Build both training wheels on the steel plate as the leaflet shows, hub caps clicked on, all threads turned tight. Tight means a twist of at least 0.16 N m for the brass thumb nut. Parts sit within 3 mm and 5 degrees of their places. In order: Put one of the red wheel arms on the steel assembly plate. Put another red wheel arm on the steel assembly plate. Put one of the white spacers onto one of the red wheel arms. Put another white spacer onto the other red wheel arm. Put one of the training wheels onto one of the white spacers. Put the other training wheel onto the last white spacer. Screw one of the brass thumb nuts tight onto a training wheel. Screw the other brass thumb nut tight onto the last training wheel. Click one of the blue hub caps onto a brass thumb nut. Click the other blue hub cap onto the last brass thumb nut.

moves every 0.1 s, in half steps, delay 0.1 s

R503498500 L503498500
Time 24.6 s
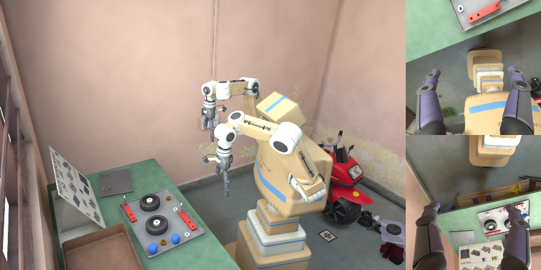C527 R517664591500600500519500402126t500426646i500574647e568609615 L529682507500600500481500598126t500575646i500426647e581614484

R503496500 L503496500
R503488500e498492501 L503488500e498492504
R504480502e498482504 L503478500e500482503
R504472502e497474502 L504470502e500474503
R504464499e495470496 L503464500e501468504
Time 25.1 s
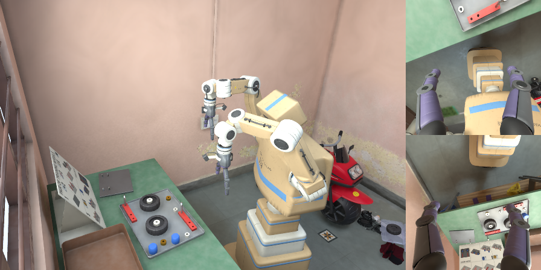C527 R517661591500600500519500402126t500426646i500574647e569606616 L529679507500600500481500598126t500575646i500426647e582612484

R504454499500500503500e496464491 L503456500e500460507
R507444500e505458494 L503448500e503456510
R511434502500500503500e518450504 L503442500e505452516
R511436502500500503500e516450505 L503444500e505454514
R508440504e508452504 L503448500e502456509
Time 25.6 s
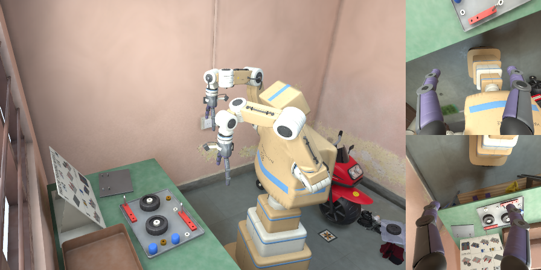C527 R519647591498600499519500402126t500426646i500574647e571595615 L529666507500600500481500598126t500575646i500426647e583601486

R504446502500500500500e502456499 L501454502e498458504
R506442501500500500500e506454501 L500452500e500456507
R508444501501500502500e507454500 L503452500e502456506
R507444502e504454499 L506452501e501456504
R507446502500500500500e502456499 L503452500e498456504
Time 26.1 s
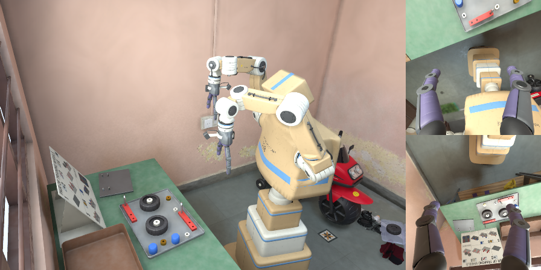C527 R520632591495600499519500402126t500426646i500574647e574582616 L529653508500600500481500598126t500575646i500426647e585588488

R506446501500500500500e502456499 L502452499e498458504
R506446501e503456498 L501452502e499458506
R506446501e503456498 L503452500e501456504
R506448501500500500500e502456499 L503452500e500456503
R504446502e500456497 L503452500e500456503
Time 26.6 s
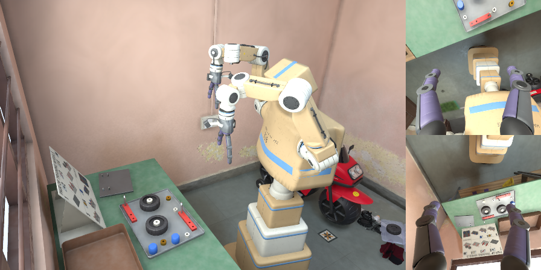C527 R521619591494600498519499402126t500426646i500574647e576569617 L529641508500600500481500598126t500575646i500426647e585576489

R504446502e502456499 L503452500e499456506
R506446501e503456498 L502452499e501456504
R506446501503500500500e503454498 L503450500e501456504
R504448502e500456497 L503452500e498456504
R504450502e498458497 L503454500e497458502
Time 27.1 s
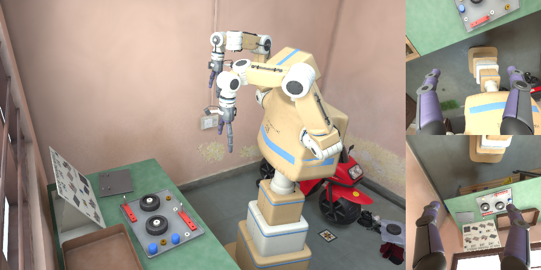C527 R521605592493600498519500402126t500426646i500574647e577556617 L529629508500600500481500598126t500575646i500426647e586563489

R504450502e498458497 L503454500e500456503
R504448499e498456497 L503452500e500456503
R504448499500500500500e498456497 L503452500e500456503
R504452502e492458493 L503456500e498456501
R504462502e485462494 L503464500e496460495
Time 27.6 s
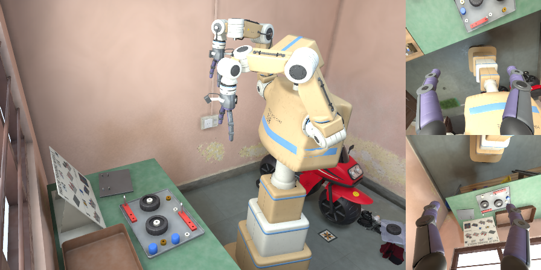C527 R522592592492600498519500402126t500426646i500574647e578543617 L529617507500600500481500598126t500575646i500426647e586550489

R503472500e488470497 L503472500e498470497
R503482500e493482498 L503480500e498482501
Re499494496
hold
hold
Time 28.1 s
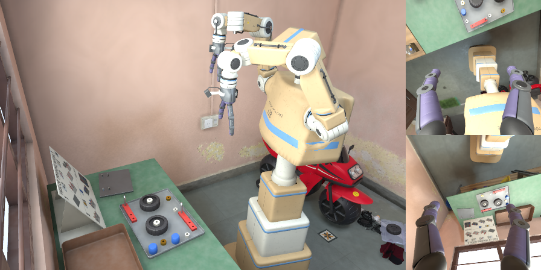C527 R522587592493600498519500402126t500426646i500574647e576537617 L529612507500600500481500598126t500575646i500426647e586543489

hold
hold
B500500501
B502498507
B505496515
R501498502 B508494524
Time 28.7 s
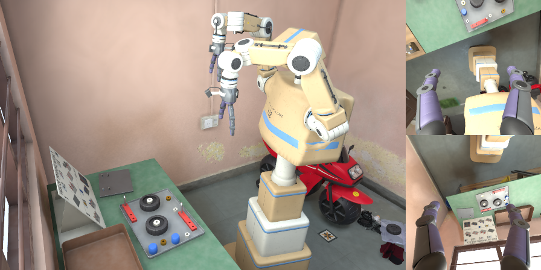C527 R521587591493600498521500402126t500426646i500574647e576537617 L529612507500600500479500598126t500575646i500426647e586543489

B510492533
B513490543
B515489550
B518487558
B520486565
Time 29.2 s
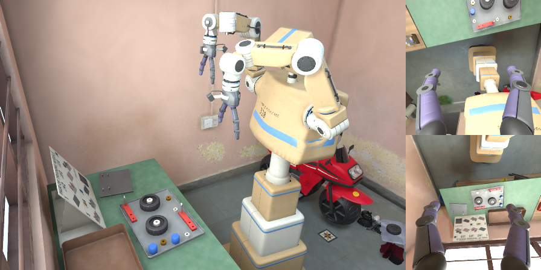C527 R510587580493600497535500406126t500426646i500574647e562537614 L530612498500600500465500594126t500575646i500426647e590543489

B522484571
B523483574
B525482579
B526482581
B526482582
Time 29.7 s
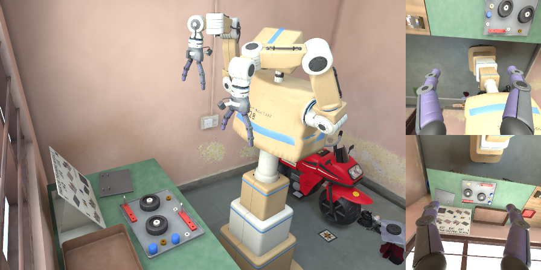C527 R495587556494600496559500419126t500426646i500574647e537537603 L536612483500600500441500581126t500575646i500426647e596543490

B526482584
B526482582
B526482582
B525483579
B524483576
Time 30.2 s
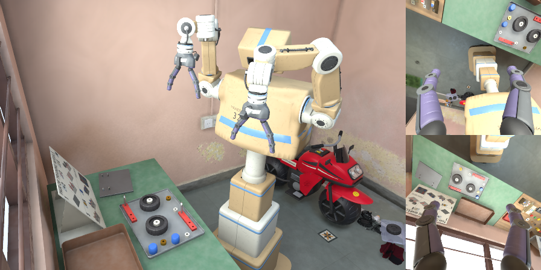C527 R487587526496600494581500441126t500426646i500574647e512537583 L548612468500600500419500559126t500575646i500426647e603543493

B522484571
B520486564
B518487559
B516488551
B514490544
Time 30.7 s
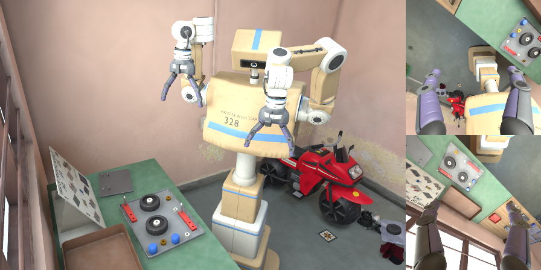C527 R487587501497600493592500462126t500426646i500574647e497537562 L561612459500600500408500538126t500575646i500426647e608543497

B511492535
B507494526
B505496517
hold
hold
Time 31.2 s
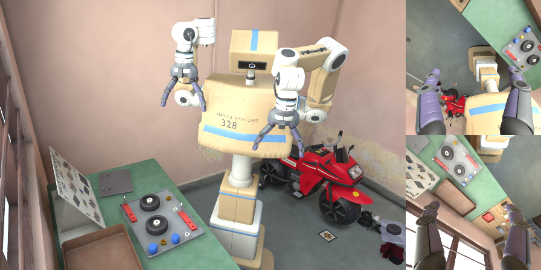C527 R489587490498600493596500472126t500426646i500574647e492537551 L566612457500600500404500528126t500575646i500426647e610543499

hold
R499512506500494500500t500504500i500496500
R498528511501484502500t500512500i500488500e443498508
R498552517501470502500e410500517
R497574522500458500500t500510499i500490499e395512514
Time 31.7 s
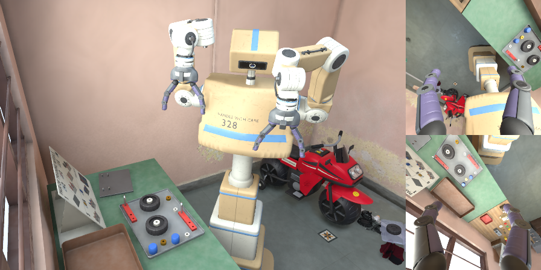C527 R489592491498600494598501479115t500434647i500566647e486536551 L567612457500600500404500528126t500575646i500426647e610543499

R498592527500448500500t500507500i500490500e387528500
R497596530500446500500t500506500i500489500
R499602528500442500500t500505500i500488500
R500604530500442500500t500506500i500489500e424546475
R500602530501442502500t500507500i500489500e437548470
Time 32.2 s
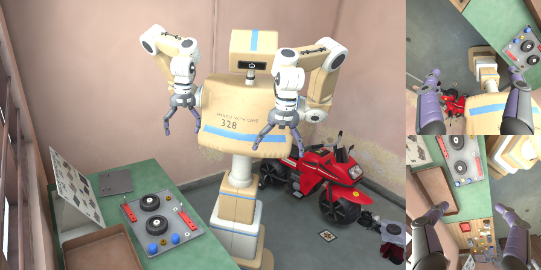C527 R488618498500600494596502529088t500445646i500550647e460543551 L566612457500600500404500528126t500575646i500426647e610543499

R499600528501442502500t500508500i500488500e453544471
R499602528501442502500t500508500i500488500e464540469
R498604531501442502500t500508500i500488500e471540464
R498602531501442502500t500508500i500488500e477542460
R499602528501444502500t500508500i500488500e482546453
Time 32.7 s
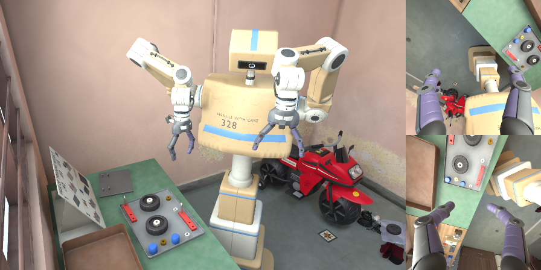C527 R487647505501600496567503574059t500457646i500533647e447555543 L566612457500600500404500528126t500575646i500426647e610543499

R499602528501444502500t500511500i500488500e487554447
R499602528501442502500t500512500i500494500e491560444
R499604528501442502500t500512500i500494500e494568442
R499604528498442501500t500512500e492584443
R497604530498442501500t500504499i500492498e483604450
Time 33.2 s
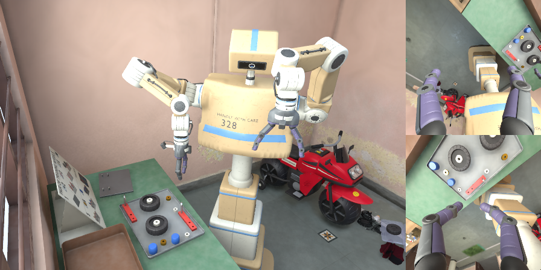C527 R486675512502600498520501598030t500473646i500520647e445569529 L566612457500600500404500528126t500575646i500426647e610543499

R497602530500442503500t500514495i500477491e480618460
R497604530500442503500t500505499i500494498e484628472
R498602527500442503500t500513496i500487494e488622484
R498598527500444503500t500497503i500513505e486614498
R498586524500452503500i500512504e493598508
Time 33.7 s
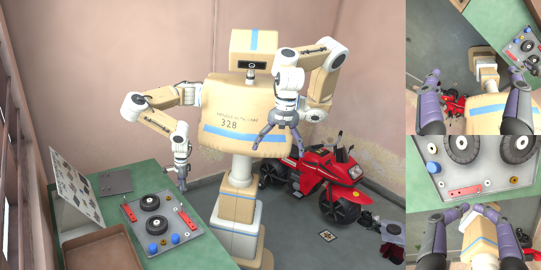C527 R485703519501600500466500594001t500487643i500505642e441600519 L566611457500600500404500528126t500575646i500426647e610543499

R498566517498466501500
R499540508498484501500
R501520504t500499500e491530512
R501508502e490522513
hold
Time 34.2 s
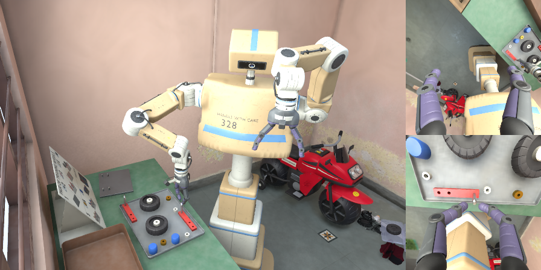C527 R485717522500600500448500585020t500481646i500518646e440617521 L566612457500600500404500528126t500575646i500426647e610543499

hold
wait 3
R504496502
R506494501
hold
hold
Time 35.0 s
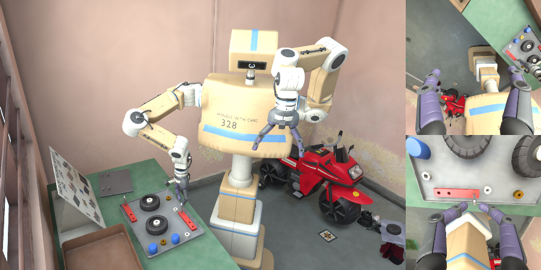C527 R485717522500600500448500585020t500481646i500518646e440619522 L566612457500600500404500528126t500575646i500426647e610543499

hold
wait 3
R501508504
R499520508
R499530508
R502536506
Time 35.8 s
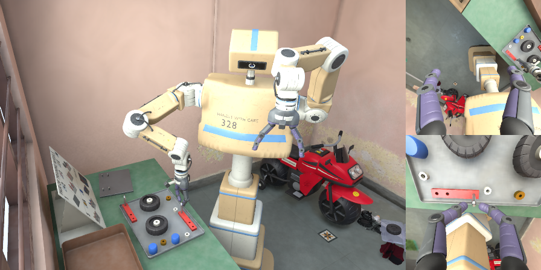C527 R485720523500600500448500585020t500481646i500518646e440620522 L566612457500600500404500528126t500575646i500426647e610543499

R502540503
R501540502
R501536502
R501532502
R501522502
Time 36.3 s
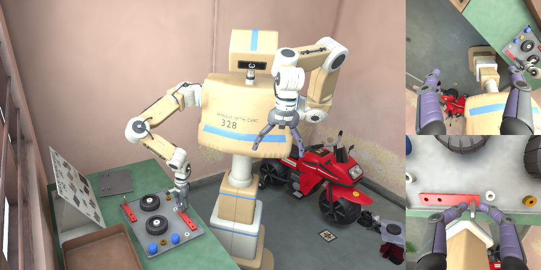C527 R485731523500600500448499585020t500481646i500518646e441628524 L566612457500600500404500528126t500575646i500426647e610543499

R503510500
hold
R502498503
hold
hold
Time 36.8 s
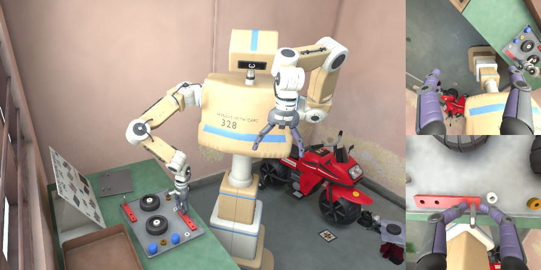C527 R485734524500600500448500585020t500481646i500518646e441631525 L566612457500600500404500528126t500575646i500426647e610543499

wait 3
R503498500
Rt500505500i500496500
R503498500
Rt500505500i500495500
Rt500505500i500495500
Rt500505500i500495500
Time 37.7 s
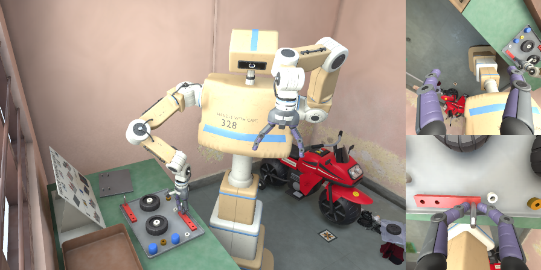C527 R485734523500600500448500585011t500486646i500514646e441631525 L566612457500600500404500528126t500575646i500426647e610543499

Rt500505500i500495500
Rt500501499i500499499
R501500502t500508496i500487494
Rt500516491i500476487
Rt500521489i500470483
hold
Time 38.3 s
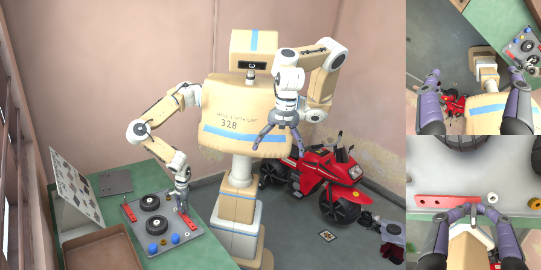C527 R485734523500600500448500585004t500490645i500510646e441631525 L566612457500600500404500528126t500575646i500426647e610543499

Rt500517492i500475487
Rt500511495i500484492
Rt500508497i500488495
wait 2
R501486502
R500470503
R496448508
R490434513
R478436524t500512494i500485493
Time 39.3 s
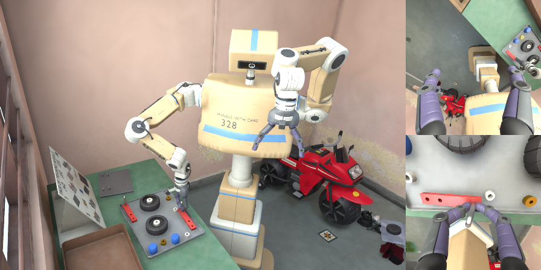C527 R484728524500600500448500585005t500488646i500510646e440627525 L566612457500600500404500528126t500575646i500426647e610543499

R465448536500504500500t500515493i500483492
R457466543497524500500t500517491i500480490e448484564
R452482546496546501500t500519490i500477488e449498579
R439494559495554504500t500521489i500475486e443500601
R429500571495552504500i500473485e440500640
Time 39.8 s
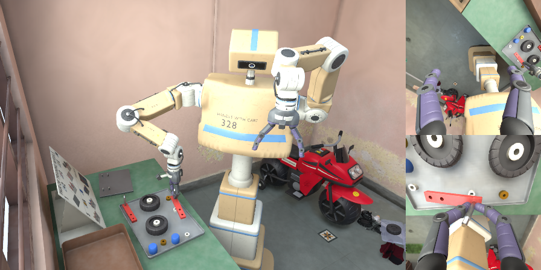C527 R474717533500600498463502593004t500489646i500509645e428621537 L566612457500600500404500528126t500575646i500426647e610543499

R422502576494548502500t500521488
R419502576494546502500i500474486
R421500575494546502500
R423500573494546502500
R421500575495546504500
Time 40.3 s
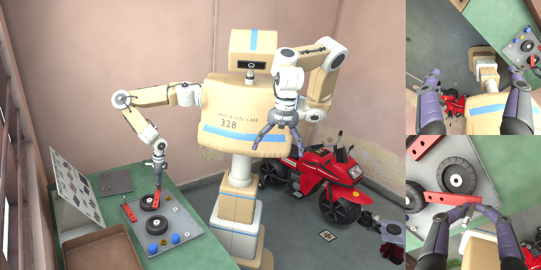C527 R453718552496600495508506600003t500489646i500509645e417615579 L566612457500600500404500528126t500575646i500426647e610543499

R421502577495548504500
R421502577494548502500
R419500576494548502500
R419500576494548502500
R422500576494546502500
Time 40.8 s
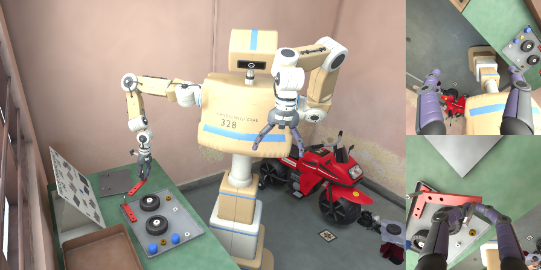C527 R431720572492599493549510587003t500489646i500509645e424603606 L566612457500600500404500528126t500575646i500426647e610543499

R421500577494548505500
R421500575495548504500e519494528
R421500575495548504500
R423500573495546504500
R427500570495544504500
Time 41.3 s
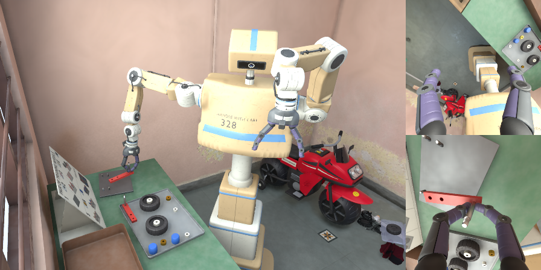C527 R410721591487599493581514557003t500489646i500509645e430599615 L566612457500600500404500528126t500575646i500426647e610543499

R439502559495540504500
R457508543497528502500
R477512522498512501500
R492510509
R501504504
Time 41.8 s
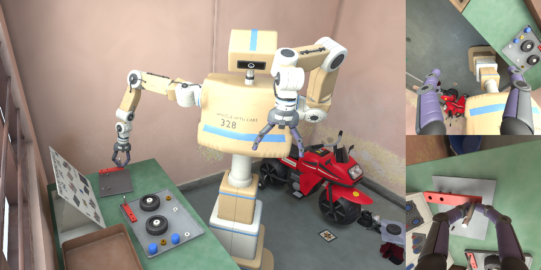C527 R395724604484599494594517531003t500489646i500509645e429603614 L566612457500600500404500528126t500575646i500426647e610543499

hold
hold
R503496500
hold
hold
hold
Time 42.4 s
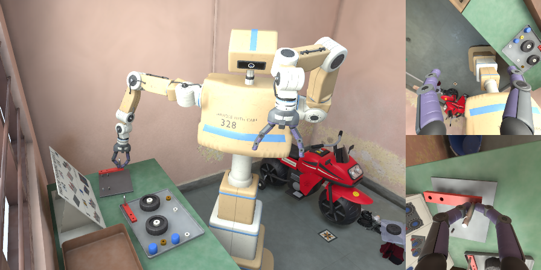C527 R395725605484599494594517531003t500489646i500509645e429603614 L566612457500600500404500528126t500575646i500426647e610543499

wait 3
R503498500500502503500
R504500499
R505500496499500506500
R506500495
R505502496498500504500
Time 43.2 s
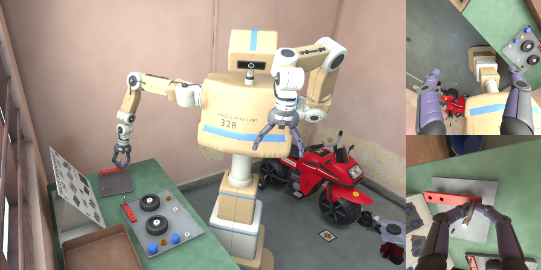C527 R395726604481598494593519531003t500489646i500509645e429604614 L566612457500600500404500528126t500575646i500426647e610543499

R503506498t500521488i500475487e489510486
R498506501e481504464
R500504503501500502500e474502449
R504506502e478506454
R507508500500500500500e483512468
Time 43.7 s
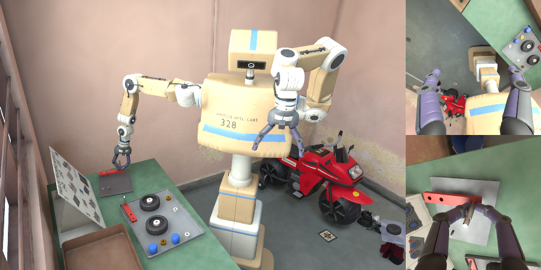C527 R395728604480598494593520531003t500490645i500509645e425605608 L566612457500600500404500528126t500575646i500426647e610543499

R506506501
hold
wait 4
R500496500
hold
hold
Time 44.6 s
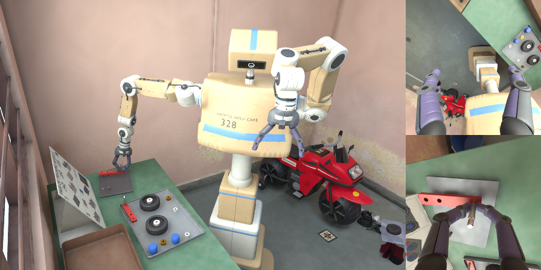C527 R396730604481598494593520530003t500490645i500510646e423606603 L566612457500600500404500528126t500575646i500426647e610543499

R502486499
R502474499
R502474503e506480508
R502482503
R503490500
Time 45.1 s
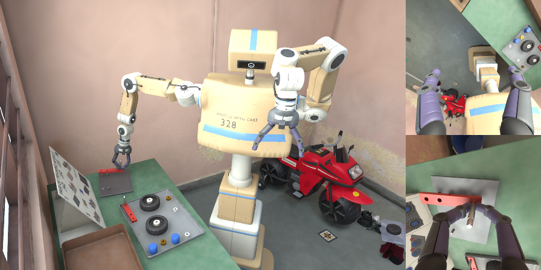C527 R395726604481598494593520531003t500490645i500510646e424603606 L566612457500600500404500528126t500575646i500426647e610543499

hold
hold
hold
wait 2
R503494500500500497500
R503494500501500494500
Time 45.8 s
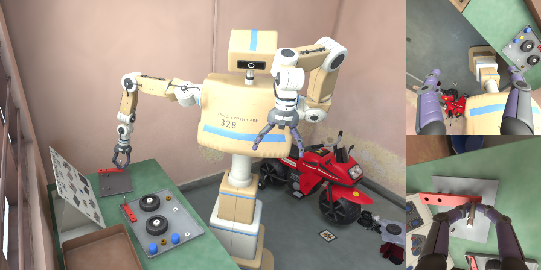C527 R395726604481598494593520530003t500490645i500510646e424602606 L566612457500600500404500528126t500575646i500426647e610543499

R501494502501500492500e494500485
R501496502503500490500
R501496502504500492500
R500496500502500493500
hold
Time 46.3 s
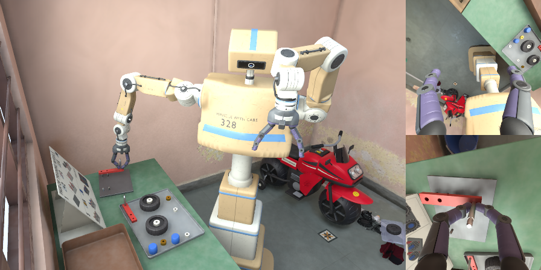C527 R395726604489599496594512531003t500490645i500510646e423602604 L566612457500600500404500528126t500575646i500426647e610543499

Rt500520489i500473485
hold
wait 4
R504498502
R504500502500498500500
R503504500
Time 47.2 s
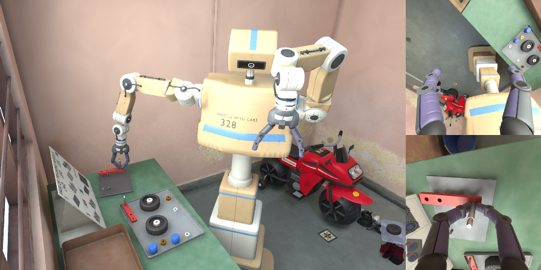C527 R395726604490599497595511531003t500490645i500510646e423602603 L566612457500600500404500528126t500575646i500426647e610543499

R503506500
R503506500
R501504502e492510483 Le497502502
R504504502
R504506502
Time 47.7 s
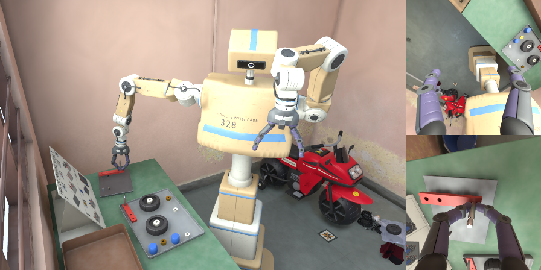C527 R395728604490599497594510532003t500490645i500510646e422605601 L566612457500600500404500528126t500575646i500426647e610543499

R503504500
hold
hold
R501496502
hold
hold
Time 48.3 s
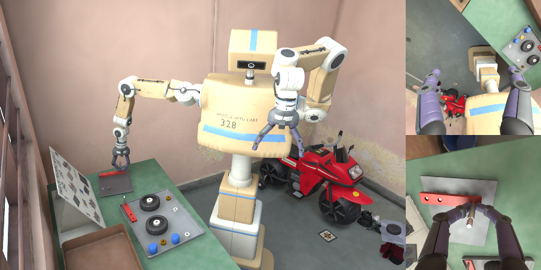C527 R395730604490599497594510532003t500490645i500510646e421606599 L566612457500600500404500528126t500575646i500426647e610543499

R503502500
R503508500t500515492i500479490
R503508500t500505498i500493497
R503504500t500499500i500501500
Rt500497500i500503500
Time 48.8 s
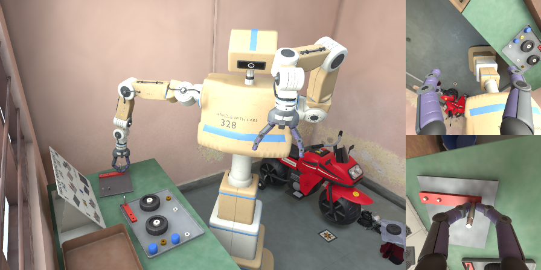C527 R395732603490599497594510532004t500489645i500510646e421608598 L566612457500600500404500528126t500575646i500426647e610543499

Rt500496499i500505500
R501498502t500493500i500508501
Rt500493500i500509501
Rt500496501i500510502
Ri500509502
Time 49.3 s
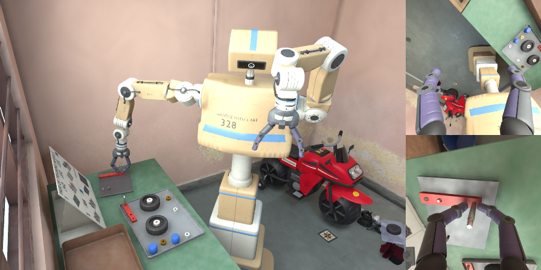C527 R395732604490599497594510532018t500481645i500516645e421609598 L566612457500600500404500528126t500575646i500426647e610543499

Ri500509502
R504486499
R504470499i500508502e502474509 Le497502500
R502446503i500500501
R503428500i500496500
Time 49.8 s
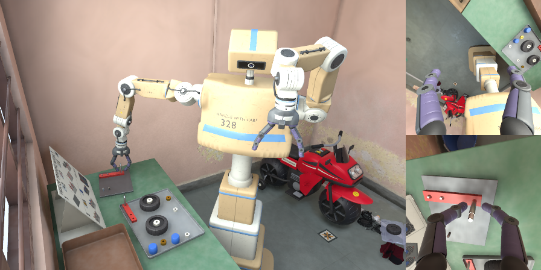C527 R395728604490599497594510532027t500480646i500525647e421606599 L566612457500600500404500528126t500575646i500426647e610543499

R504420492i500495499
R508424484500498500500
R511436472500494500500
R514450459502486499500
R515468454503466498500t500506498i500492497
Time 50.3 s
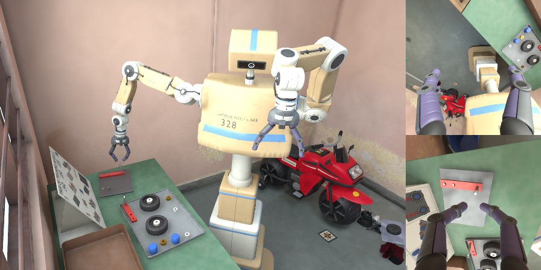C527 R397710599489599497593511535023t500480646i500520646e426588605 L566612457500600500404500528126t500575646i500426647e610543499

R515484451503446498500t500502500i500497500
R518496441503436498500t500507498i500490497
R524502429503432498500t500499501i500501502
R529508418503432498500t500506498i500492498
R528510414503434498500t500497501i500504502
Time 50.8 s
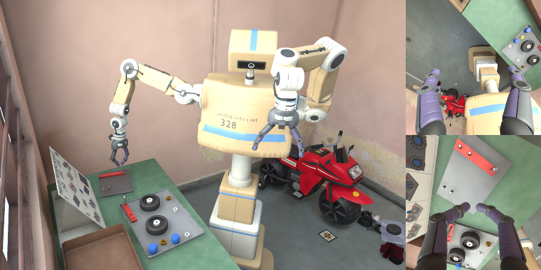C527 R402708582493600496563507577012t500485645i500514645e425586602 L566612457500600500404500528126t500575646i500426647e610543499

R528510414504434499500
R529510413504432499500
R528510414504434499500
R528510414503434498500
R528510414503436498500
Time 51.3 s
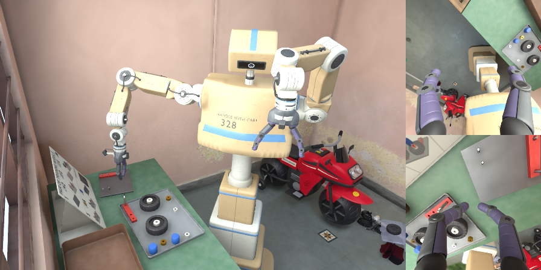C527 R409711559497600497506503600017t500483646i500516647e420596595 L566612457500600500404500528126t500575646i500426647e610543499

R529510413504434499500
R526508418504438499500
R523508428504444499500
R518510451503462500500
R512514473501478502500
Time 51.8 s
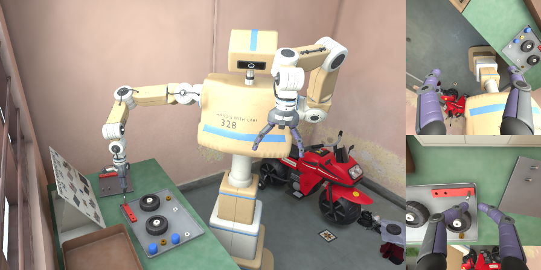C527 R415715537500600500452501588017t500483646i500517647e418616585 L566612457500600500404500528126t500575646i500426647e610543499

R507512490
R503506498500498500500
hold
hold
hold
hold
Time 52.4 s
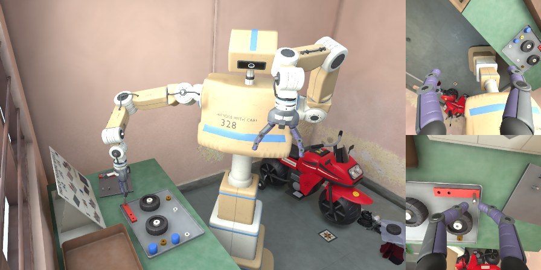C527 R416717535500600500447500585017t500483646i500517647e418621581 L566612457500600500404500528126t500575646i500426647e610543499

hold
R504496505
hold
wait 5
R501506502e500500493
R501518502
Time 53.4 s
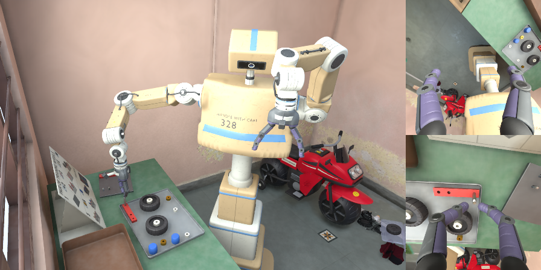C527 R416717535500600500447500585017t500483646i500517647e418620581 L566612457500600500404500528126t500575646i500426647e610543499

R501528502498500501500
R502536503
R502538503
R503538500
R503536500
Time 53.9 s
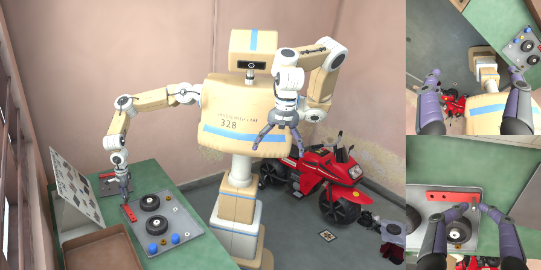C527 R415727535500600500447500585017t500483646i500517647e419624579 L566612457500600500404500528126t500575646i500426647e610543499

R503532500
R501520502
R501508502
R502500503
hold
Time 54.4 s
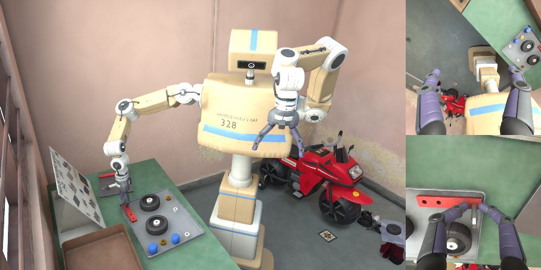C527 R415733535500600500447500585017t500483646i500517647e420629577 L566612457500600500404500528126t500575646i500426647e610543499

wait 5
R503498500
R503500500t500504500i500495500
hold
R504498502t500504500i500495500
Rt500504500i500495500
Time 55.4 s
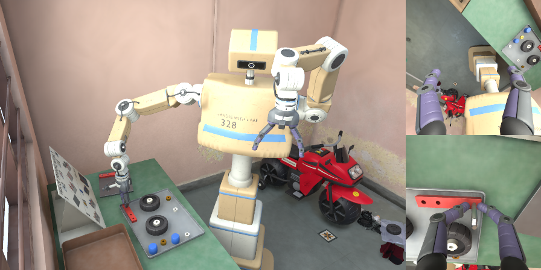C527 R416734535500600500447500585011t500486646i500514647e421629577 L566612457500600500404500528126t500575646i500426647e610543499

Rt500504500i500500499
Rt500500501i500499500
Rt500507497i500487495
Rt500514493i500475488
Rt500520489i500468482
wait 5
R501482502
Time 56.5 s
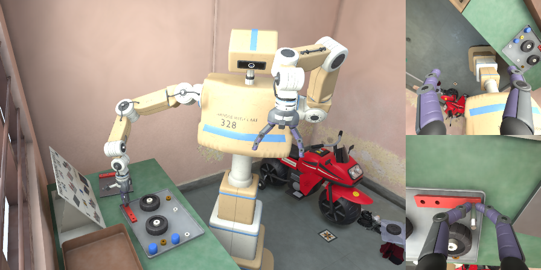C527 R416734535500600500447500585003t500490645i500510646e421629577 L566612457500600500404500528126t500575646i500426647e610543499

R501466504
R496454518500504500500
R496448531498512501500
R495460534497534502500
R494478529494554502500
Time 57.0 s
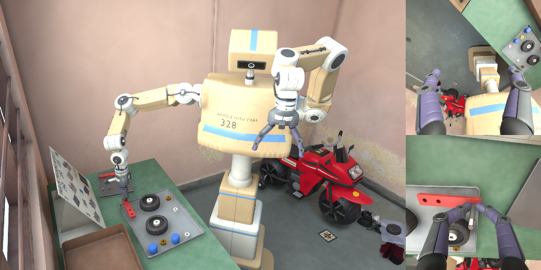C527 R415726539499600499450500587003t500490645i500510646e419622582 L566612457500600500404500528126t500575646i500426647e610543499

R492488533493564500500
R491490542493568500500
R491492547492568503500
R490494550492568503500
R489494551492568503500
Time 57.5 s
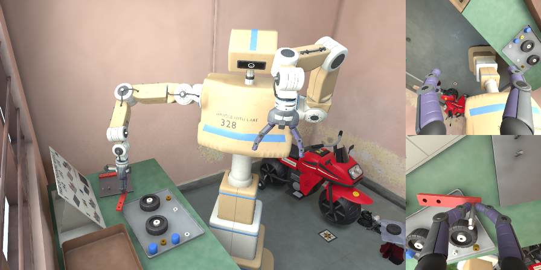C527 R412723548495600495505505600003t500490645i500510646e418612589 L566612457500600500404500528126t500575646i500426647e610543499

R490492553491568502500
R489492551491568502500
R489494551492568503500
R489494551492568503500
R490492550492568503500
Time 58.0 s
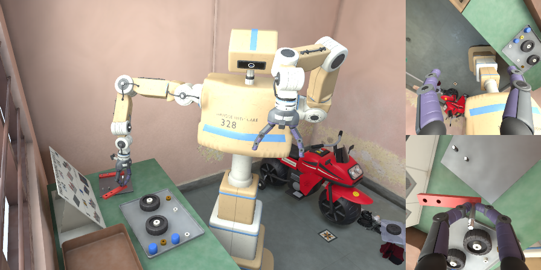C527 R408723561489599493563512577003t500490645i500510646e419603592 L566612457500600500404500528126t500575646i500426647e610543499

R492492546494564502500
R493496538494556502500
R495504526495538504500
R497510520497520502500
R500510513498508501500
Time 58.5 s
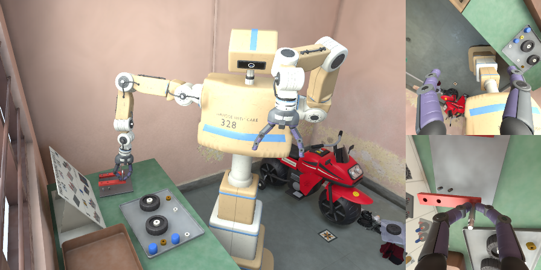C527 R405723572484599495592517534003t500490645i500510646e419600593 L566612457500600500404500528126t500575646i500426647e610543499

R502506506
Rt500520489i500471484
hold
hold
hold
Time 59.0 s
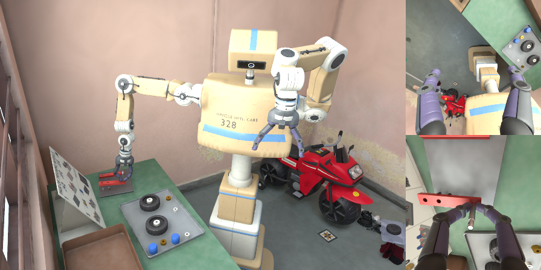C527 R405725573483598495593517531003t500490645i500510646e419601593 L566612457500600500404500528126t500575646i500426647e610543499

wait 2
R501496502500500497500
R501498502502500493500
R501500502504500489500
R502500499504498489500
R500498500504498492500
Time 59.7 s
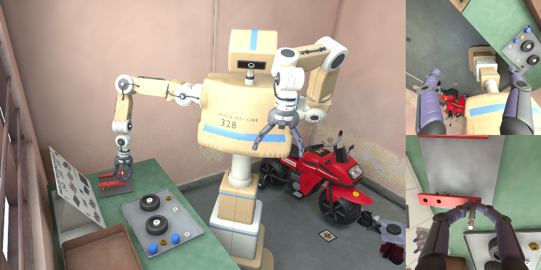C527 R405725573489599497594511532003t500490645i500510646e419602593 L566612457500600500404500528126t500575646i500426647e610543499

R501496502504500495500
R503496500500500497500
hold
hold
hold
hold
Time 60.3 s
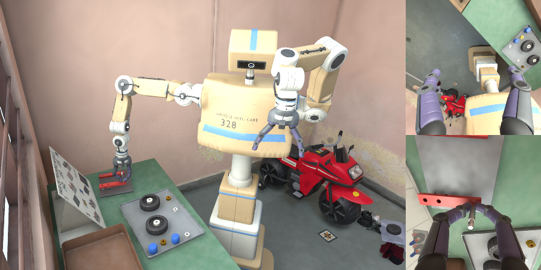C527 R405726573493600498594507532003t500490645i500510646e419603593 L566612457500600500404500528126t500575646i500426647e610543499

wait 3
R501502502
R502506503
R504506502
R501504502
R501504502
R503506500
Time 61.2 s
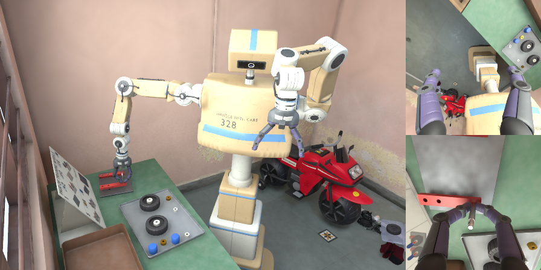C527 R405728573493600498594507532003t500490645i500510646e419605593 L566612457500600500404500528126t500575646i500426647e610543499

R503506500
R501504502
hold
hold
hold
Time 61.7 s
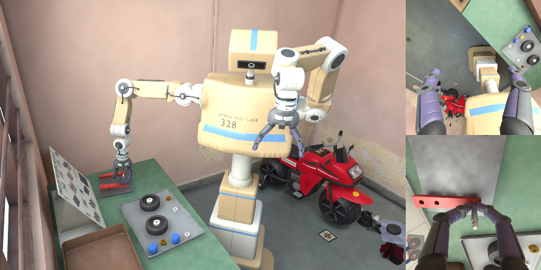C527 R405730573493600498594507532003t500490645i500511646e419607592 L566612457500600500404500528126t500575646i500426647e610543499

R501484502
R501474502
R503476500
R503482500
hold
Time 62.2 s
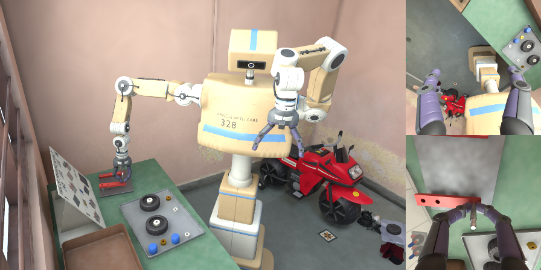C527 R405727573493600498594507532003t500490645i500510646e419604593 L566612457500600500404500528126t500575646i500426647e610543499

hold
hold
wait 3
R503496500502498499500
R503498500502498496500
R501500502502498493500
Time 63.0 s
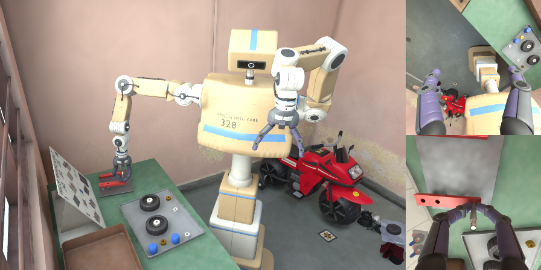C527 R405726573494600499594506533003t500490645i500510646e419603593 L566612457500600500404500528126t500575646i500426647e610543499

R501500502502498493500
R500502500501498494500
R501504502
R503506500
R501506502501500502500
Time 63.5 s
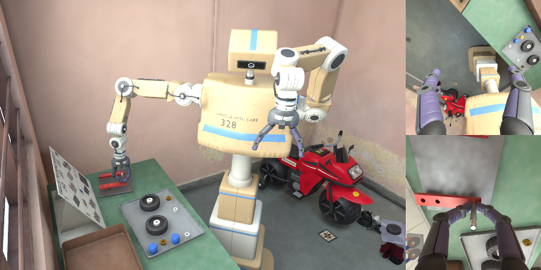C527 R405727573500600500594500534003t500490645i500510646e419606592 L566612457500600500404500528126t500575646i500426647e610543499

R501504502
R504504502
R504504502
hold
R501496502
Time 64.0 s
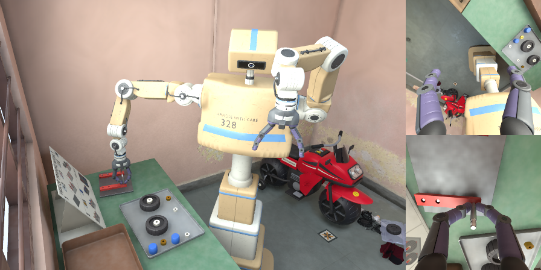C527 R405730573499600501594500534003t500490645i500510646e419608592 L566612457500600500404500528126t500575646i500426647e610543499

hold
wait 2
R503502500
R503508500t500515493i500477489
R501508502t500505498i500492497
R501504502t500499500i500501500
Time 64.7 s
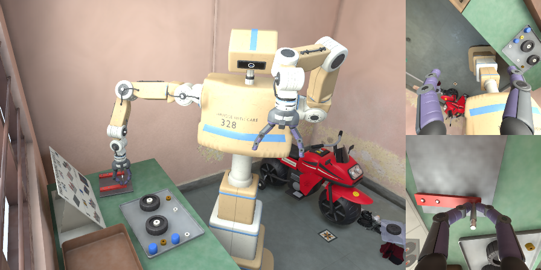C527 R405731573499600501594500534004t500490645i500510646e419609592 L566612457500600500404500528126t500575646i500426647e610543499

Rt500497500i500503500
Rt500495500i500505500
Rt500492500i500508500
Ri500509500
R504498502i500508500
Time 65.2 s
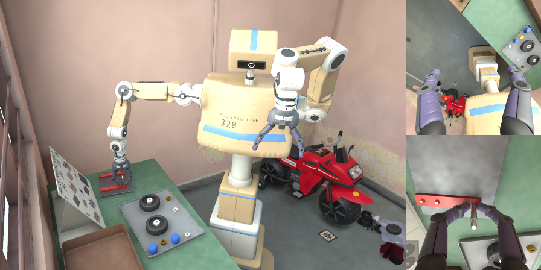C527 R405732573499600501594501534014t500484646i500515646e419610592 L566612457500600500404500528126t500575646i500426647e610543499

Ri500506500
Ri500501500
Ri500498501
R501490502
R501478502t500499501i500498500
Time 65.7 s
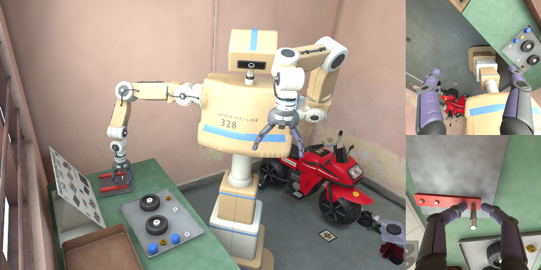C527 R405732573499600501594501534025t500480646i500522646e419610592 L566612457500600500404500528126t500575646i500426647e610543499

R503456500t500496501i500503500
R503434500t500496500
R509422498i500503500
R515420494e511438514
R529428486
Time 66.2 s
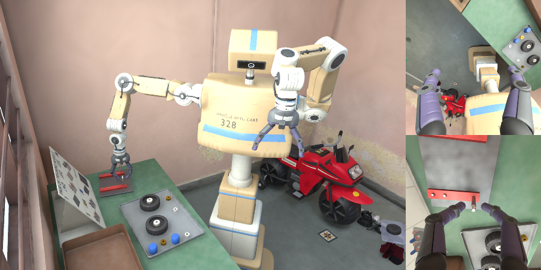C527 R405720573499600501594501534030t500476646i500523647e419599593 L566612457500600500404500528126t500575646i500426647e610543499

R546444475499502498500
R565466463500504497500
R584492452500506497500
R593512445499508498500
R596520445500508500500
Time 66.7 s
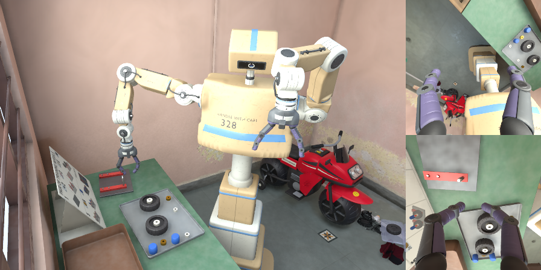C527 R419709565499600501595500532031t500476646i500523647e421592595 L566612457500600500404500528126t500575646i500426647e610543499

R598522444500506500500
R599522443499506498500
R601522441499508498500
R598522444500508500500
R599522443500506500500e523624415
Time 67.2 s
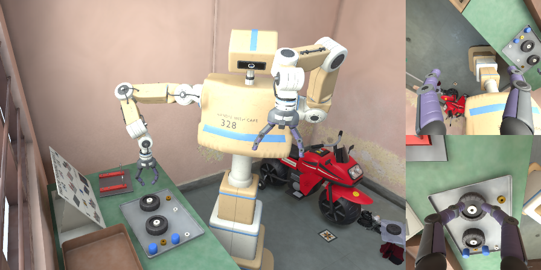C527 R445715549500600500597500525031t500476646i500523647e418616587 L566612457500600500404500528126t500575646i500426647e610543499

R601522441500506500500e532604393
R598522444500506500500e537572377
R593520447501506502500e538544371
R573520457501506502500e538524391
R551520471e529512426
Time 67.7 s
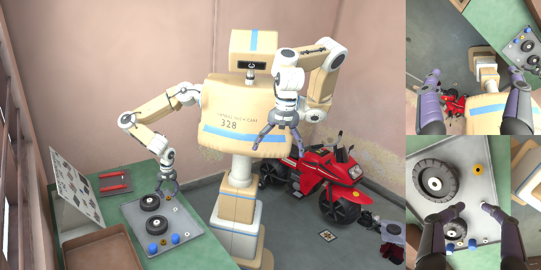C527 R470721534501600499598500520031t500476646i500523647e426640559 L566612457500600500404500528126t500575646i500426647e610543499

R530516487e515506461
R515510496e507500482
R504504499e501496494
hold
hold
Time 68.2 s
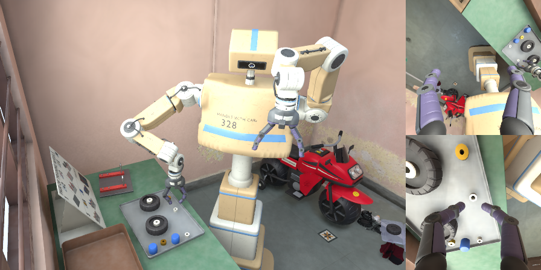C527 R477726530500600500598500518031t500476646i500523647e431641548 L566611457500600500404500528126t500575646i500426647e610543499

hold
R502506503
R502518503500502500500e500502500
R502532503e502502499
R503538500e504508502
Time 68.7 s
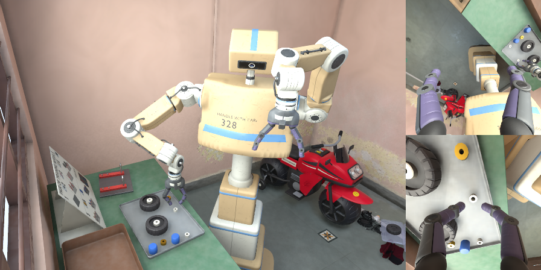C527 R477728530500600500598500518031t500476646i500523647e431641549 L566612457500600500404500528126t500575646i500426647e610543499

R502538503
R502530503t500506500i500494500
R501518502t500502500i500497499
R503508500t500506498i500489497
Rt500505500i500495500
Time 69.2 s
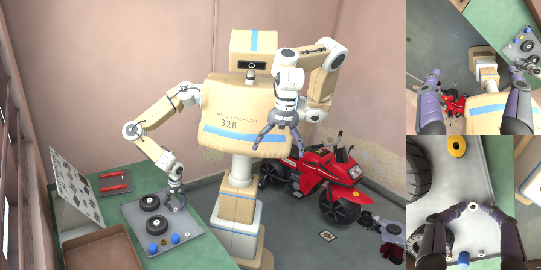C527 R477737530500600500598500517024t500479646i500520646e432644550 L566612457500600500404500528126t500575646i500426647e610543499

R503500500t500503501i500497501
Rt500498501i500502501
Rt500503498i500493497
Rt500509496i500484493
Rt500514494i500479490
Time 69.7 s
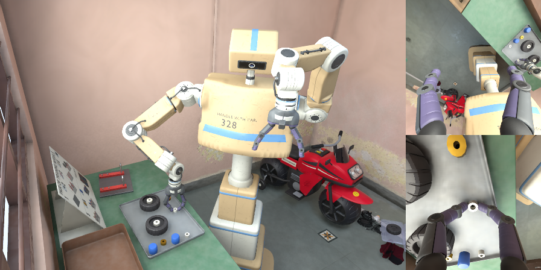C527 R477737530500600500598500517017t500482645i500516646e432644550 L566612457500600500404500528126t500575646i500426647e610543499

Ri500482492
Rt500514495i500482492
R504496502
R502486503
R501472504
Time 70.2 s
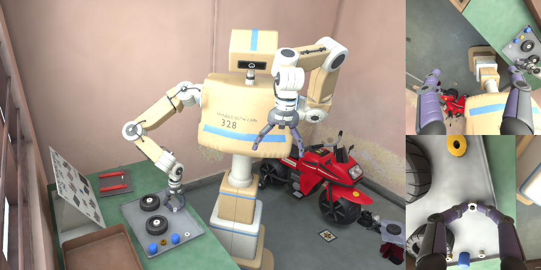C527 R477737530500600500598500517013t500483644i500513645e432644550 L566612457500600500404500528126t500575646i500426647e610543499

R490456513
R475446524
R459454541
R441470557
R429480571
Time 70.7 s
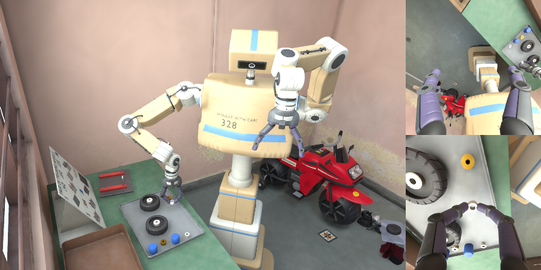C527 R472727535500600499598500517013t500483645i500513645e426637556 L566612457500600500404500528126t500575646i500426647e610543499

R424482572
R424482572
R421482575
R421482575
R419482576
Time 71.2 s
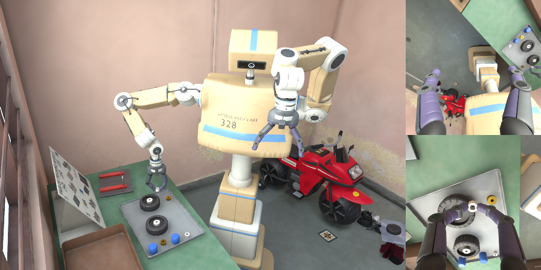C527 R451723554500600500598500517013t500483645i500513645e418619583 L566612457500600500404500528126t500575646i500426647e610543499

R423482573
R423482573
R421484575e519444548
R421484577e519454538
R422482576e517462530
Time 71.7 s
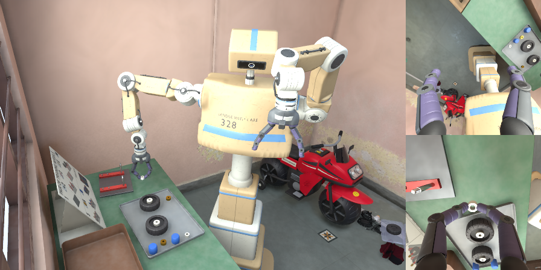C527 R429719573500600500598500517013t500483645i500513645e421600599 L566612457500600500404500528126t500575646i500426647e610543499

R421480577
R423482573
R421484575
R424484572
R435486564
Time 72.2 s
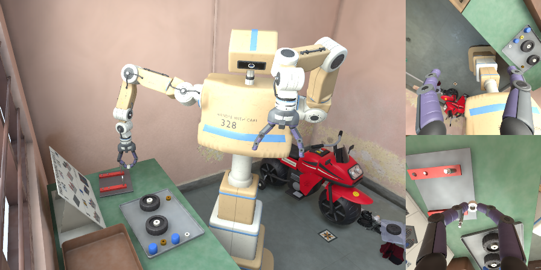C527 R408715593501600500598499517013t500483645i500513645e425592605 L566612457500600500404500528126t500575646i500426647e610543499

R453490548
R470496533
R485500516
R498502504501500502500
R503502500
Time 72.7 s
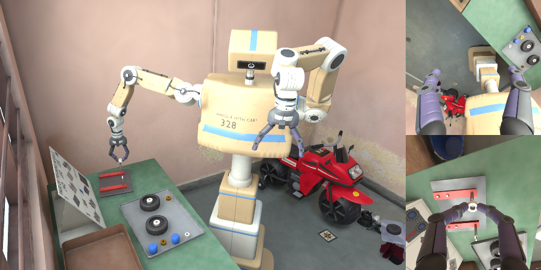C527 R396714604501600500598499517013t500483645i500513645e424594604 L566612457500600500404500528126t500575646i500426647e610543499

hold
hold
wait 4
R501498502
R501502502
R503506500
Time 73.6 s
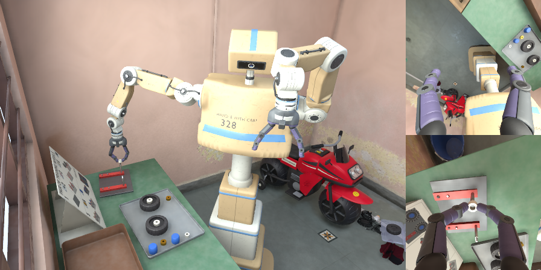C527 R396715604500600500598500517013t500483645i500513645e424594604 L566612457500600500404500528126t500575646i500426647e610543499

R503508500
R501508502
R501508502
R503508500
R503508500
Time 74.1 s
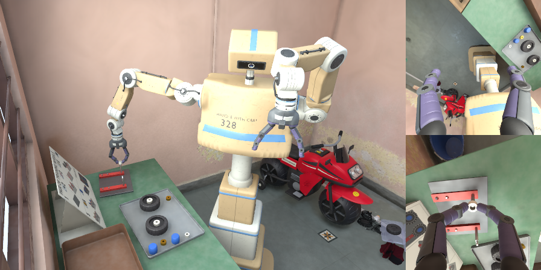C527 R395718604500600500598500517013t500483645i500513645e423597603 L566612457500600500404500528126t500575646i500426647e610543499

R503506500
R503506500
R501506502
hold
hold
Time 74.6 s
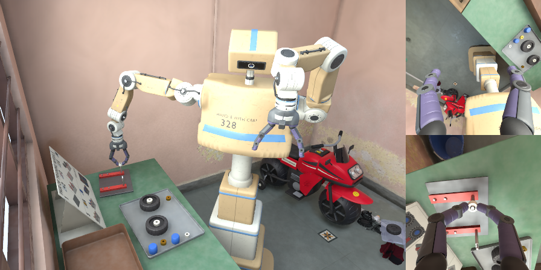C527 R395720604500600500598500517013t500483645i500513645e422599602 L566612457500600500404500528126t500575646i500426647e610543499

hold
R504504502
R503516500
R503530500
R503538500
R503538500
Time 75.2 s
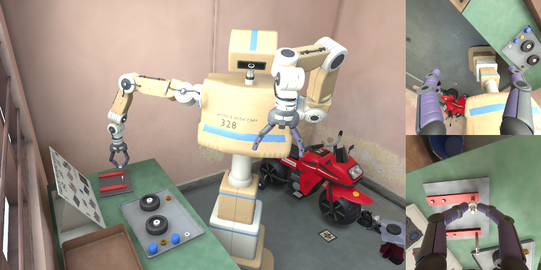C527 R396724604501600500598499517013t500483645i500513645e421603600 L566612457500600500404500528126t500575646i500426647e610543499

R501530502t500510496i500486495
R502520503t500504499i500495499
R504508502t500499500i500501500
Rt500497500i500503499
R503498500t500495500i500504499
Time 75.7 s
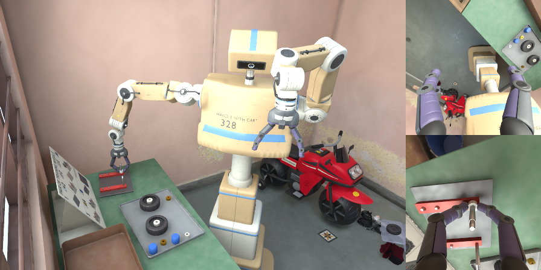C527 R395732604500600500598500517015t500483645i500514646e420610596 L566612457500600500404500528126t500575646i500426647e610543499

Rt500493500i500508500
Rt500491501i500508501
Rt500491502i500506502
Rt500493502
R502496499
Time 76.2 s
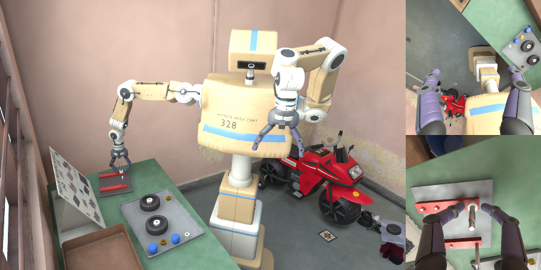C527 R396732604500600500598500517031t500475645i500523646e420610596 L566612457500600500404500528126t500575646i500426647e610543499

R502486499
R501470502t500497501
R502446503t500503500
R503428500t500506500i500499500
R504420499t500506498i500493498e521438537
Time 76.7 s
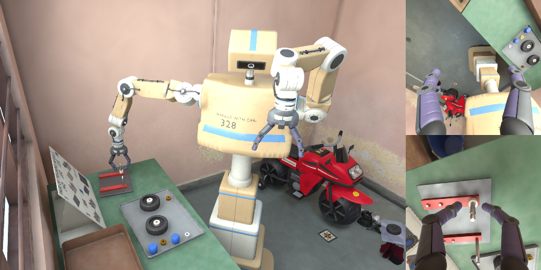C527 R395726604500600500598500517037t500470647i500524647e421604599 L566612457500600500404500528126t500575646i500426647e610543499

R505420496t500502499i500499500
R508422487t500501500i500501500
R512428473
R521442452499492498500
R529460433499484498500
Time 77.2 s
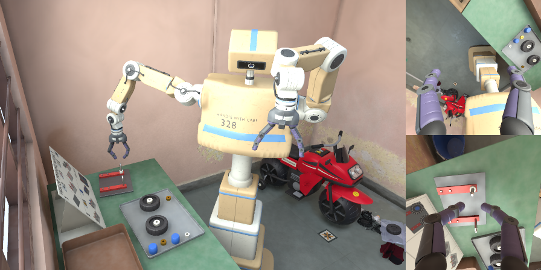C527 R397706601500600500598500517030t500476646i500523646e427587607 L566612457500600500404500528126t500575646i500426647e610543499

R538484414499480498500
R541500401499480498500
R543510397500480500500
R546512395500480500500
R546512398500480500500
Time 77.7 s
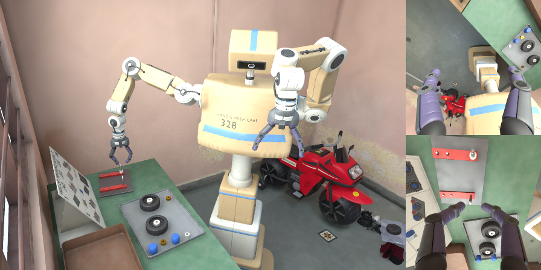C527 R406703577500600500594500534031t500476646i500523646e426587603 L566612457500600500404500528126t500575646i500426647e610543499

R547512397499480498500
R551512399500480500500
R555512403500480500500
R561512404500480500500
R566512408500480500500
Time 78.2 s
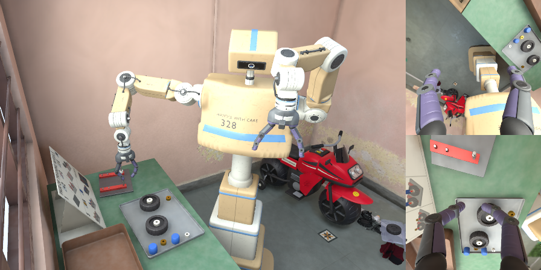C527 R418707550500600500586500551031t500476646i500523646e419603593 L566612457500600500404500528126t500575646i500426647e610543499

R571512409498480501500
R575512413498480501500e503576415
R580512420500480500500e509560406
R583512425500478500500e516546398
R590512427500478500500e521532392
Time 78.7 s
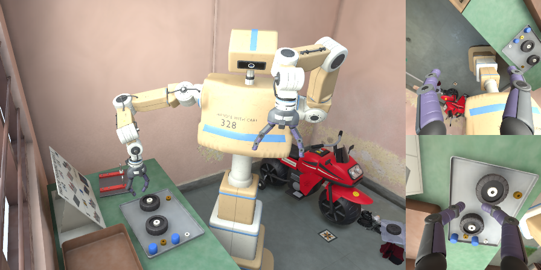C527 R437711527501600499575500566031t500476646i500523646e419623573 L566612457500600500404500528126t500575646i500426647e610543499

R591512431500480500500e527518390
R595510436500480500500e536510388
R595510441500480500500e542502393
R599510443500480500500e554494389
R599510443500482500500e562484390
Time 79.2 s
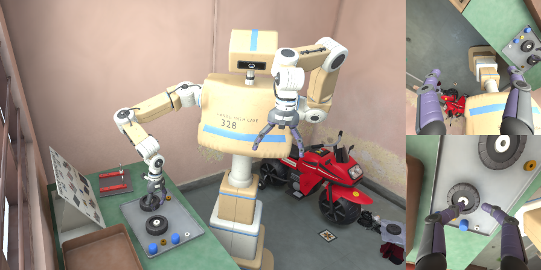C527 R461715508501600500561500579031t500476646i500523646e427628544 L566612457500600500404500528126t500575646i500426647e610543499

R599510443498480501500e573482395
R595512446498480501500e580484407
R585514451500482500500e579492425
R573518457499484498500
R548526474499490498500
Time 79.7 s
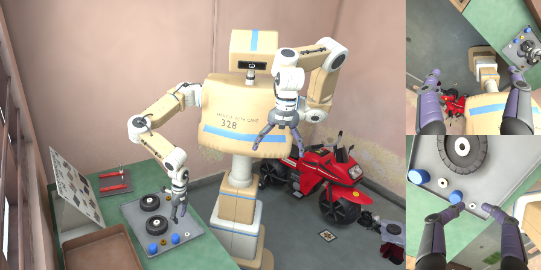C527 R485719493500600500546500589031t500476646i500523646e446624518 L566612457500600500404500528126t500575646i500426647e610543499

R526532488
R510524497
R504512502
R500502503
hold
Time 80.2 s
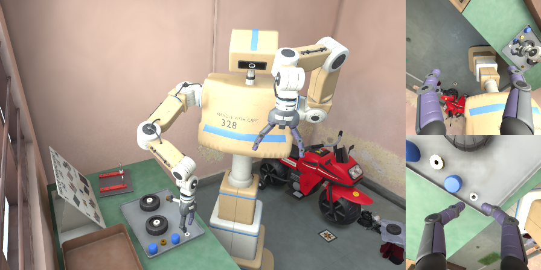C527 R492725489501600500542500591031t500476646i500523646e454629514 L566612457500600500404500528126t500575646i500426647e610543499

hold
hold
R501506502
R502516503
R502530503
R501540504500500503500
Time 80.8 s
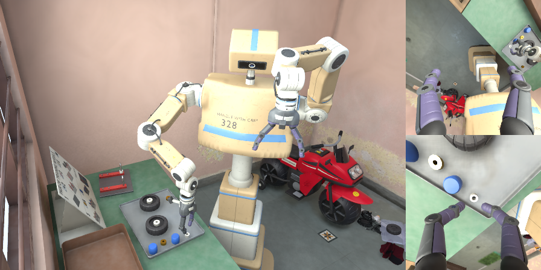C527 R492727489501600500542500591031t500476646i500523646e454630515 L566612457500600500404500528126t500575646i500426647e610543499

R501538502
R501532502t500506500i500495500
R501518502t500502500i500498500
R500508503t500507498i500490498
Rt500506500i500495500
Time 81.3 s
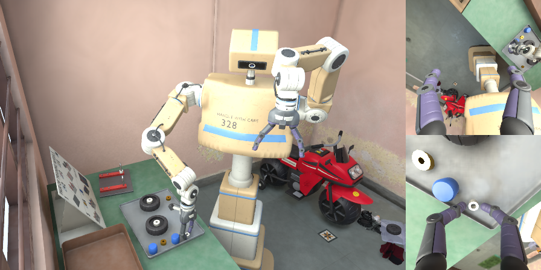C527 R492737489499600500542500591025t500479646i500521646e458635515 L566612457500600500404500528126t500575646i500426647e610543499

Rt500504500
Rt500499501i500501501
R502500503t500504498i500492497
Rt500510495i500483493
Rt500515493i500478490
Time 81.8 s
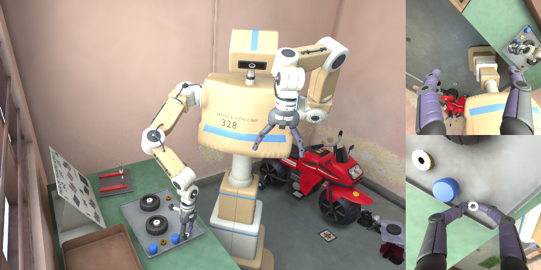C527 R492737489499600500542501591016t500483645i500516646e457636515 L566612457500600500404500528126t500575646i500426647e610543499

Rt500514494i500480491
Rt500514495i500479491
hold
hold
R500486503t500514494
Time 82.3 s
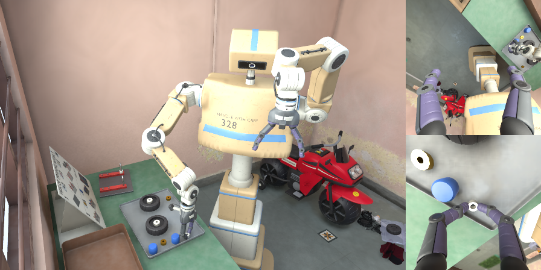C527 R492737489499600500542500591013t500484645i500514645e458636515 L566612457500600500404500528126t500575646i500426647e610543499

R496472505
R486460515
R473456530
R452462549
R434474565
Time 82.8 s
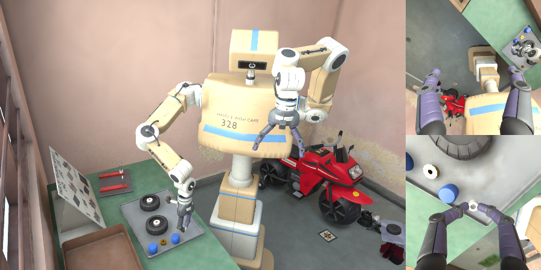C527 R488729493499600499542501591013t500484645i500514645e451632517 L566612457500600500404500528126t500575646i500426647e610543499

R427482575502500499500
R425484577e428476567
R424484575
R424484575
R425484577
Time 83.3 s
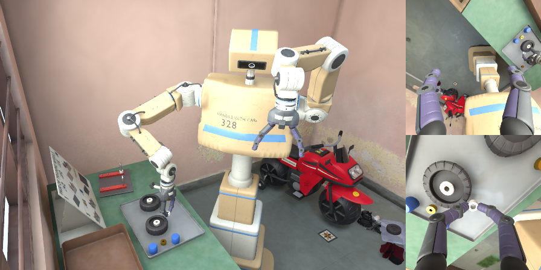C527 R468725512500600499542501591013t500484645i500514645e432626534 L566612457500600500404500528126t500575646i500426647e610543499

R425482577
R423482578
R425484577
R427484575
R428484574
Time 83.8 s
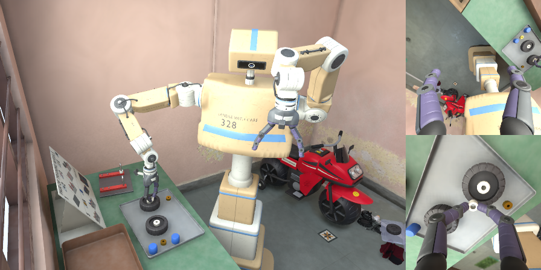C527 R447721533500600500542500591013t500484645i500514645e419619562 L566612457500600500404500528126t500575646i500426647e610543499

R425482574
R422482576
R425482574
R427484575
R427484575e523478573
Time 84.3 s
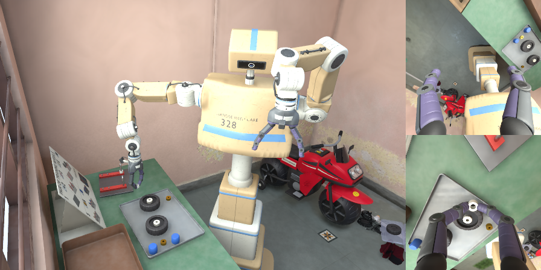C527 R427717552500600500542500591013t500484645i500514645e418610590 L566612457500600500404500528126t500575646i500426647e610543499

R425482577e524482565
R429482571e519488551
R438484564e516490535
R453492548
R471498532
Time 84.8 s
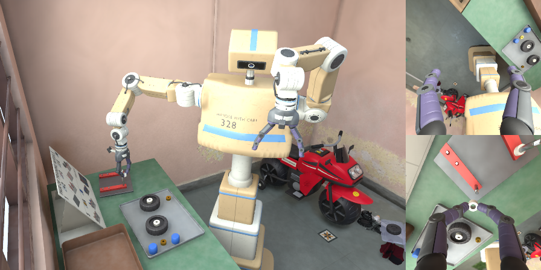C527 R408714571500600500542500591013t500484645i500514645e424605606 L566612457500600500404500528126t500575646i500426647e610543499

R488500517
R498500507
R501500502
hold
hold
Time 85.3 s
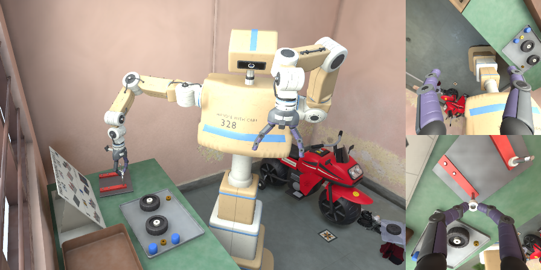C527 R405715574500600500542500591013t500484645i500514645e424605607 L566612457500600500404500528126t500575646i500426647e610543499

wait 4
R504500499
R504504499
R506506501
R504506499
R503506500
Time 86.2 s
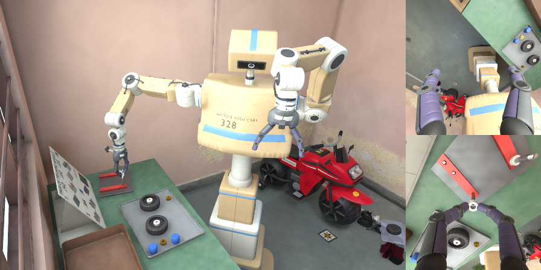C527 R405716573500600500542500591013t500484645i500514645e424605606 L566612457500600500404500528126t500575646i500426647e610543499

R501508502
R502508503
R504506502
R503506500
R503506500
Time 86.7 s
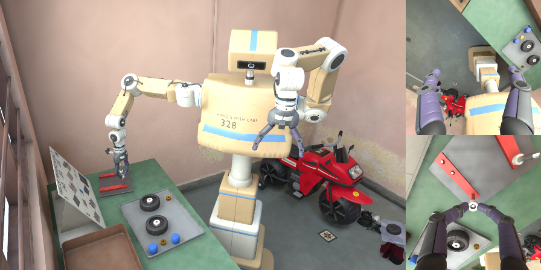C527 R405719573500600500542500591013t500484645i500514645e423606604 L566612457500600500404500528126t500575646i500426647e610543499

R503504500
hold
R501498502
hold
hold
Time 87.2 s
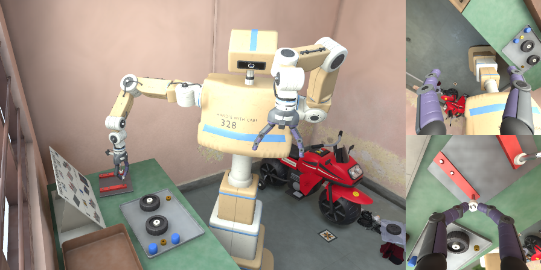C527 R405720573500600500542500591013t500484645i500514645e423606603 L566612457500600500404500528126t500575646i500426647e610543499

R504506502
R504516502
R501530502
R501538502
R503538500
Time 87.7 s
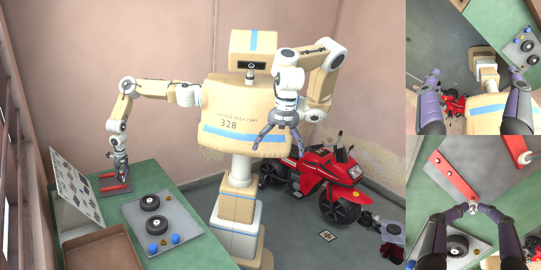C527 R405726573500600500542500591013t500484645i500514645e421608600 L566612457500600500404500528126t500575646i500426647e610543499

R503532500t500511496i500485494
R503520500t500504499i500495498
R503508500t500499500i500501500
Rt500497500i500503500
Rt500495500i500504500
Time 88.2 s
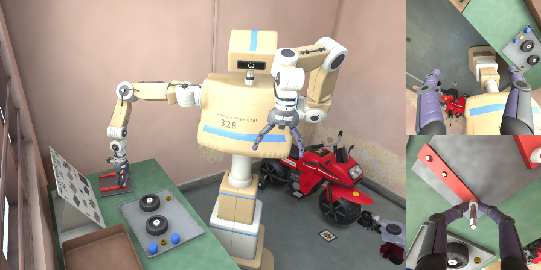C527 R405732573500600500542500591016t500484645i500516646e419611593 L566612457500600500404500528126t500575646i500426647e610543499

Rt500491500i500508500
Rt500491501i500509501
Ri500509501
Rt500499500i500506501
R504494502t500501500i500501500
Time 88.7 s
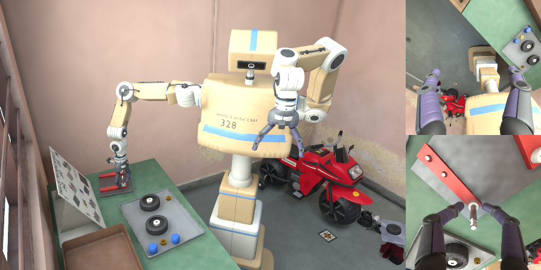C527 R405732573500600500542500591035t500474646i500526646e419611593 L566612457500600500404500528126t500575646i500426647e610543499

R506486501i500498500
R511478494t500493500i500506500
R527474480t500480500i500518500
R547476462t500470500i500530500
R562476446t500469500i500533500
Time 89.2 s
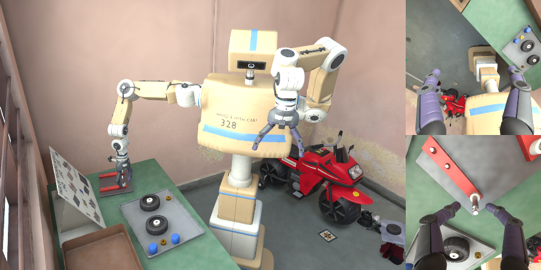C527 R409728570500600500542500591057t500462646i500536647e420610596 L566612457500600500404500528126t500575646i500426647e610543499

R573476437499500498500t500478500
R579476433
R582476433
R583474430
R581474431
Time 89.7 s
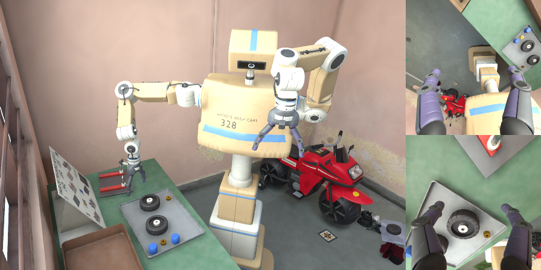C527 R429723553500600499542501591112t500435646i500564647e419611590 L566612457500600500404500528126t500575646i500426647e610543499

R573478440
R563482450
R544492465
R527504480
R514508492
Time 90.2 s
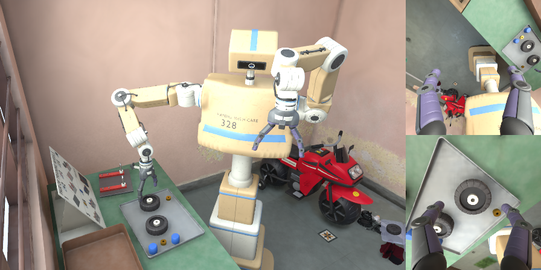C527 R444719539500600499542500591113t500434646i500564647e417615575 L566612457500600500404500528126t500575646i500426647e610543499

R506504498
hold
hold
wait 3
R501504502
R501514502501500502500
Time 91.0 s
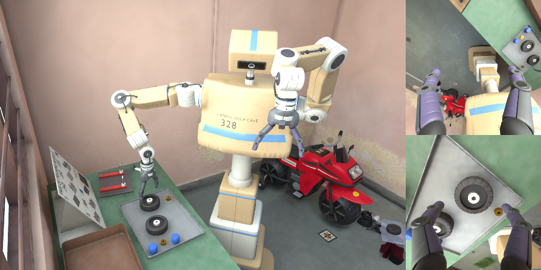C527 R445720539501600499542500591113t500434646i500564647e417617572 L566612457500600500404500528126t500575646i500426647e610543499

R502524503
R502532503
R501534502
R503532500
R504528502
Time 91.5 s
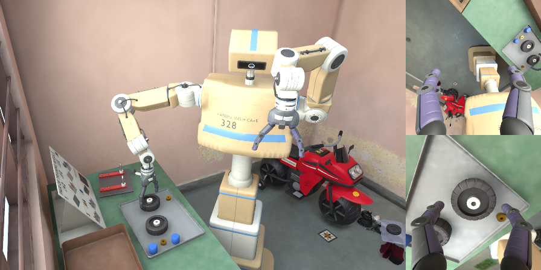C527 R445728539500600500542500591113t500434646i500564647e418620569 L566612457500600500404500528126t500575646i500426647e610543499

R502522503t500507500i500494500
R501512502t500513500i500488500
R503504500i500488500
Rt500508500i500495500
Rt500501501i500489501
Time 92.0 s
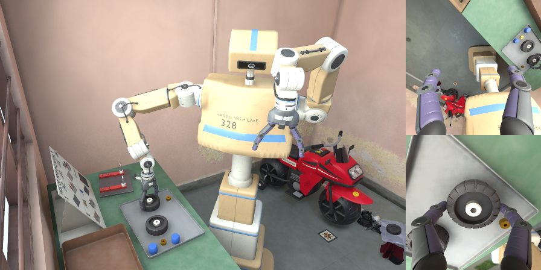C527 R445734539500600500542500591096t500444646i500557646e419623567 L566612457500600500404500528126t500575646i500426647e610543499

R501498502t500517502i500466499
Rt500532499i500445490
Rt500540496i500442486
Rt500543494i500441483
Rt500544493
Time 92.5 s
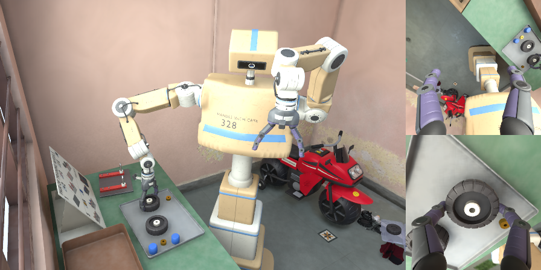C527 R445733539500600500542500591092t500443647i500553647e419623567 L566612457500600500404500528126t500575646i500426647e610543499

Rt500543493
R503496500t500540495i500443485
R503486500t500537496i500445487
R501472502t500534497i500449489
R501450504t500532497i500452490
R499434506t500531498i500454492
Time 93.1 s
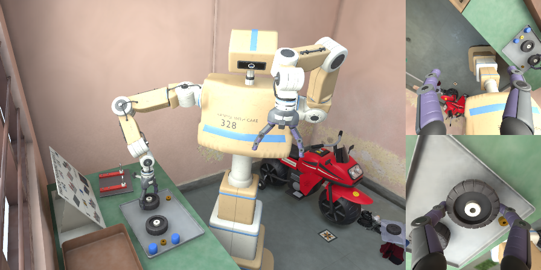C527 R445730539500600500542500591093t500444646i500553647e418622568 L566612457500600500404500528126t500575646i500426647e610543499

R494428515t500530498i500456492
R485432524t500529499i500457493
R475442539
R463454553
R450470570t500530498i500456492
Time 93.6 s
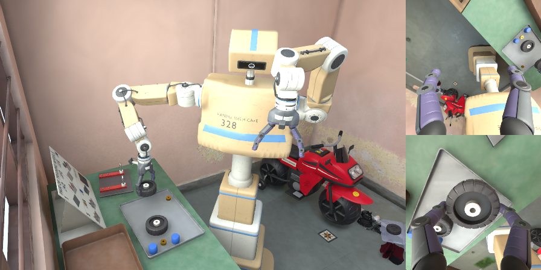C527 R440713545500600500542500591093t500444646i500553647e417613581 L566612457500600500404500528126t500575646i500426647e610543499

R441482582t500531498i500454492
R439490586
R438494587t500532497i500453491e533476583
R437494585e535482574
R438494584
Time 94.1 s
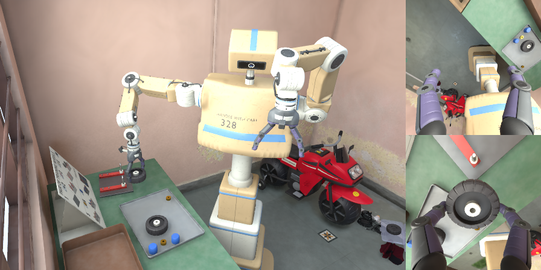C527 R424710566500600500542500591093t500444646i500553647e424605606 L566612457500600500404500528126t500575646i500426647e610543499

R436494588
R438494587
R439494586t500531498i500454492
R439494586
R441494582e508498511
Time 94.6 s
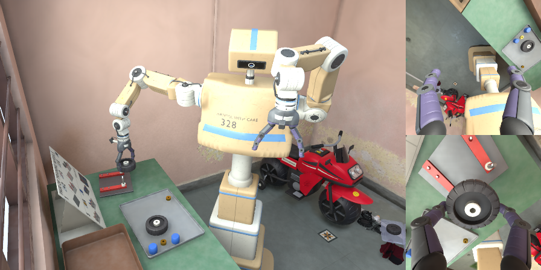C527 R406710589501600500542500591093t500444646i500553647e431600617 L566612457500600500404500528126t500575646i500426647e610543499

R448496574
R463498553
R476500535
R490502517
R499502506
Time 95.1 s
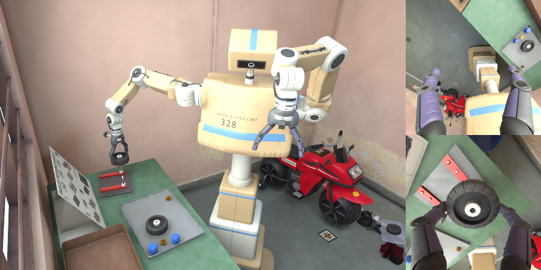C527 R395710604500600500542500591093t500444646i500553647e432600618 L566612457500600500404500528126t500575646i500426647e610543499

R501500502501500502500
Rt500530498i500455492
hold
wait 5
R506500501
R506504501
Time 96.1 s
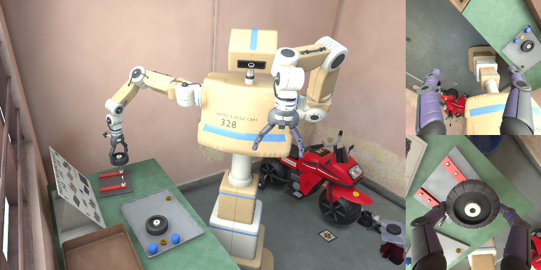C527 R395711604500600500542500591093t500444646i500553647e431600618 L566612457500600500404500528126t500575646i500426647e610543499

R504506499500500500500
R503506500
R503506500
R501506502
R501506502
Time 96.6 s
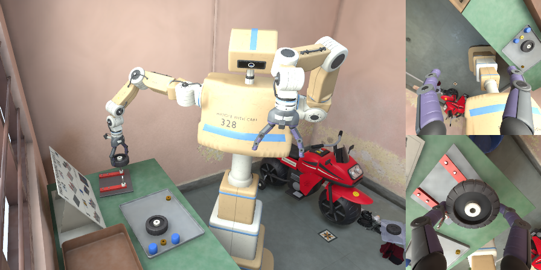C527 R395713604500600501542499591093t500444646i500553647e431601617 L566612457500600500404500528126t500575646i500426647e610543499

R504506502
R504506502
R503508500
hold
R503500500
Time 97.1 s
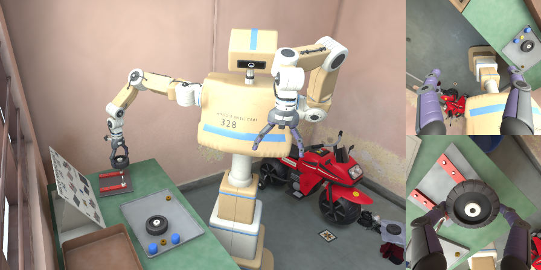C527 R395716604500600501542499591093t500444646i500553647e430603615 L566612457500600500404500528126t500575646i500426647e610543499

hold
hold
hold
R501502502
R501510502
R503522500
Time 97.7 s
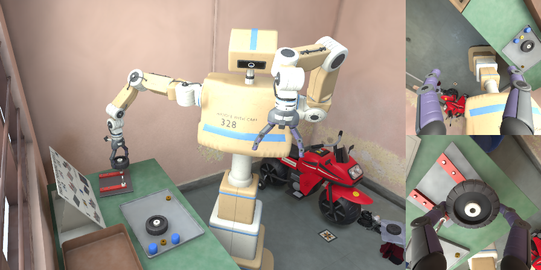C527 R395717604500600501542499591093t500444646i500553647e429603615 L566612457500600500404500528126t500575646i500426647e610543499

R504530502
R503528500
R503520500t500523500i500466497e493518488
R503512500t500508501i500488501e497514492
R503504500t500499500i500501500
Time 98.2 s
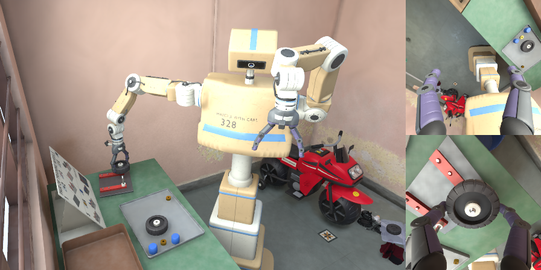C527 R395724604500600501542499591093t500444646i500553647e427607611 L566612457500600500404500528126t500575646i500426647e610543499

Rt500497500i500503500
Rt500495500i500504500
Rt500490500i500511500
Rt500493500i500509500
Rt500497500i500505500
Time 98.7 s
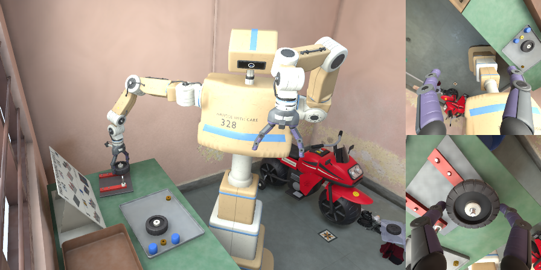C527 R395725604500600501542499591106t500437646i500560647e427608611 L566612457500600500404500528126t500575646i500426647e610543499

Rt500501500
R501494502t500502500
R501484502
R506472498
R515458486
R523450470
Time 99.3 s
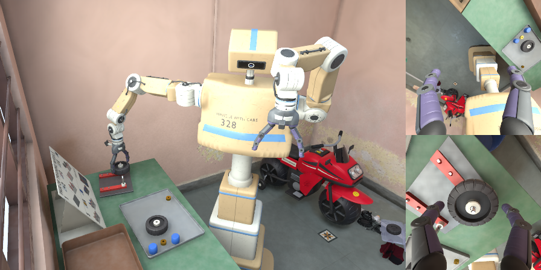C527 R395723604500600501542500591113t500435646i500565647e428607613 L566612457500600500404500528126t500575646i500426647e610543499

R535462446
R545482426
R554494412e490508487
R557498409e485516476
R559500408e478516464
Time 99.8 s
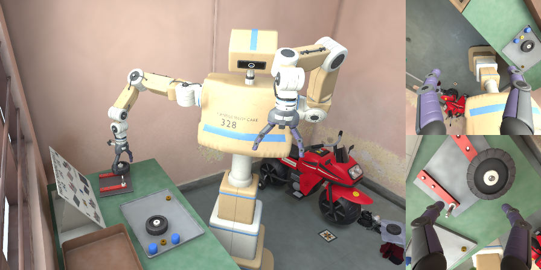C527 R405716588500600501542500591113t500435646i500565647e429603614 L566612457500600500404500528126t500575646i500426647e610543499

R560500407e472518453
R559498405
R560498407
R560500407
R559500408499500498500
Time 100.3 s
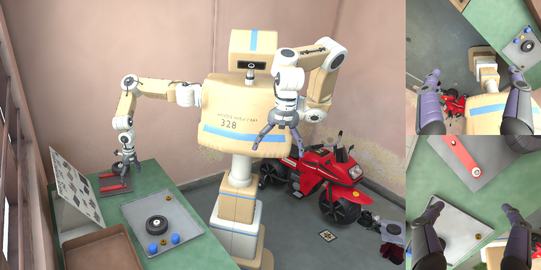C527 R420716563500600501542500591113t500435646i500565647e422608602 L566612457500600500404500528126t500575646i500426647e610543499

R560498407
R560498407
R559500408
R559500408e500516384
R560498407
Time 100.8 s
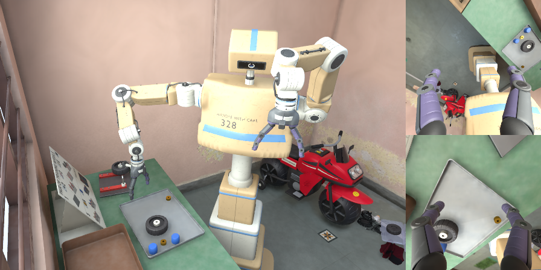C527 R435717538500600500542500591113t500435646i500565647e417613576 L566612457500600500404500528126t500575646i500426647e610543499

R559498408
R559500408
R559498408
R556498415
R549500425
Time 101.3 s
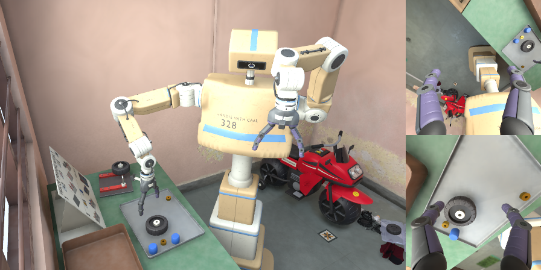C527 R450718513500600501542499591113t500435646i500565647e422617547 L566612457500600500404500528126t500575646i500426647e610543499

R536506448
R520510470
R510508487
R503504498
hold
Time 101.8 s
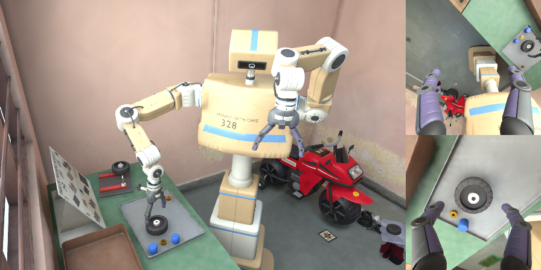C527 R458720501500600501542499591113t500435646i500565647e429620535 L566612457500600500404500528126t500575646i500426647e610543499

hold
hold
hold
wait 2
R504504502
R504512502
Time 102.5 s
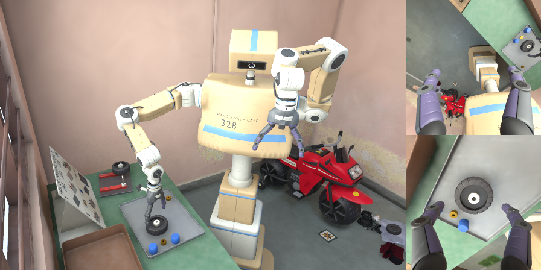C527 R458721501500600500542500591113t500435646i500565647e429620535 L566612457500600500404500528126t500575646i500426647e610543499

R502524503
R502532503498500501500e508514494
R502534503
R502532503
R504528502
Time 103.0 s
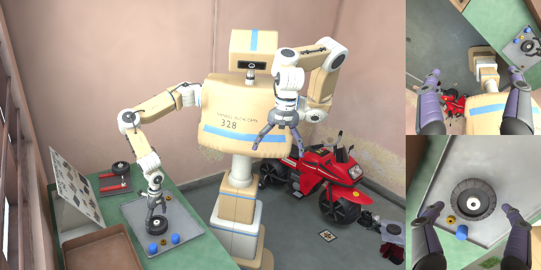C527 R458729501500600500542500591113t500435646i500565647e431624533 L566612457500600500404500528126t500575646i500426647e610543499

R501522502t500505500i500495500
R501512502t500511500i500489500
R502504503t500511500
R504500502t500508500i500490500
Rt500498501i500501500
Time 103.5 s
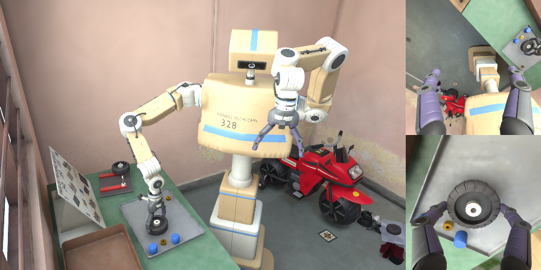C527 R458733501500600500542500591095t500444646i500556647e433627533 L566612457500600500404500528126t500575646i500426647e610543499

Rt500508502i500478501
Rt500525500i500456495
Rt500539496i500442486
hold
Rt500543493i500442483
hold
R501494502t500541493
R501482502t500539494i500443484
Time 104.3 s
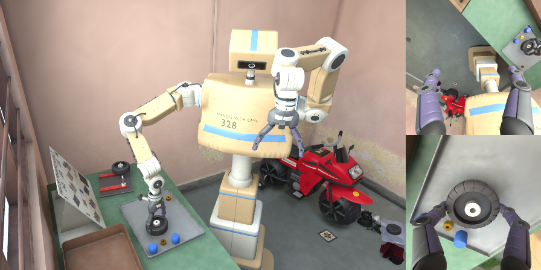C527 R458734501500600500542500591091t500445647i500553647e433627533 L566612457500600500404500528126t500575646i500426647e610543499

R499468506t500536496i500446487
R488456521t500533497i500450489
R473450540t500531498i500453491
R457456565t500529498i500455492
R443466583t500528498i500457492
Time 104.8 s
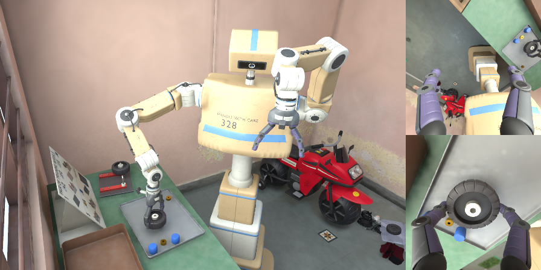C527 R455726505500600499542501591091t500445646i500553647e428622538 L566612457500600500404500528126t500575646i500426647e610543499

R437472593t500527498i500458493
R436472591
R437472593
R439472591
R436472591t500529499i500457493
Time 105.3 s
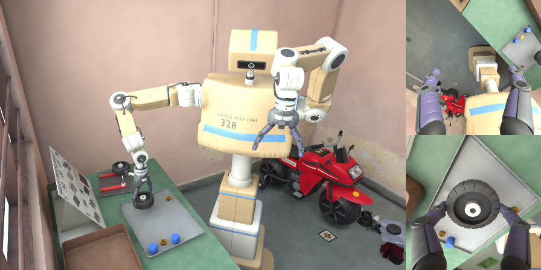C527 R438718528500600499542501591091t500445646i500553647e417615566 L566612457500600500404500528126t500575646i500426647e610543499

R434472592
R437472593
R435470594
R436472591t500530498i500456492e532488589
R436472591t500531497i500454491e533494580
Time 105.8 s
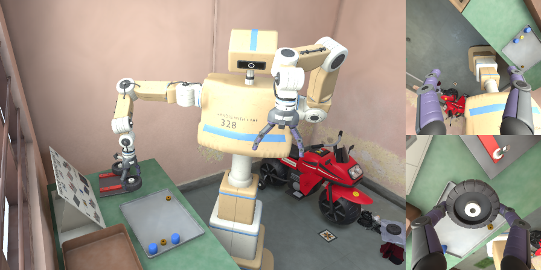C527 R420711553500600499542501591091t500445646i500553647e420608596 L566612457500600500404500528126t500575646i500426647e610543499

R444476582
R453484571
R467502550
R482518526t500529498i500455492
R494518512
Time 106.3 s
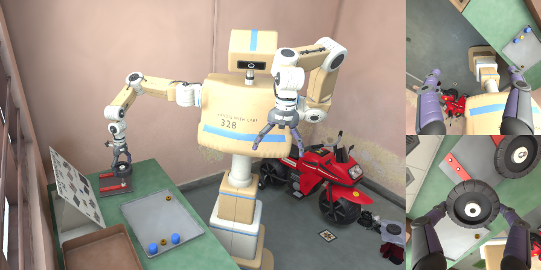C527 R406708572500600499542500591091t500445646i500553647e427606611 L566612457500600500404500528126t500575646i500426647e610543499

R501508504i500457492
hold
hold
R503496500
Rt500528498i500458493
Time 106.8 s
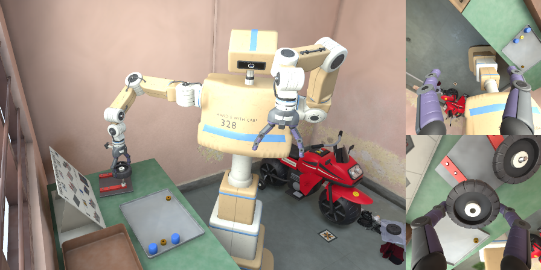C527 R405711574500600500542500591091t500445646i500553647e427606611 L566612457500600500404500528126t500575646i500426647e610543499

hold
hold
Rt500527499i500459494
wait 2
R503500500
R503504500t500528498i500458493
R503506500502500499500
R501508502
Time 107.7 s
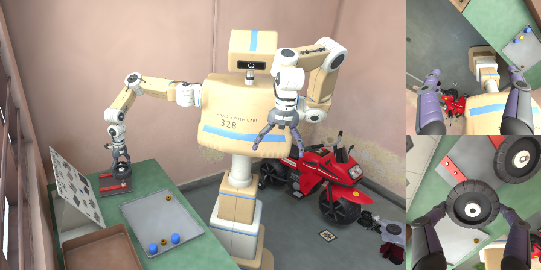C527 R405712573500600500542500591091t500445646i500553647e426606610 L566612457500600500404500528126t500575646i500426647e610543499

R501508502
R503508500
R504508502
R504506502
R503506500
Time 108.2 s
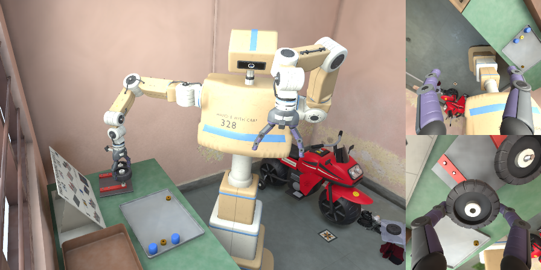C527 R405715574501600501542499591091t500445646i500553647e425607608 L566612457500600500404500528126t500575646i500426647e610543499

R501508502
R501506502
R503500500498500501500
hold
hold
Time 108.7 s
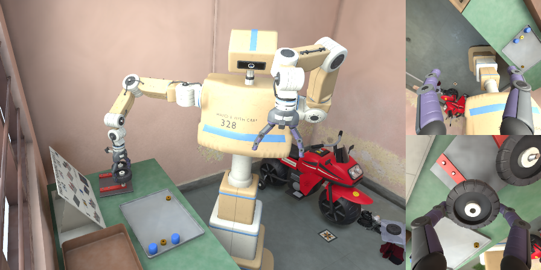C527 R405717573500600500542500591091t500445646i500553647e424607607 L566612457500600500404500528126t500575646i500426647e610543499

hold
R501502502
R501510502
R503522500
R503530500
R501528502
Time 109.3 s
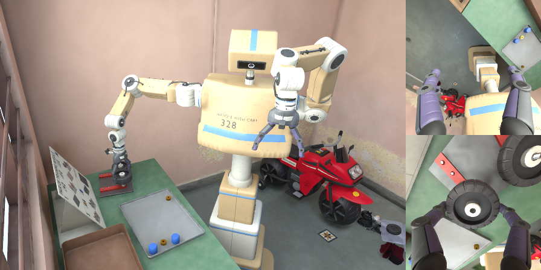C527 R405720573501600500542500591091t500445646i500553647e423608605 L566612457500600500404500528126t500575646i500426647e610543499

R501520502t500521500i500468497
R503510500t500507501i500489501
R504504502t500499500i500501500
Rt500497500i500503500
Rt500495500i500505500
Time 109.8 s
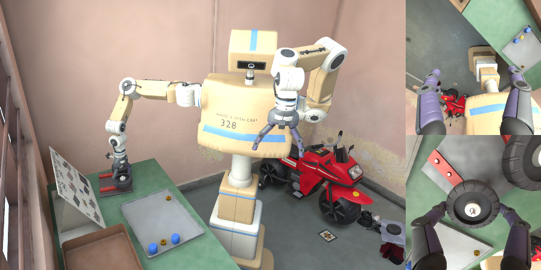C527 R405726573500600500542500591094t500443646i500554647e422609600 L566612457500600500404500528126t500575646i500426647e610543499

Rt500490500i500511500
Rt500492500i500509500
Rt500497500
Ri500501499
R503494500
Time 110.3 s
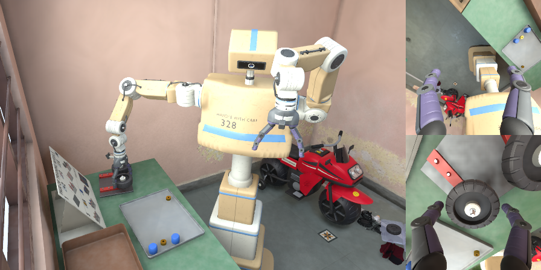C527 R405726574500600500542500591114t500434646i500565647e422609600 L566612457500600500404500528126t500575646i500426647e610543499

R503484500
R507470500
R521456494
R539454488500496500500
R563470480500486500500
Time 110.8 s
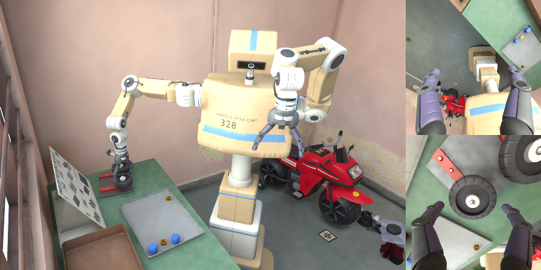C527 R408719573500600500542500591113t500435646i500564646e423608605 L566612457500600500404500528126t500575646i500426647e610543499

R583492470500476500500t500506500i500493500
R598504464502472499500t500512500i500487500
R605508463502472499500t500511500i500487500
R608510464499474498500t500508500i500487500
R611510464499474498500t500505500i500487500
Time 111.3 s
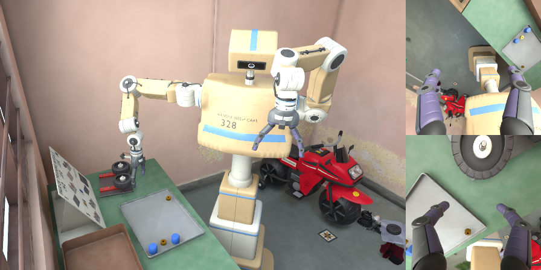C527 R431719564500600501521499598090t500446646i500552646e422608602 L566612457500600500404500528126t500575646i500426647e610543499

R614510464500474500500t500504500i500487500
R612510463500474500500t500506500i500488500
R605510463499474498500t500508500i500488500
R593508467499476498500t500509500i500488500
R570510477500484500500t500509500i500494500
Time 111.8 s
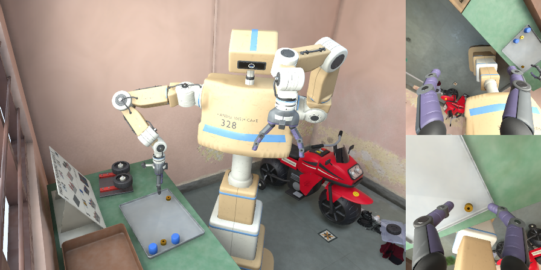C527 R459722554500600500498500600063t500455646i500534646e417618576 L566612457500600500404500528126t500575646i500426647e610543499

R543514487500490500500t500510500i500495500
R519512496t500512500i500496500
R506506501t500505500i500499500
R501502502t500509498i500485496
Rt500504500i500499500
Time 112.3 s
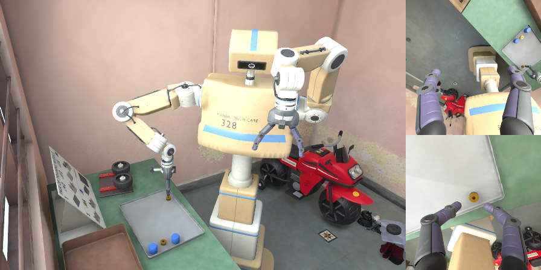C527 R466725551500600500491500600042t500468646i500527646e420625562 L566612457500600500404500528126t500575646i500426647e610543499

Rt500511497i500486496
Rt500501501i500506502
hold
hold
R504506502
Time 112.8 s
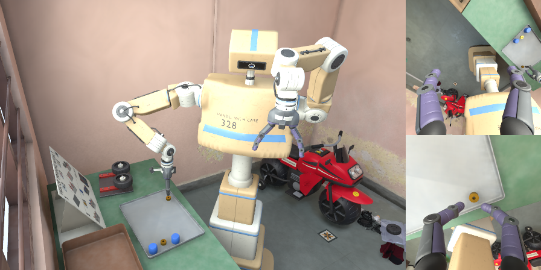C527 R466725551500600500491500600033t500474646i500524646e420625562 L566612457500600500404500528126t500575646i500426647e610543499

R502518503t500499500
R501532502
R501540502
R504536502
R504530502t500506500i500494500
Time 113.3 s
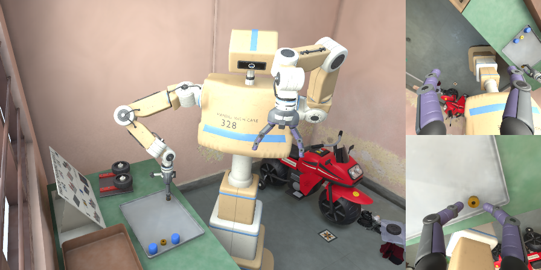C527 R466733552500600500491500600037t500473646i500526647e421629562 L566612457500600500404500528126t500575646i500426647e610543499

R503518500t500502499i500497499
R501508502t500508498i500489497
Rt500505500i500495500
Rt500503501i500497501
R501498502t500499501i500501501
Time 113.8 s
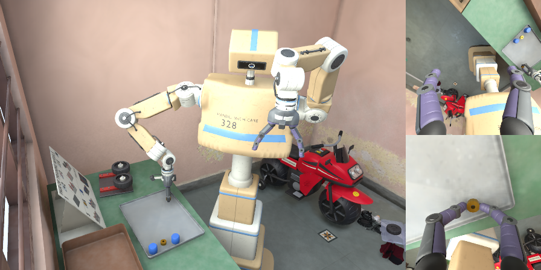C527 R467737552500600500491500600022t500480645i500519646e422632562 L566612457500600500404500528126t500575646i500426647e610543499

Rt500505498i500492497
Rt500511495i500483493
Rt500514494i500478491
Ri500480492
Rt500514495i500479491
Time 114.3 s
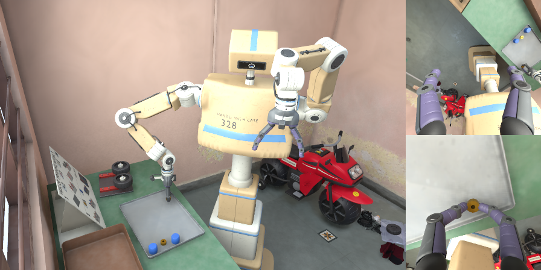C527 R466737552500600500491500600018t500481645i500517645e422632562 L566612457500600500404500528126t500575646i500426647e610543499

R501496502
R501486502
R498472504
R485458514
R468452527
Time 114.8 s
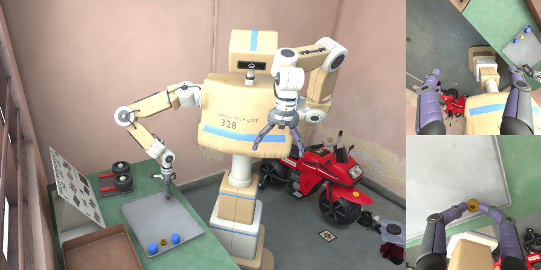C527 R466733552500600500491500600018t500481645i500517645e421630563 L566612457500600500404500528126t500575646i500426647e610543499

R445460544
R428472557
R417476565
R417478565
R415476567
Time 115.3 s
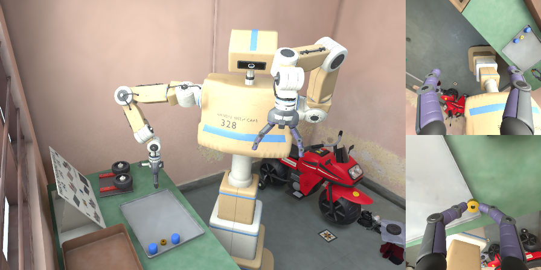C527 R448725566500600500491500600018t500482645i500517645e418615587 L566612457500600500404500528126t500575646i500426647e610543499

R415478564
R415478564
R414476565
R413476568
R415478567501500502500
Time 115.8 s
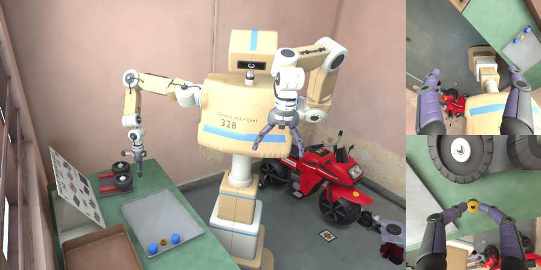C527 R424720583500600500491500600018t500482645i500517645e425601608 L566612457500600500404500528126t500575646i500426647e610543499

R417478565
R418476564e508490511
R419476561e505496506
R426480558e500502500
R445486544e494506492
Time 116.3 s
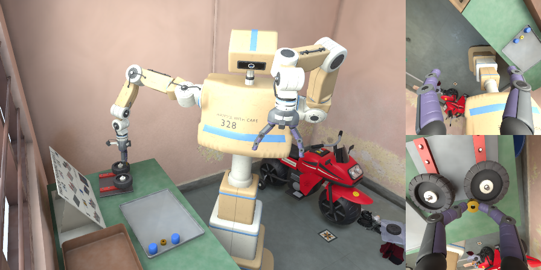C527 R402714599500600500491500600018t500482645i500517645e428596612 L566612457500600500404500528126t500575646i500426647e610544499

R466494528e494508492
R485500514
R496502505
R501500502
hold
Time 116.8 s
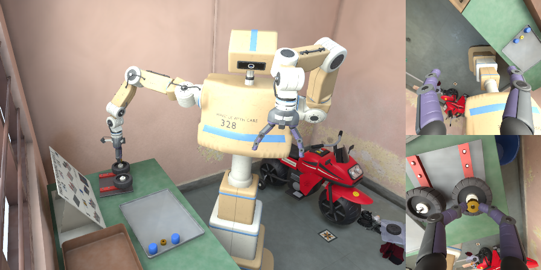C527 R395714605500600500491500600018t500482645i500517645e427597611 L566612457500600500404500528126t500575646i500426647e610544499

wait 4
R503498500
R504500499
R504500499
R504500499
R504502499
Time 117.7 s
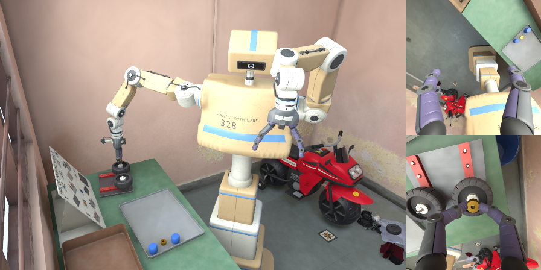C527 R395715604500600500491500600018t500482645i500517645e427598611 L566612457500600500404500528126t500575646i500426647e610544499

R503506500
R501506502
R502506499
R503504500
R503504500
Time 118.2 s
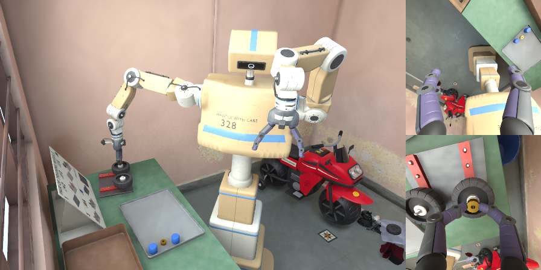C527 R395717604500600500491500600018t500482645i500517645e426599610 L566612457500600500404500528126t500575646i500426647e610544499

hold
R501500502
hold
R503498500
hold
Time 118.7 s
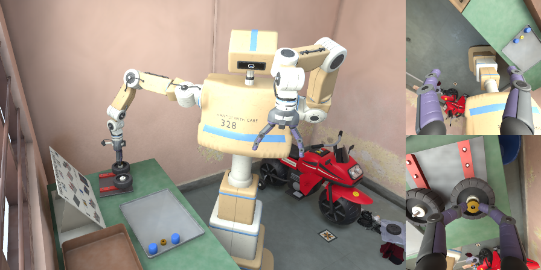C527 R395718604500600500491500600018t500482645i500517645e426600609 L566612457500600500404500528126t500575646i500426647e610544499

hold
R503498500499516498500
R503498500499536498500
R503498500500566500500
R503498500501592502500e508514517
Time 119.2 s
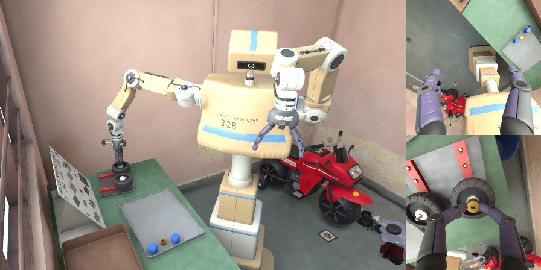C527 R395718604501600500504500600018t500482645i500517645e426600609 L566612457500600500404500528126t500575646i500426647e610544499

R503498500498604501500
R503498500498608501500
R503498500500610500500
R503498500500608500500
R501498502500606500500e508520517
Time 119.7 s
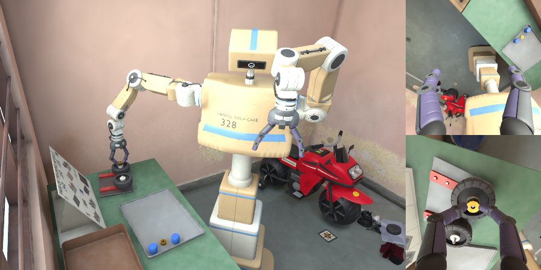C527 R395718604500600500583500556018t500482645i500517645e429603614 L566612457500600500404500528126t500575646i500426647e610543499

R501498502500608500500
R501498502500608500500
R501498502500610500500e508524511
R501498502500608500500
R501498502500608500500
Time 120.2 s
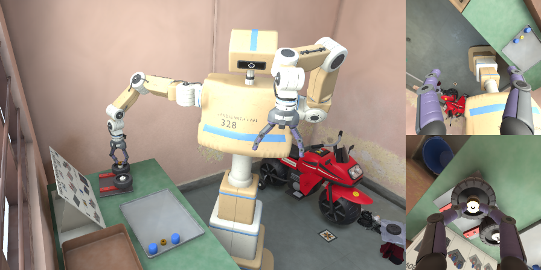C527 R395718604499600500593501462018t500482645i500517645e432608618 L566612457500600500404500528126t500575646i500426647e610543499

R502498503500608500500e510530510
R502498503500608500500
R501498502500608500500
R502498503500608500500
R502498503500610500500e511532504
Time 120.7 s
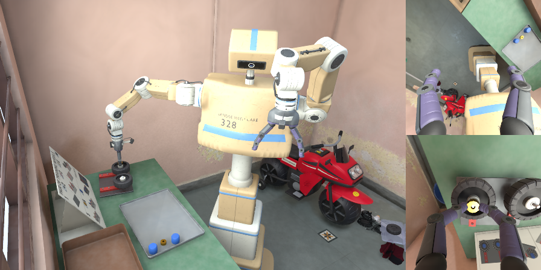C527 R395718604500600501519501402018t500482645i500517645e435615621 L566612457500600500404500528126t500575646i500426647e610543499

R502498503500608500500
R502498503500606500500
R502498503500608500500
R502498503501608502500
R504498502501610502500
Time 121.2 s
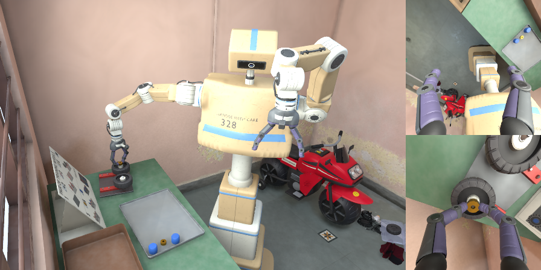C527 R395718604500600501428501431018t500482645i500517645e437622622 L566612457500600500404500528126t500575646i500426647e610543499

R504498502500608500500
R502498503498606501500e500512497
R502498503498588501500
R502498503500566500500e498502497
R502498503500536500500
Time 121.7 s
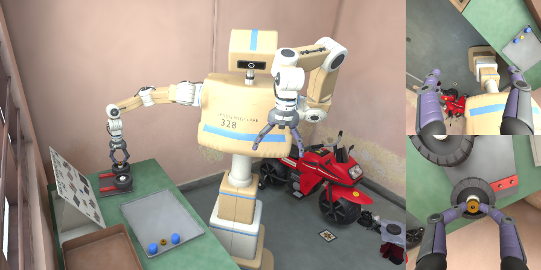C527 R395719604500600500402500517018t500482645i500517645e439627622 L566612457500600500404500528126t500575646i500426647e610543499

R502498503501512502500
hold
hold
R502498503500492500500t500511496i500484494
R501498502500478500500t500504499i500494498
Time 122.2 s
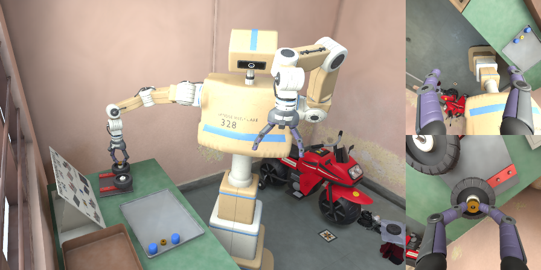C527 R395719604500600501406500534018t500482645i500517645e439627622 L566612457500600500404500528126t500575646i500426647e610543499

R501498502500442500500t500499500i500501500
R502498503500406500500t500497500i500503500
R502498503500390500500t500497500
R501496502500386500500
R503496500499386498500
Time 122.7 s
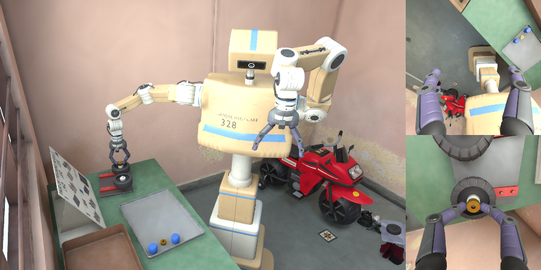C527 R395719604500600501403501475024t500479645i500520645e437622622 L566612457500600500404500528126t500575646i500426647e610543499

R503496500499388498500e486478491
R501496502500386500500i500501500
R501496502498390501500
R504496502500386500500
R504496502500388500500
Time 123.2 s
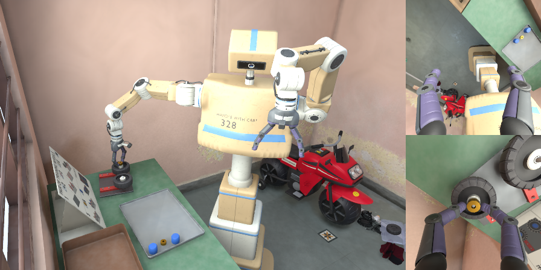C527 R395719604500600501472501404026t500478645i500521645e434614620 L566612457500600500404500528126t500575646i500426647e610543499

R503496500500390500500
R503496500499390498500e485482484
R503496500499388498500
R502496503500388500500
R503498500500388500500t500499500i500500501
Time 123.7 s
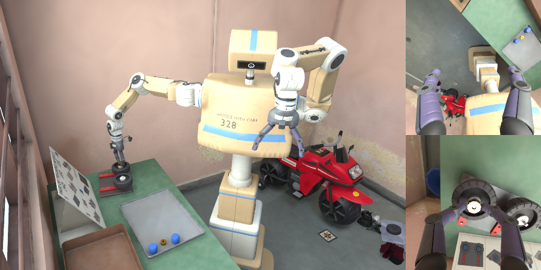C527 R395719604501600501568500427027t500478645i500521645e430608617 L566612457500600500404500528126t500575646i500426647e610543499

R503498500500390500500e488486484
R503496500498388501500
R501496502498388501500i500501500
R502496503500388500500t500499501
R503496500500390500500i500502500e492492486
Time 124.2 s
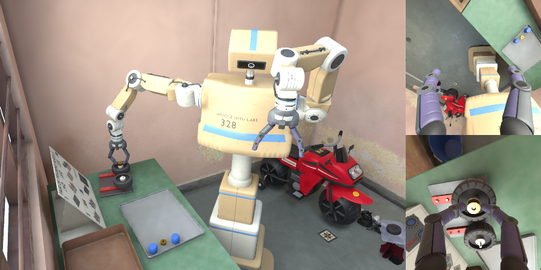C527 R395719604500600501598500522028t500477645i500522646e428603612 L566612457500600500404500528126t500575646i500426647e610543499

R503496500500390500500
R501496502500390500500
R503496500499388498500
R503496500499392498500t500505500i500496500
R504498502500412500500
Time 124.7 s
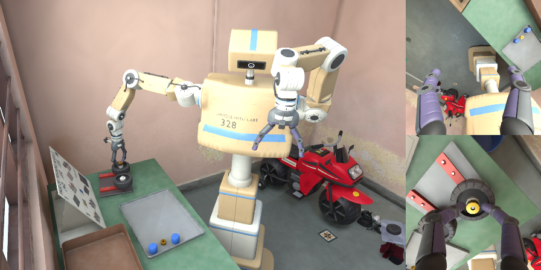C527 R395719604500600501532499595031t500476646i500523646e425600608 L566612457500600500404500528126t500575646i500426647e610543499

R503498500498438501500t500505500i500496500e499502498
R501496502498478501500t500501500i500496500
R502496503500522500500t500503499i500497499
R502496503500564500500t500509497i500488496
R503496500501592502500t500515494i500481492
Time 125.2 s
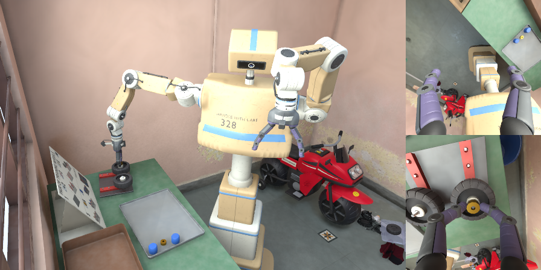C527 R395719604500600500494500600022t500480646i500519646e425599607 L566612457500600500404500528126t500575646i500426647e610543499

R503496500501604502500t500516493i500479491
R504496502500606500500t500516493i500477490
R502496503500606500500e508516517
R501496502500606500500
R503496500501606502500
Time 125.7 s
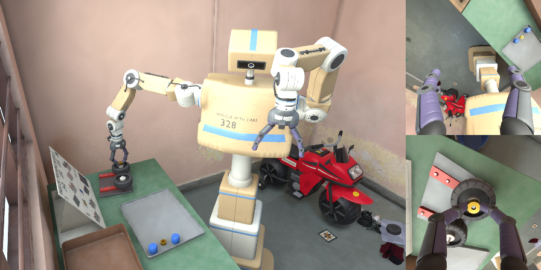C527 R395719604500600501575499566018t500483645i500518646e426601610 L566612457500600500404500528126t500575646i500426647e610543499

R503496500501606502500
R503496500500606500500
R501496502500606500500e507518512
R501496502501602502500
R501496502501606502500
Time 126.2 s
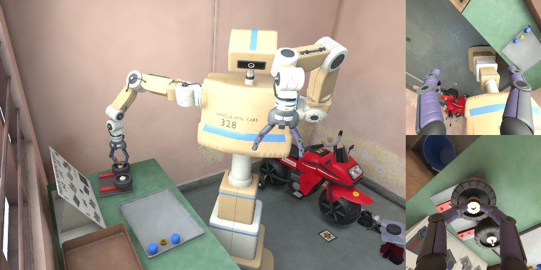C527 R395719604501600501597499476018t500483645i500518646e429605614 L566612457500600500404500528126t500575646i500426647e610543499

R503496500500606500500e511522512
R503496500500606500500
R503496500501604502500
R502496503501606502500
R503496500498604501500e512528513
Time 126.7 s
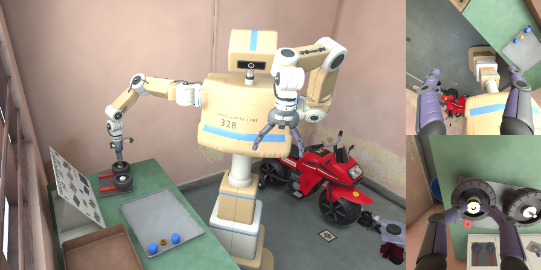C527 R395719604501600501533501406018t500483645i500518646e432610618 L566612457500600500404500528126t500575646i500426647e610543499

R503496500500606500500
R503496500500606500500
R501496502501604502500
R503496500501606502500
R503496500501606502500e514536505
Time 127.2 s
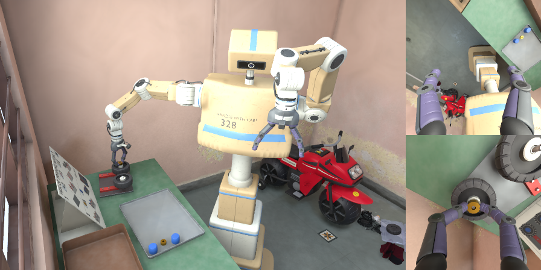C527 R395719604501600501442501419018t500483645i500517646e435617621 L566612457500600500404500528126t500575646i500426647e610543499

R503496500500604500500
R503496500500608500500
R501496502500606500500
R502496503501606502500
R503496500501606502500
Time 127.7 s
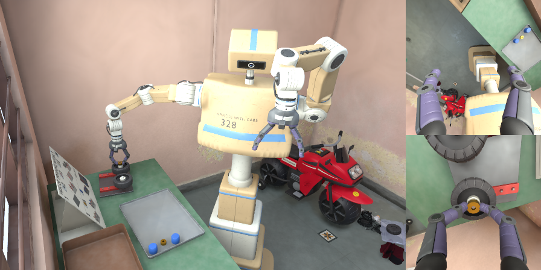C527 R395719604501600501400501502018t500483645i500517646e438625622 L566612457500600500404500528126t500575646i500426647e610543499

R503498500501602502500e503514498
R501496502500584500500
R501496502498564501500
R503496500498536501500
R503496500
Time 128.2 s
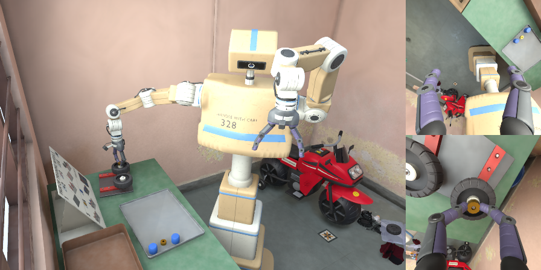C527 R395719604501600500434500575018t500483645i500517646e440629622 L566612457500600500404500528126t500575646i500426647e610543499

hold
hold
R503496500500492500500t500508497i500488496
R503496500500478500500t500500499i500499500
R502496503500446500500t500498500i500502500
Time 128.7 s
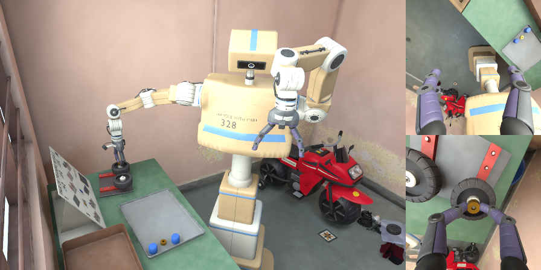C527 R395719604500600500437500578018t500483645i500518646e440629622 L566612457500600500404500528126t500575646i500426647e610543499

R502496503500412500500t500496500i500504500
R504496502500398500500
R503496500500396500500
R503496500498392501500t500499500
R501496502498392501500t500499500i500501500
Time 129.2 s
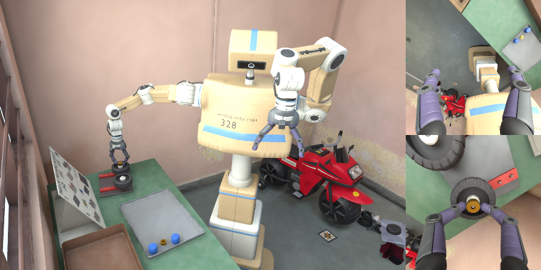C527 R395719604500600501401500515027t500478646i500521646e438623622 L566612457500600500404500528126t500575646i500426647e610543499

R504496502500396500500t500499500i500502500
R503496500500394500500t500499500
R503496500500394500500e487476490
R501496502498394501500
R502496503497394500500
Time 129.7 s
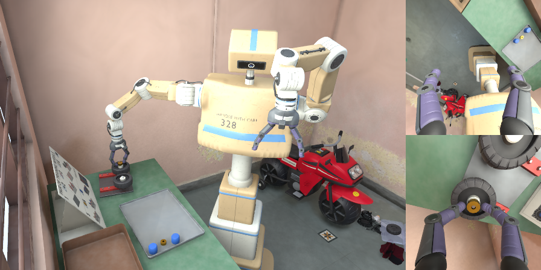C527 R395719604500600500433500426030t500476646i500523646e434615621 L566612457500600500404500528126t500575646i500426647e610543499

R504496502500394500500
R503496500500394500500e486482485
R503496500500394500500
R501496502498392501500
R503496500498394501500
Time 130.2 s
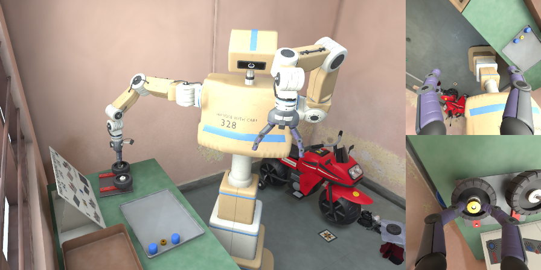C527 R395719604501600500525500403030t500476646i500523646e431609618 L566612457500600500404500528126t500575646i500426647e610544499

R503496500500394500500
R503496500500394500500
R501496502500396500500e489488486
R503496500498392501500
R503496500498392501500
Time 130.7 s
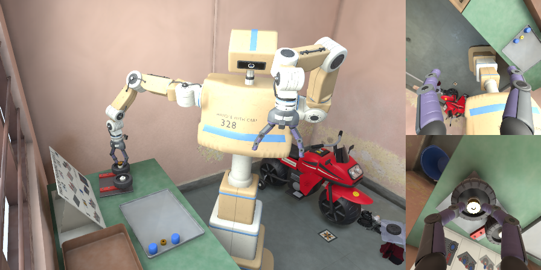C527 R395719604501600500594499466030t500476646i500523646e428604613 L566612457500600500404500528126t500575646i500426647e610543499

R504496502500394500500
R503496500500394500500
R503498500498396501500e493496488
R501496502498394501500
R502496503498396501500
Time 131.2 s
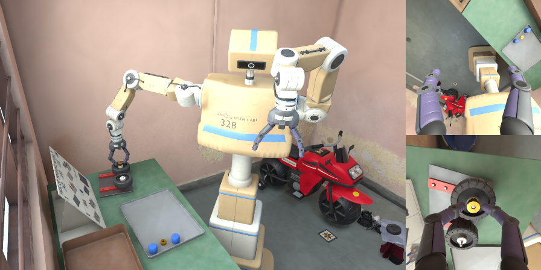C527 R395719604501600500580499560030t500476646i500523646e426601609 L566612457500600500404500528126t500575646i500426647e610543499

R504496502500396500500
R503496500500398500500t500504500i500496500
R503496500500414500500
R503496500498440501500t500504501i500496501e499502498
R501496502498480501500t500504500i500496500
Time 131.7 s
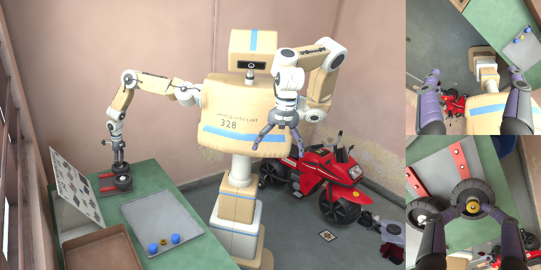C527 R395719604501600501502499600025t500479646i500521646e424599605 L566612457500600500404500528126t500575646i500426647e610543499

R502496503500522500500t500501500i500501500
R502498503500562500500t500506497i500492497
R503498500500592500500t500511495i500483493
R503496500500604500500t500515493i500477490
R501496502500606500500t500514494i500479491e505512514
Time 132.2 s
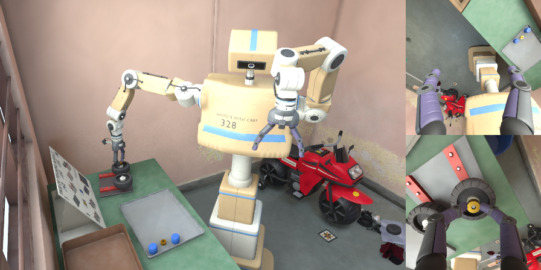C527 R395719604501600500530500595019t500482645i500518646e425599606 L566612457500600500404500528126t500575646i500426647e610543499

R502496503501606502500t500515494i500478491
R504496502501604502500
R504496502502606499500
R503496500500606500500i500479491e506514511
R501496502500606500500
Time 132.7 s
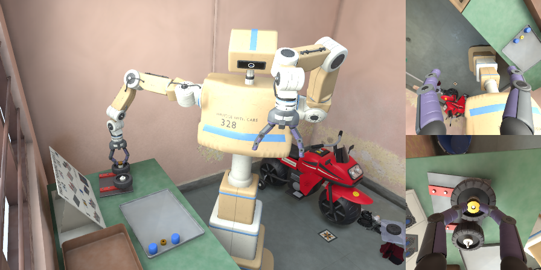C527 R395719604501600500596499529018t500482645i500517645e426601610 L566612457500600500404500528126t500575646i500426647e610543499

R501496502500604500500e509518518
R501496502500606500500
R503496500500606500500
R504496502500604500500
R503496500500606500500
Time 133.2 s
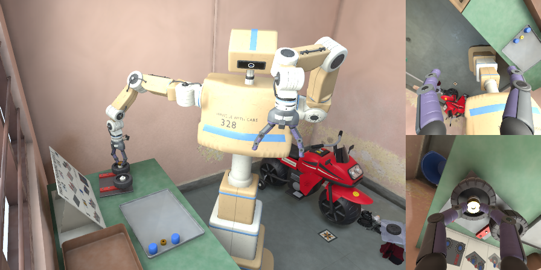C527 R395719604501600500578499437018t500482645i500517645e429605615 L566612457500600500404500528126t500575646i500426647e610543499

R503496500500606500500e512526516
R501496502500604500500
R503496500500606500500
R503496500500606500500
R503496500500606500500
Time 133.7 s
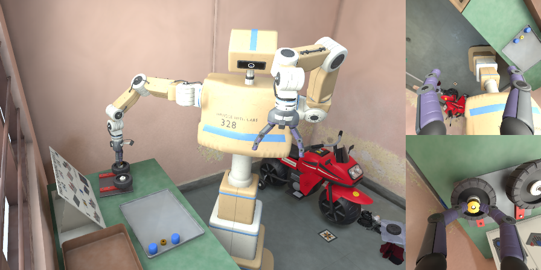C527 R395719604500600499492500400018t500482645i500517645e433611619 L566612457500600500404500528126t500575646i500426647e610543499

R501496502500606500500
R501496502500604500500e509530506
R503496500500606500500
R503496500500606500500
R503496500500606500500
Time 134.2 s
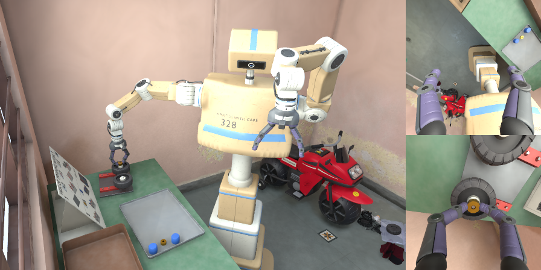C527 R395719604500600500413500450018t500482645i500517645e436618622 L566612457500600500404500528126t500575646i500426647e610543499

R503496500500604500500
R503496500500604500500e510532500
R501496502500606500500
R501496502500604500500
R503496500500586500500
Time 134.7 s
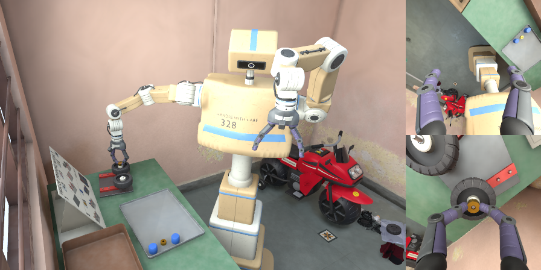C527 R395719604500600500410500544018t500482645i500517645e439625623 L566612457500600500404500528126t500575646i500426647e610543499

R503496500500564500500
R503496500500534500500
R503496500500512500500
hold
hold
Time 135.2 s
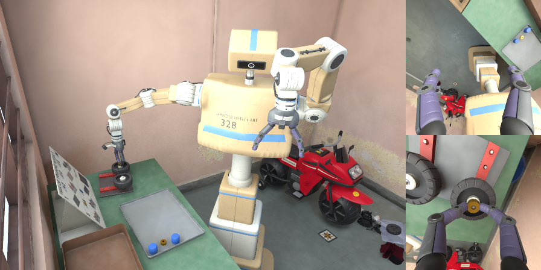C527 R395719604500600500442500581018t500482645i500517645e440629622 L566612457500600500404500528126t500575646i500426647e610543499

R501496502500492500500t500507497i500489496
R501496502500478500500t500499500i500499500
R503496500500444500500t500498500i500502500
R503496500500412500500t500497500i500504500
R503496500500398500500
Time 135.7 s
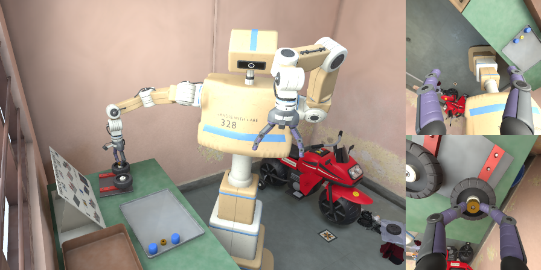C527 R395719604501600500426500568021t500480645i500519646e439627622 L566612457500600500404500528126t500575646i500426647e610543499

R504496502498394501500e493478500
R502496503498394501500
R502496503498392501500t500499500i500501500
R503496500500392500500t500498501i500502501
R503496500500394500500
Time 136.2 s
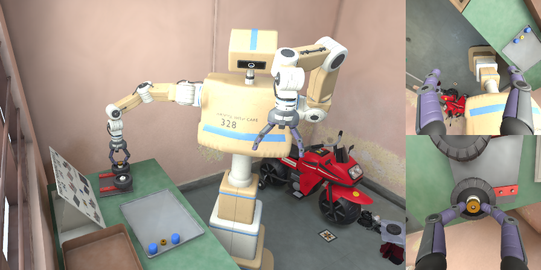C527 R395719604500600500403500478027t500478645i500521646e437620622 L566612457500600500404500528126t500575646i500426647e610543499

R503496500500396500500e488476491
R503496500498394501500t500499500
R503496500500394500500
R501496502500394500500
R501496502500390500500e486480485
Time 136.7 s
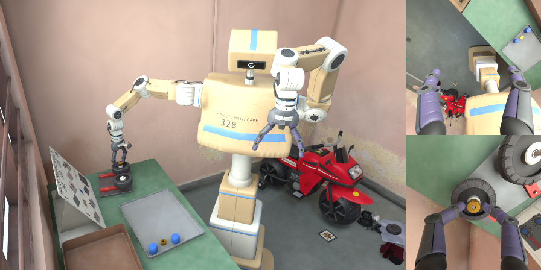C527 R395719604500600500464500407030t500476646i500523646e433613620 L566612457500600500404500528126t500575646i500426647e610543499

R504496502500392500500
R504496502500394500500
R503496500498392501500
R503496500497392500500
R501496502500394500500
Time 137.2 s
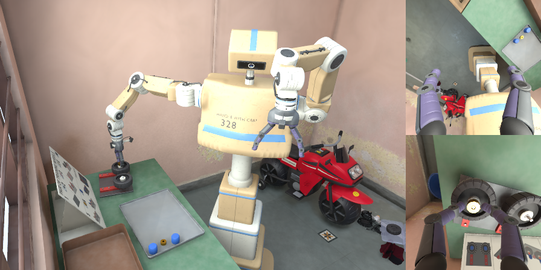C527 R395719604500600500559500419031t500476646i500523646e430606616 L566612457500600500404500528126t500575646i500426647e610543499

R501496502500394500500e488488484
R503496500500392500500
R503496500498392501500
R503496500498392501500
R503496500500394500500
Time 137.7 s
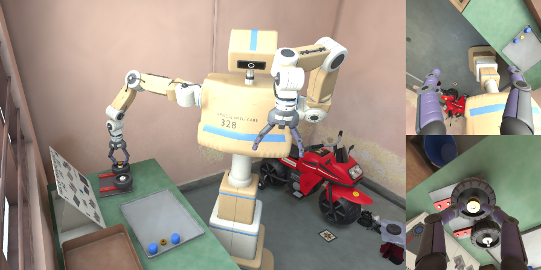C527 R395719604501600500600499504031t500476646i500523646e427602611 L566612457500600500404500528126t500575646i500426647e610543499

R503496500500394500500e492498486
R501496502498392501500
R502496503498394501500
R504496502498392501500
R503496500500396500500t500505500i500495500
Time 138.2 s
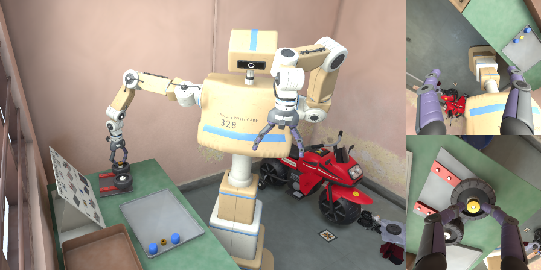C527 R395719604501600500552499585031t500476646i500523646e425600607 L566612457500600500404500528126t500575646i500426647e610543499

R503496500500416500500
R503498500498440501500t500505500i500495500
R503498500498480501500t500502500
R501496502500522500500t500507497i500489496
R501496502500562500500t500513495i500480492e504506509
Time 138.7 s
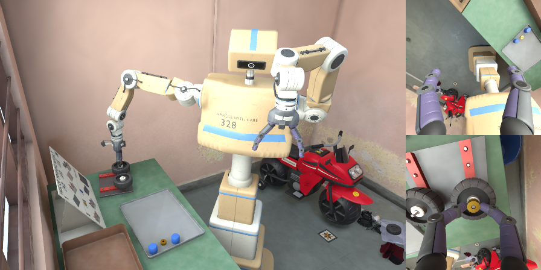C527 R395719604501600500491500600022t500480646i500519647e424599605 L566612457500600500404500528126t500575646i500426647e610543499

R503496500500592500500t500516493i500476489
R503496500500604500500t500515494i500478490
R501496502500606500500t500516494i500477490e505512514
R502496503501606502500t500515494
R502496503501606502500
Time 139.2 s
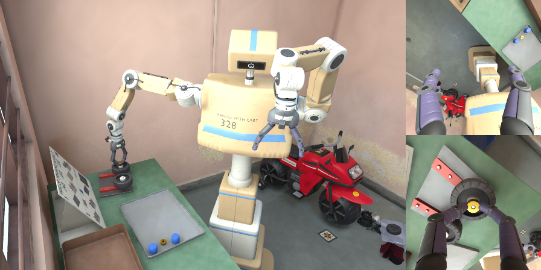C527 R395719604501600500563499577018t500482645i500517646e425600608 L566612457500600500404500528126t500575646i500426647e610543499

R502496503502604499500
R503496500500606500500
R503496500500606500500e509516518
R503496500500604500500
R503496500500606500500
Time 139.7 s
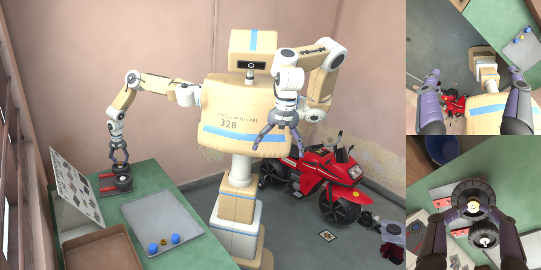C527 R395719604501600500600499491018t500482645i500517646e428603612 L566612457500600500404500528126t500575646i500426647e610543499

R502496503500604500500
R502496503500604500500
R501496502500604500500e512524516
R503496500500606500500
R503496500500604500500
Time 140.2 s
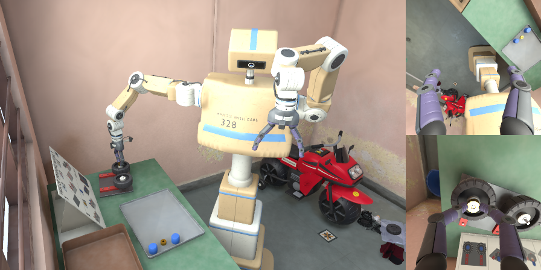C527 R395719604500600500548499412018t500482645i500517646e431607617 L566612457500600500404500528126t500575646i500426647e610543499

R503496500500604500500
R503496500500604500500
R503496500500608500500
R503496500500606500500e512528509
R501496502500606500500
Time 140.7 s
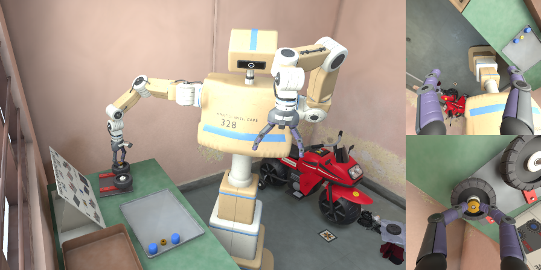C527 R395719604500600500456500410018t500482645i500517646e434613620 L566612457500600500404500528126t500575646i500426647e610543499

R501496502500604500500
R503496500500606500500
R503496500500606500500e508536501
R501496502500606500500
R503496500500606500500
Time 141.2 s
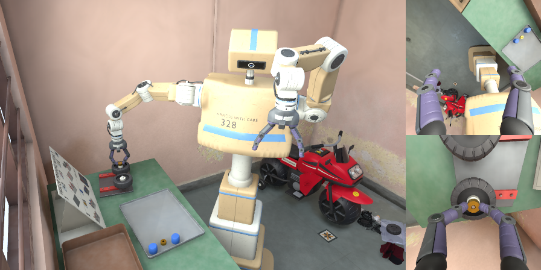C527 R395719604500600500401500486018t500482645i500517646e437621622 L566612457500600500404500528126t500575646i500426647e610543499

R503496500500606500500
R503496500500604500500
R503496500500586500500
R503496500501564502500
R502496503501536502500
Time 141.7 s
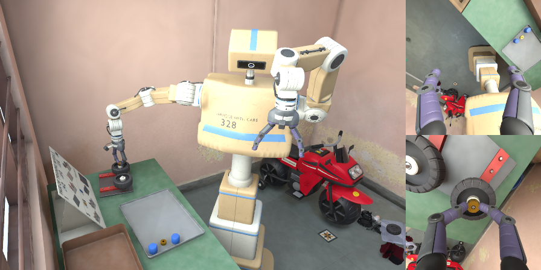C527 R395719604501600500429500570018t500482645i500517646e439627622 L566612457500600500404500528126t500575646i500426647e610543499

R504496502500512500500
hold
R503496500500500500500
hold
R501496502500498500500t500511496i500483493
R501496502500492500500t500504499i500494498
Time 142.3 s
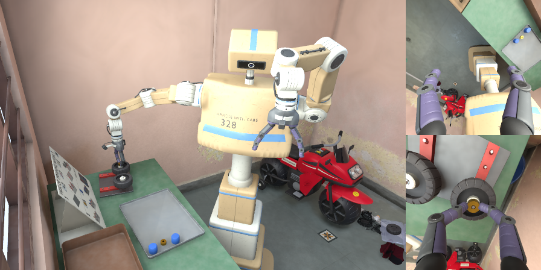C527 R395719604500600501441500581018t500482645i500517646e440629622 L566612457500600500404500528126t500575646i500426647e610543499

R503496500500480500500t500499500i500501500
R503496500500448500500t500497500i500503500
R503496500500414500500t500496500i500504500
R503496500498400501500
R503496500498396501500e489480498
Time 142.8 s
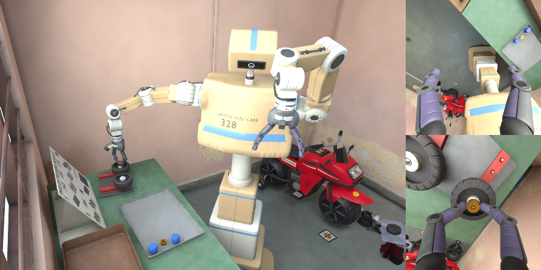C527 R395719604500600501416500554025t500479646i500520646e439626622 L566612457500600500404500528126t500575646i500426647e610543499

R501496502500398500500t500499500i500502500
R501496502500396500500t500499500
R504496502499398498500t500499500
R503496500499396498500t500499500
R503498500500396500500
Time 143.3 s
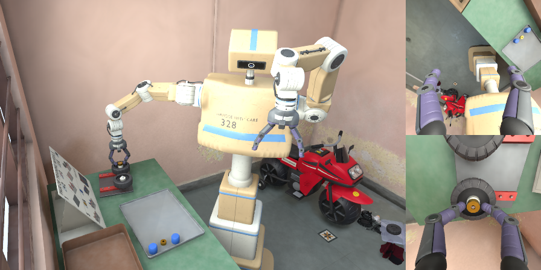C527 R395719604500600501407501463030t500477646i500523646e436618622 L566612457500600500404500528126t500575646i500426647e610543499

R503496500500396500500e487480490
R503496500500396500500
R501496502498396501500
R504496502499398498500
R504496502499398498500
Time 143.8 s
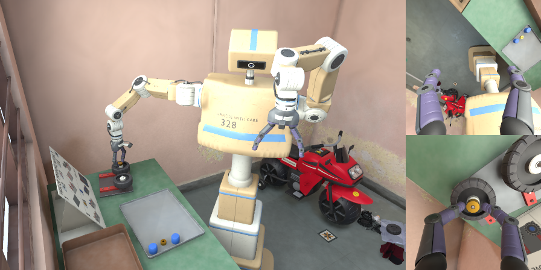C527 R395719604500600501477501403030t500476646i500523646e433612619 L566612457500600500404500528126t500575646i500426647e610543499

R501496502500396500500
R501496502498396501500e488484487
R503496500500396500500
R504496502500396500500
R503498500500396500500
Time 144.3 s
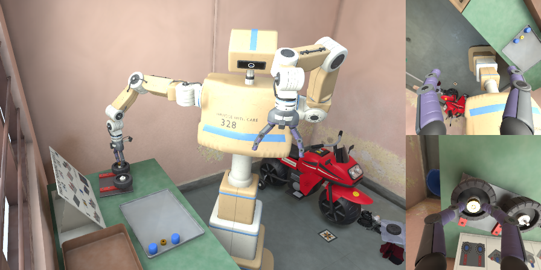C527 R395719604501600501566500425030t500476646i500523646e429606615 L566612457500600500404500528126t500575646i500426647e610543499

R503498500498396501500e491490484
R503496500498398501500
R503496500500396500500
R504496502500396500500
R501496502500398500500t500504500i500495500e493496488
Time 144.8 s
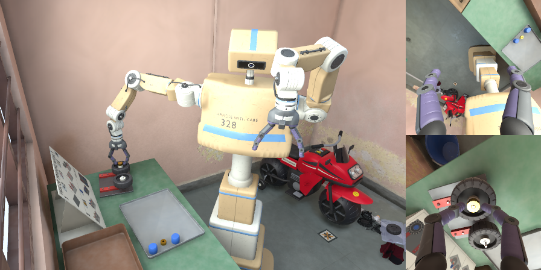C527 R395719604500600501600499510030t500476646i500523646e427602611 L566612457500600500404500528126t500575646i500426647e610543499

R501496502500416500500i500491500
R503496500500436500500t500504500i500496500
R504496502500464500500t500504500i500501500
Rt500505500i500502500
Rt500512496i500481493
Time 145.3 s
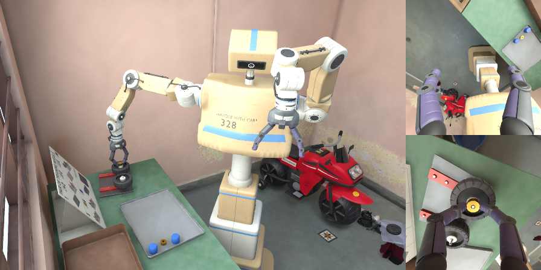C527 R395719604501600501571499570022t500480646i500519647e425601608 L566612457500600500404500528126t500575646i500426647e610543499

Rt500523488i500462480
Rt500532480i500451466
R503496500498510501500i500453468
R503496500498524501500t500532481
R501496502500550500500i500453468
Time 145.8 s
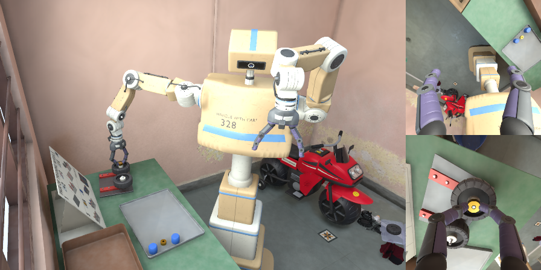C527 R395719604500600501573499568017t500484645i500517646e426601608 L566612457500600500404500528126t500575646i500426647e610543499

R502496503500574500500
R503496500501592502500
R504498502501596502500e508514517
R501498502501594502500
R501498502501596502500
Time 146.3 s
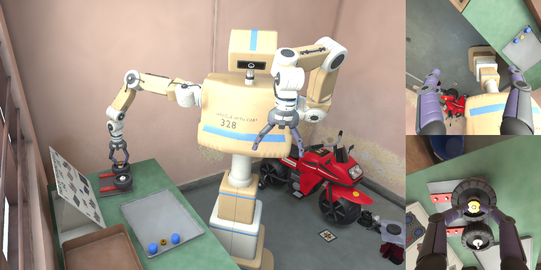C527 R395719604500600501600500508017t500484645i500517646e427602611 L566612457500600500404500528126t500575646i500426647e610543499

R501498502501596502500
R504498502500596503500
R504498502500596503500e509516516
R503498500500596500500
R501498502500596500500
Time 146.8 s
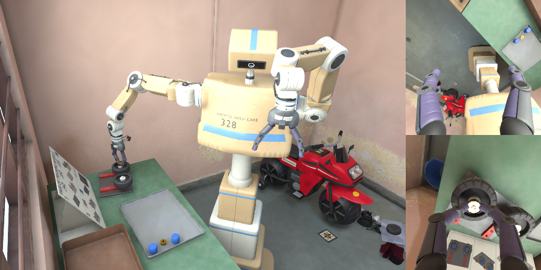C527 R395719604500600501570501429017t500484645i500517646e429606615 L566612457500600500404500528126t500575646i500426647e610543499

R501498502501596502500e507522510
R503498500501588502500
R503500500501576502500
R501500502500558500500
R501498502500542500500
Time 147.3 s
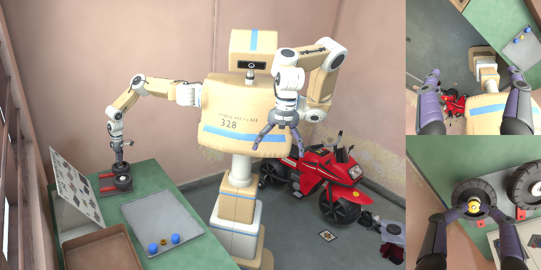C527 R395720604500600502495502400017t500484645i500517646e431610618 L566612457500600500404500528126t500575646i500426647e610543499

R501498502500532500500
R503500500501528502500
R503498500501526502500e502514503
R502498499500526500500
R501500502500528500500
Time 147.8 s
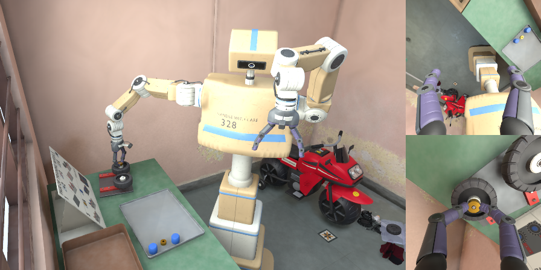C527 R395719604500600502464502407017t500484645i500517646e433613619 L566612457500600500404500528126t500575646i500426647e610543499

R501498502500528500500
R501498502500526500500
R500498500501526502500
R500498500501528502500
R503498500500528500500
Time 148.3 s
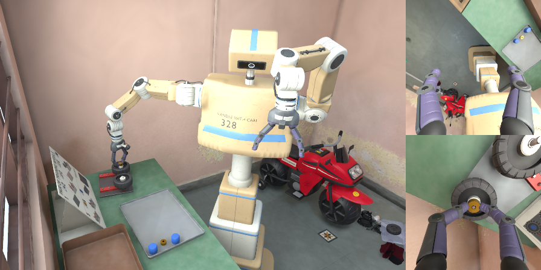C527 R395720604501600501441502419017t500484645i500517646e433615620 L566612457500600500404500528126t500575646i500426647e610544499

R501498502500528500500
R501498502500526500500
R503498500500526500500
R503498500500528500500
R501498502500528500500
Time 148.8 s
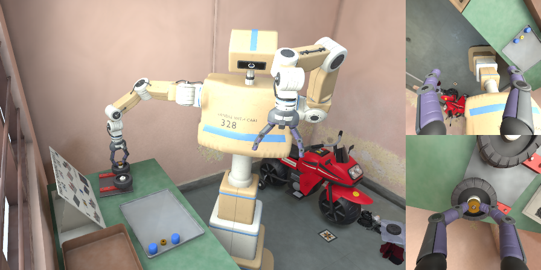C527 R395720604501600501422501438016t500484645i500517646e434616620 L566612457500600500404500528126t500575646i500426647e610544499

R501498502500528500500
R501498502501528502500
R501498502501528502500
R501498502500522500500
R501498502500516500500
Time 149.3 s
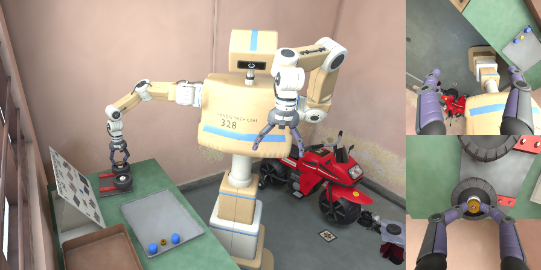C527 R395720604501600501409501460016t500484645i500517646e435618621 L566612457500600500404500528126t500575646i500426647e610543499

R501498502500512500500
R501498502500510500500
R503496500500496500500
hold
hold
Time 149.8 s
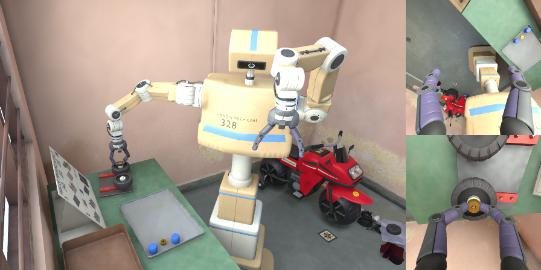C527 R395720604501600501406501467016t500484645i500517646e435619621 L566612457500600500404500528126t500575646i500426647e610543499

hold
hold
R502494503t500520491i500468484
Rt500503499i500494499
R501494502t500498500i500501500
R503494500t500497500i500503500
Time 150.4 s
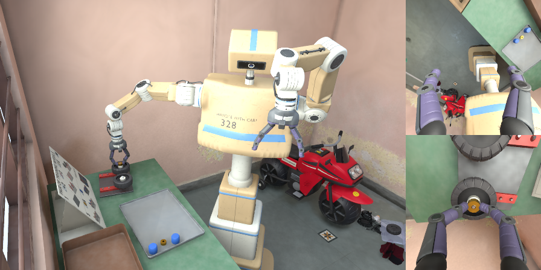C527 R395719604501600501406501465019t500482645i500518646e436618621 L566612457500600500404500528126t500575646i500426647e610543499

Rt500493500i500507500
Rt500492500i500508500
Rt500494500
Ri500503500
Rt500504500i500495500
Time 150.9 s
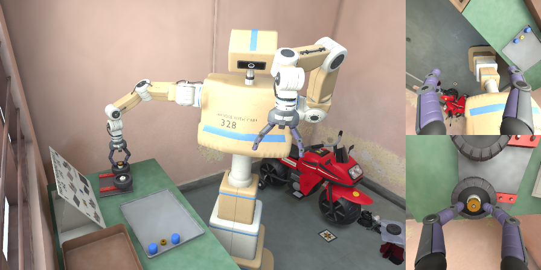C527 R395719604501600501406501466036t500473646i500526647e435618621 L566612457500600500404500528126t500575646i500426647e610543499

R503498500i500495500
Rt500509500i500490500
Rt500503499i500494498
R502498503t500514495i500478491
Rt500501501i500501500
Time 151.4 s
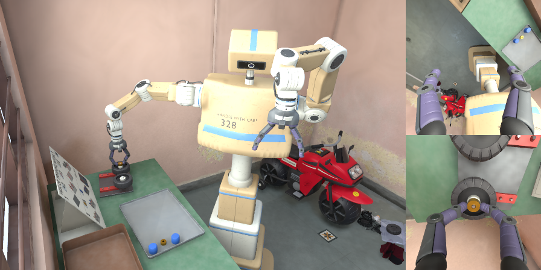C527 R395719604501600501406501466022t500480645i500519646e435618621 L566612457500600500404500528126t500575646i500426647e610543499

Rt500512497i500482494
R503496500t500524489i500466482
R503498500500502500500t500533481i500454469
R503498500500506500500
R503496500500512500500t500532481i500454469
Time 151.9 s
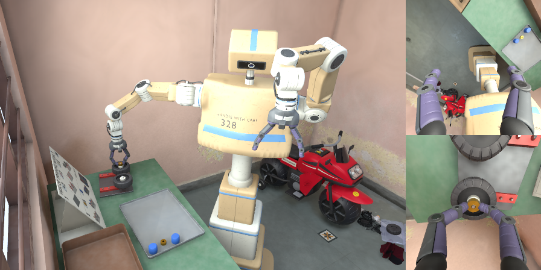C527 R395719604501600501406501467017t500483645i500517645e435618621 L566612457500600500404500528126t500575646i500426647e610543499

R503496500500514500500
R501496502501514502500
R502496503501514502500
R501496502498514501500
R501496502498512501500
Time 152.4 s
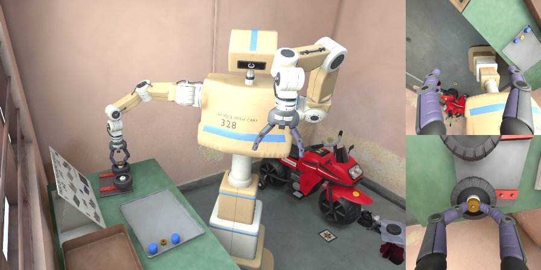C527 R395719604501600501402501478017t500483645i500517645e436619621 L566612457500600500404500528126t500575646i500426647e610543499

R503496500500496500500
hold
hold
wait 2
R502494503t500519491i500472486
R502492503t500502499i500497499
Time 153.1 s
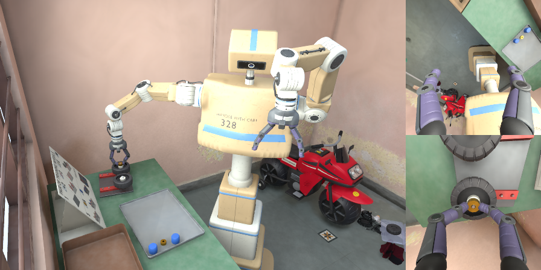C527 R395719604501600501403501477017t500483645i500517645e436619621 L566612457500600500404500528126t500575646i500426647e610543499

Rt500498500i500502500
R503494500t500496500i500503500
Rt500493500i500507500
Rt500492500i500508500
Rt500495501i500506501
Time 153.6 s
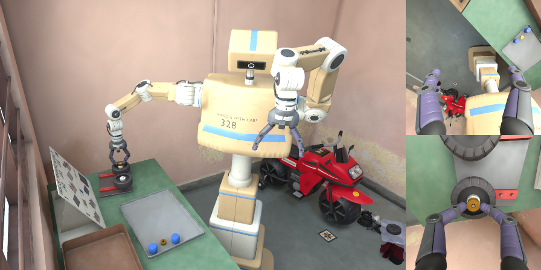C527 R395719604501600501403501477026t500478645i500521646e436619622 L566612457500600500404500528126t500575646i500426647e610543499

hold
R503494500
R504484499
R506472495
R514468485500492500500
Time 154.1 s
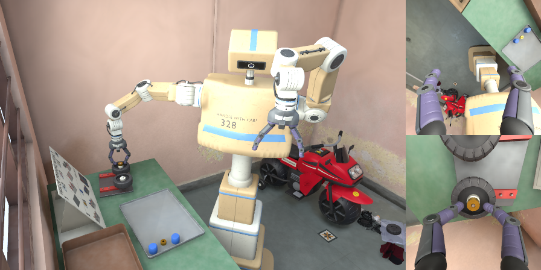C527 R395718604501600501403501477037t500473646i500527647e436618622 L566612457500600500404500528126t500575646i500426647e610543499

R523472468500482500500
R538482441500466500500
R552494416500454500500
R558498404500450500500
R560500400499448498500e471504464
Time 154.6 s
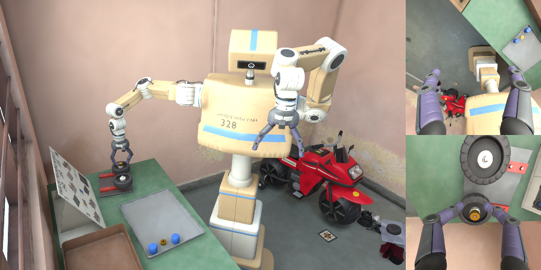C527 R403713591500600502410501456037t500473646i500527647e436615622 L566612457500600500404500528126t500575646i500426647e610544499

R560500400499448498500e464504452
R560498400499448498500e455490437
R558496401499448498500e445470414
R559498403499448498500e446468398
R562500403499448498500e454480389
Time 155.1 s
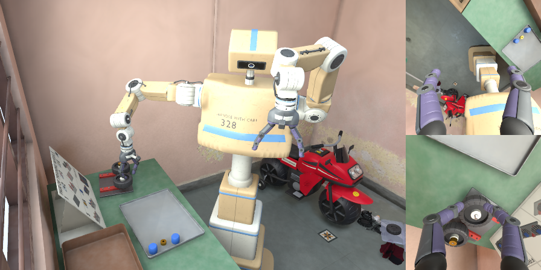C527 R417713564499600502441501419037t500473646i500527647e425613607 L566612457500600500404500528126t500575646i500426647e610543499

R563500400499446498500
R559500403499448498500
R561498401499448498500
R561498401499448498500e500510380
R559498403499448498500e509512386
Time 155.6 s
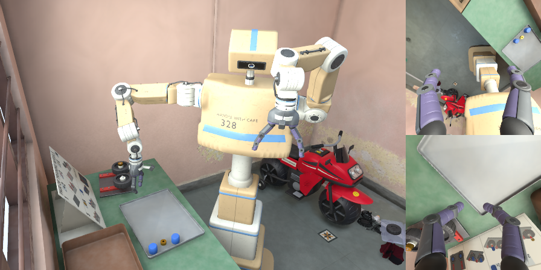C527 R433714538499600501486501401037t500473646i500527647e417610575 L566612457500600500404500528126t500575646i500426647e610543499

R561500401499448498500e519508383
R560498400497448500500e531502382
R558498401499448498500e540502387
R558498401499448498500
R559498403498448501500
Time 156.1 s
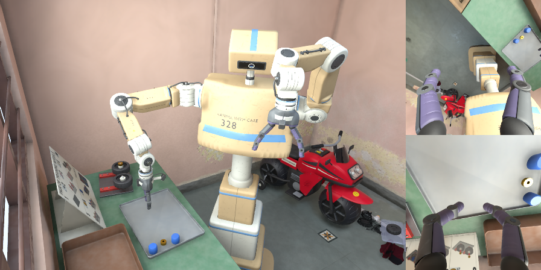C527 R448715511500600501533501406037t500473646i500527647e423612545 L566612457500600500404500528126t500575646i500426647e610543499

R559498405498450501500
R556498408497446500500
R550502420497448500500
R541514434498462501500
R531528452500478500500
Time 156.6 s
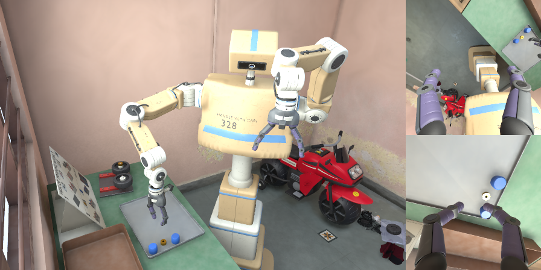C527 R463716486500600500574500432037t500473646i500527647e438613522 L566612457500600500404500528126t500575646i500426647e610543499

R520540473
R509540488
R503526498
R501510502
R501500502
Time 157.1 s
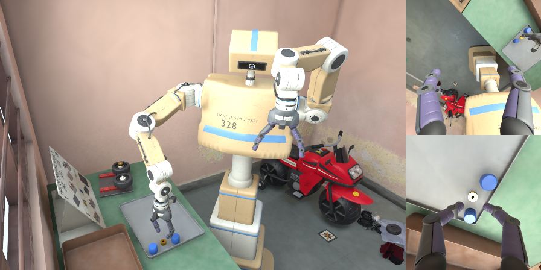C527 R467725479500600501580500440037t500473646i500527647e448620515 L566612457500600500404500528126t500575646i500426647e610543499

R501498502498500501500
hold
hold
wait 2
R501496504
hold
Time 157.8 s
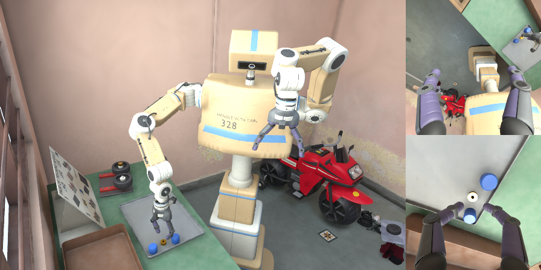C527 R467725479500600500580500440037t500473646i500527647e447620516 L566612457500600500404500528126t500575646i500426647e610543499

hold
hold
R502508503
R502518503
R501530502
R503538500500498500500e522524493
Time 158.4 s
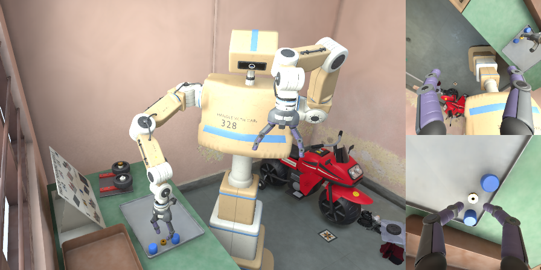C527 R467728479500600500580500440037t500473646i500527647e448622516 L566612457500600500404500528126t500575646i500426647e610543499

R502538503
R502530503t500506500i500493500
R502520503t500502499i500497499
R501508502t500507498i500489497
R501502502t500505500i500495500
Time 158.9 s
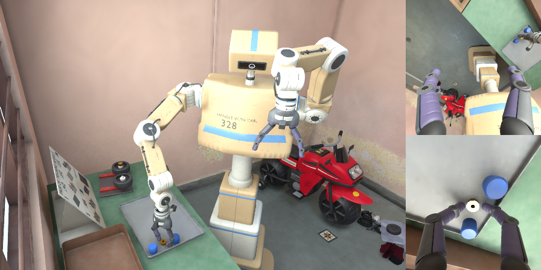C527 R467737479500600500580500441030t500477646i500523647e452628515 L566612457500600500404500528126t500575646i500426647e610543499

Rt500503501i500497501
Rt500499501i500503501
Rt500503499i500494498
Rt500510496i500485494
Rt500514494i500478491
Ri500481492
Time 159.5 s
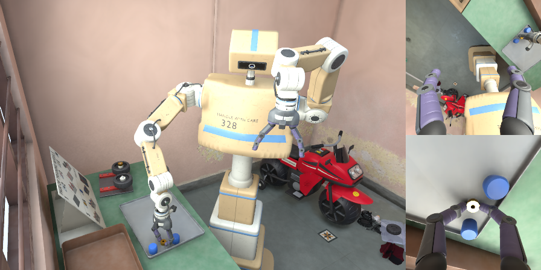C527 R467737479500600500580500441020t500480645i500517645e452628515 L566612457500600500404500528126t500575646i500426647e610543499

Rt500515495i500480492
R504496502
R502484503
R499472506t500514495
R492458519500496500500
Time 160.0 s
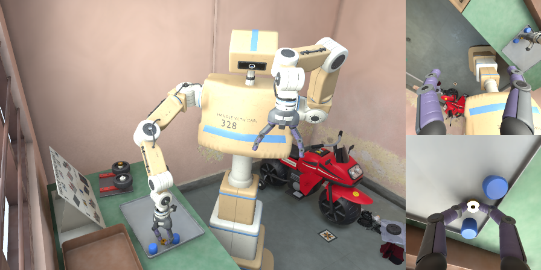C527 R467736479500600500580500441018t500482645i500517645e452627515 L566612457500600500404500528126t500575646i500426647e610543499

R481454534500490500500
R467464555500474500500
R454476572502458499500e437478553
R447480585502450499500e430486570
R441480595502448499500e428488584
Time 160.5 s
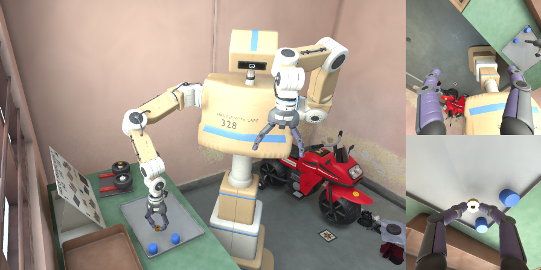C527 R459727492500600500592500461018t500482645i500517645e439620523 L566612457500600500404500528126t500575646i500426647e610543499

R441482595500450500500
R441482595500450500500e444484592
R443480593502450499500e454486595
R442480596503450500500e460486603
R441482595501450502500e469488606
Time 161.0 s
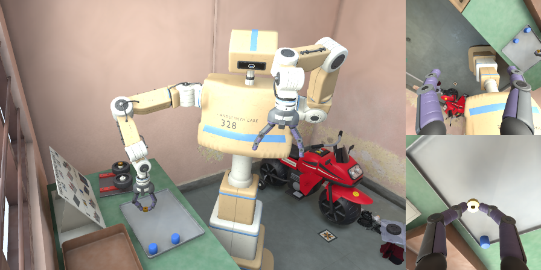C527 R442723517501600500600499506018t500482645i500517645e422615548 L566612457500600500404500528126t500575646i500426647e610543499

R439482596500450500500
R441480597500450500500
R443480593500450500500
R443482593501450502500
R441482595501450502500
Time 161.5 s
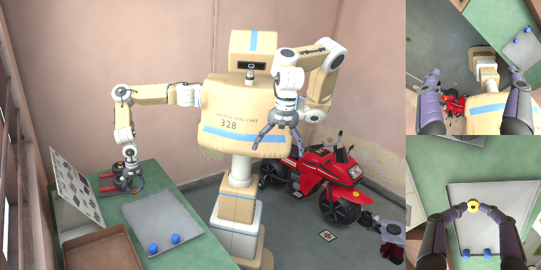C527 R426718542501600500587499550018t500482645i500517645e417612579 L566612457500600500404500528126t500575646i500426647e610543499

R441480595501450502500
R441480595500448500500
R445482589500452500500
R448484584501456502500
R463488563501466502500
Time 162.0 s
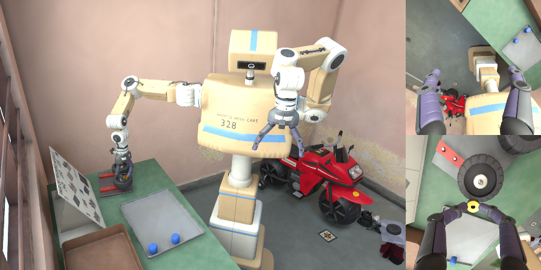C527 R410714566501600500557499582018t500482645i500517645e423609604 L566612457500600500404500528126t500575646i500426647e610544499

R477494540501478502500
R490500517
R499502506
R501502502
hold
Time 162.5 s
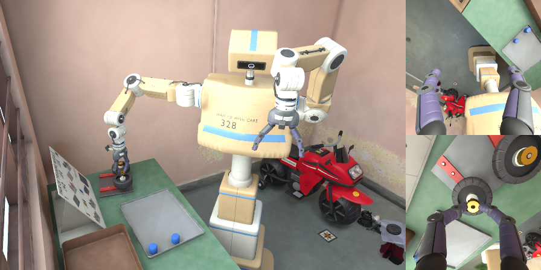C527 R405714574500600501545499589018t500482645i500517645e425607608 L566612457500600500404500528126t500575646i500426647e610544499

R503496500
R503496500500498500500
R503496500
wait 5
R504496499
hold
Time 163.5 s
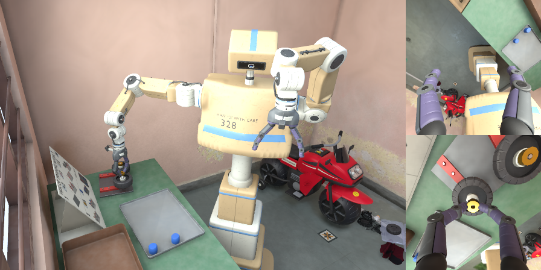C527 R405714574500600501544499590018t500482645i500517645e425607608 L566612457500600500404500528126t500575646i500426647e610544499

hold
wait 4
R501500502
R501504502498500501500
R501506502
R501506502
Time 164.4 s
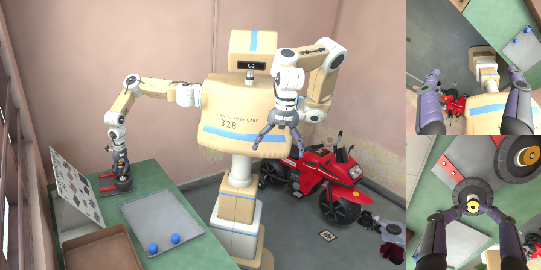C527 R405715573500600500544500590018t500482645i500517645e425608608 L566612457500600500404500528126t500575646i500426647e610544499

R501506502
R502506503
R503504500
R503502500
R503502500
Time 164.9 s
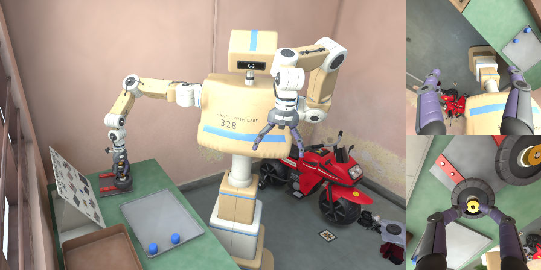C527 R405718573500600500544500590018t500482645i500517645e424608606 L566612457500600500404500528126t500575646i500426647e610544499

hold
hold
hold
R501500502500516500500
R503500500500536500500
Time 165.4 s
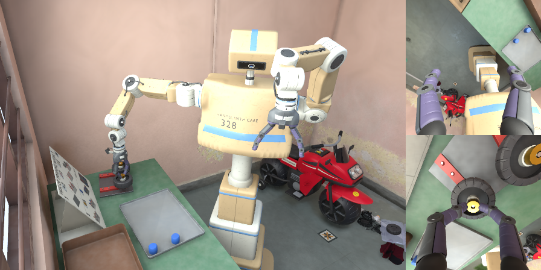C527 R405718573500600500545500589018t500482645i500517645e424608606 L566612457500600500404500528126t500575646i500426647e610544499

R503498500500568500500
R503498500500596500500
R501500502500608500500
R501500502500610500500
R503498500500612500500e502512503
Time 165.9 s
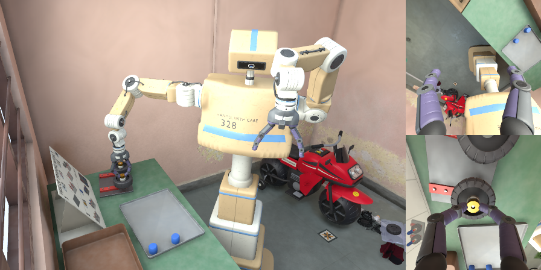C527 R405718573500600500594500534018t500482645i500517645e424608606 L566612457500600500404500528126t500575646i500426647e610544499

R501498502501612502500
R501500502500612500500
R501500502500610500500
R501498502500614500500
R501498502500612500500
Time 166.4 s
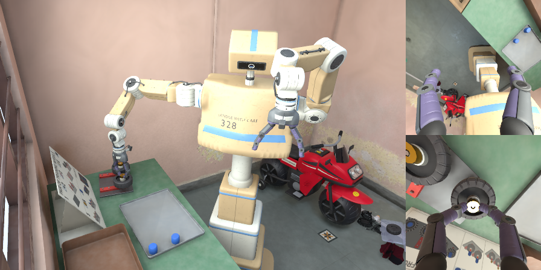C527 R405718573500600500579500438018t500482645i500517645e425610607 L566612457500600500404500528126t500575646i500426647e609544499

R501500502500612500500
R501500502500612500500
R501498502500614500500
R501498502500610500500
R501500502500612500500e496494491
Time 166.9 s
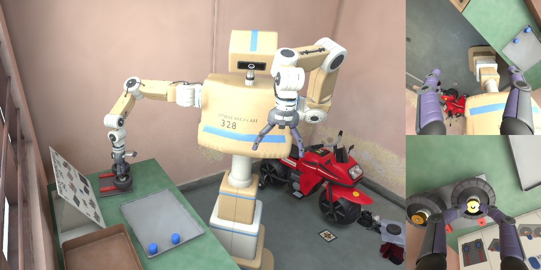C527 R405718573500600500489500401018t500482645i500517645e425611608 L566612457500600500404500528126t500575646i500426647e609544499

R502500503500614500500
R502500503500612500500
R502498503500612500500
R502498503501614502500
R504500502501608502500
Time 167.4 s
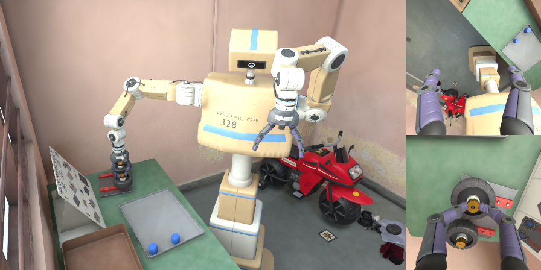C527 R405718573501600500409501458018t500482645i500517645e425611608 L566612457500600500404500528126t500575646i500426647e610543499

R503500500500588500500
R503498500498566501500
R503498500498538501500
hold
hold
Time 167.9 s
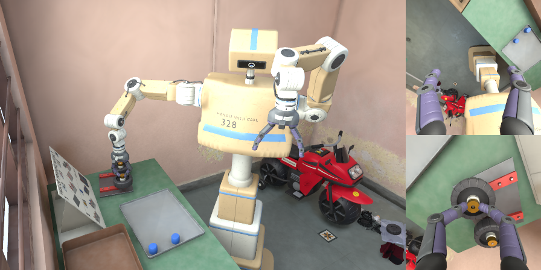C527 R405719573500600500401500517018t500482645i500517645e426612609 L566612457500600500404500528126t500575646i500426647e610543499

R503496500
hold
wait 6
Rt500513495
R501498502500492500500t500506498i500490497
R501500502500480500500t500499500i500500501
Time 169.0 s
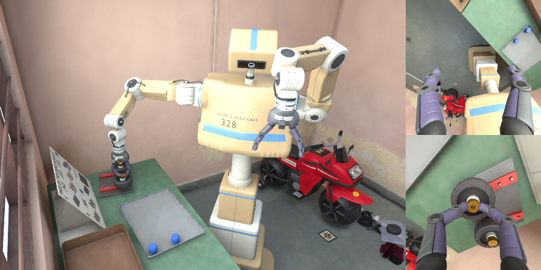C527 R405718573500600500401500516018t500482645i500517645e426612609 L566612457500600500404500528126t500575646i500426647e610543499

R503500500500446500500t500498500i500502500
R503500500500414500500t500497500i500504500
R502498503500398500500
R503496500500394500500
R503496500500394500500i500501500
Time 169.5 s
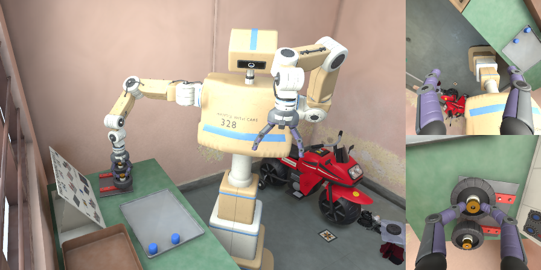C527 R405719574500600500412500453026t500478645i500521646e425610607 L566612457500600500404500528126t500575646i500426647e610543499

R503496500500392500500t500499500i500502500
R503496500498396501500t500498501
R504496502498396501500i500502501
R502496503501396502500
R501498502501396502500
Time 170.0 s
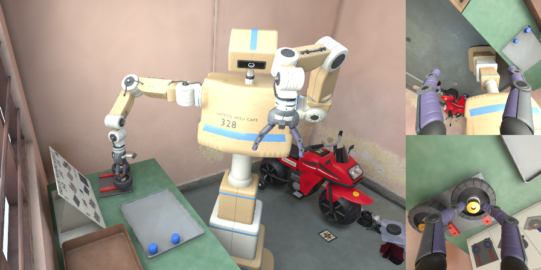C527 R405719573500600500490500400030t500476646i500523646e424607605 L566612457500600500404500528126t500575646i500426647e610543499

R503498500500394500500e500500493
R503496500500396500500
R501496502500396500500
R503498500500396500500
R503496500498396501500
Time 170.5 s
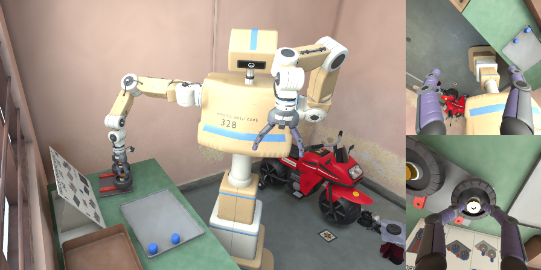C527 R405719573500600500577500436031t500476646i500523647e423606604 L566612457500600500404500528126t500575646i500426647e610543499

R503496500498394501500
R502496503501392502500e496502498
R503496500501396502500
R503496500500396500500
R504498502500394500500
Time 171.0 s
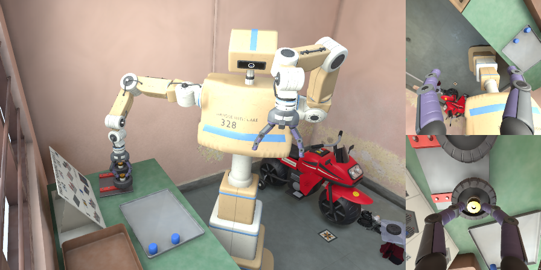C527 R405719573500600500596500527031t500476646i500523647e423605603 L566612457500600500404500528126t500575646i500426647e610543499

R502498503500394500500
R501496502498394501500
R503496500498394501500
R503496500500392500500e498502497
R503496500500392500500
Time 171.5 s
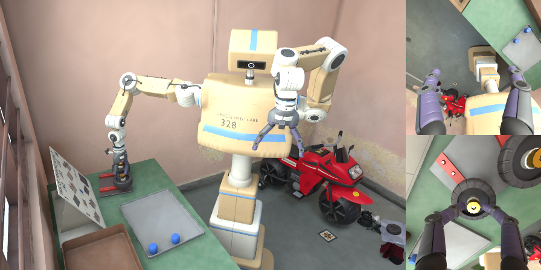C527 R405719573500600500531500595031t500476646i500523647e422604602 L566612457500600500404500528126t500575646i500426647e610543499

R501496502498396501500
R502498503498396501500
R503498500500396500500t500506500i500494500
R503496500501414502500
R503496500500440500500t500506500i500494500
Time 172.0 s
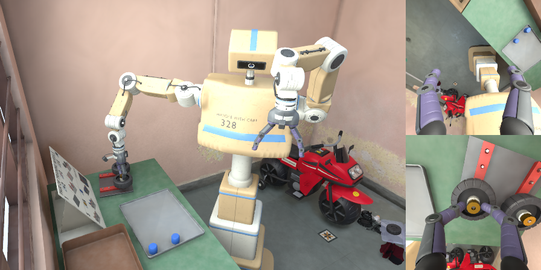C527 R405719573501600500441500581026t500479646i500521647e422603601 L566612457500600500404500528126t500575646i500426647e610543499

R503496500500482500500t500503499i500495498
R504498502500520500500t500508497i500486495
R504498502500562500500t500514494i500479491e502508506 Le494500499
R503496500500592500500
R501496502500602500500
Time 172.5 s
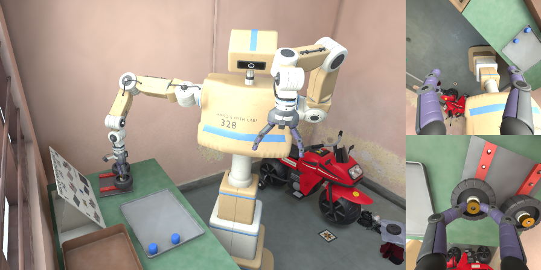C527 R405719573501600500452500588018t500482646i500517646e422604601 L566612457500600500404500528126t500575646i500426647e610543499

R502496503500606500500
R501496502500606500500i500480491
R503496500500606500500t500514494i500479491
R503496500500606500500
R501496502500606500500e501508504
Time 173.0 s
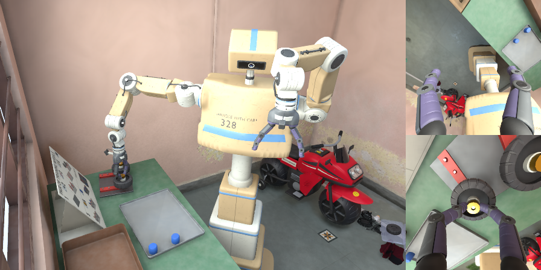C527 R405719573501600499546500589018t500482646i500517646e422604602 L566612457500600500404500528126t500575646i500426647e610543499

R501496502501604502500
R502496503501604502500i500478490
R503496500500606500500t500515494i500477490
R503496500499606498500
R503496500500606500500
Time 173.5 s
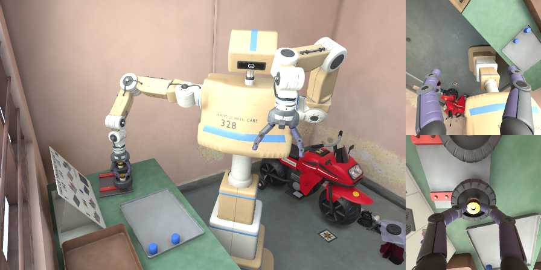C527 R405719573500600500599500513018t500483645i500517646e423605603 L566612457500600500404500528126t500575646i500426647e610544499

R501496502500606500500e501508504 Le494500499
R501496502500608500500
R501496502500604500500
R503496500500604500500
R502496499500606500500
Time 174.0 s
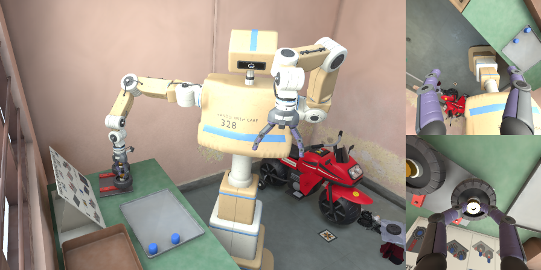C527 R405719573500600500566500425018t500483645i500517646e423606604 L566612457500600500404500528126t500575646i500426647e610543499

R501496502500604500500e502510503 Le494500499
R501496502500608500500t500514494i500478490
R501498502500608500500
R501498502500604500500
R500496500500604500500
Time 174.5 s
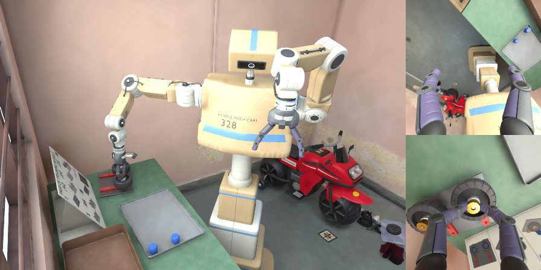C527 R405719573500600500475500403018t500482645i500517646e423607604 L566612457500600500404500528126t500575646i500426647e610543499

R501496502500604500500e504510505
R501496502500608500500 Le498498497
R501496502498606501500e504508505
R503496500500604500500
R503496500500600500500
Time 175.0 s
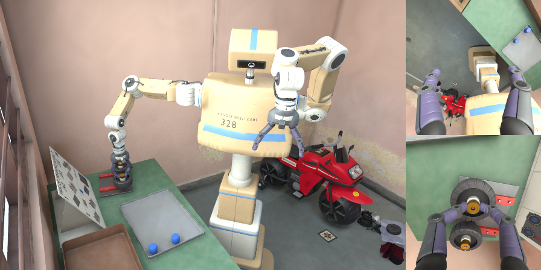C527 R405719573500600500406500466018t500482645i500517646e424609606 L566612457500600500404500528126t500575646i500426647e610543499

R503496500500586500500
R502496503500564500500
R502496503500536500500e502508503
hold
R503496500
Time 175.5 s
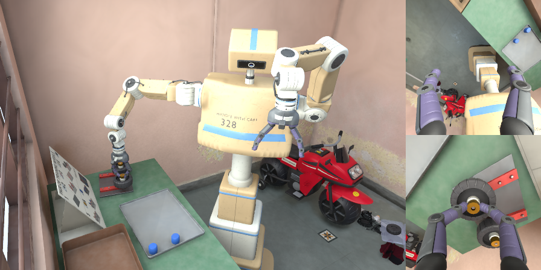C527 R405719573501600500403501524018t500482645i500517646e424610607 L566612457500600500404500528126t500575646i500426647e610543499

hold
Rt500512496i500483494
R503496500500492500500t500504499i500494498
R501496502500478500500t500499500i500501500
R501496502498446501500t500497500i500503500
R503496500498412501500t500496500i500504500
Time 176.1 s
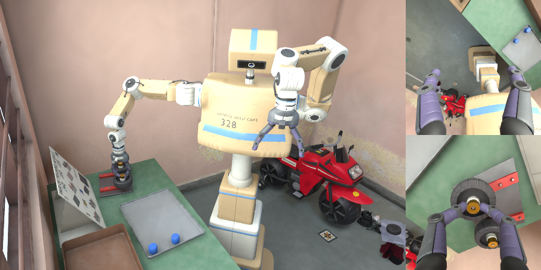C527 R405719573501600500401501511021t500480646i500519646e424610606 L566612457500600500404500528126t500575646i500426647e610543499

R504496502500396500500
R503496500500392500500
R503496500498394501500t500499500i500502500e499498496
R504496502498392501500t500499500
R502496503500394500500t500499500
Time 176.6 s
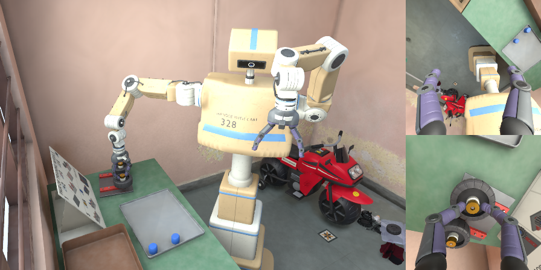C527 R405719573500600499433500426029t500477646i500522646e424608605 L566612457500600500404500528126t500575646i500426647e610543498

R501496502500392500500i500501500
R503496500500390500500
R503496500500392500500e499500496
R503496500500394500500
R501496502500392500500
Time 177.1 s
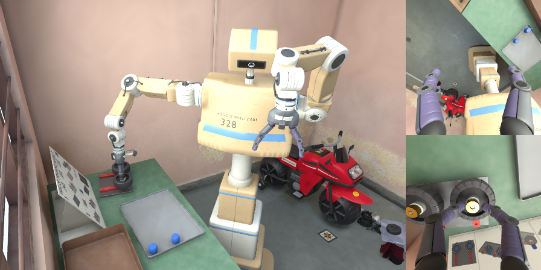C527 R405719573501600500525500403031t500476646i500524646e423607604 L566612457500600500404500528126t500575646i500426647e610543498

R503496500498392501500
R503496500498392501500
R504496502500392500500
R501496502500392500500
R501496502500394500500e496502498
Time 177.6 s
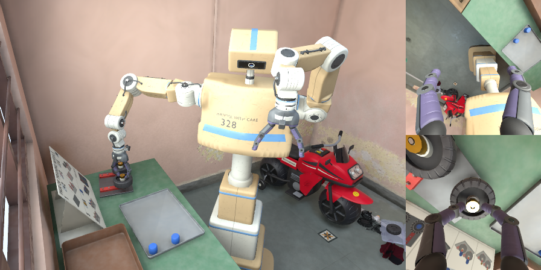C527 R405719573501600500595499469031t500476646i500524646e423605603 L566612457500600500404500528126t500575646i500426647e610543499

R501496502500394500500
R503496500498394501500
R503496500498392501500
R503496500500392500500
R502496503500392500500
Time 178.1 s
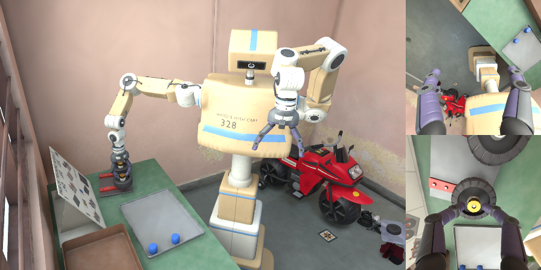C527 R405719573501600500578499562031t500476646i500524646e422605602 L566612457500600500404500528126t500575646i500426647e610543499

R502496503498394501500
R503496500498392501500e497502500
R503496500500390500500
R503496500500394500500
R504498502500394500500
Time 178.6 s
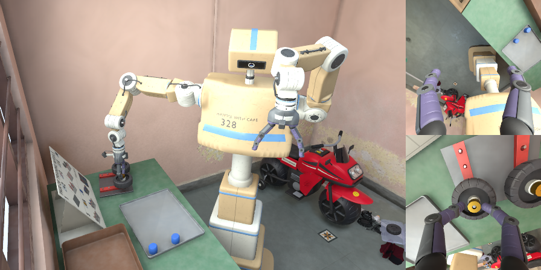C527 R405718573500600501491499600031t500476646i500524646e422604601 L566612457500600500404500528126t500575646i500426647e610543499

R503496500500396500500t500505500i500495500
R501496502500412500500
R501496502497440500500t500505500
R503496500497480500500t500501500i500499500
R504496502500522500500t500506498i500491497
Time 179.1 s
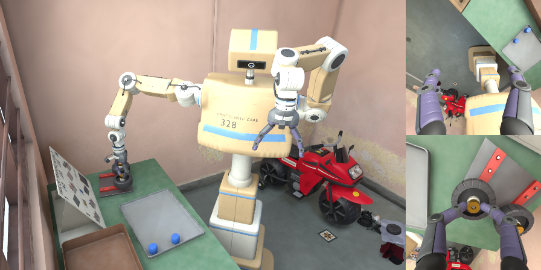C527 R405718573500600500426500567023t500481646i500520647e422603601 L566612457500600500404500528126t500575646i500426647e610543499

R504498502500564500500t500512495i500482493e499510506
R503498500500590500500t500515494i500476490
R501496502500602500500t500514494i500478491
R502496503503606500500t500515494i500478491
R501496502503608500500
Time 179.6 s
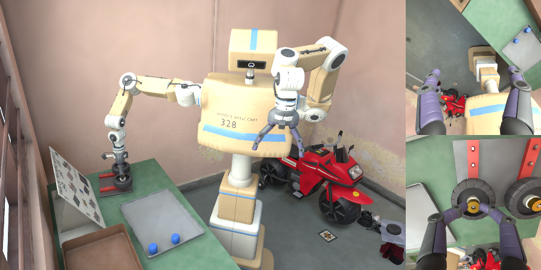C527 R405719573501600500485500599018t500482645i500517646e422604602 L566612457500600500404500528126t500575646i500426647e610543499

R503496500500608500500
R503496500500608500500
R501496502500604500500e500508503
R501496502501606502500
R501496502501606502500
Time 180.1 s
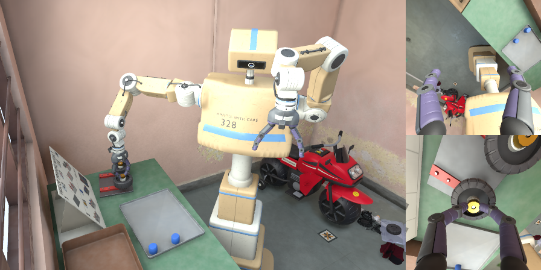C527 R405719573501600500574499568018t500483645i500518646e422604602 L566612457500600500404500528126t500575646i500426647e610543499

R502496503500606500500
R503496500500608500500
R503496500500604500500
R503496500500606500500e500508503
R501496502500606500500
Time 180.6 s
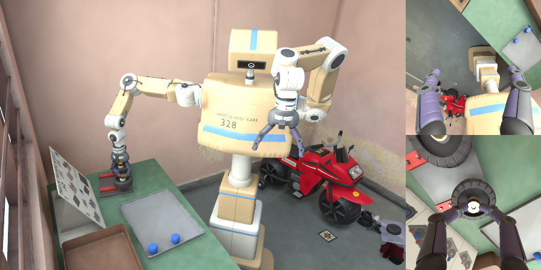C527 R405719573501600500597499477018t500483645i500518646e422605603 L566612457500600500404500528126t500575646i500426647e610543499

R501496502500606500500
R501496502500604500500
R503496500500604500500e502510503 Le494500499
R503496500500606500500
R501496502500606500500
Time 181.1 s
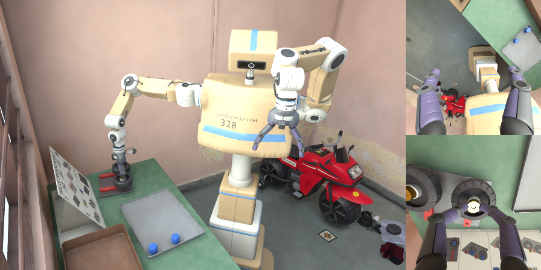C527 R405719573501600500536500407018t500483645i500518646e423606604 L566612457500600500404500528126t500575646i500426647e610543499

R501498502500608500500
R501498502500608500500
R500496500500606500500e501510502
R500496500500606500500
R501496502500606500500
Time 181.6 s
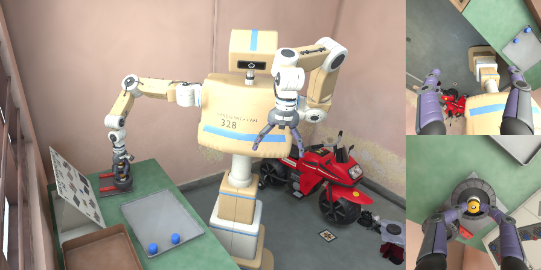C527 R405719573501600500443500418018t500483645i500517646e424608605 L566612457500600500404500528126t500575646i500426647e610543499

R501496502500606500500
R501498502500606500500e502510503
R501496502500602500500
R501496502500586500500
R503498500500564500500
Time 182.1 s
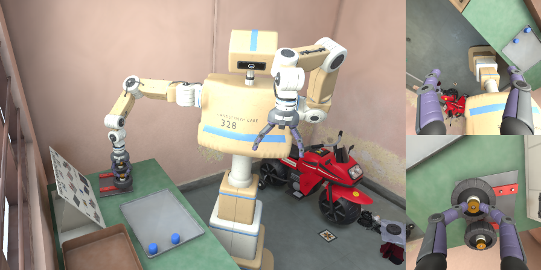C527 R405719573500600500400500498018t500483645i500517646e424609607 L566612457500600500404500528126t500575646i500426647e610544499

R503496500500536500500
R503496500
hold
hold
R501496502500492500500t500512496i500483494
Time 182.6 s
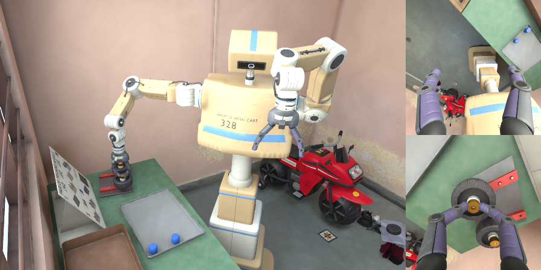C527 R405719573501600500402501520018t500483645i500517646e424610607 L566612457500600500404500528126t500575646i500426647e610544499

R501496502500478500500t500504498i500494498
R503496500500446500500t500499500i500501500e500502497
R503498500498414501500t500497500i500503500
R503498500498396501500t500496500i500504500
R502496503500392500500
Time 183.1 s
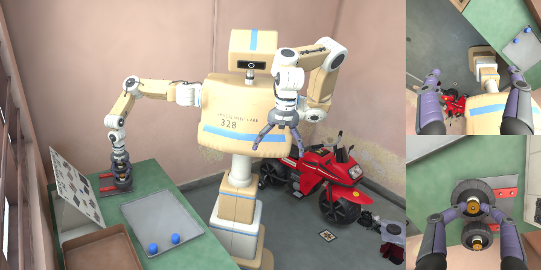C527 R405719573500600500404500473024t500479646i500520646e424610607 L566612457500600500404500528126t500575646i500426647e610543499

R503496500498392501500
R503496500498394501500t500499500
R501496502498394501500t500499500i500501500e497500492
R501496502500392500500t500499500i500501500
R502496503500392500500
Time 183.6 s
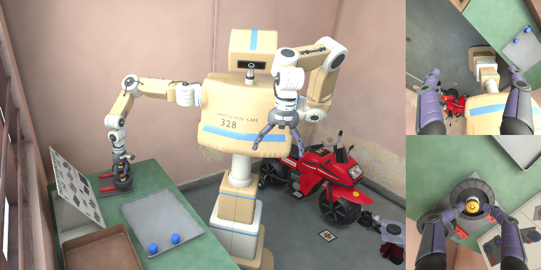C527 R405719573501600499469499405029t500477646i500523646e424607605 L566612457500600500404500528126t500575646i500426647e610543499

R504498502500394500500t500499500
R503498500498394501500i500501500
R503496500498392501500e498500494
R503496500498392501500
R503496500498392501500
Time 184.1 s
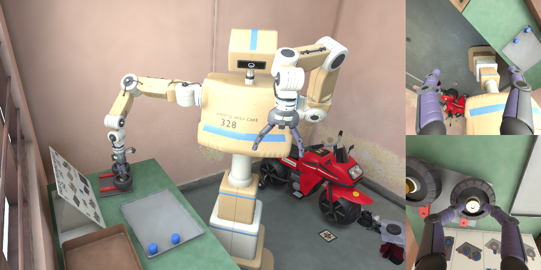C527 R405719573501600499562499422031t500476646i500524646e423606604 L566612457500600500404500528126t500575646i500426647e610543499

R502496503500392500500
R501496502500392500500
R503496500498392501500e495502496
R503496500498394501500
R503496500498392501500
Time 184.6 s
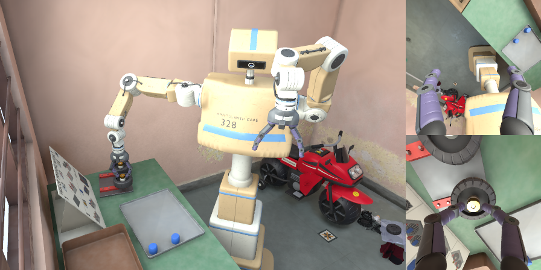C527 R405719573502600500600498509031t500476646i500524646e422605602 L566612457500600500404500528126t500575646i500426647e610543499

R502498503500392500500
R504498502500394500500
R503496500498392501500
R503496500498392501500e497502500
R501496502498394501500
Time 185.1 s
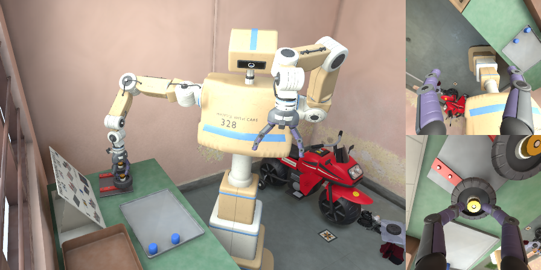C527 R405719573501600501547499588031t500476646i500524646e422604601 L566612457500600500404500528126t500575646i500426647e610543499

R501496502498394501500
R503498500498394501500
R503498500500392500500
R503496500500398500500t500504500i500496500
R501496502498414501500
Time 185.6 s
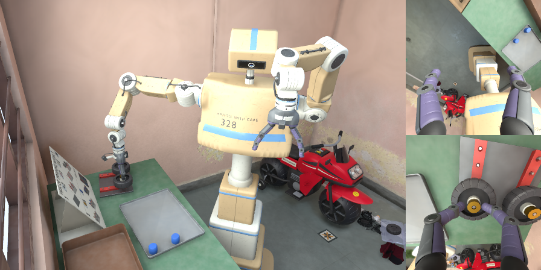C527 R405719573501600501452500588031t500476646i500524646e422604601 L566612457500600500404500528126t500575646i500426647e610543499

R502496503498440501500t500504500i500496500
R502496503500480500500t500504500i500496500
R503496500500520500500t500501500i500498500e498508501
R503498500500562500500t500507498i500489497
R503498500500592500500t500512495i500481492
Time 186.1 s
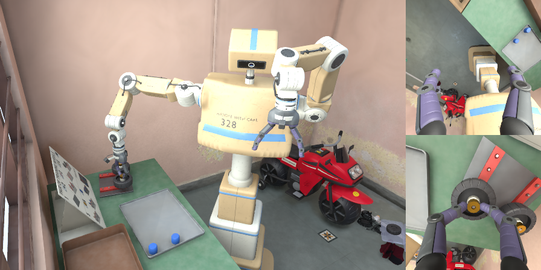C527 R405719573500600500434500575022t500481646i500520647e422603601 L566612457500600500404500528126t500575646i500426647e610543499

R504498502500604500500t500515494i500477490
R503496500500606500500
R501496502500604500500t500515494i500478491
R501496502502606499500e500508503
R501496502502608499500
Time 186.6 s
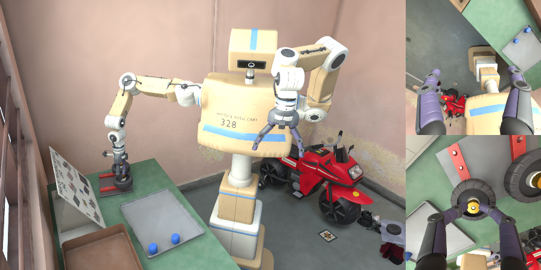C527 R405719573501600500522500598018t500482645i500517646e422604601 L566612457500600500404500528126t500575646i500426647e610543499

R501496502500608500500
R504496502501606502500
R503496500503606500500
R503496500502606499500
R503496500500606500500e502508506 Le494500499
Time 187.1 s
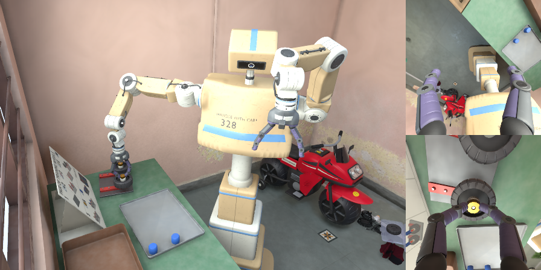C527 R405719573501600500593499536018t500483645i500517646e422605602 L566612457500600500404500528126t500575646i500426647e610543499

R501496502500606500500
R501496502500606500500
R502496503500606500500
R503496500500604500500
R501496502500606500500
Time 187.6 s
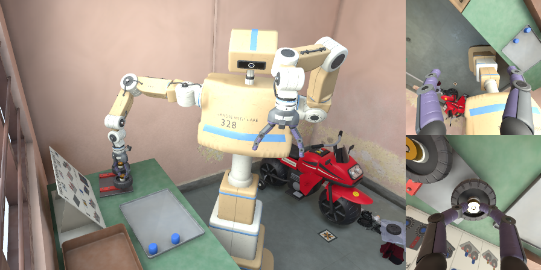C527 R405719573501600499582499443018t500483645i500518646e423606603 L566612457500600500404500528126t500575646i500426647e610543499

R501496502502606499500e502510503 Le494500499
R501496502502606499500
R500498500500606500500
R500498500501606502500
R502496499500606500500
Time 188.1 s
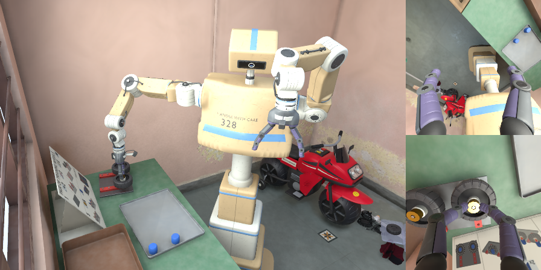C527 R405719573501600499499499400018t500483645i500518646e423607604 L566612457500600500404500528126t500575646i500426647e610543499

R500496500500606500500e501508502
R500498500500606500500
R500496500500606500500
R501496502500606500500e502510503
R501498502501604502500
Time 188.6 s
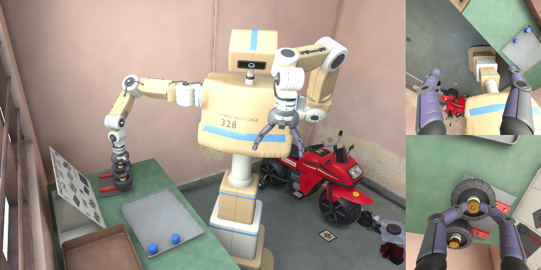C527 R405719573501600500417500444018t500482645i500517646e424608605 L566612457500600500404500528126t500575646i500426647e610543499

R501496502501604502500
R501496502500586500500
R503498500500562500500
R503496500500536500500
hold
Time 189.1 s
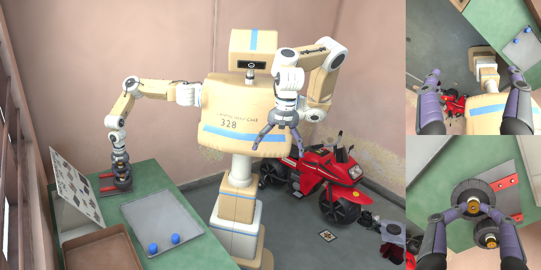C527 R405719573500600500401500517018t500482645i500517646e424610606 L566612457500600500404500528126t500575646i500426647e610543499

hold
R503496500500492500500t500512496i500483494
R503496500500478500500t500504499i500494498
R501496502500444500500t500499500i500501500e499502496
R504498502500410500500t500497500i500503500
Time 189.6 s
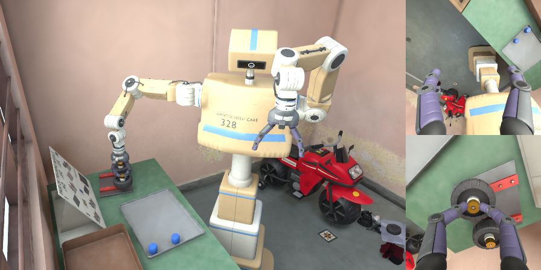C527 R405719573500600500400500507019t500482646i500518646e424609606 L566612457500600500404500528126t500575646i500426647e610543499

R504498502500394500500t500496500i500504500
R502496503500390500500
R501496502498390501500
R503496500498388501500i500502500e498498497
R503496500500392500500t500499500
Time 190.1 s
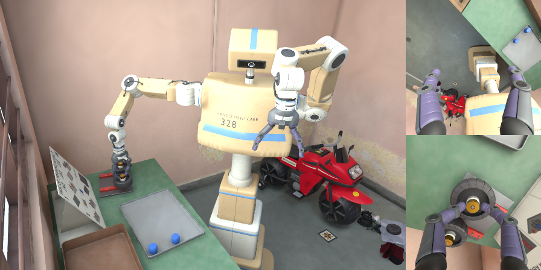C527 R405719573500600500439500421028t500477646i500522646e424608605 L566612457500600500404500528126t500575646i500426647e610543498

R501496502500390500500
R503496500500388500500t500499500i500501500
R503498500500390500500
R503498500500390500500e500500493
R501496502500390500500
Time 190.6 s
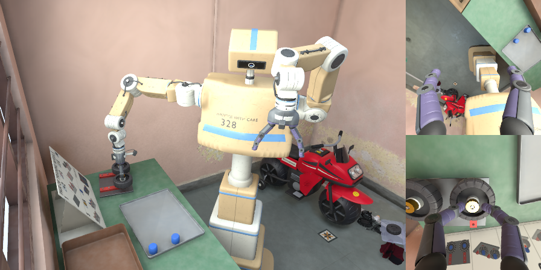C527 R405719573501600500535500406030t500476646i500523646e423606603 L566612457500600500404500528126t500575646i500426647e610543499

R502496503498390501500
R504496502498388501500
R503496500500390500500
R503496500501390502500
R501498502500388503500e498500497
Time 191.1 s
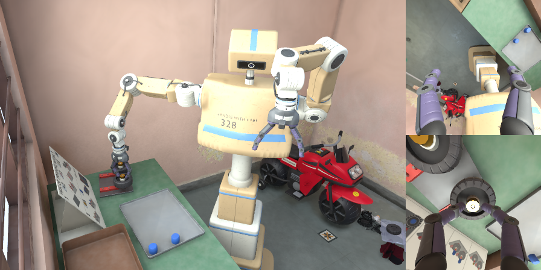C527 R405719573501600500598499480031t500476646i500524646e422605603 L566612457500600500404500528126t500575646i500426647e610543499

R501498502498388501500
R503496500500392500500
R503496500500390500500
R503496500500388500500
R501496502500388500500e500502500 Le494500499
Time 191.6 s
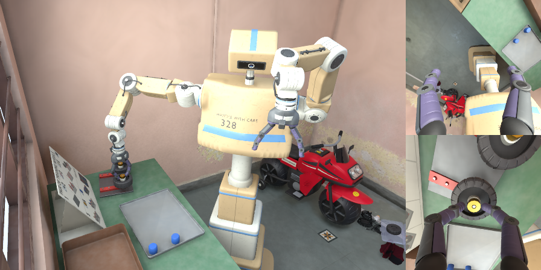C527 R405719573501600500568500573031t500476646i500524646e422604602 L566612457500600500404500528126t500575646i500426647e610543499

R504496502498388501500
R501496502498388501500
R502498503500390500500
R503498500500392500500t500505500i500495500
R503498500500412500500
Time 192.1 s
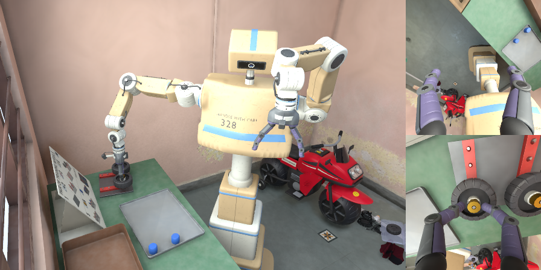C527 R405719573501600500474500597031t500476646i500524646e422604601 L566612457500600500404500528126t500575646i500426647e610543499

R503496500498434501500
R503496500498466501500t500505500i500499500
R504496502500488500500t500505500i500501500
Rt500505498i500490497
Rt500517492i500470486
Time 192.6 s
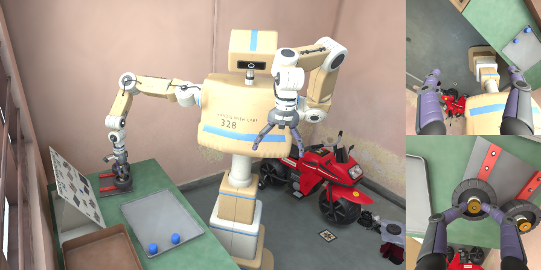C527 R405719573500600500437500578022t500483646i500521647e422603601 L566612457500600500404500528126t500575646i500426647e610543499

R501498502500504500500t500528484i500455472
R501496502500516500500t500532481i500453468
R501496502500534500500t500533480
R501496502500566500500
R503496500501594502500t500532481e501508504 Le494500499
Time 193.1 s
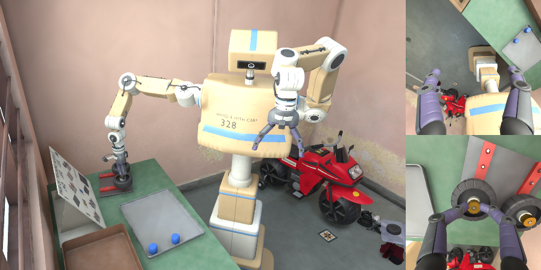C527 R405719573501600500453500588017t500484645i500518646e422603600 L566612457500600500404500528126t500575646i500426647e610543499

R504496502501608502500
R503496500500610500500
R502496503500612500500
R501496502500610500500
R503498500500610500500
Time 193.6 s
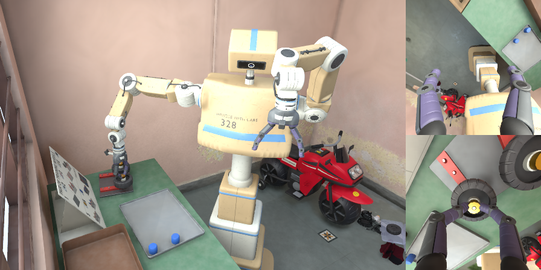C527 R405719573500600500547500588017t500484645i500518646e422604601 L566612457500600500404500528126t500575646i500426647e610543499

R503498500500610500500
R503498500502612499500e501510502 Le494500499
R501498502502612499500
R503498500500610500500
R504498502501608502500
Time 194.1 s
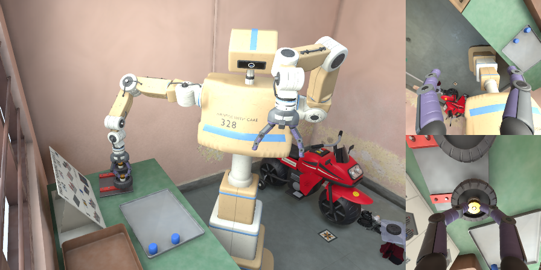C527 R405720573501600500600499507017t500484645i500518646e422606602 L566612457500600500404500528126t500575646i500426647e610543499

R502498503500612500500
R501498502500608500500
R501498502502592499500
R501498502502574499500
R501498502500552500500e501508502
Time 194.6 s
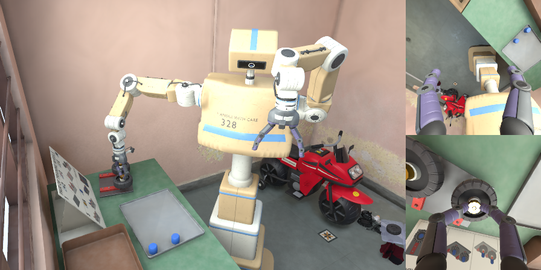C527 R405720573501600500565499424017t500484645i500518646e422606602 L566612457500600500404500528126t500575646i500426647e610543499

R501498502500536500500
R501498502500530500500
R500498500500528500500
R500498500500526503500
R501498502500528503500
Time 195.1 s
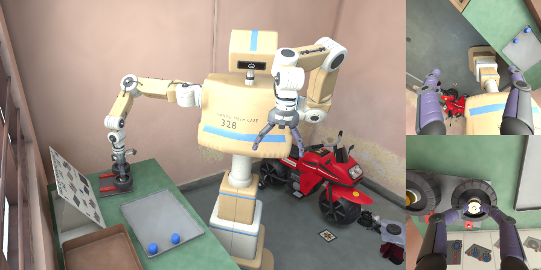C527 R405720573502600500537499407017t500484645i500518646e423607603 L566612457500600500404500528126t500575646i500426647e610543499

R501498502500528500500
R500498500500528500500
R500498500500528500500
R500498500500528500500
R500498500500528500500
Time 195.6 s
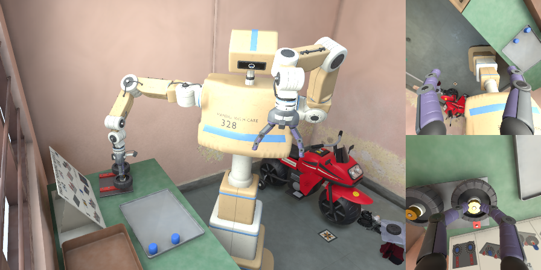C527 R405720573501600500512500401017t500484645i500518646e423607603 L566612457500600500404500528126t500575646i500426647e610543499

R498498501501528502500
R500498503501528502500
R500498500498528501500
R500498500498528501500
R498498501500526500500
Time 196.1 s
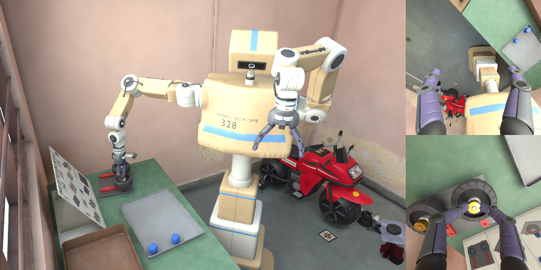C527 R405720573501600500485500401017t500484645i500518646e423607603 L566612457500600500404500528126t500575646i500426647e609543499

R498498501500528500500
R500498500501528502500e502508503 Le497498500
R500498500501528502500
R498498501500528500500
R498498501500530500500
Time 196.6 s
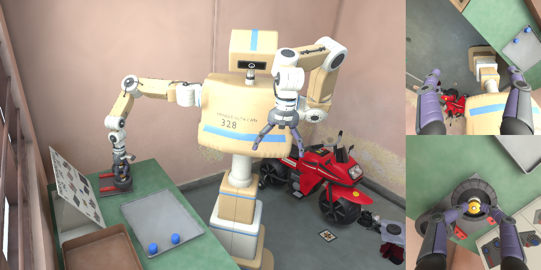C527 R405720573501600500461501408017t500484645i500518646e423608604 L566612457500600500404500528126t500575646i500426647e610543499

R498498501498528501500
R498498501498522501500
R498498501501514502500
R501498502500500500500
hold
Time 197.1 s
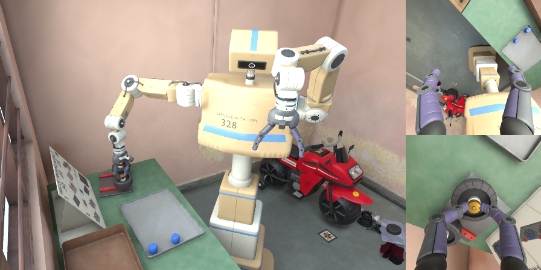C527 R405720573501600500445500416017t500484645i500518646e423608604 L566612457500600500404500528126t500575646i500426647e610543499

hold
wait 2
R501496502t500530483i500455471
R501494502t500516493i500476489
R501494502t500499500i500500501
R501494502t500498500i500502500
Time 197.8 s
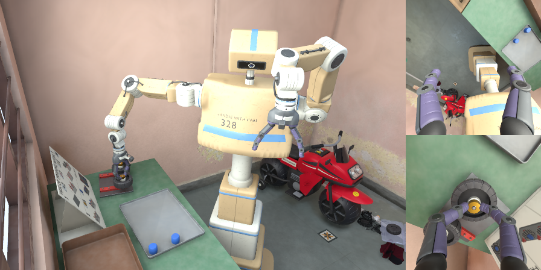C527 R405720573501600499447500415018t500483645i500518646e423608605 L566612457500600500404500528126t500575646i500426647e610543499

Rt500497500i500504500
Rt500493500i500507500
Rt500492500i500508500
Ri500505500
Ri500502500
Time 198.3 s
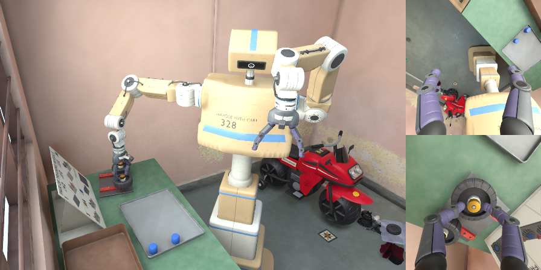C527 R405719573501600499447500415035t500474645i500526646e423608605 L566612457500600500404500528126t500575646i500426647e610543499

R504494502
R504482499
R506470495500498500500
R515468486500490500500
R527474472500480500500t500495500i500505500
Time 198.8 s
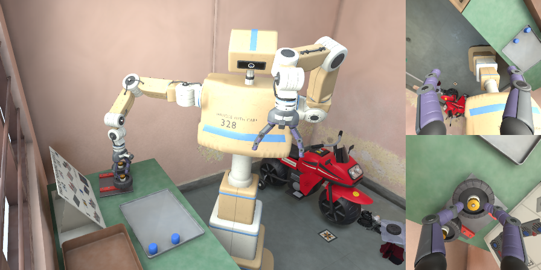C527 R406716572501600499448500415037t500473645i500527646e424607607 L566612457500600500404500528126t500575646i500426647e610543499

R547486447500464500500
R563500425500450500500i500504500
R575504411500440500500
R575504413500440500500
R577504412498442501500
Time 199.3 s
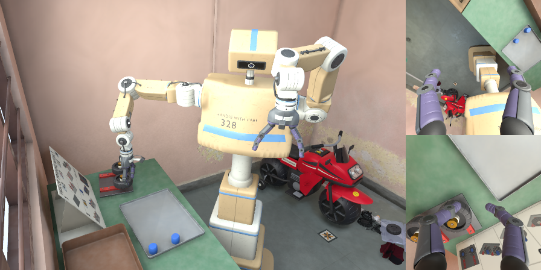C527 R420714554501600500486500401047t500468645i500531646e421608598 L566612457500600500404500528126t500575646i500426647e610543499

R578504411498440501500
R577502412500440500500
R577502412500440500500e498516381
R577504412500442500500e507510377
R577504412500442500500
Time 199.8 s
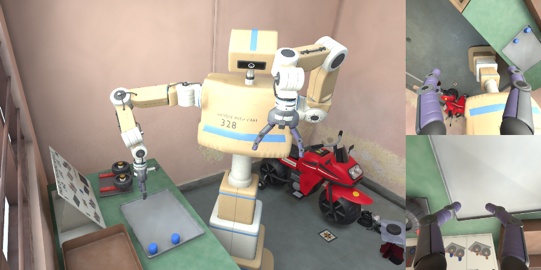C527 R440716530500600500541500409047t500468645i500531646e417613570 L566612457500600500404500528126t500575646i500426647e610543499

R575504413500442500500
R575502413499442498500
R575502413497442500500
R578504411498440501500
R578504411498440501500
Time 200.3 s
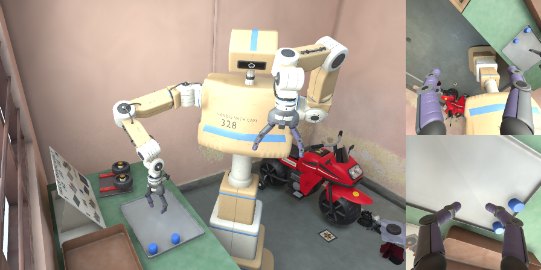C527 R460718506501600500582499443047t500468645i500531646e426617540 L566612457500600500404500528126t500575646i500426647e610543500

R573502415500442500500e574500409
R572502416498444501500
R563504425498450501500
R546506448497464500500
R527510472497480500500
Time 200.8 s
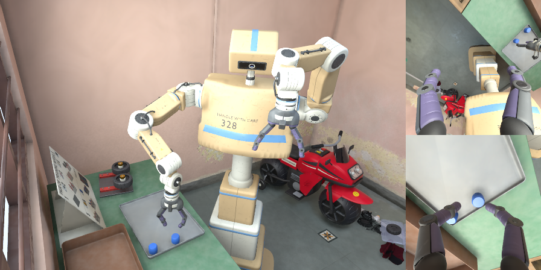C527 R478720484500600501600500490047t500468645i500531646e446619516 L566612457500600500404500528126t500575646i500426647e610543500

R511510492
R503506500
R500502503500500500500
hold
R501498502
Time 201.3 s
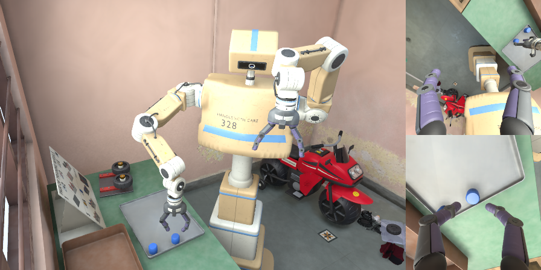C527 R480722482500600500600500496047t500468645i500531646e450620514 L566612457500600500404500528126t500575646i500426647e610543500

hold
R502498503
R502506503
R500516503
R498528501498500501500
R500536500
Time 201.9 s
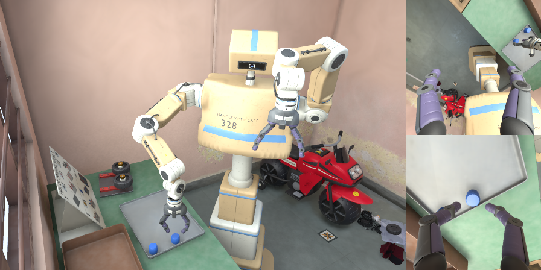C527 R480725482500600500600500496047t500468645i500531646e451622514 L566612457500600500404500528126t500575646i500426647e610543500

R502536503
R502530503t500505500i500495500
R501520502t500511500i500489500
R501508502
R501500502t500507499i500487497
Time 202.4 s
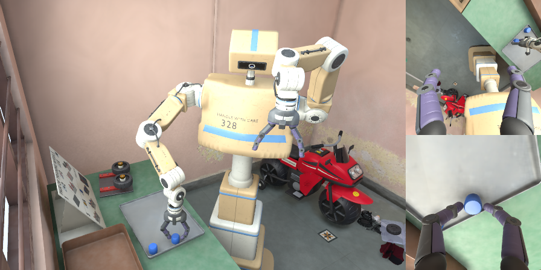C527 R480734482500600500600500496034t500475646i500525646e454628514 L566612457500600500404500528126t500575646i500426647e610543500

Rt500518493i500471488
Rt500530485i500456474
Rt500533483i500454472
Rt500534482i500453471
Rt500533483
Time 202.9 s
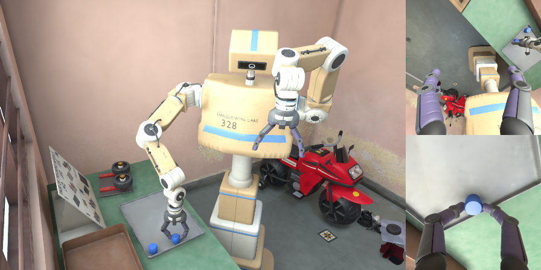C527 R480734482500600500600500496028t500478645i500522646e454628514 L566612457500600500404500528126t500575646i500426647e610543500

hold
hold
hold
R500498503
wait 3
R500482503
R499466506
R494450512
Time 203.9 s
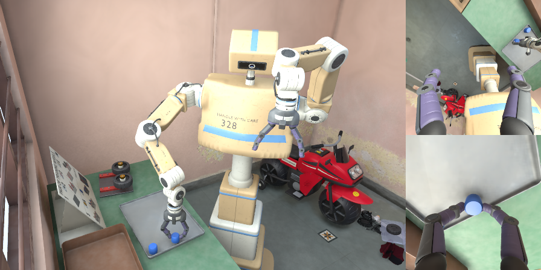C527 R480732482500600499600500496028t500478645i500522646e453627514 L566612457500600500404500528126t500575646i500426647e610543500

R488440524e469456508
R476442541
R462458559
R448474577
R439484589
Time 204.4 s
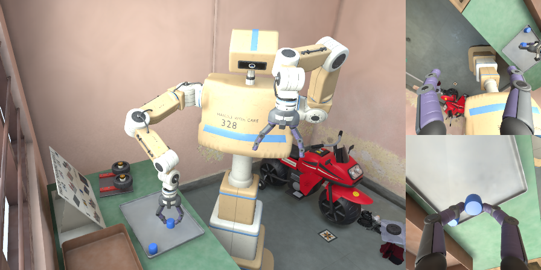C527 R473719492500600499600500496028t500478645i500522646e442618520 L566612457500600500404500528126t500575646i500426647e610543500

R435490597
R437490595
R437490595
R438490594
R440488593
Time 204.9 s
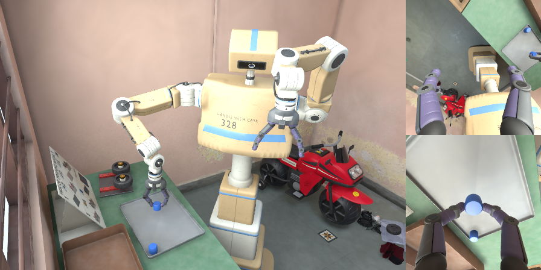C527 R455717517500600499600500496028t500478645i500522646e424615543 L566612457500600500404500528126t500575646i500426647e610543500

R438488594
R437490595
R437490595
R438490594
R437488595
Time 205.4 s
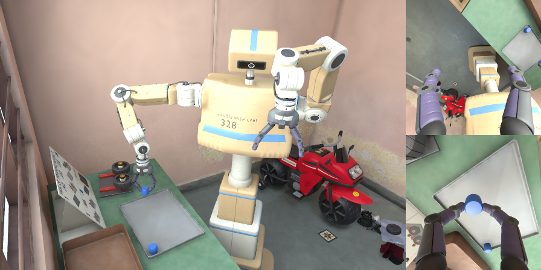C527 R438715542500600499600500496028t500478645i500522646e417611576 L566612457500600500404500528126t500575646i500426647e610543500

R437488595
R437490595
R437490593501500502500
R435488594
R437488595e536488568
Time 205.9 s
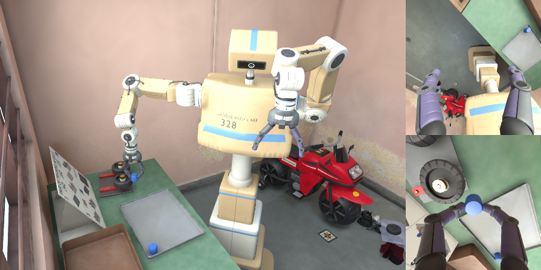C527 R421713567500600499600500496028t500478645i500522646e424608606 L566612457500600500404500528126t500575646i500426647e610543499

R438490597e534494552
R439490591e526492535
R437488593e520488527
R442488589501500502500e513490518
R447490583e505492506
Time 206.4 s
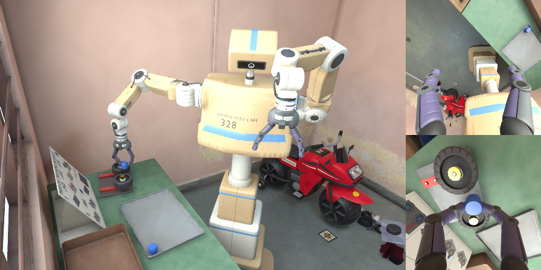C527 R403711592500600500600500496028t500478645i500522646e433605620 L566612457500600500404500528126t500575646i500426647e610543499

R458494564e498496497
R474498542e496504495
R487502522
R498502507
R501500502
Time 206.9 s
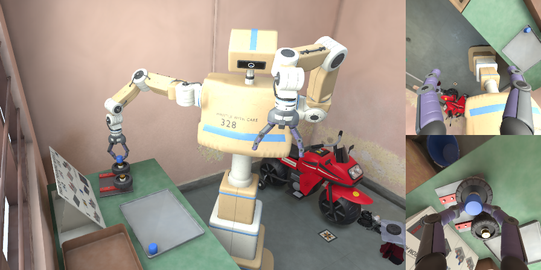C527 R395711604500600500600500496028t500478645i500522646e433604620 L566612457500600500404500528126t500575646i500426647e610543499

R503498500
hold
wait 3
R504496499
hold
hold
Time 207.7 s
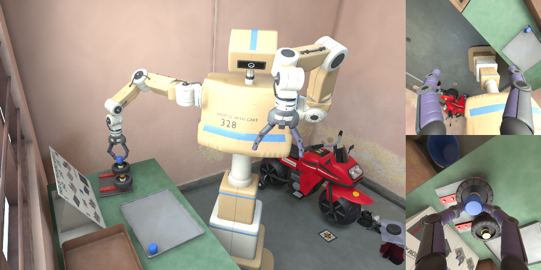C527 R395711604500600500600500496028t500478645i500522646e433604620 L566612457500600500404500528126t500575646i500426647e610543499

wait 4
R503500500
R504504499
R504506499
R504508499
R503508500
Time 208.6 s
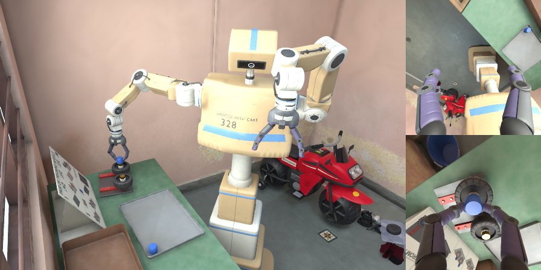C527 R395712603500600500600500496028t500478645i500522646e433605620 L566612457500600500404500528126t500575646i500426647e610543499

R504508502
R503508500
R501508502
R501506502
R504508502
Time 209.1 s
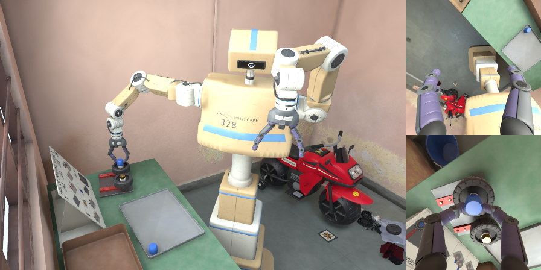C527 R395715603500600500600500496028t500478645i500522646e432606619 L566612457500600500404500528126t500575646i500426647e610543499

R504508502
R501506502
R501506504
R501506504
R502506503
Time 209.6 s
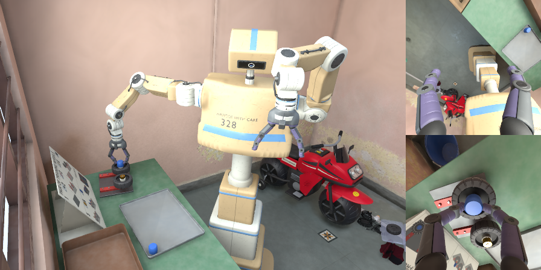C527 R395718604500600500600500496028t500478645i500522646e431608617 L566612457500600500404500528126t500575646i500426647e610543499

R502506503
R502506503
R504510502
R503512500
R502512503
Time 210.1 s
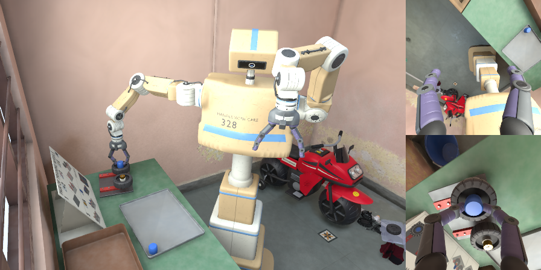C527 R395720604500600500600500496028t500478644i500523645e430609617 L567612457500600500404500528126t500575646i500426647e610543499

R501496502
hold
hold
hold
hold
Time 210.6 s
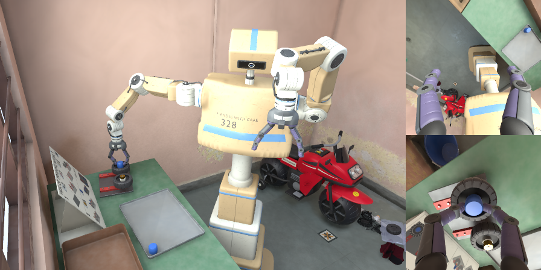C527 R395720604500600500600500496028t500478644i500523646e430608616 L566612457500600500404500528126t500575646i500426647e610543499

hold
R502496503t500520492i500468486
R502492503t500504499i500494499
Rt500498500i500501500
Rt500497500i500503500
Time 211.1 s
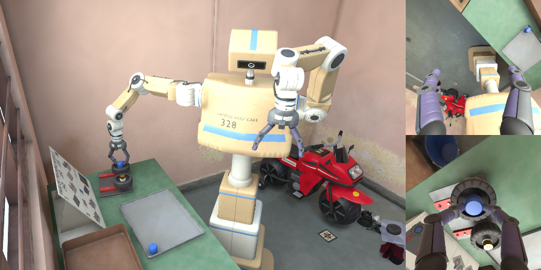C527 R395719604500600500600500496030t500477645i500524646e431608617 L566612457500600500404500528126t500575646i500426647e610543499

Rt500494500i500506500
Rt500492501i500507500
Rt500494501i500505500
Rt500497501
R503494500
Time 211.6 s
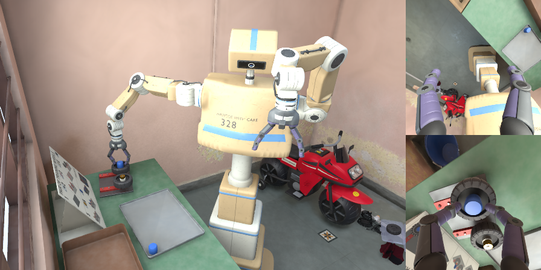C527 R395719604500600500600500496046t500468646i500531646e431608617 L566612457500600500404500528126t500575646i500426647e610543499

R503482500
R504468499
R510450487
R517440472
R527452452500502500500
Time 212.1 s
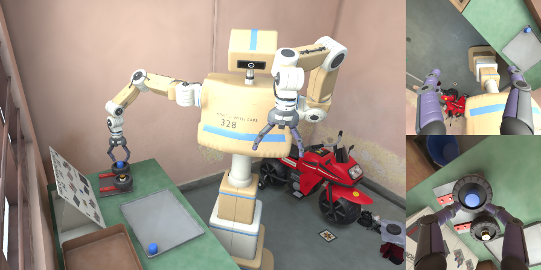C527 R396711602500600500600500496047t500468646i500532646e432605619 L566612457500600500404500528126t500575646i500426647e610543499

R534474432499504498500
R542492413499504498500
R547504402499504498500e475520466
R549508398500504500500e469524458
R550508397500504500500
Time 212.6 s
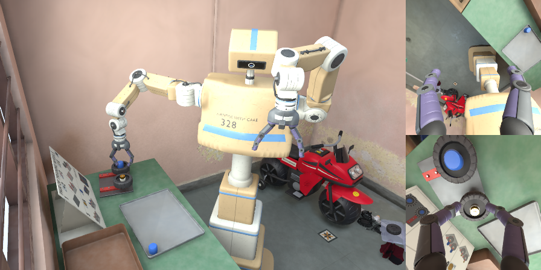C527 R406708581500600500600500493047t500468646i500532646e431604617 L566612457500600500404500528126t500575646i500426647e610543499

R553508397
R551508399499504498500
R550506400499504498500
R550506400499504498500
R551508399
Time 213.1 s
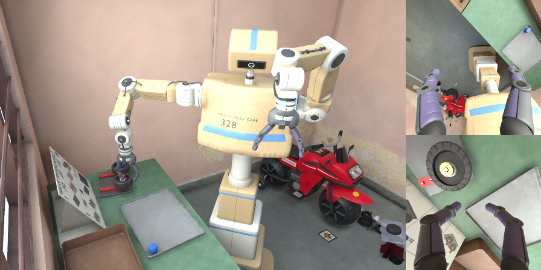C527 R419711553500600500599500489046t500468646i500532646e421608598 L566612457500600500404500528126t500575646i500426647e610543499

R550508397500504500500
R550508400500504500500
R550508400500504500500
R552508396497504500500e509510386
R552506396497504500500
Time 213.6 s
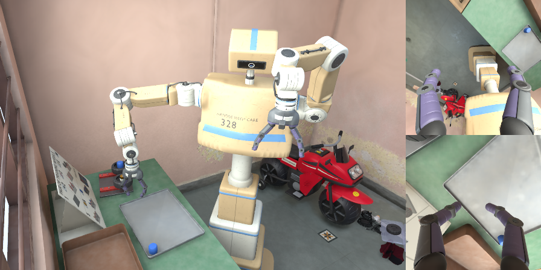C527 R431714525500600501599500486046t500468646i500532646e417612569 L566612457500600500404500528126t500575646i500426647e610543499

R550506397498504501500
R551508399500504500500
R550508400500504500500
R550506397
R550506397498504501500
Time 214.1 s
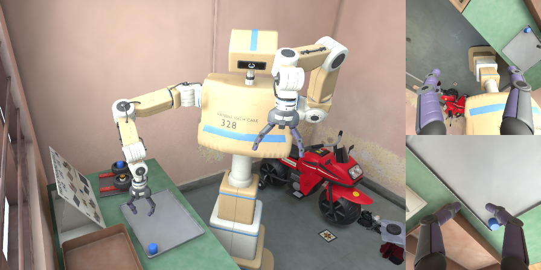C527 R444717497500600501598500482046t500468646i500532646e425616541 L566612457500600500404500528126t500575646i500426647e610543500

R550508400
R548508404498504501500
R545506411
R533508435498502501500
R521512462
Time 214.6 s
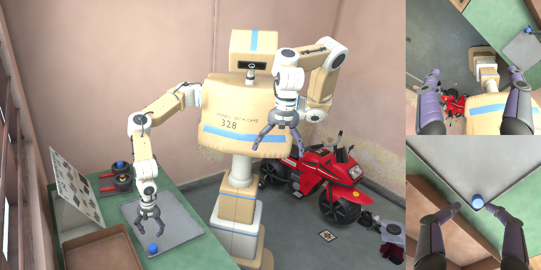C527 R456720472501600501598500479046t500468646i500532646e445621518 L566612457500600500404500528126t500575646i500426647e610543500

R509510486
R503506498
R500502503
hold
hold
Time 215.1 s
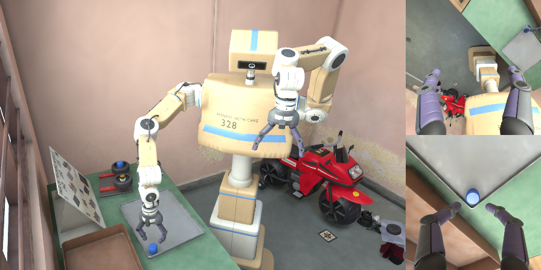C527 R458723468500600500598500479046t500468646i500532646e452623514 L566612457500600500404500528126t500575646i500426647e610543500

hold
hold
hold
R501496504
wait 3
R504506505
R504516505
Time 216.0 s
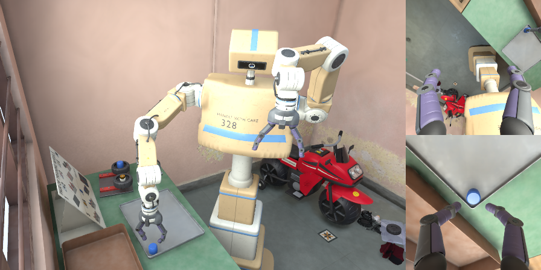C527 R458723468500600500598500479046t500468646i500532646e451623514 L566612457500600500404500528126t500575646i500426647e610543500

R502528503
R502534503
R502534503
R502530503497502500500t500506500i500495500
R504518502t500503500i500496500
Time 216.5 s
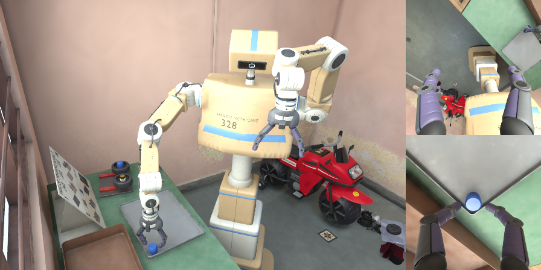C527 R458731469500600500598500479046t500468646i500532646e455629513 L566612457500600500404500528126t500575646i500426647e610543500

R502508503498500501500t500514496i500479494
Rt500505500i500496500
Ri500501501
Rt500510497i500485496
Rt500523490i500465484
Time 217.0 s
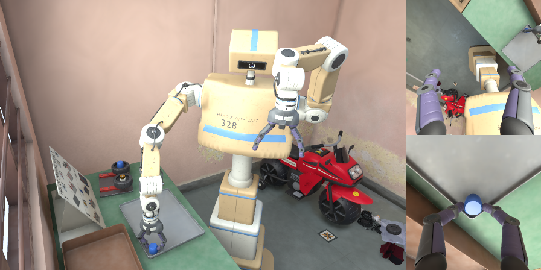C527 R458734469500600499598500479033t500475646i500525646e457631513 L566612457500600500404500528126t500575646i500426647e610543500

Rt500532483i500452471
hold
Rt500533484i500453471
Rt500532484
R501494504
R501482504
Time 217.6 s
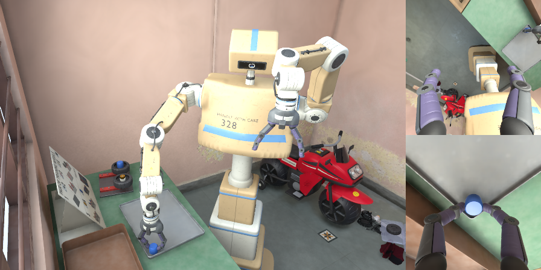C527 R458734469500600499598500479028t500478644i500523645e457631513 L566612457500600500404500528126t500575646i500426647e610543500

R499470508
R491458524
R481452544e438460527
R467460570
R456474591
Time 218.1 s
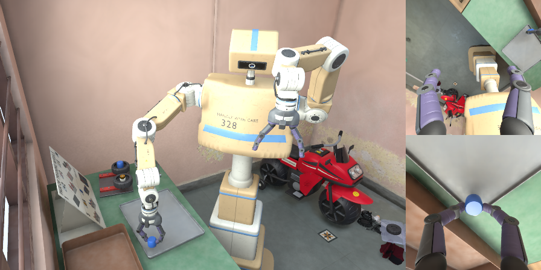C527 R456726473500600499598500479028t500478644i500523645e447625518 L566612457500600500404500528126t500575646i500426647e610543500

R452482599
R450482603
R451480602
R451480602
R453482601
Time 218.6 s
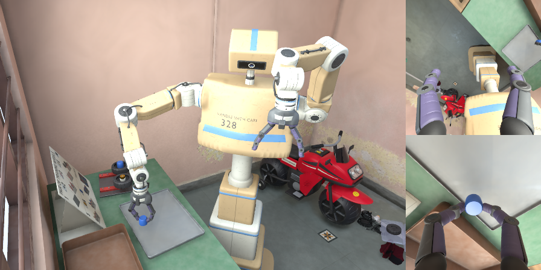C527 R442721499500600499598500479028t500478644i500523645e426619540 L566612457500600500404500528126t500575646i500426647e610543500

R450482603
R450482603
R453482601
R451482602
R451480602
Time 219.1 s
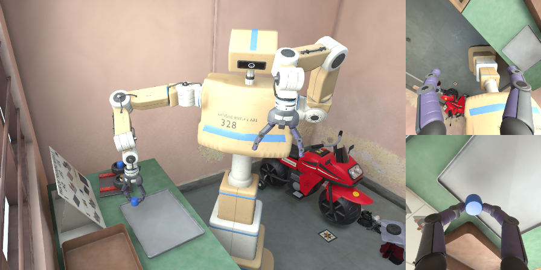C527 R429717525500600499598500479028t500478644i500523645e417614567 L566612457500600500404500528126t500575646i500426647e610543499

R450480603
R451482602
R451482602503500500500
R452482599
R454482595e528490574 Le493502498
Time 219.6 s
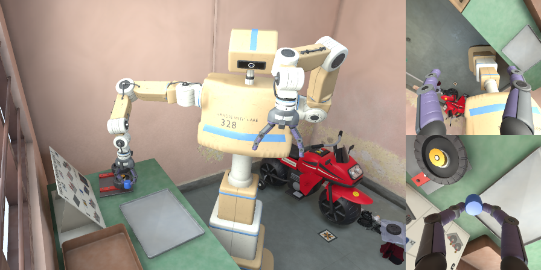C527 R415713552500600499598500479028t500478644i500523645e420608594 L566612457500600500404500528126t500575646i500426647e610543499

R457482590e529494566
R469490568
R481496544
R490500523
R499502508i500452470
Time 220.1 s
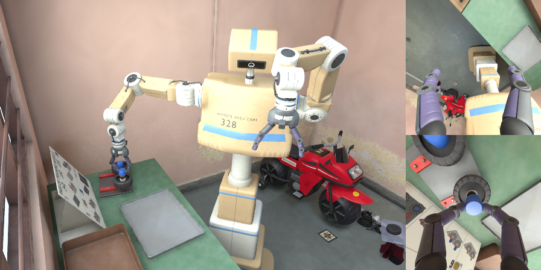C527 R405710572500600500598500479028t500478644i500523645e426606609 L566612457500600500404500528126t500575646i500426647e610543499

hold
hold
hold
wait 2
R502498499
hold
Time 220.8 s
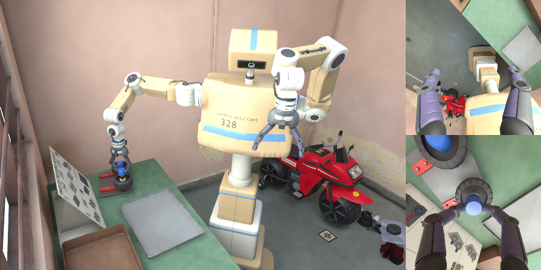C527 R405711573500600500598500479028t500478644i500523645e426606609 L566612457500600500404500528126t500575646i500426647e610543499

R503496500
hold
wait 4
R503500500
R504504499
R504506499
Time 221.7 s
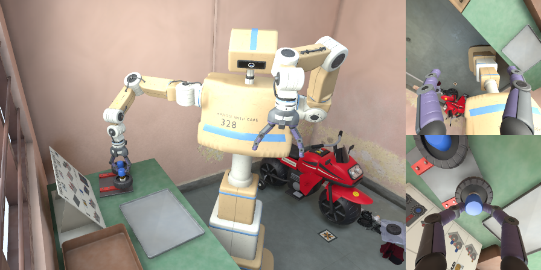C527 R405711573500600500598500479028t500478644i500523645e425606609 L566612457500600500404500528126t500575646i500426647e610543499

R504508502
R504508502
R503508500
R503508500
R503508500
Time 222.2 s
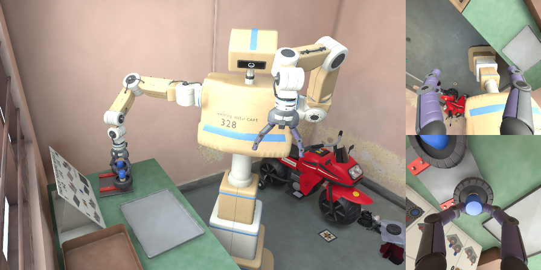C527 R405714573500600500598500479028t500478644i500523645e425606607 L566612457500600500404500528126t500575646i500426647e610543499

R501508502
R501506502
R503506500498500501500
R502508503
R502508503
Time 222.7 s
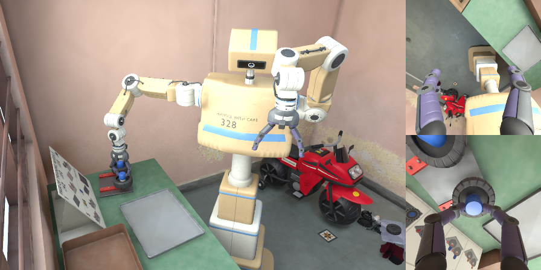C527 R405717573500600500598500479028t500478644i500523645e424607606 L566612457500600500404500528126t500575646i500426647e610543499

R502506506
R502506506
R502506503
R501506502t500531485i500452469
R502508503
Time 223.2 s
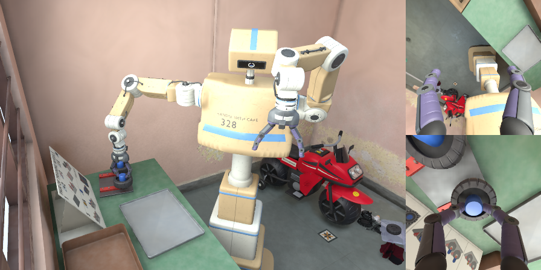C527 R405719573500600500598500479028t500478644i500523645e423607604 L566612457500600500404500528126t500575646i500426647e610543499

R502512503
R502512503i500453471
R501498502500500500500t500533484i500454473
hold
hold
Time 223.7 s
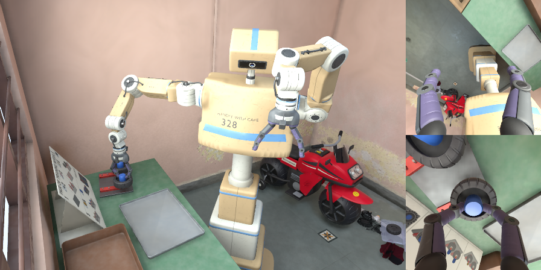C527 R405720573500600499598500478028t500478645i500522645e423607604 L566612457500600500404500528126t500575646i500426647e610543499

R502498503
hold
hold
R502496503t500528487i500459478
R502492503t500512496i500481494
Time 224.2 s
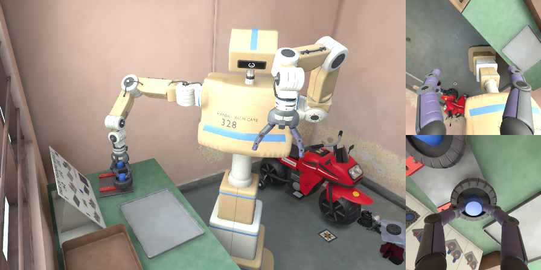C527 R405720573500600499598500479028t500478645i500522645e423607604 L566612457500600500404500528126t500575646i500426647e610543499

Rt500499500i500500501
Rt500497500i500502500
Rt500496500i500504500
Rt500494500i500506499
Rt500494501i500506500
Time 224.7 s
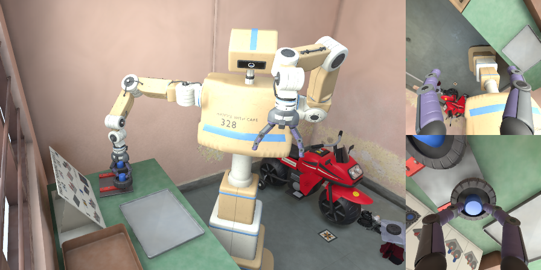C527 R405719573500600500598500479036t500474645i500526646e423607605 L566612457500600500404500528126t500575646i500426647e610543499

hold
R504494502i500502501
R504482502
R504466502
R513442500
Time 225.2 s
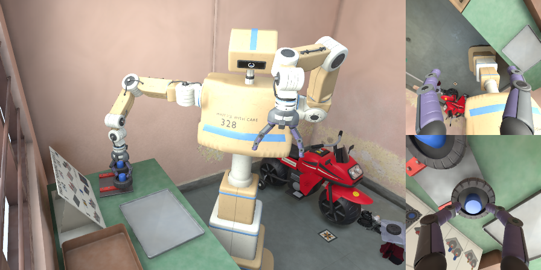C527 R405717573500600500598500478046t500468646i500531647e424607606 L566612457500600500404500528126t500575646i500426647e610543499

R526424501
R542418503
R552422503502500499500e525486536
R547440502e518492524
R534462502e510488513
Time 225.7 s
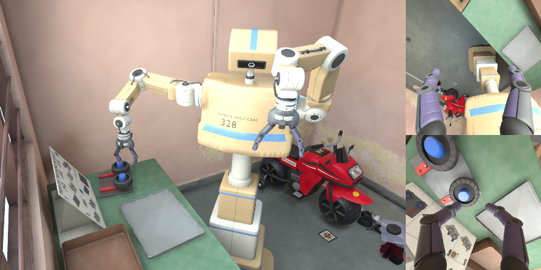C527 R414698573499600499598501479046t500468646i500531647e430602616 L566612457500600500404500528126t500575646i500426647e610543499

R518482501
hold
hold
hold
hold
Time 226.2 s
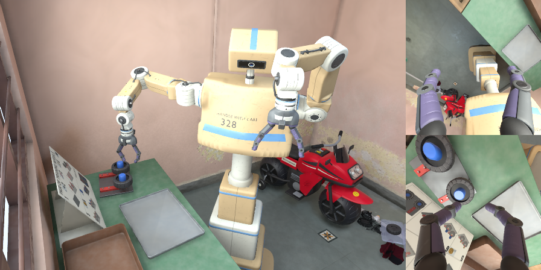C527 R417695573500600500598500479046t500468646i500531647e432601618 L566612457500600500404500528126t500575646i500426647e610543499

hold
hold
hold
hold
hold
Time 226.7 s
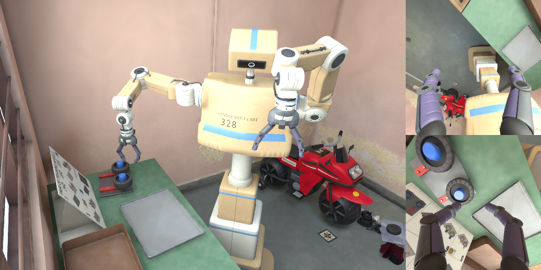C527 R417695573500600500598500479046t500468646i500531647e432601618 L566612457500600500404500528126t500575646i500426647e610543499

hold
hold
hold
hold
hold
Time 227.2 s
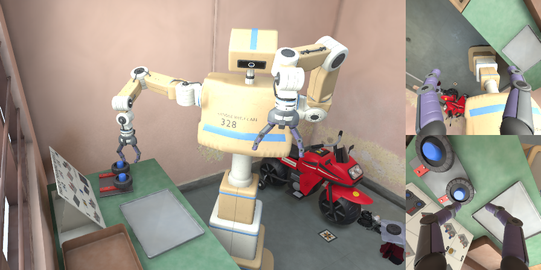C527 R417695573500600500598500479046t500468646i500531647e432601618 L566612457500600500404500528126t500575646i500426647e610543499

done
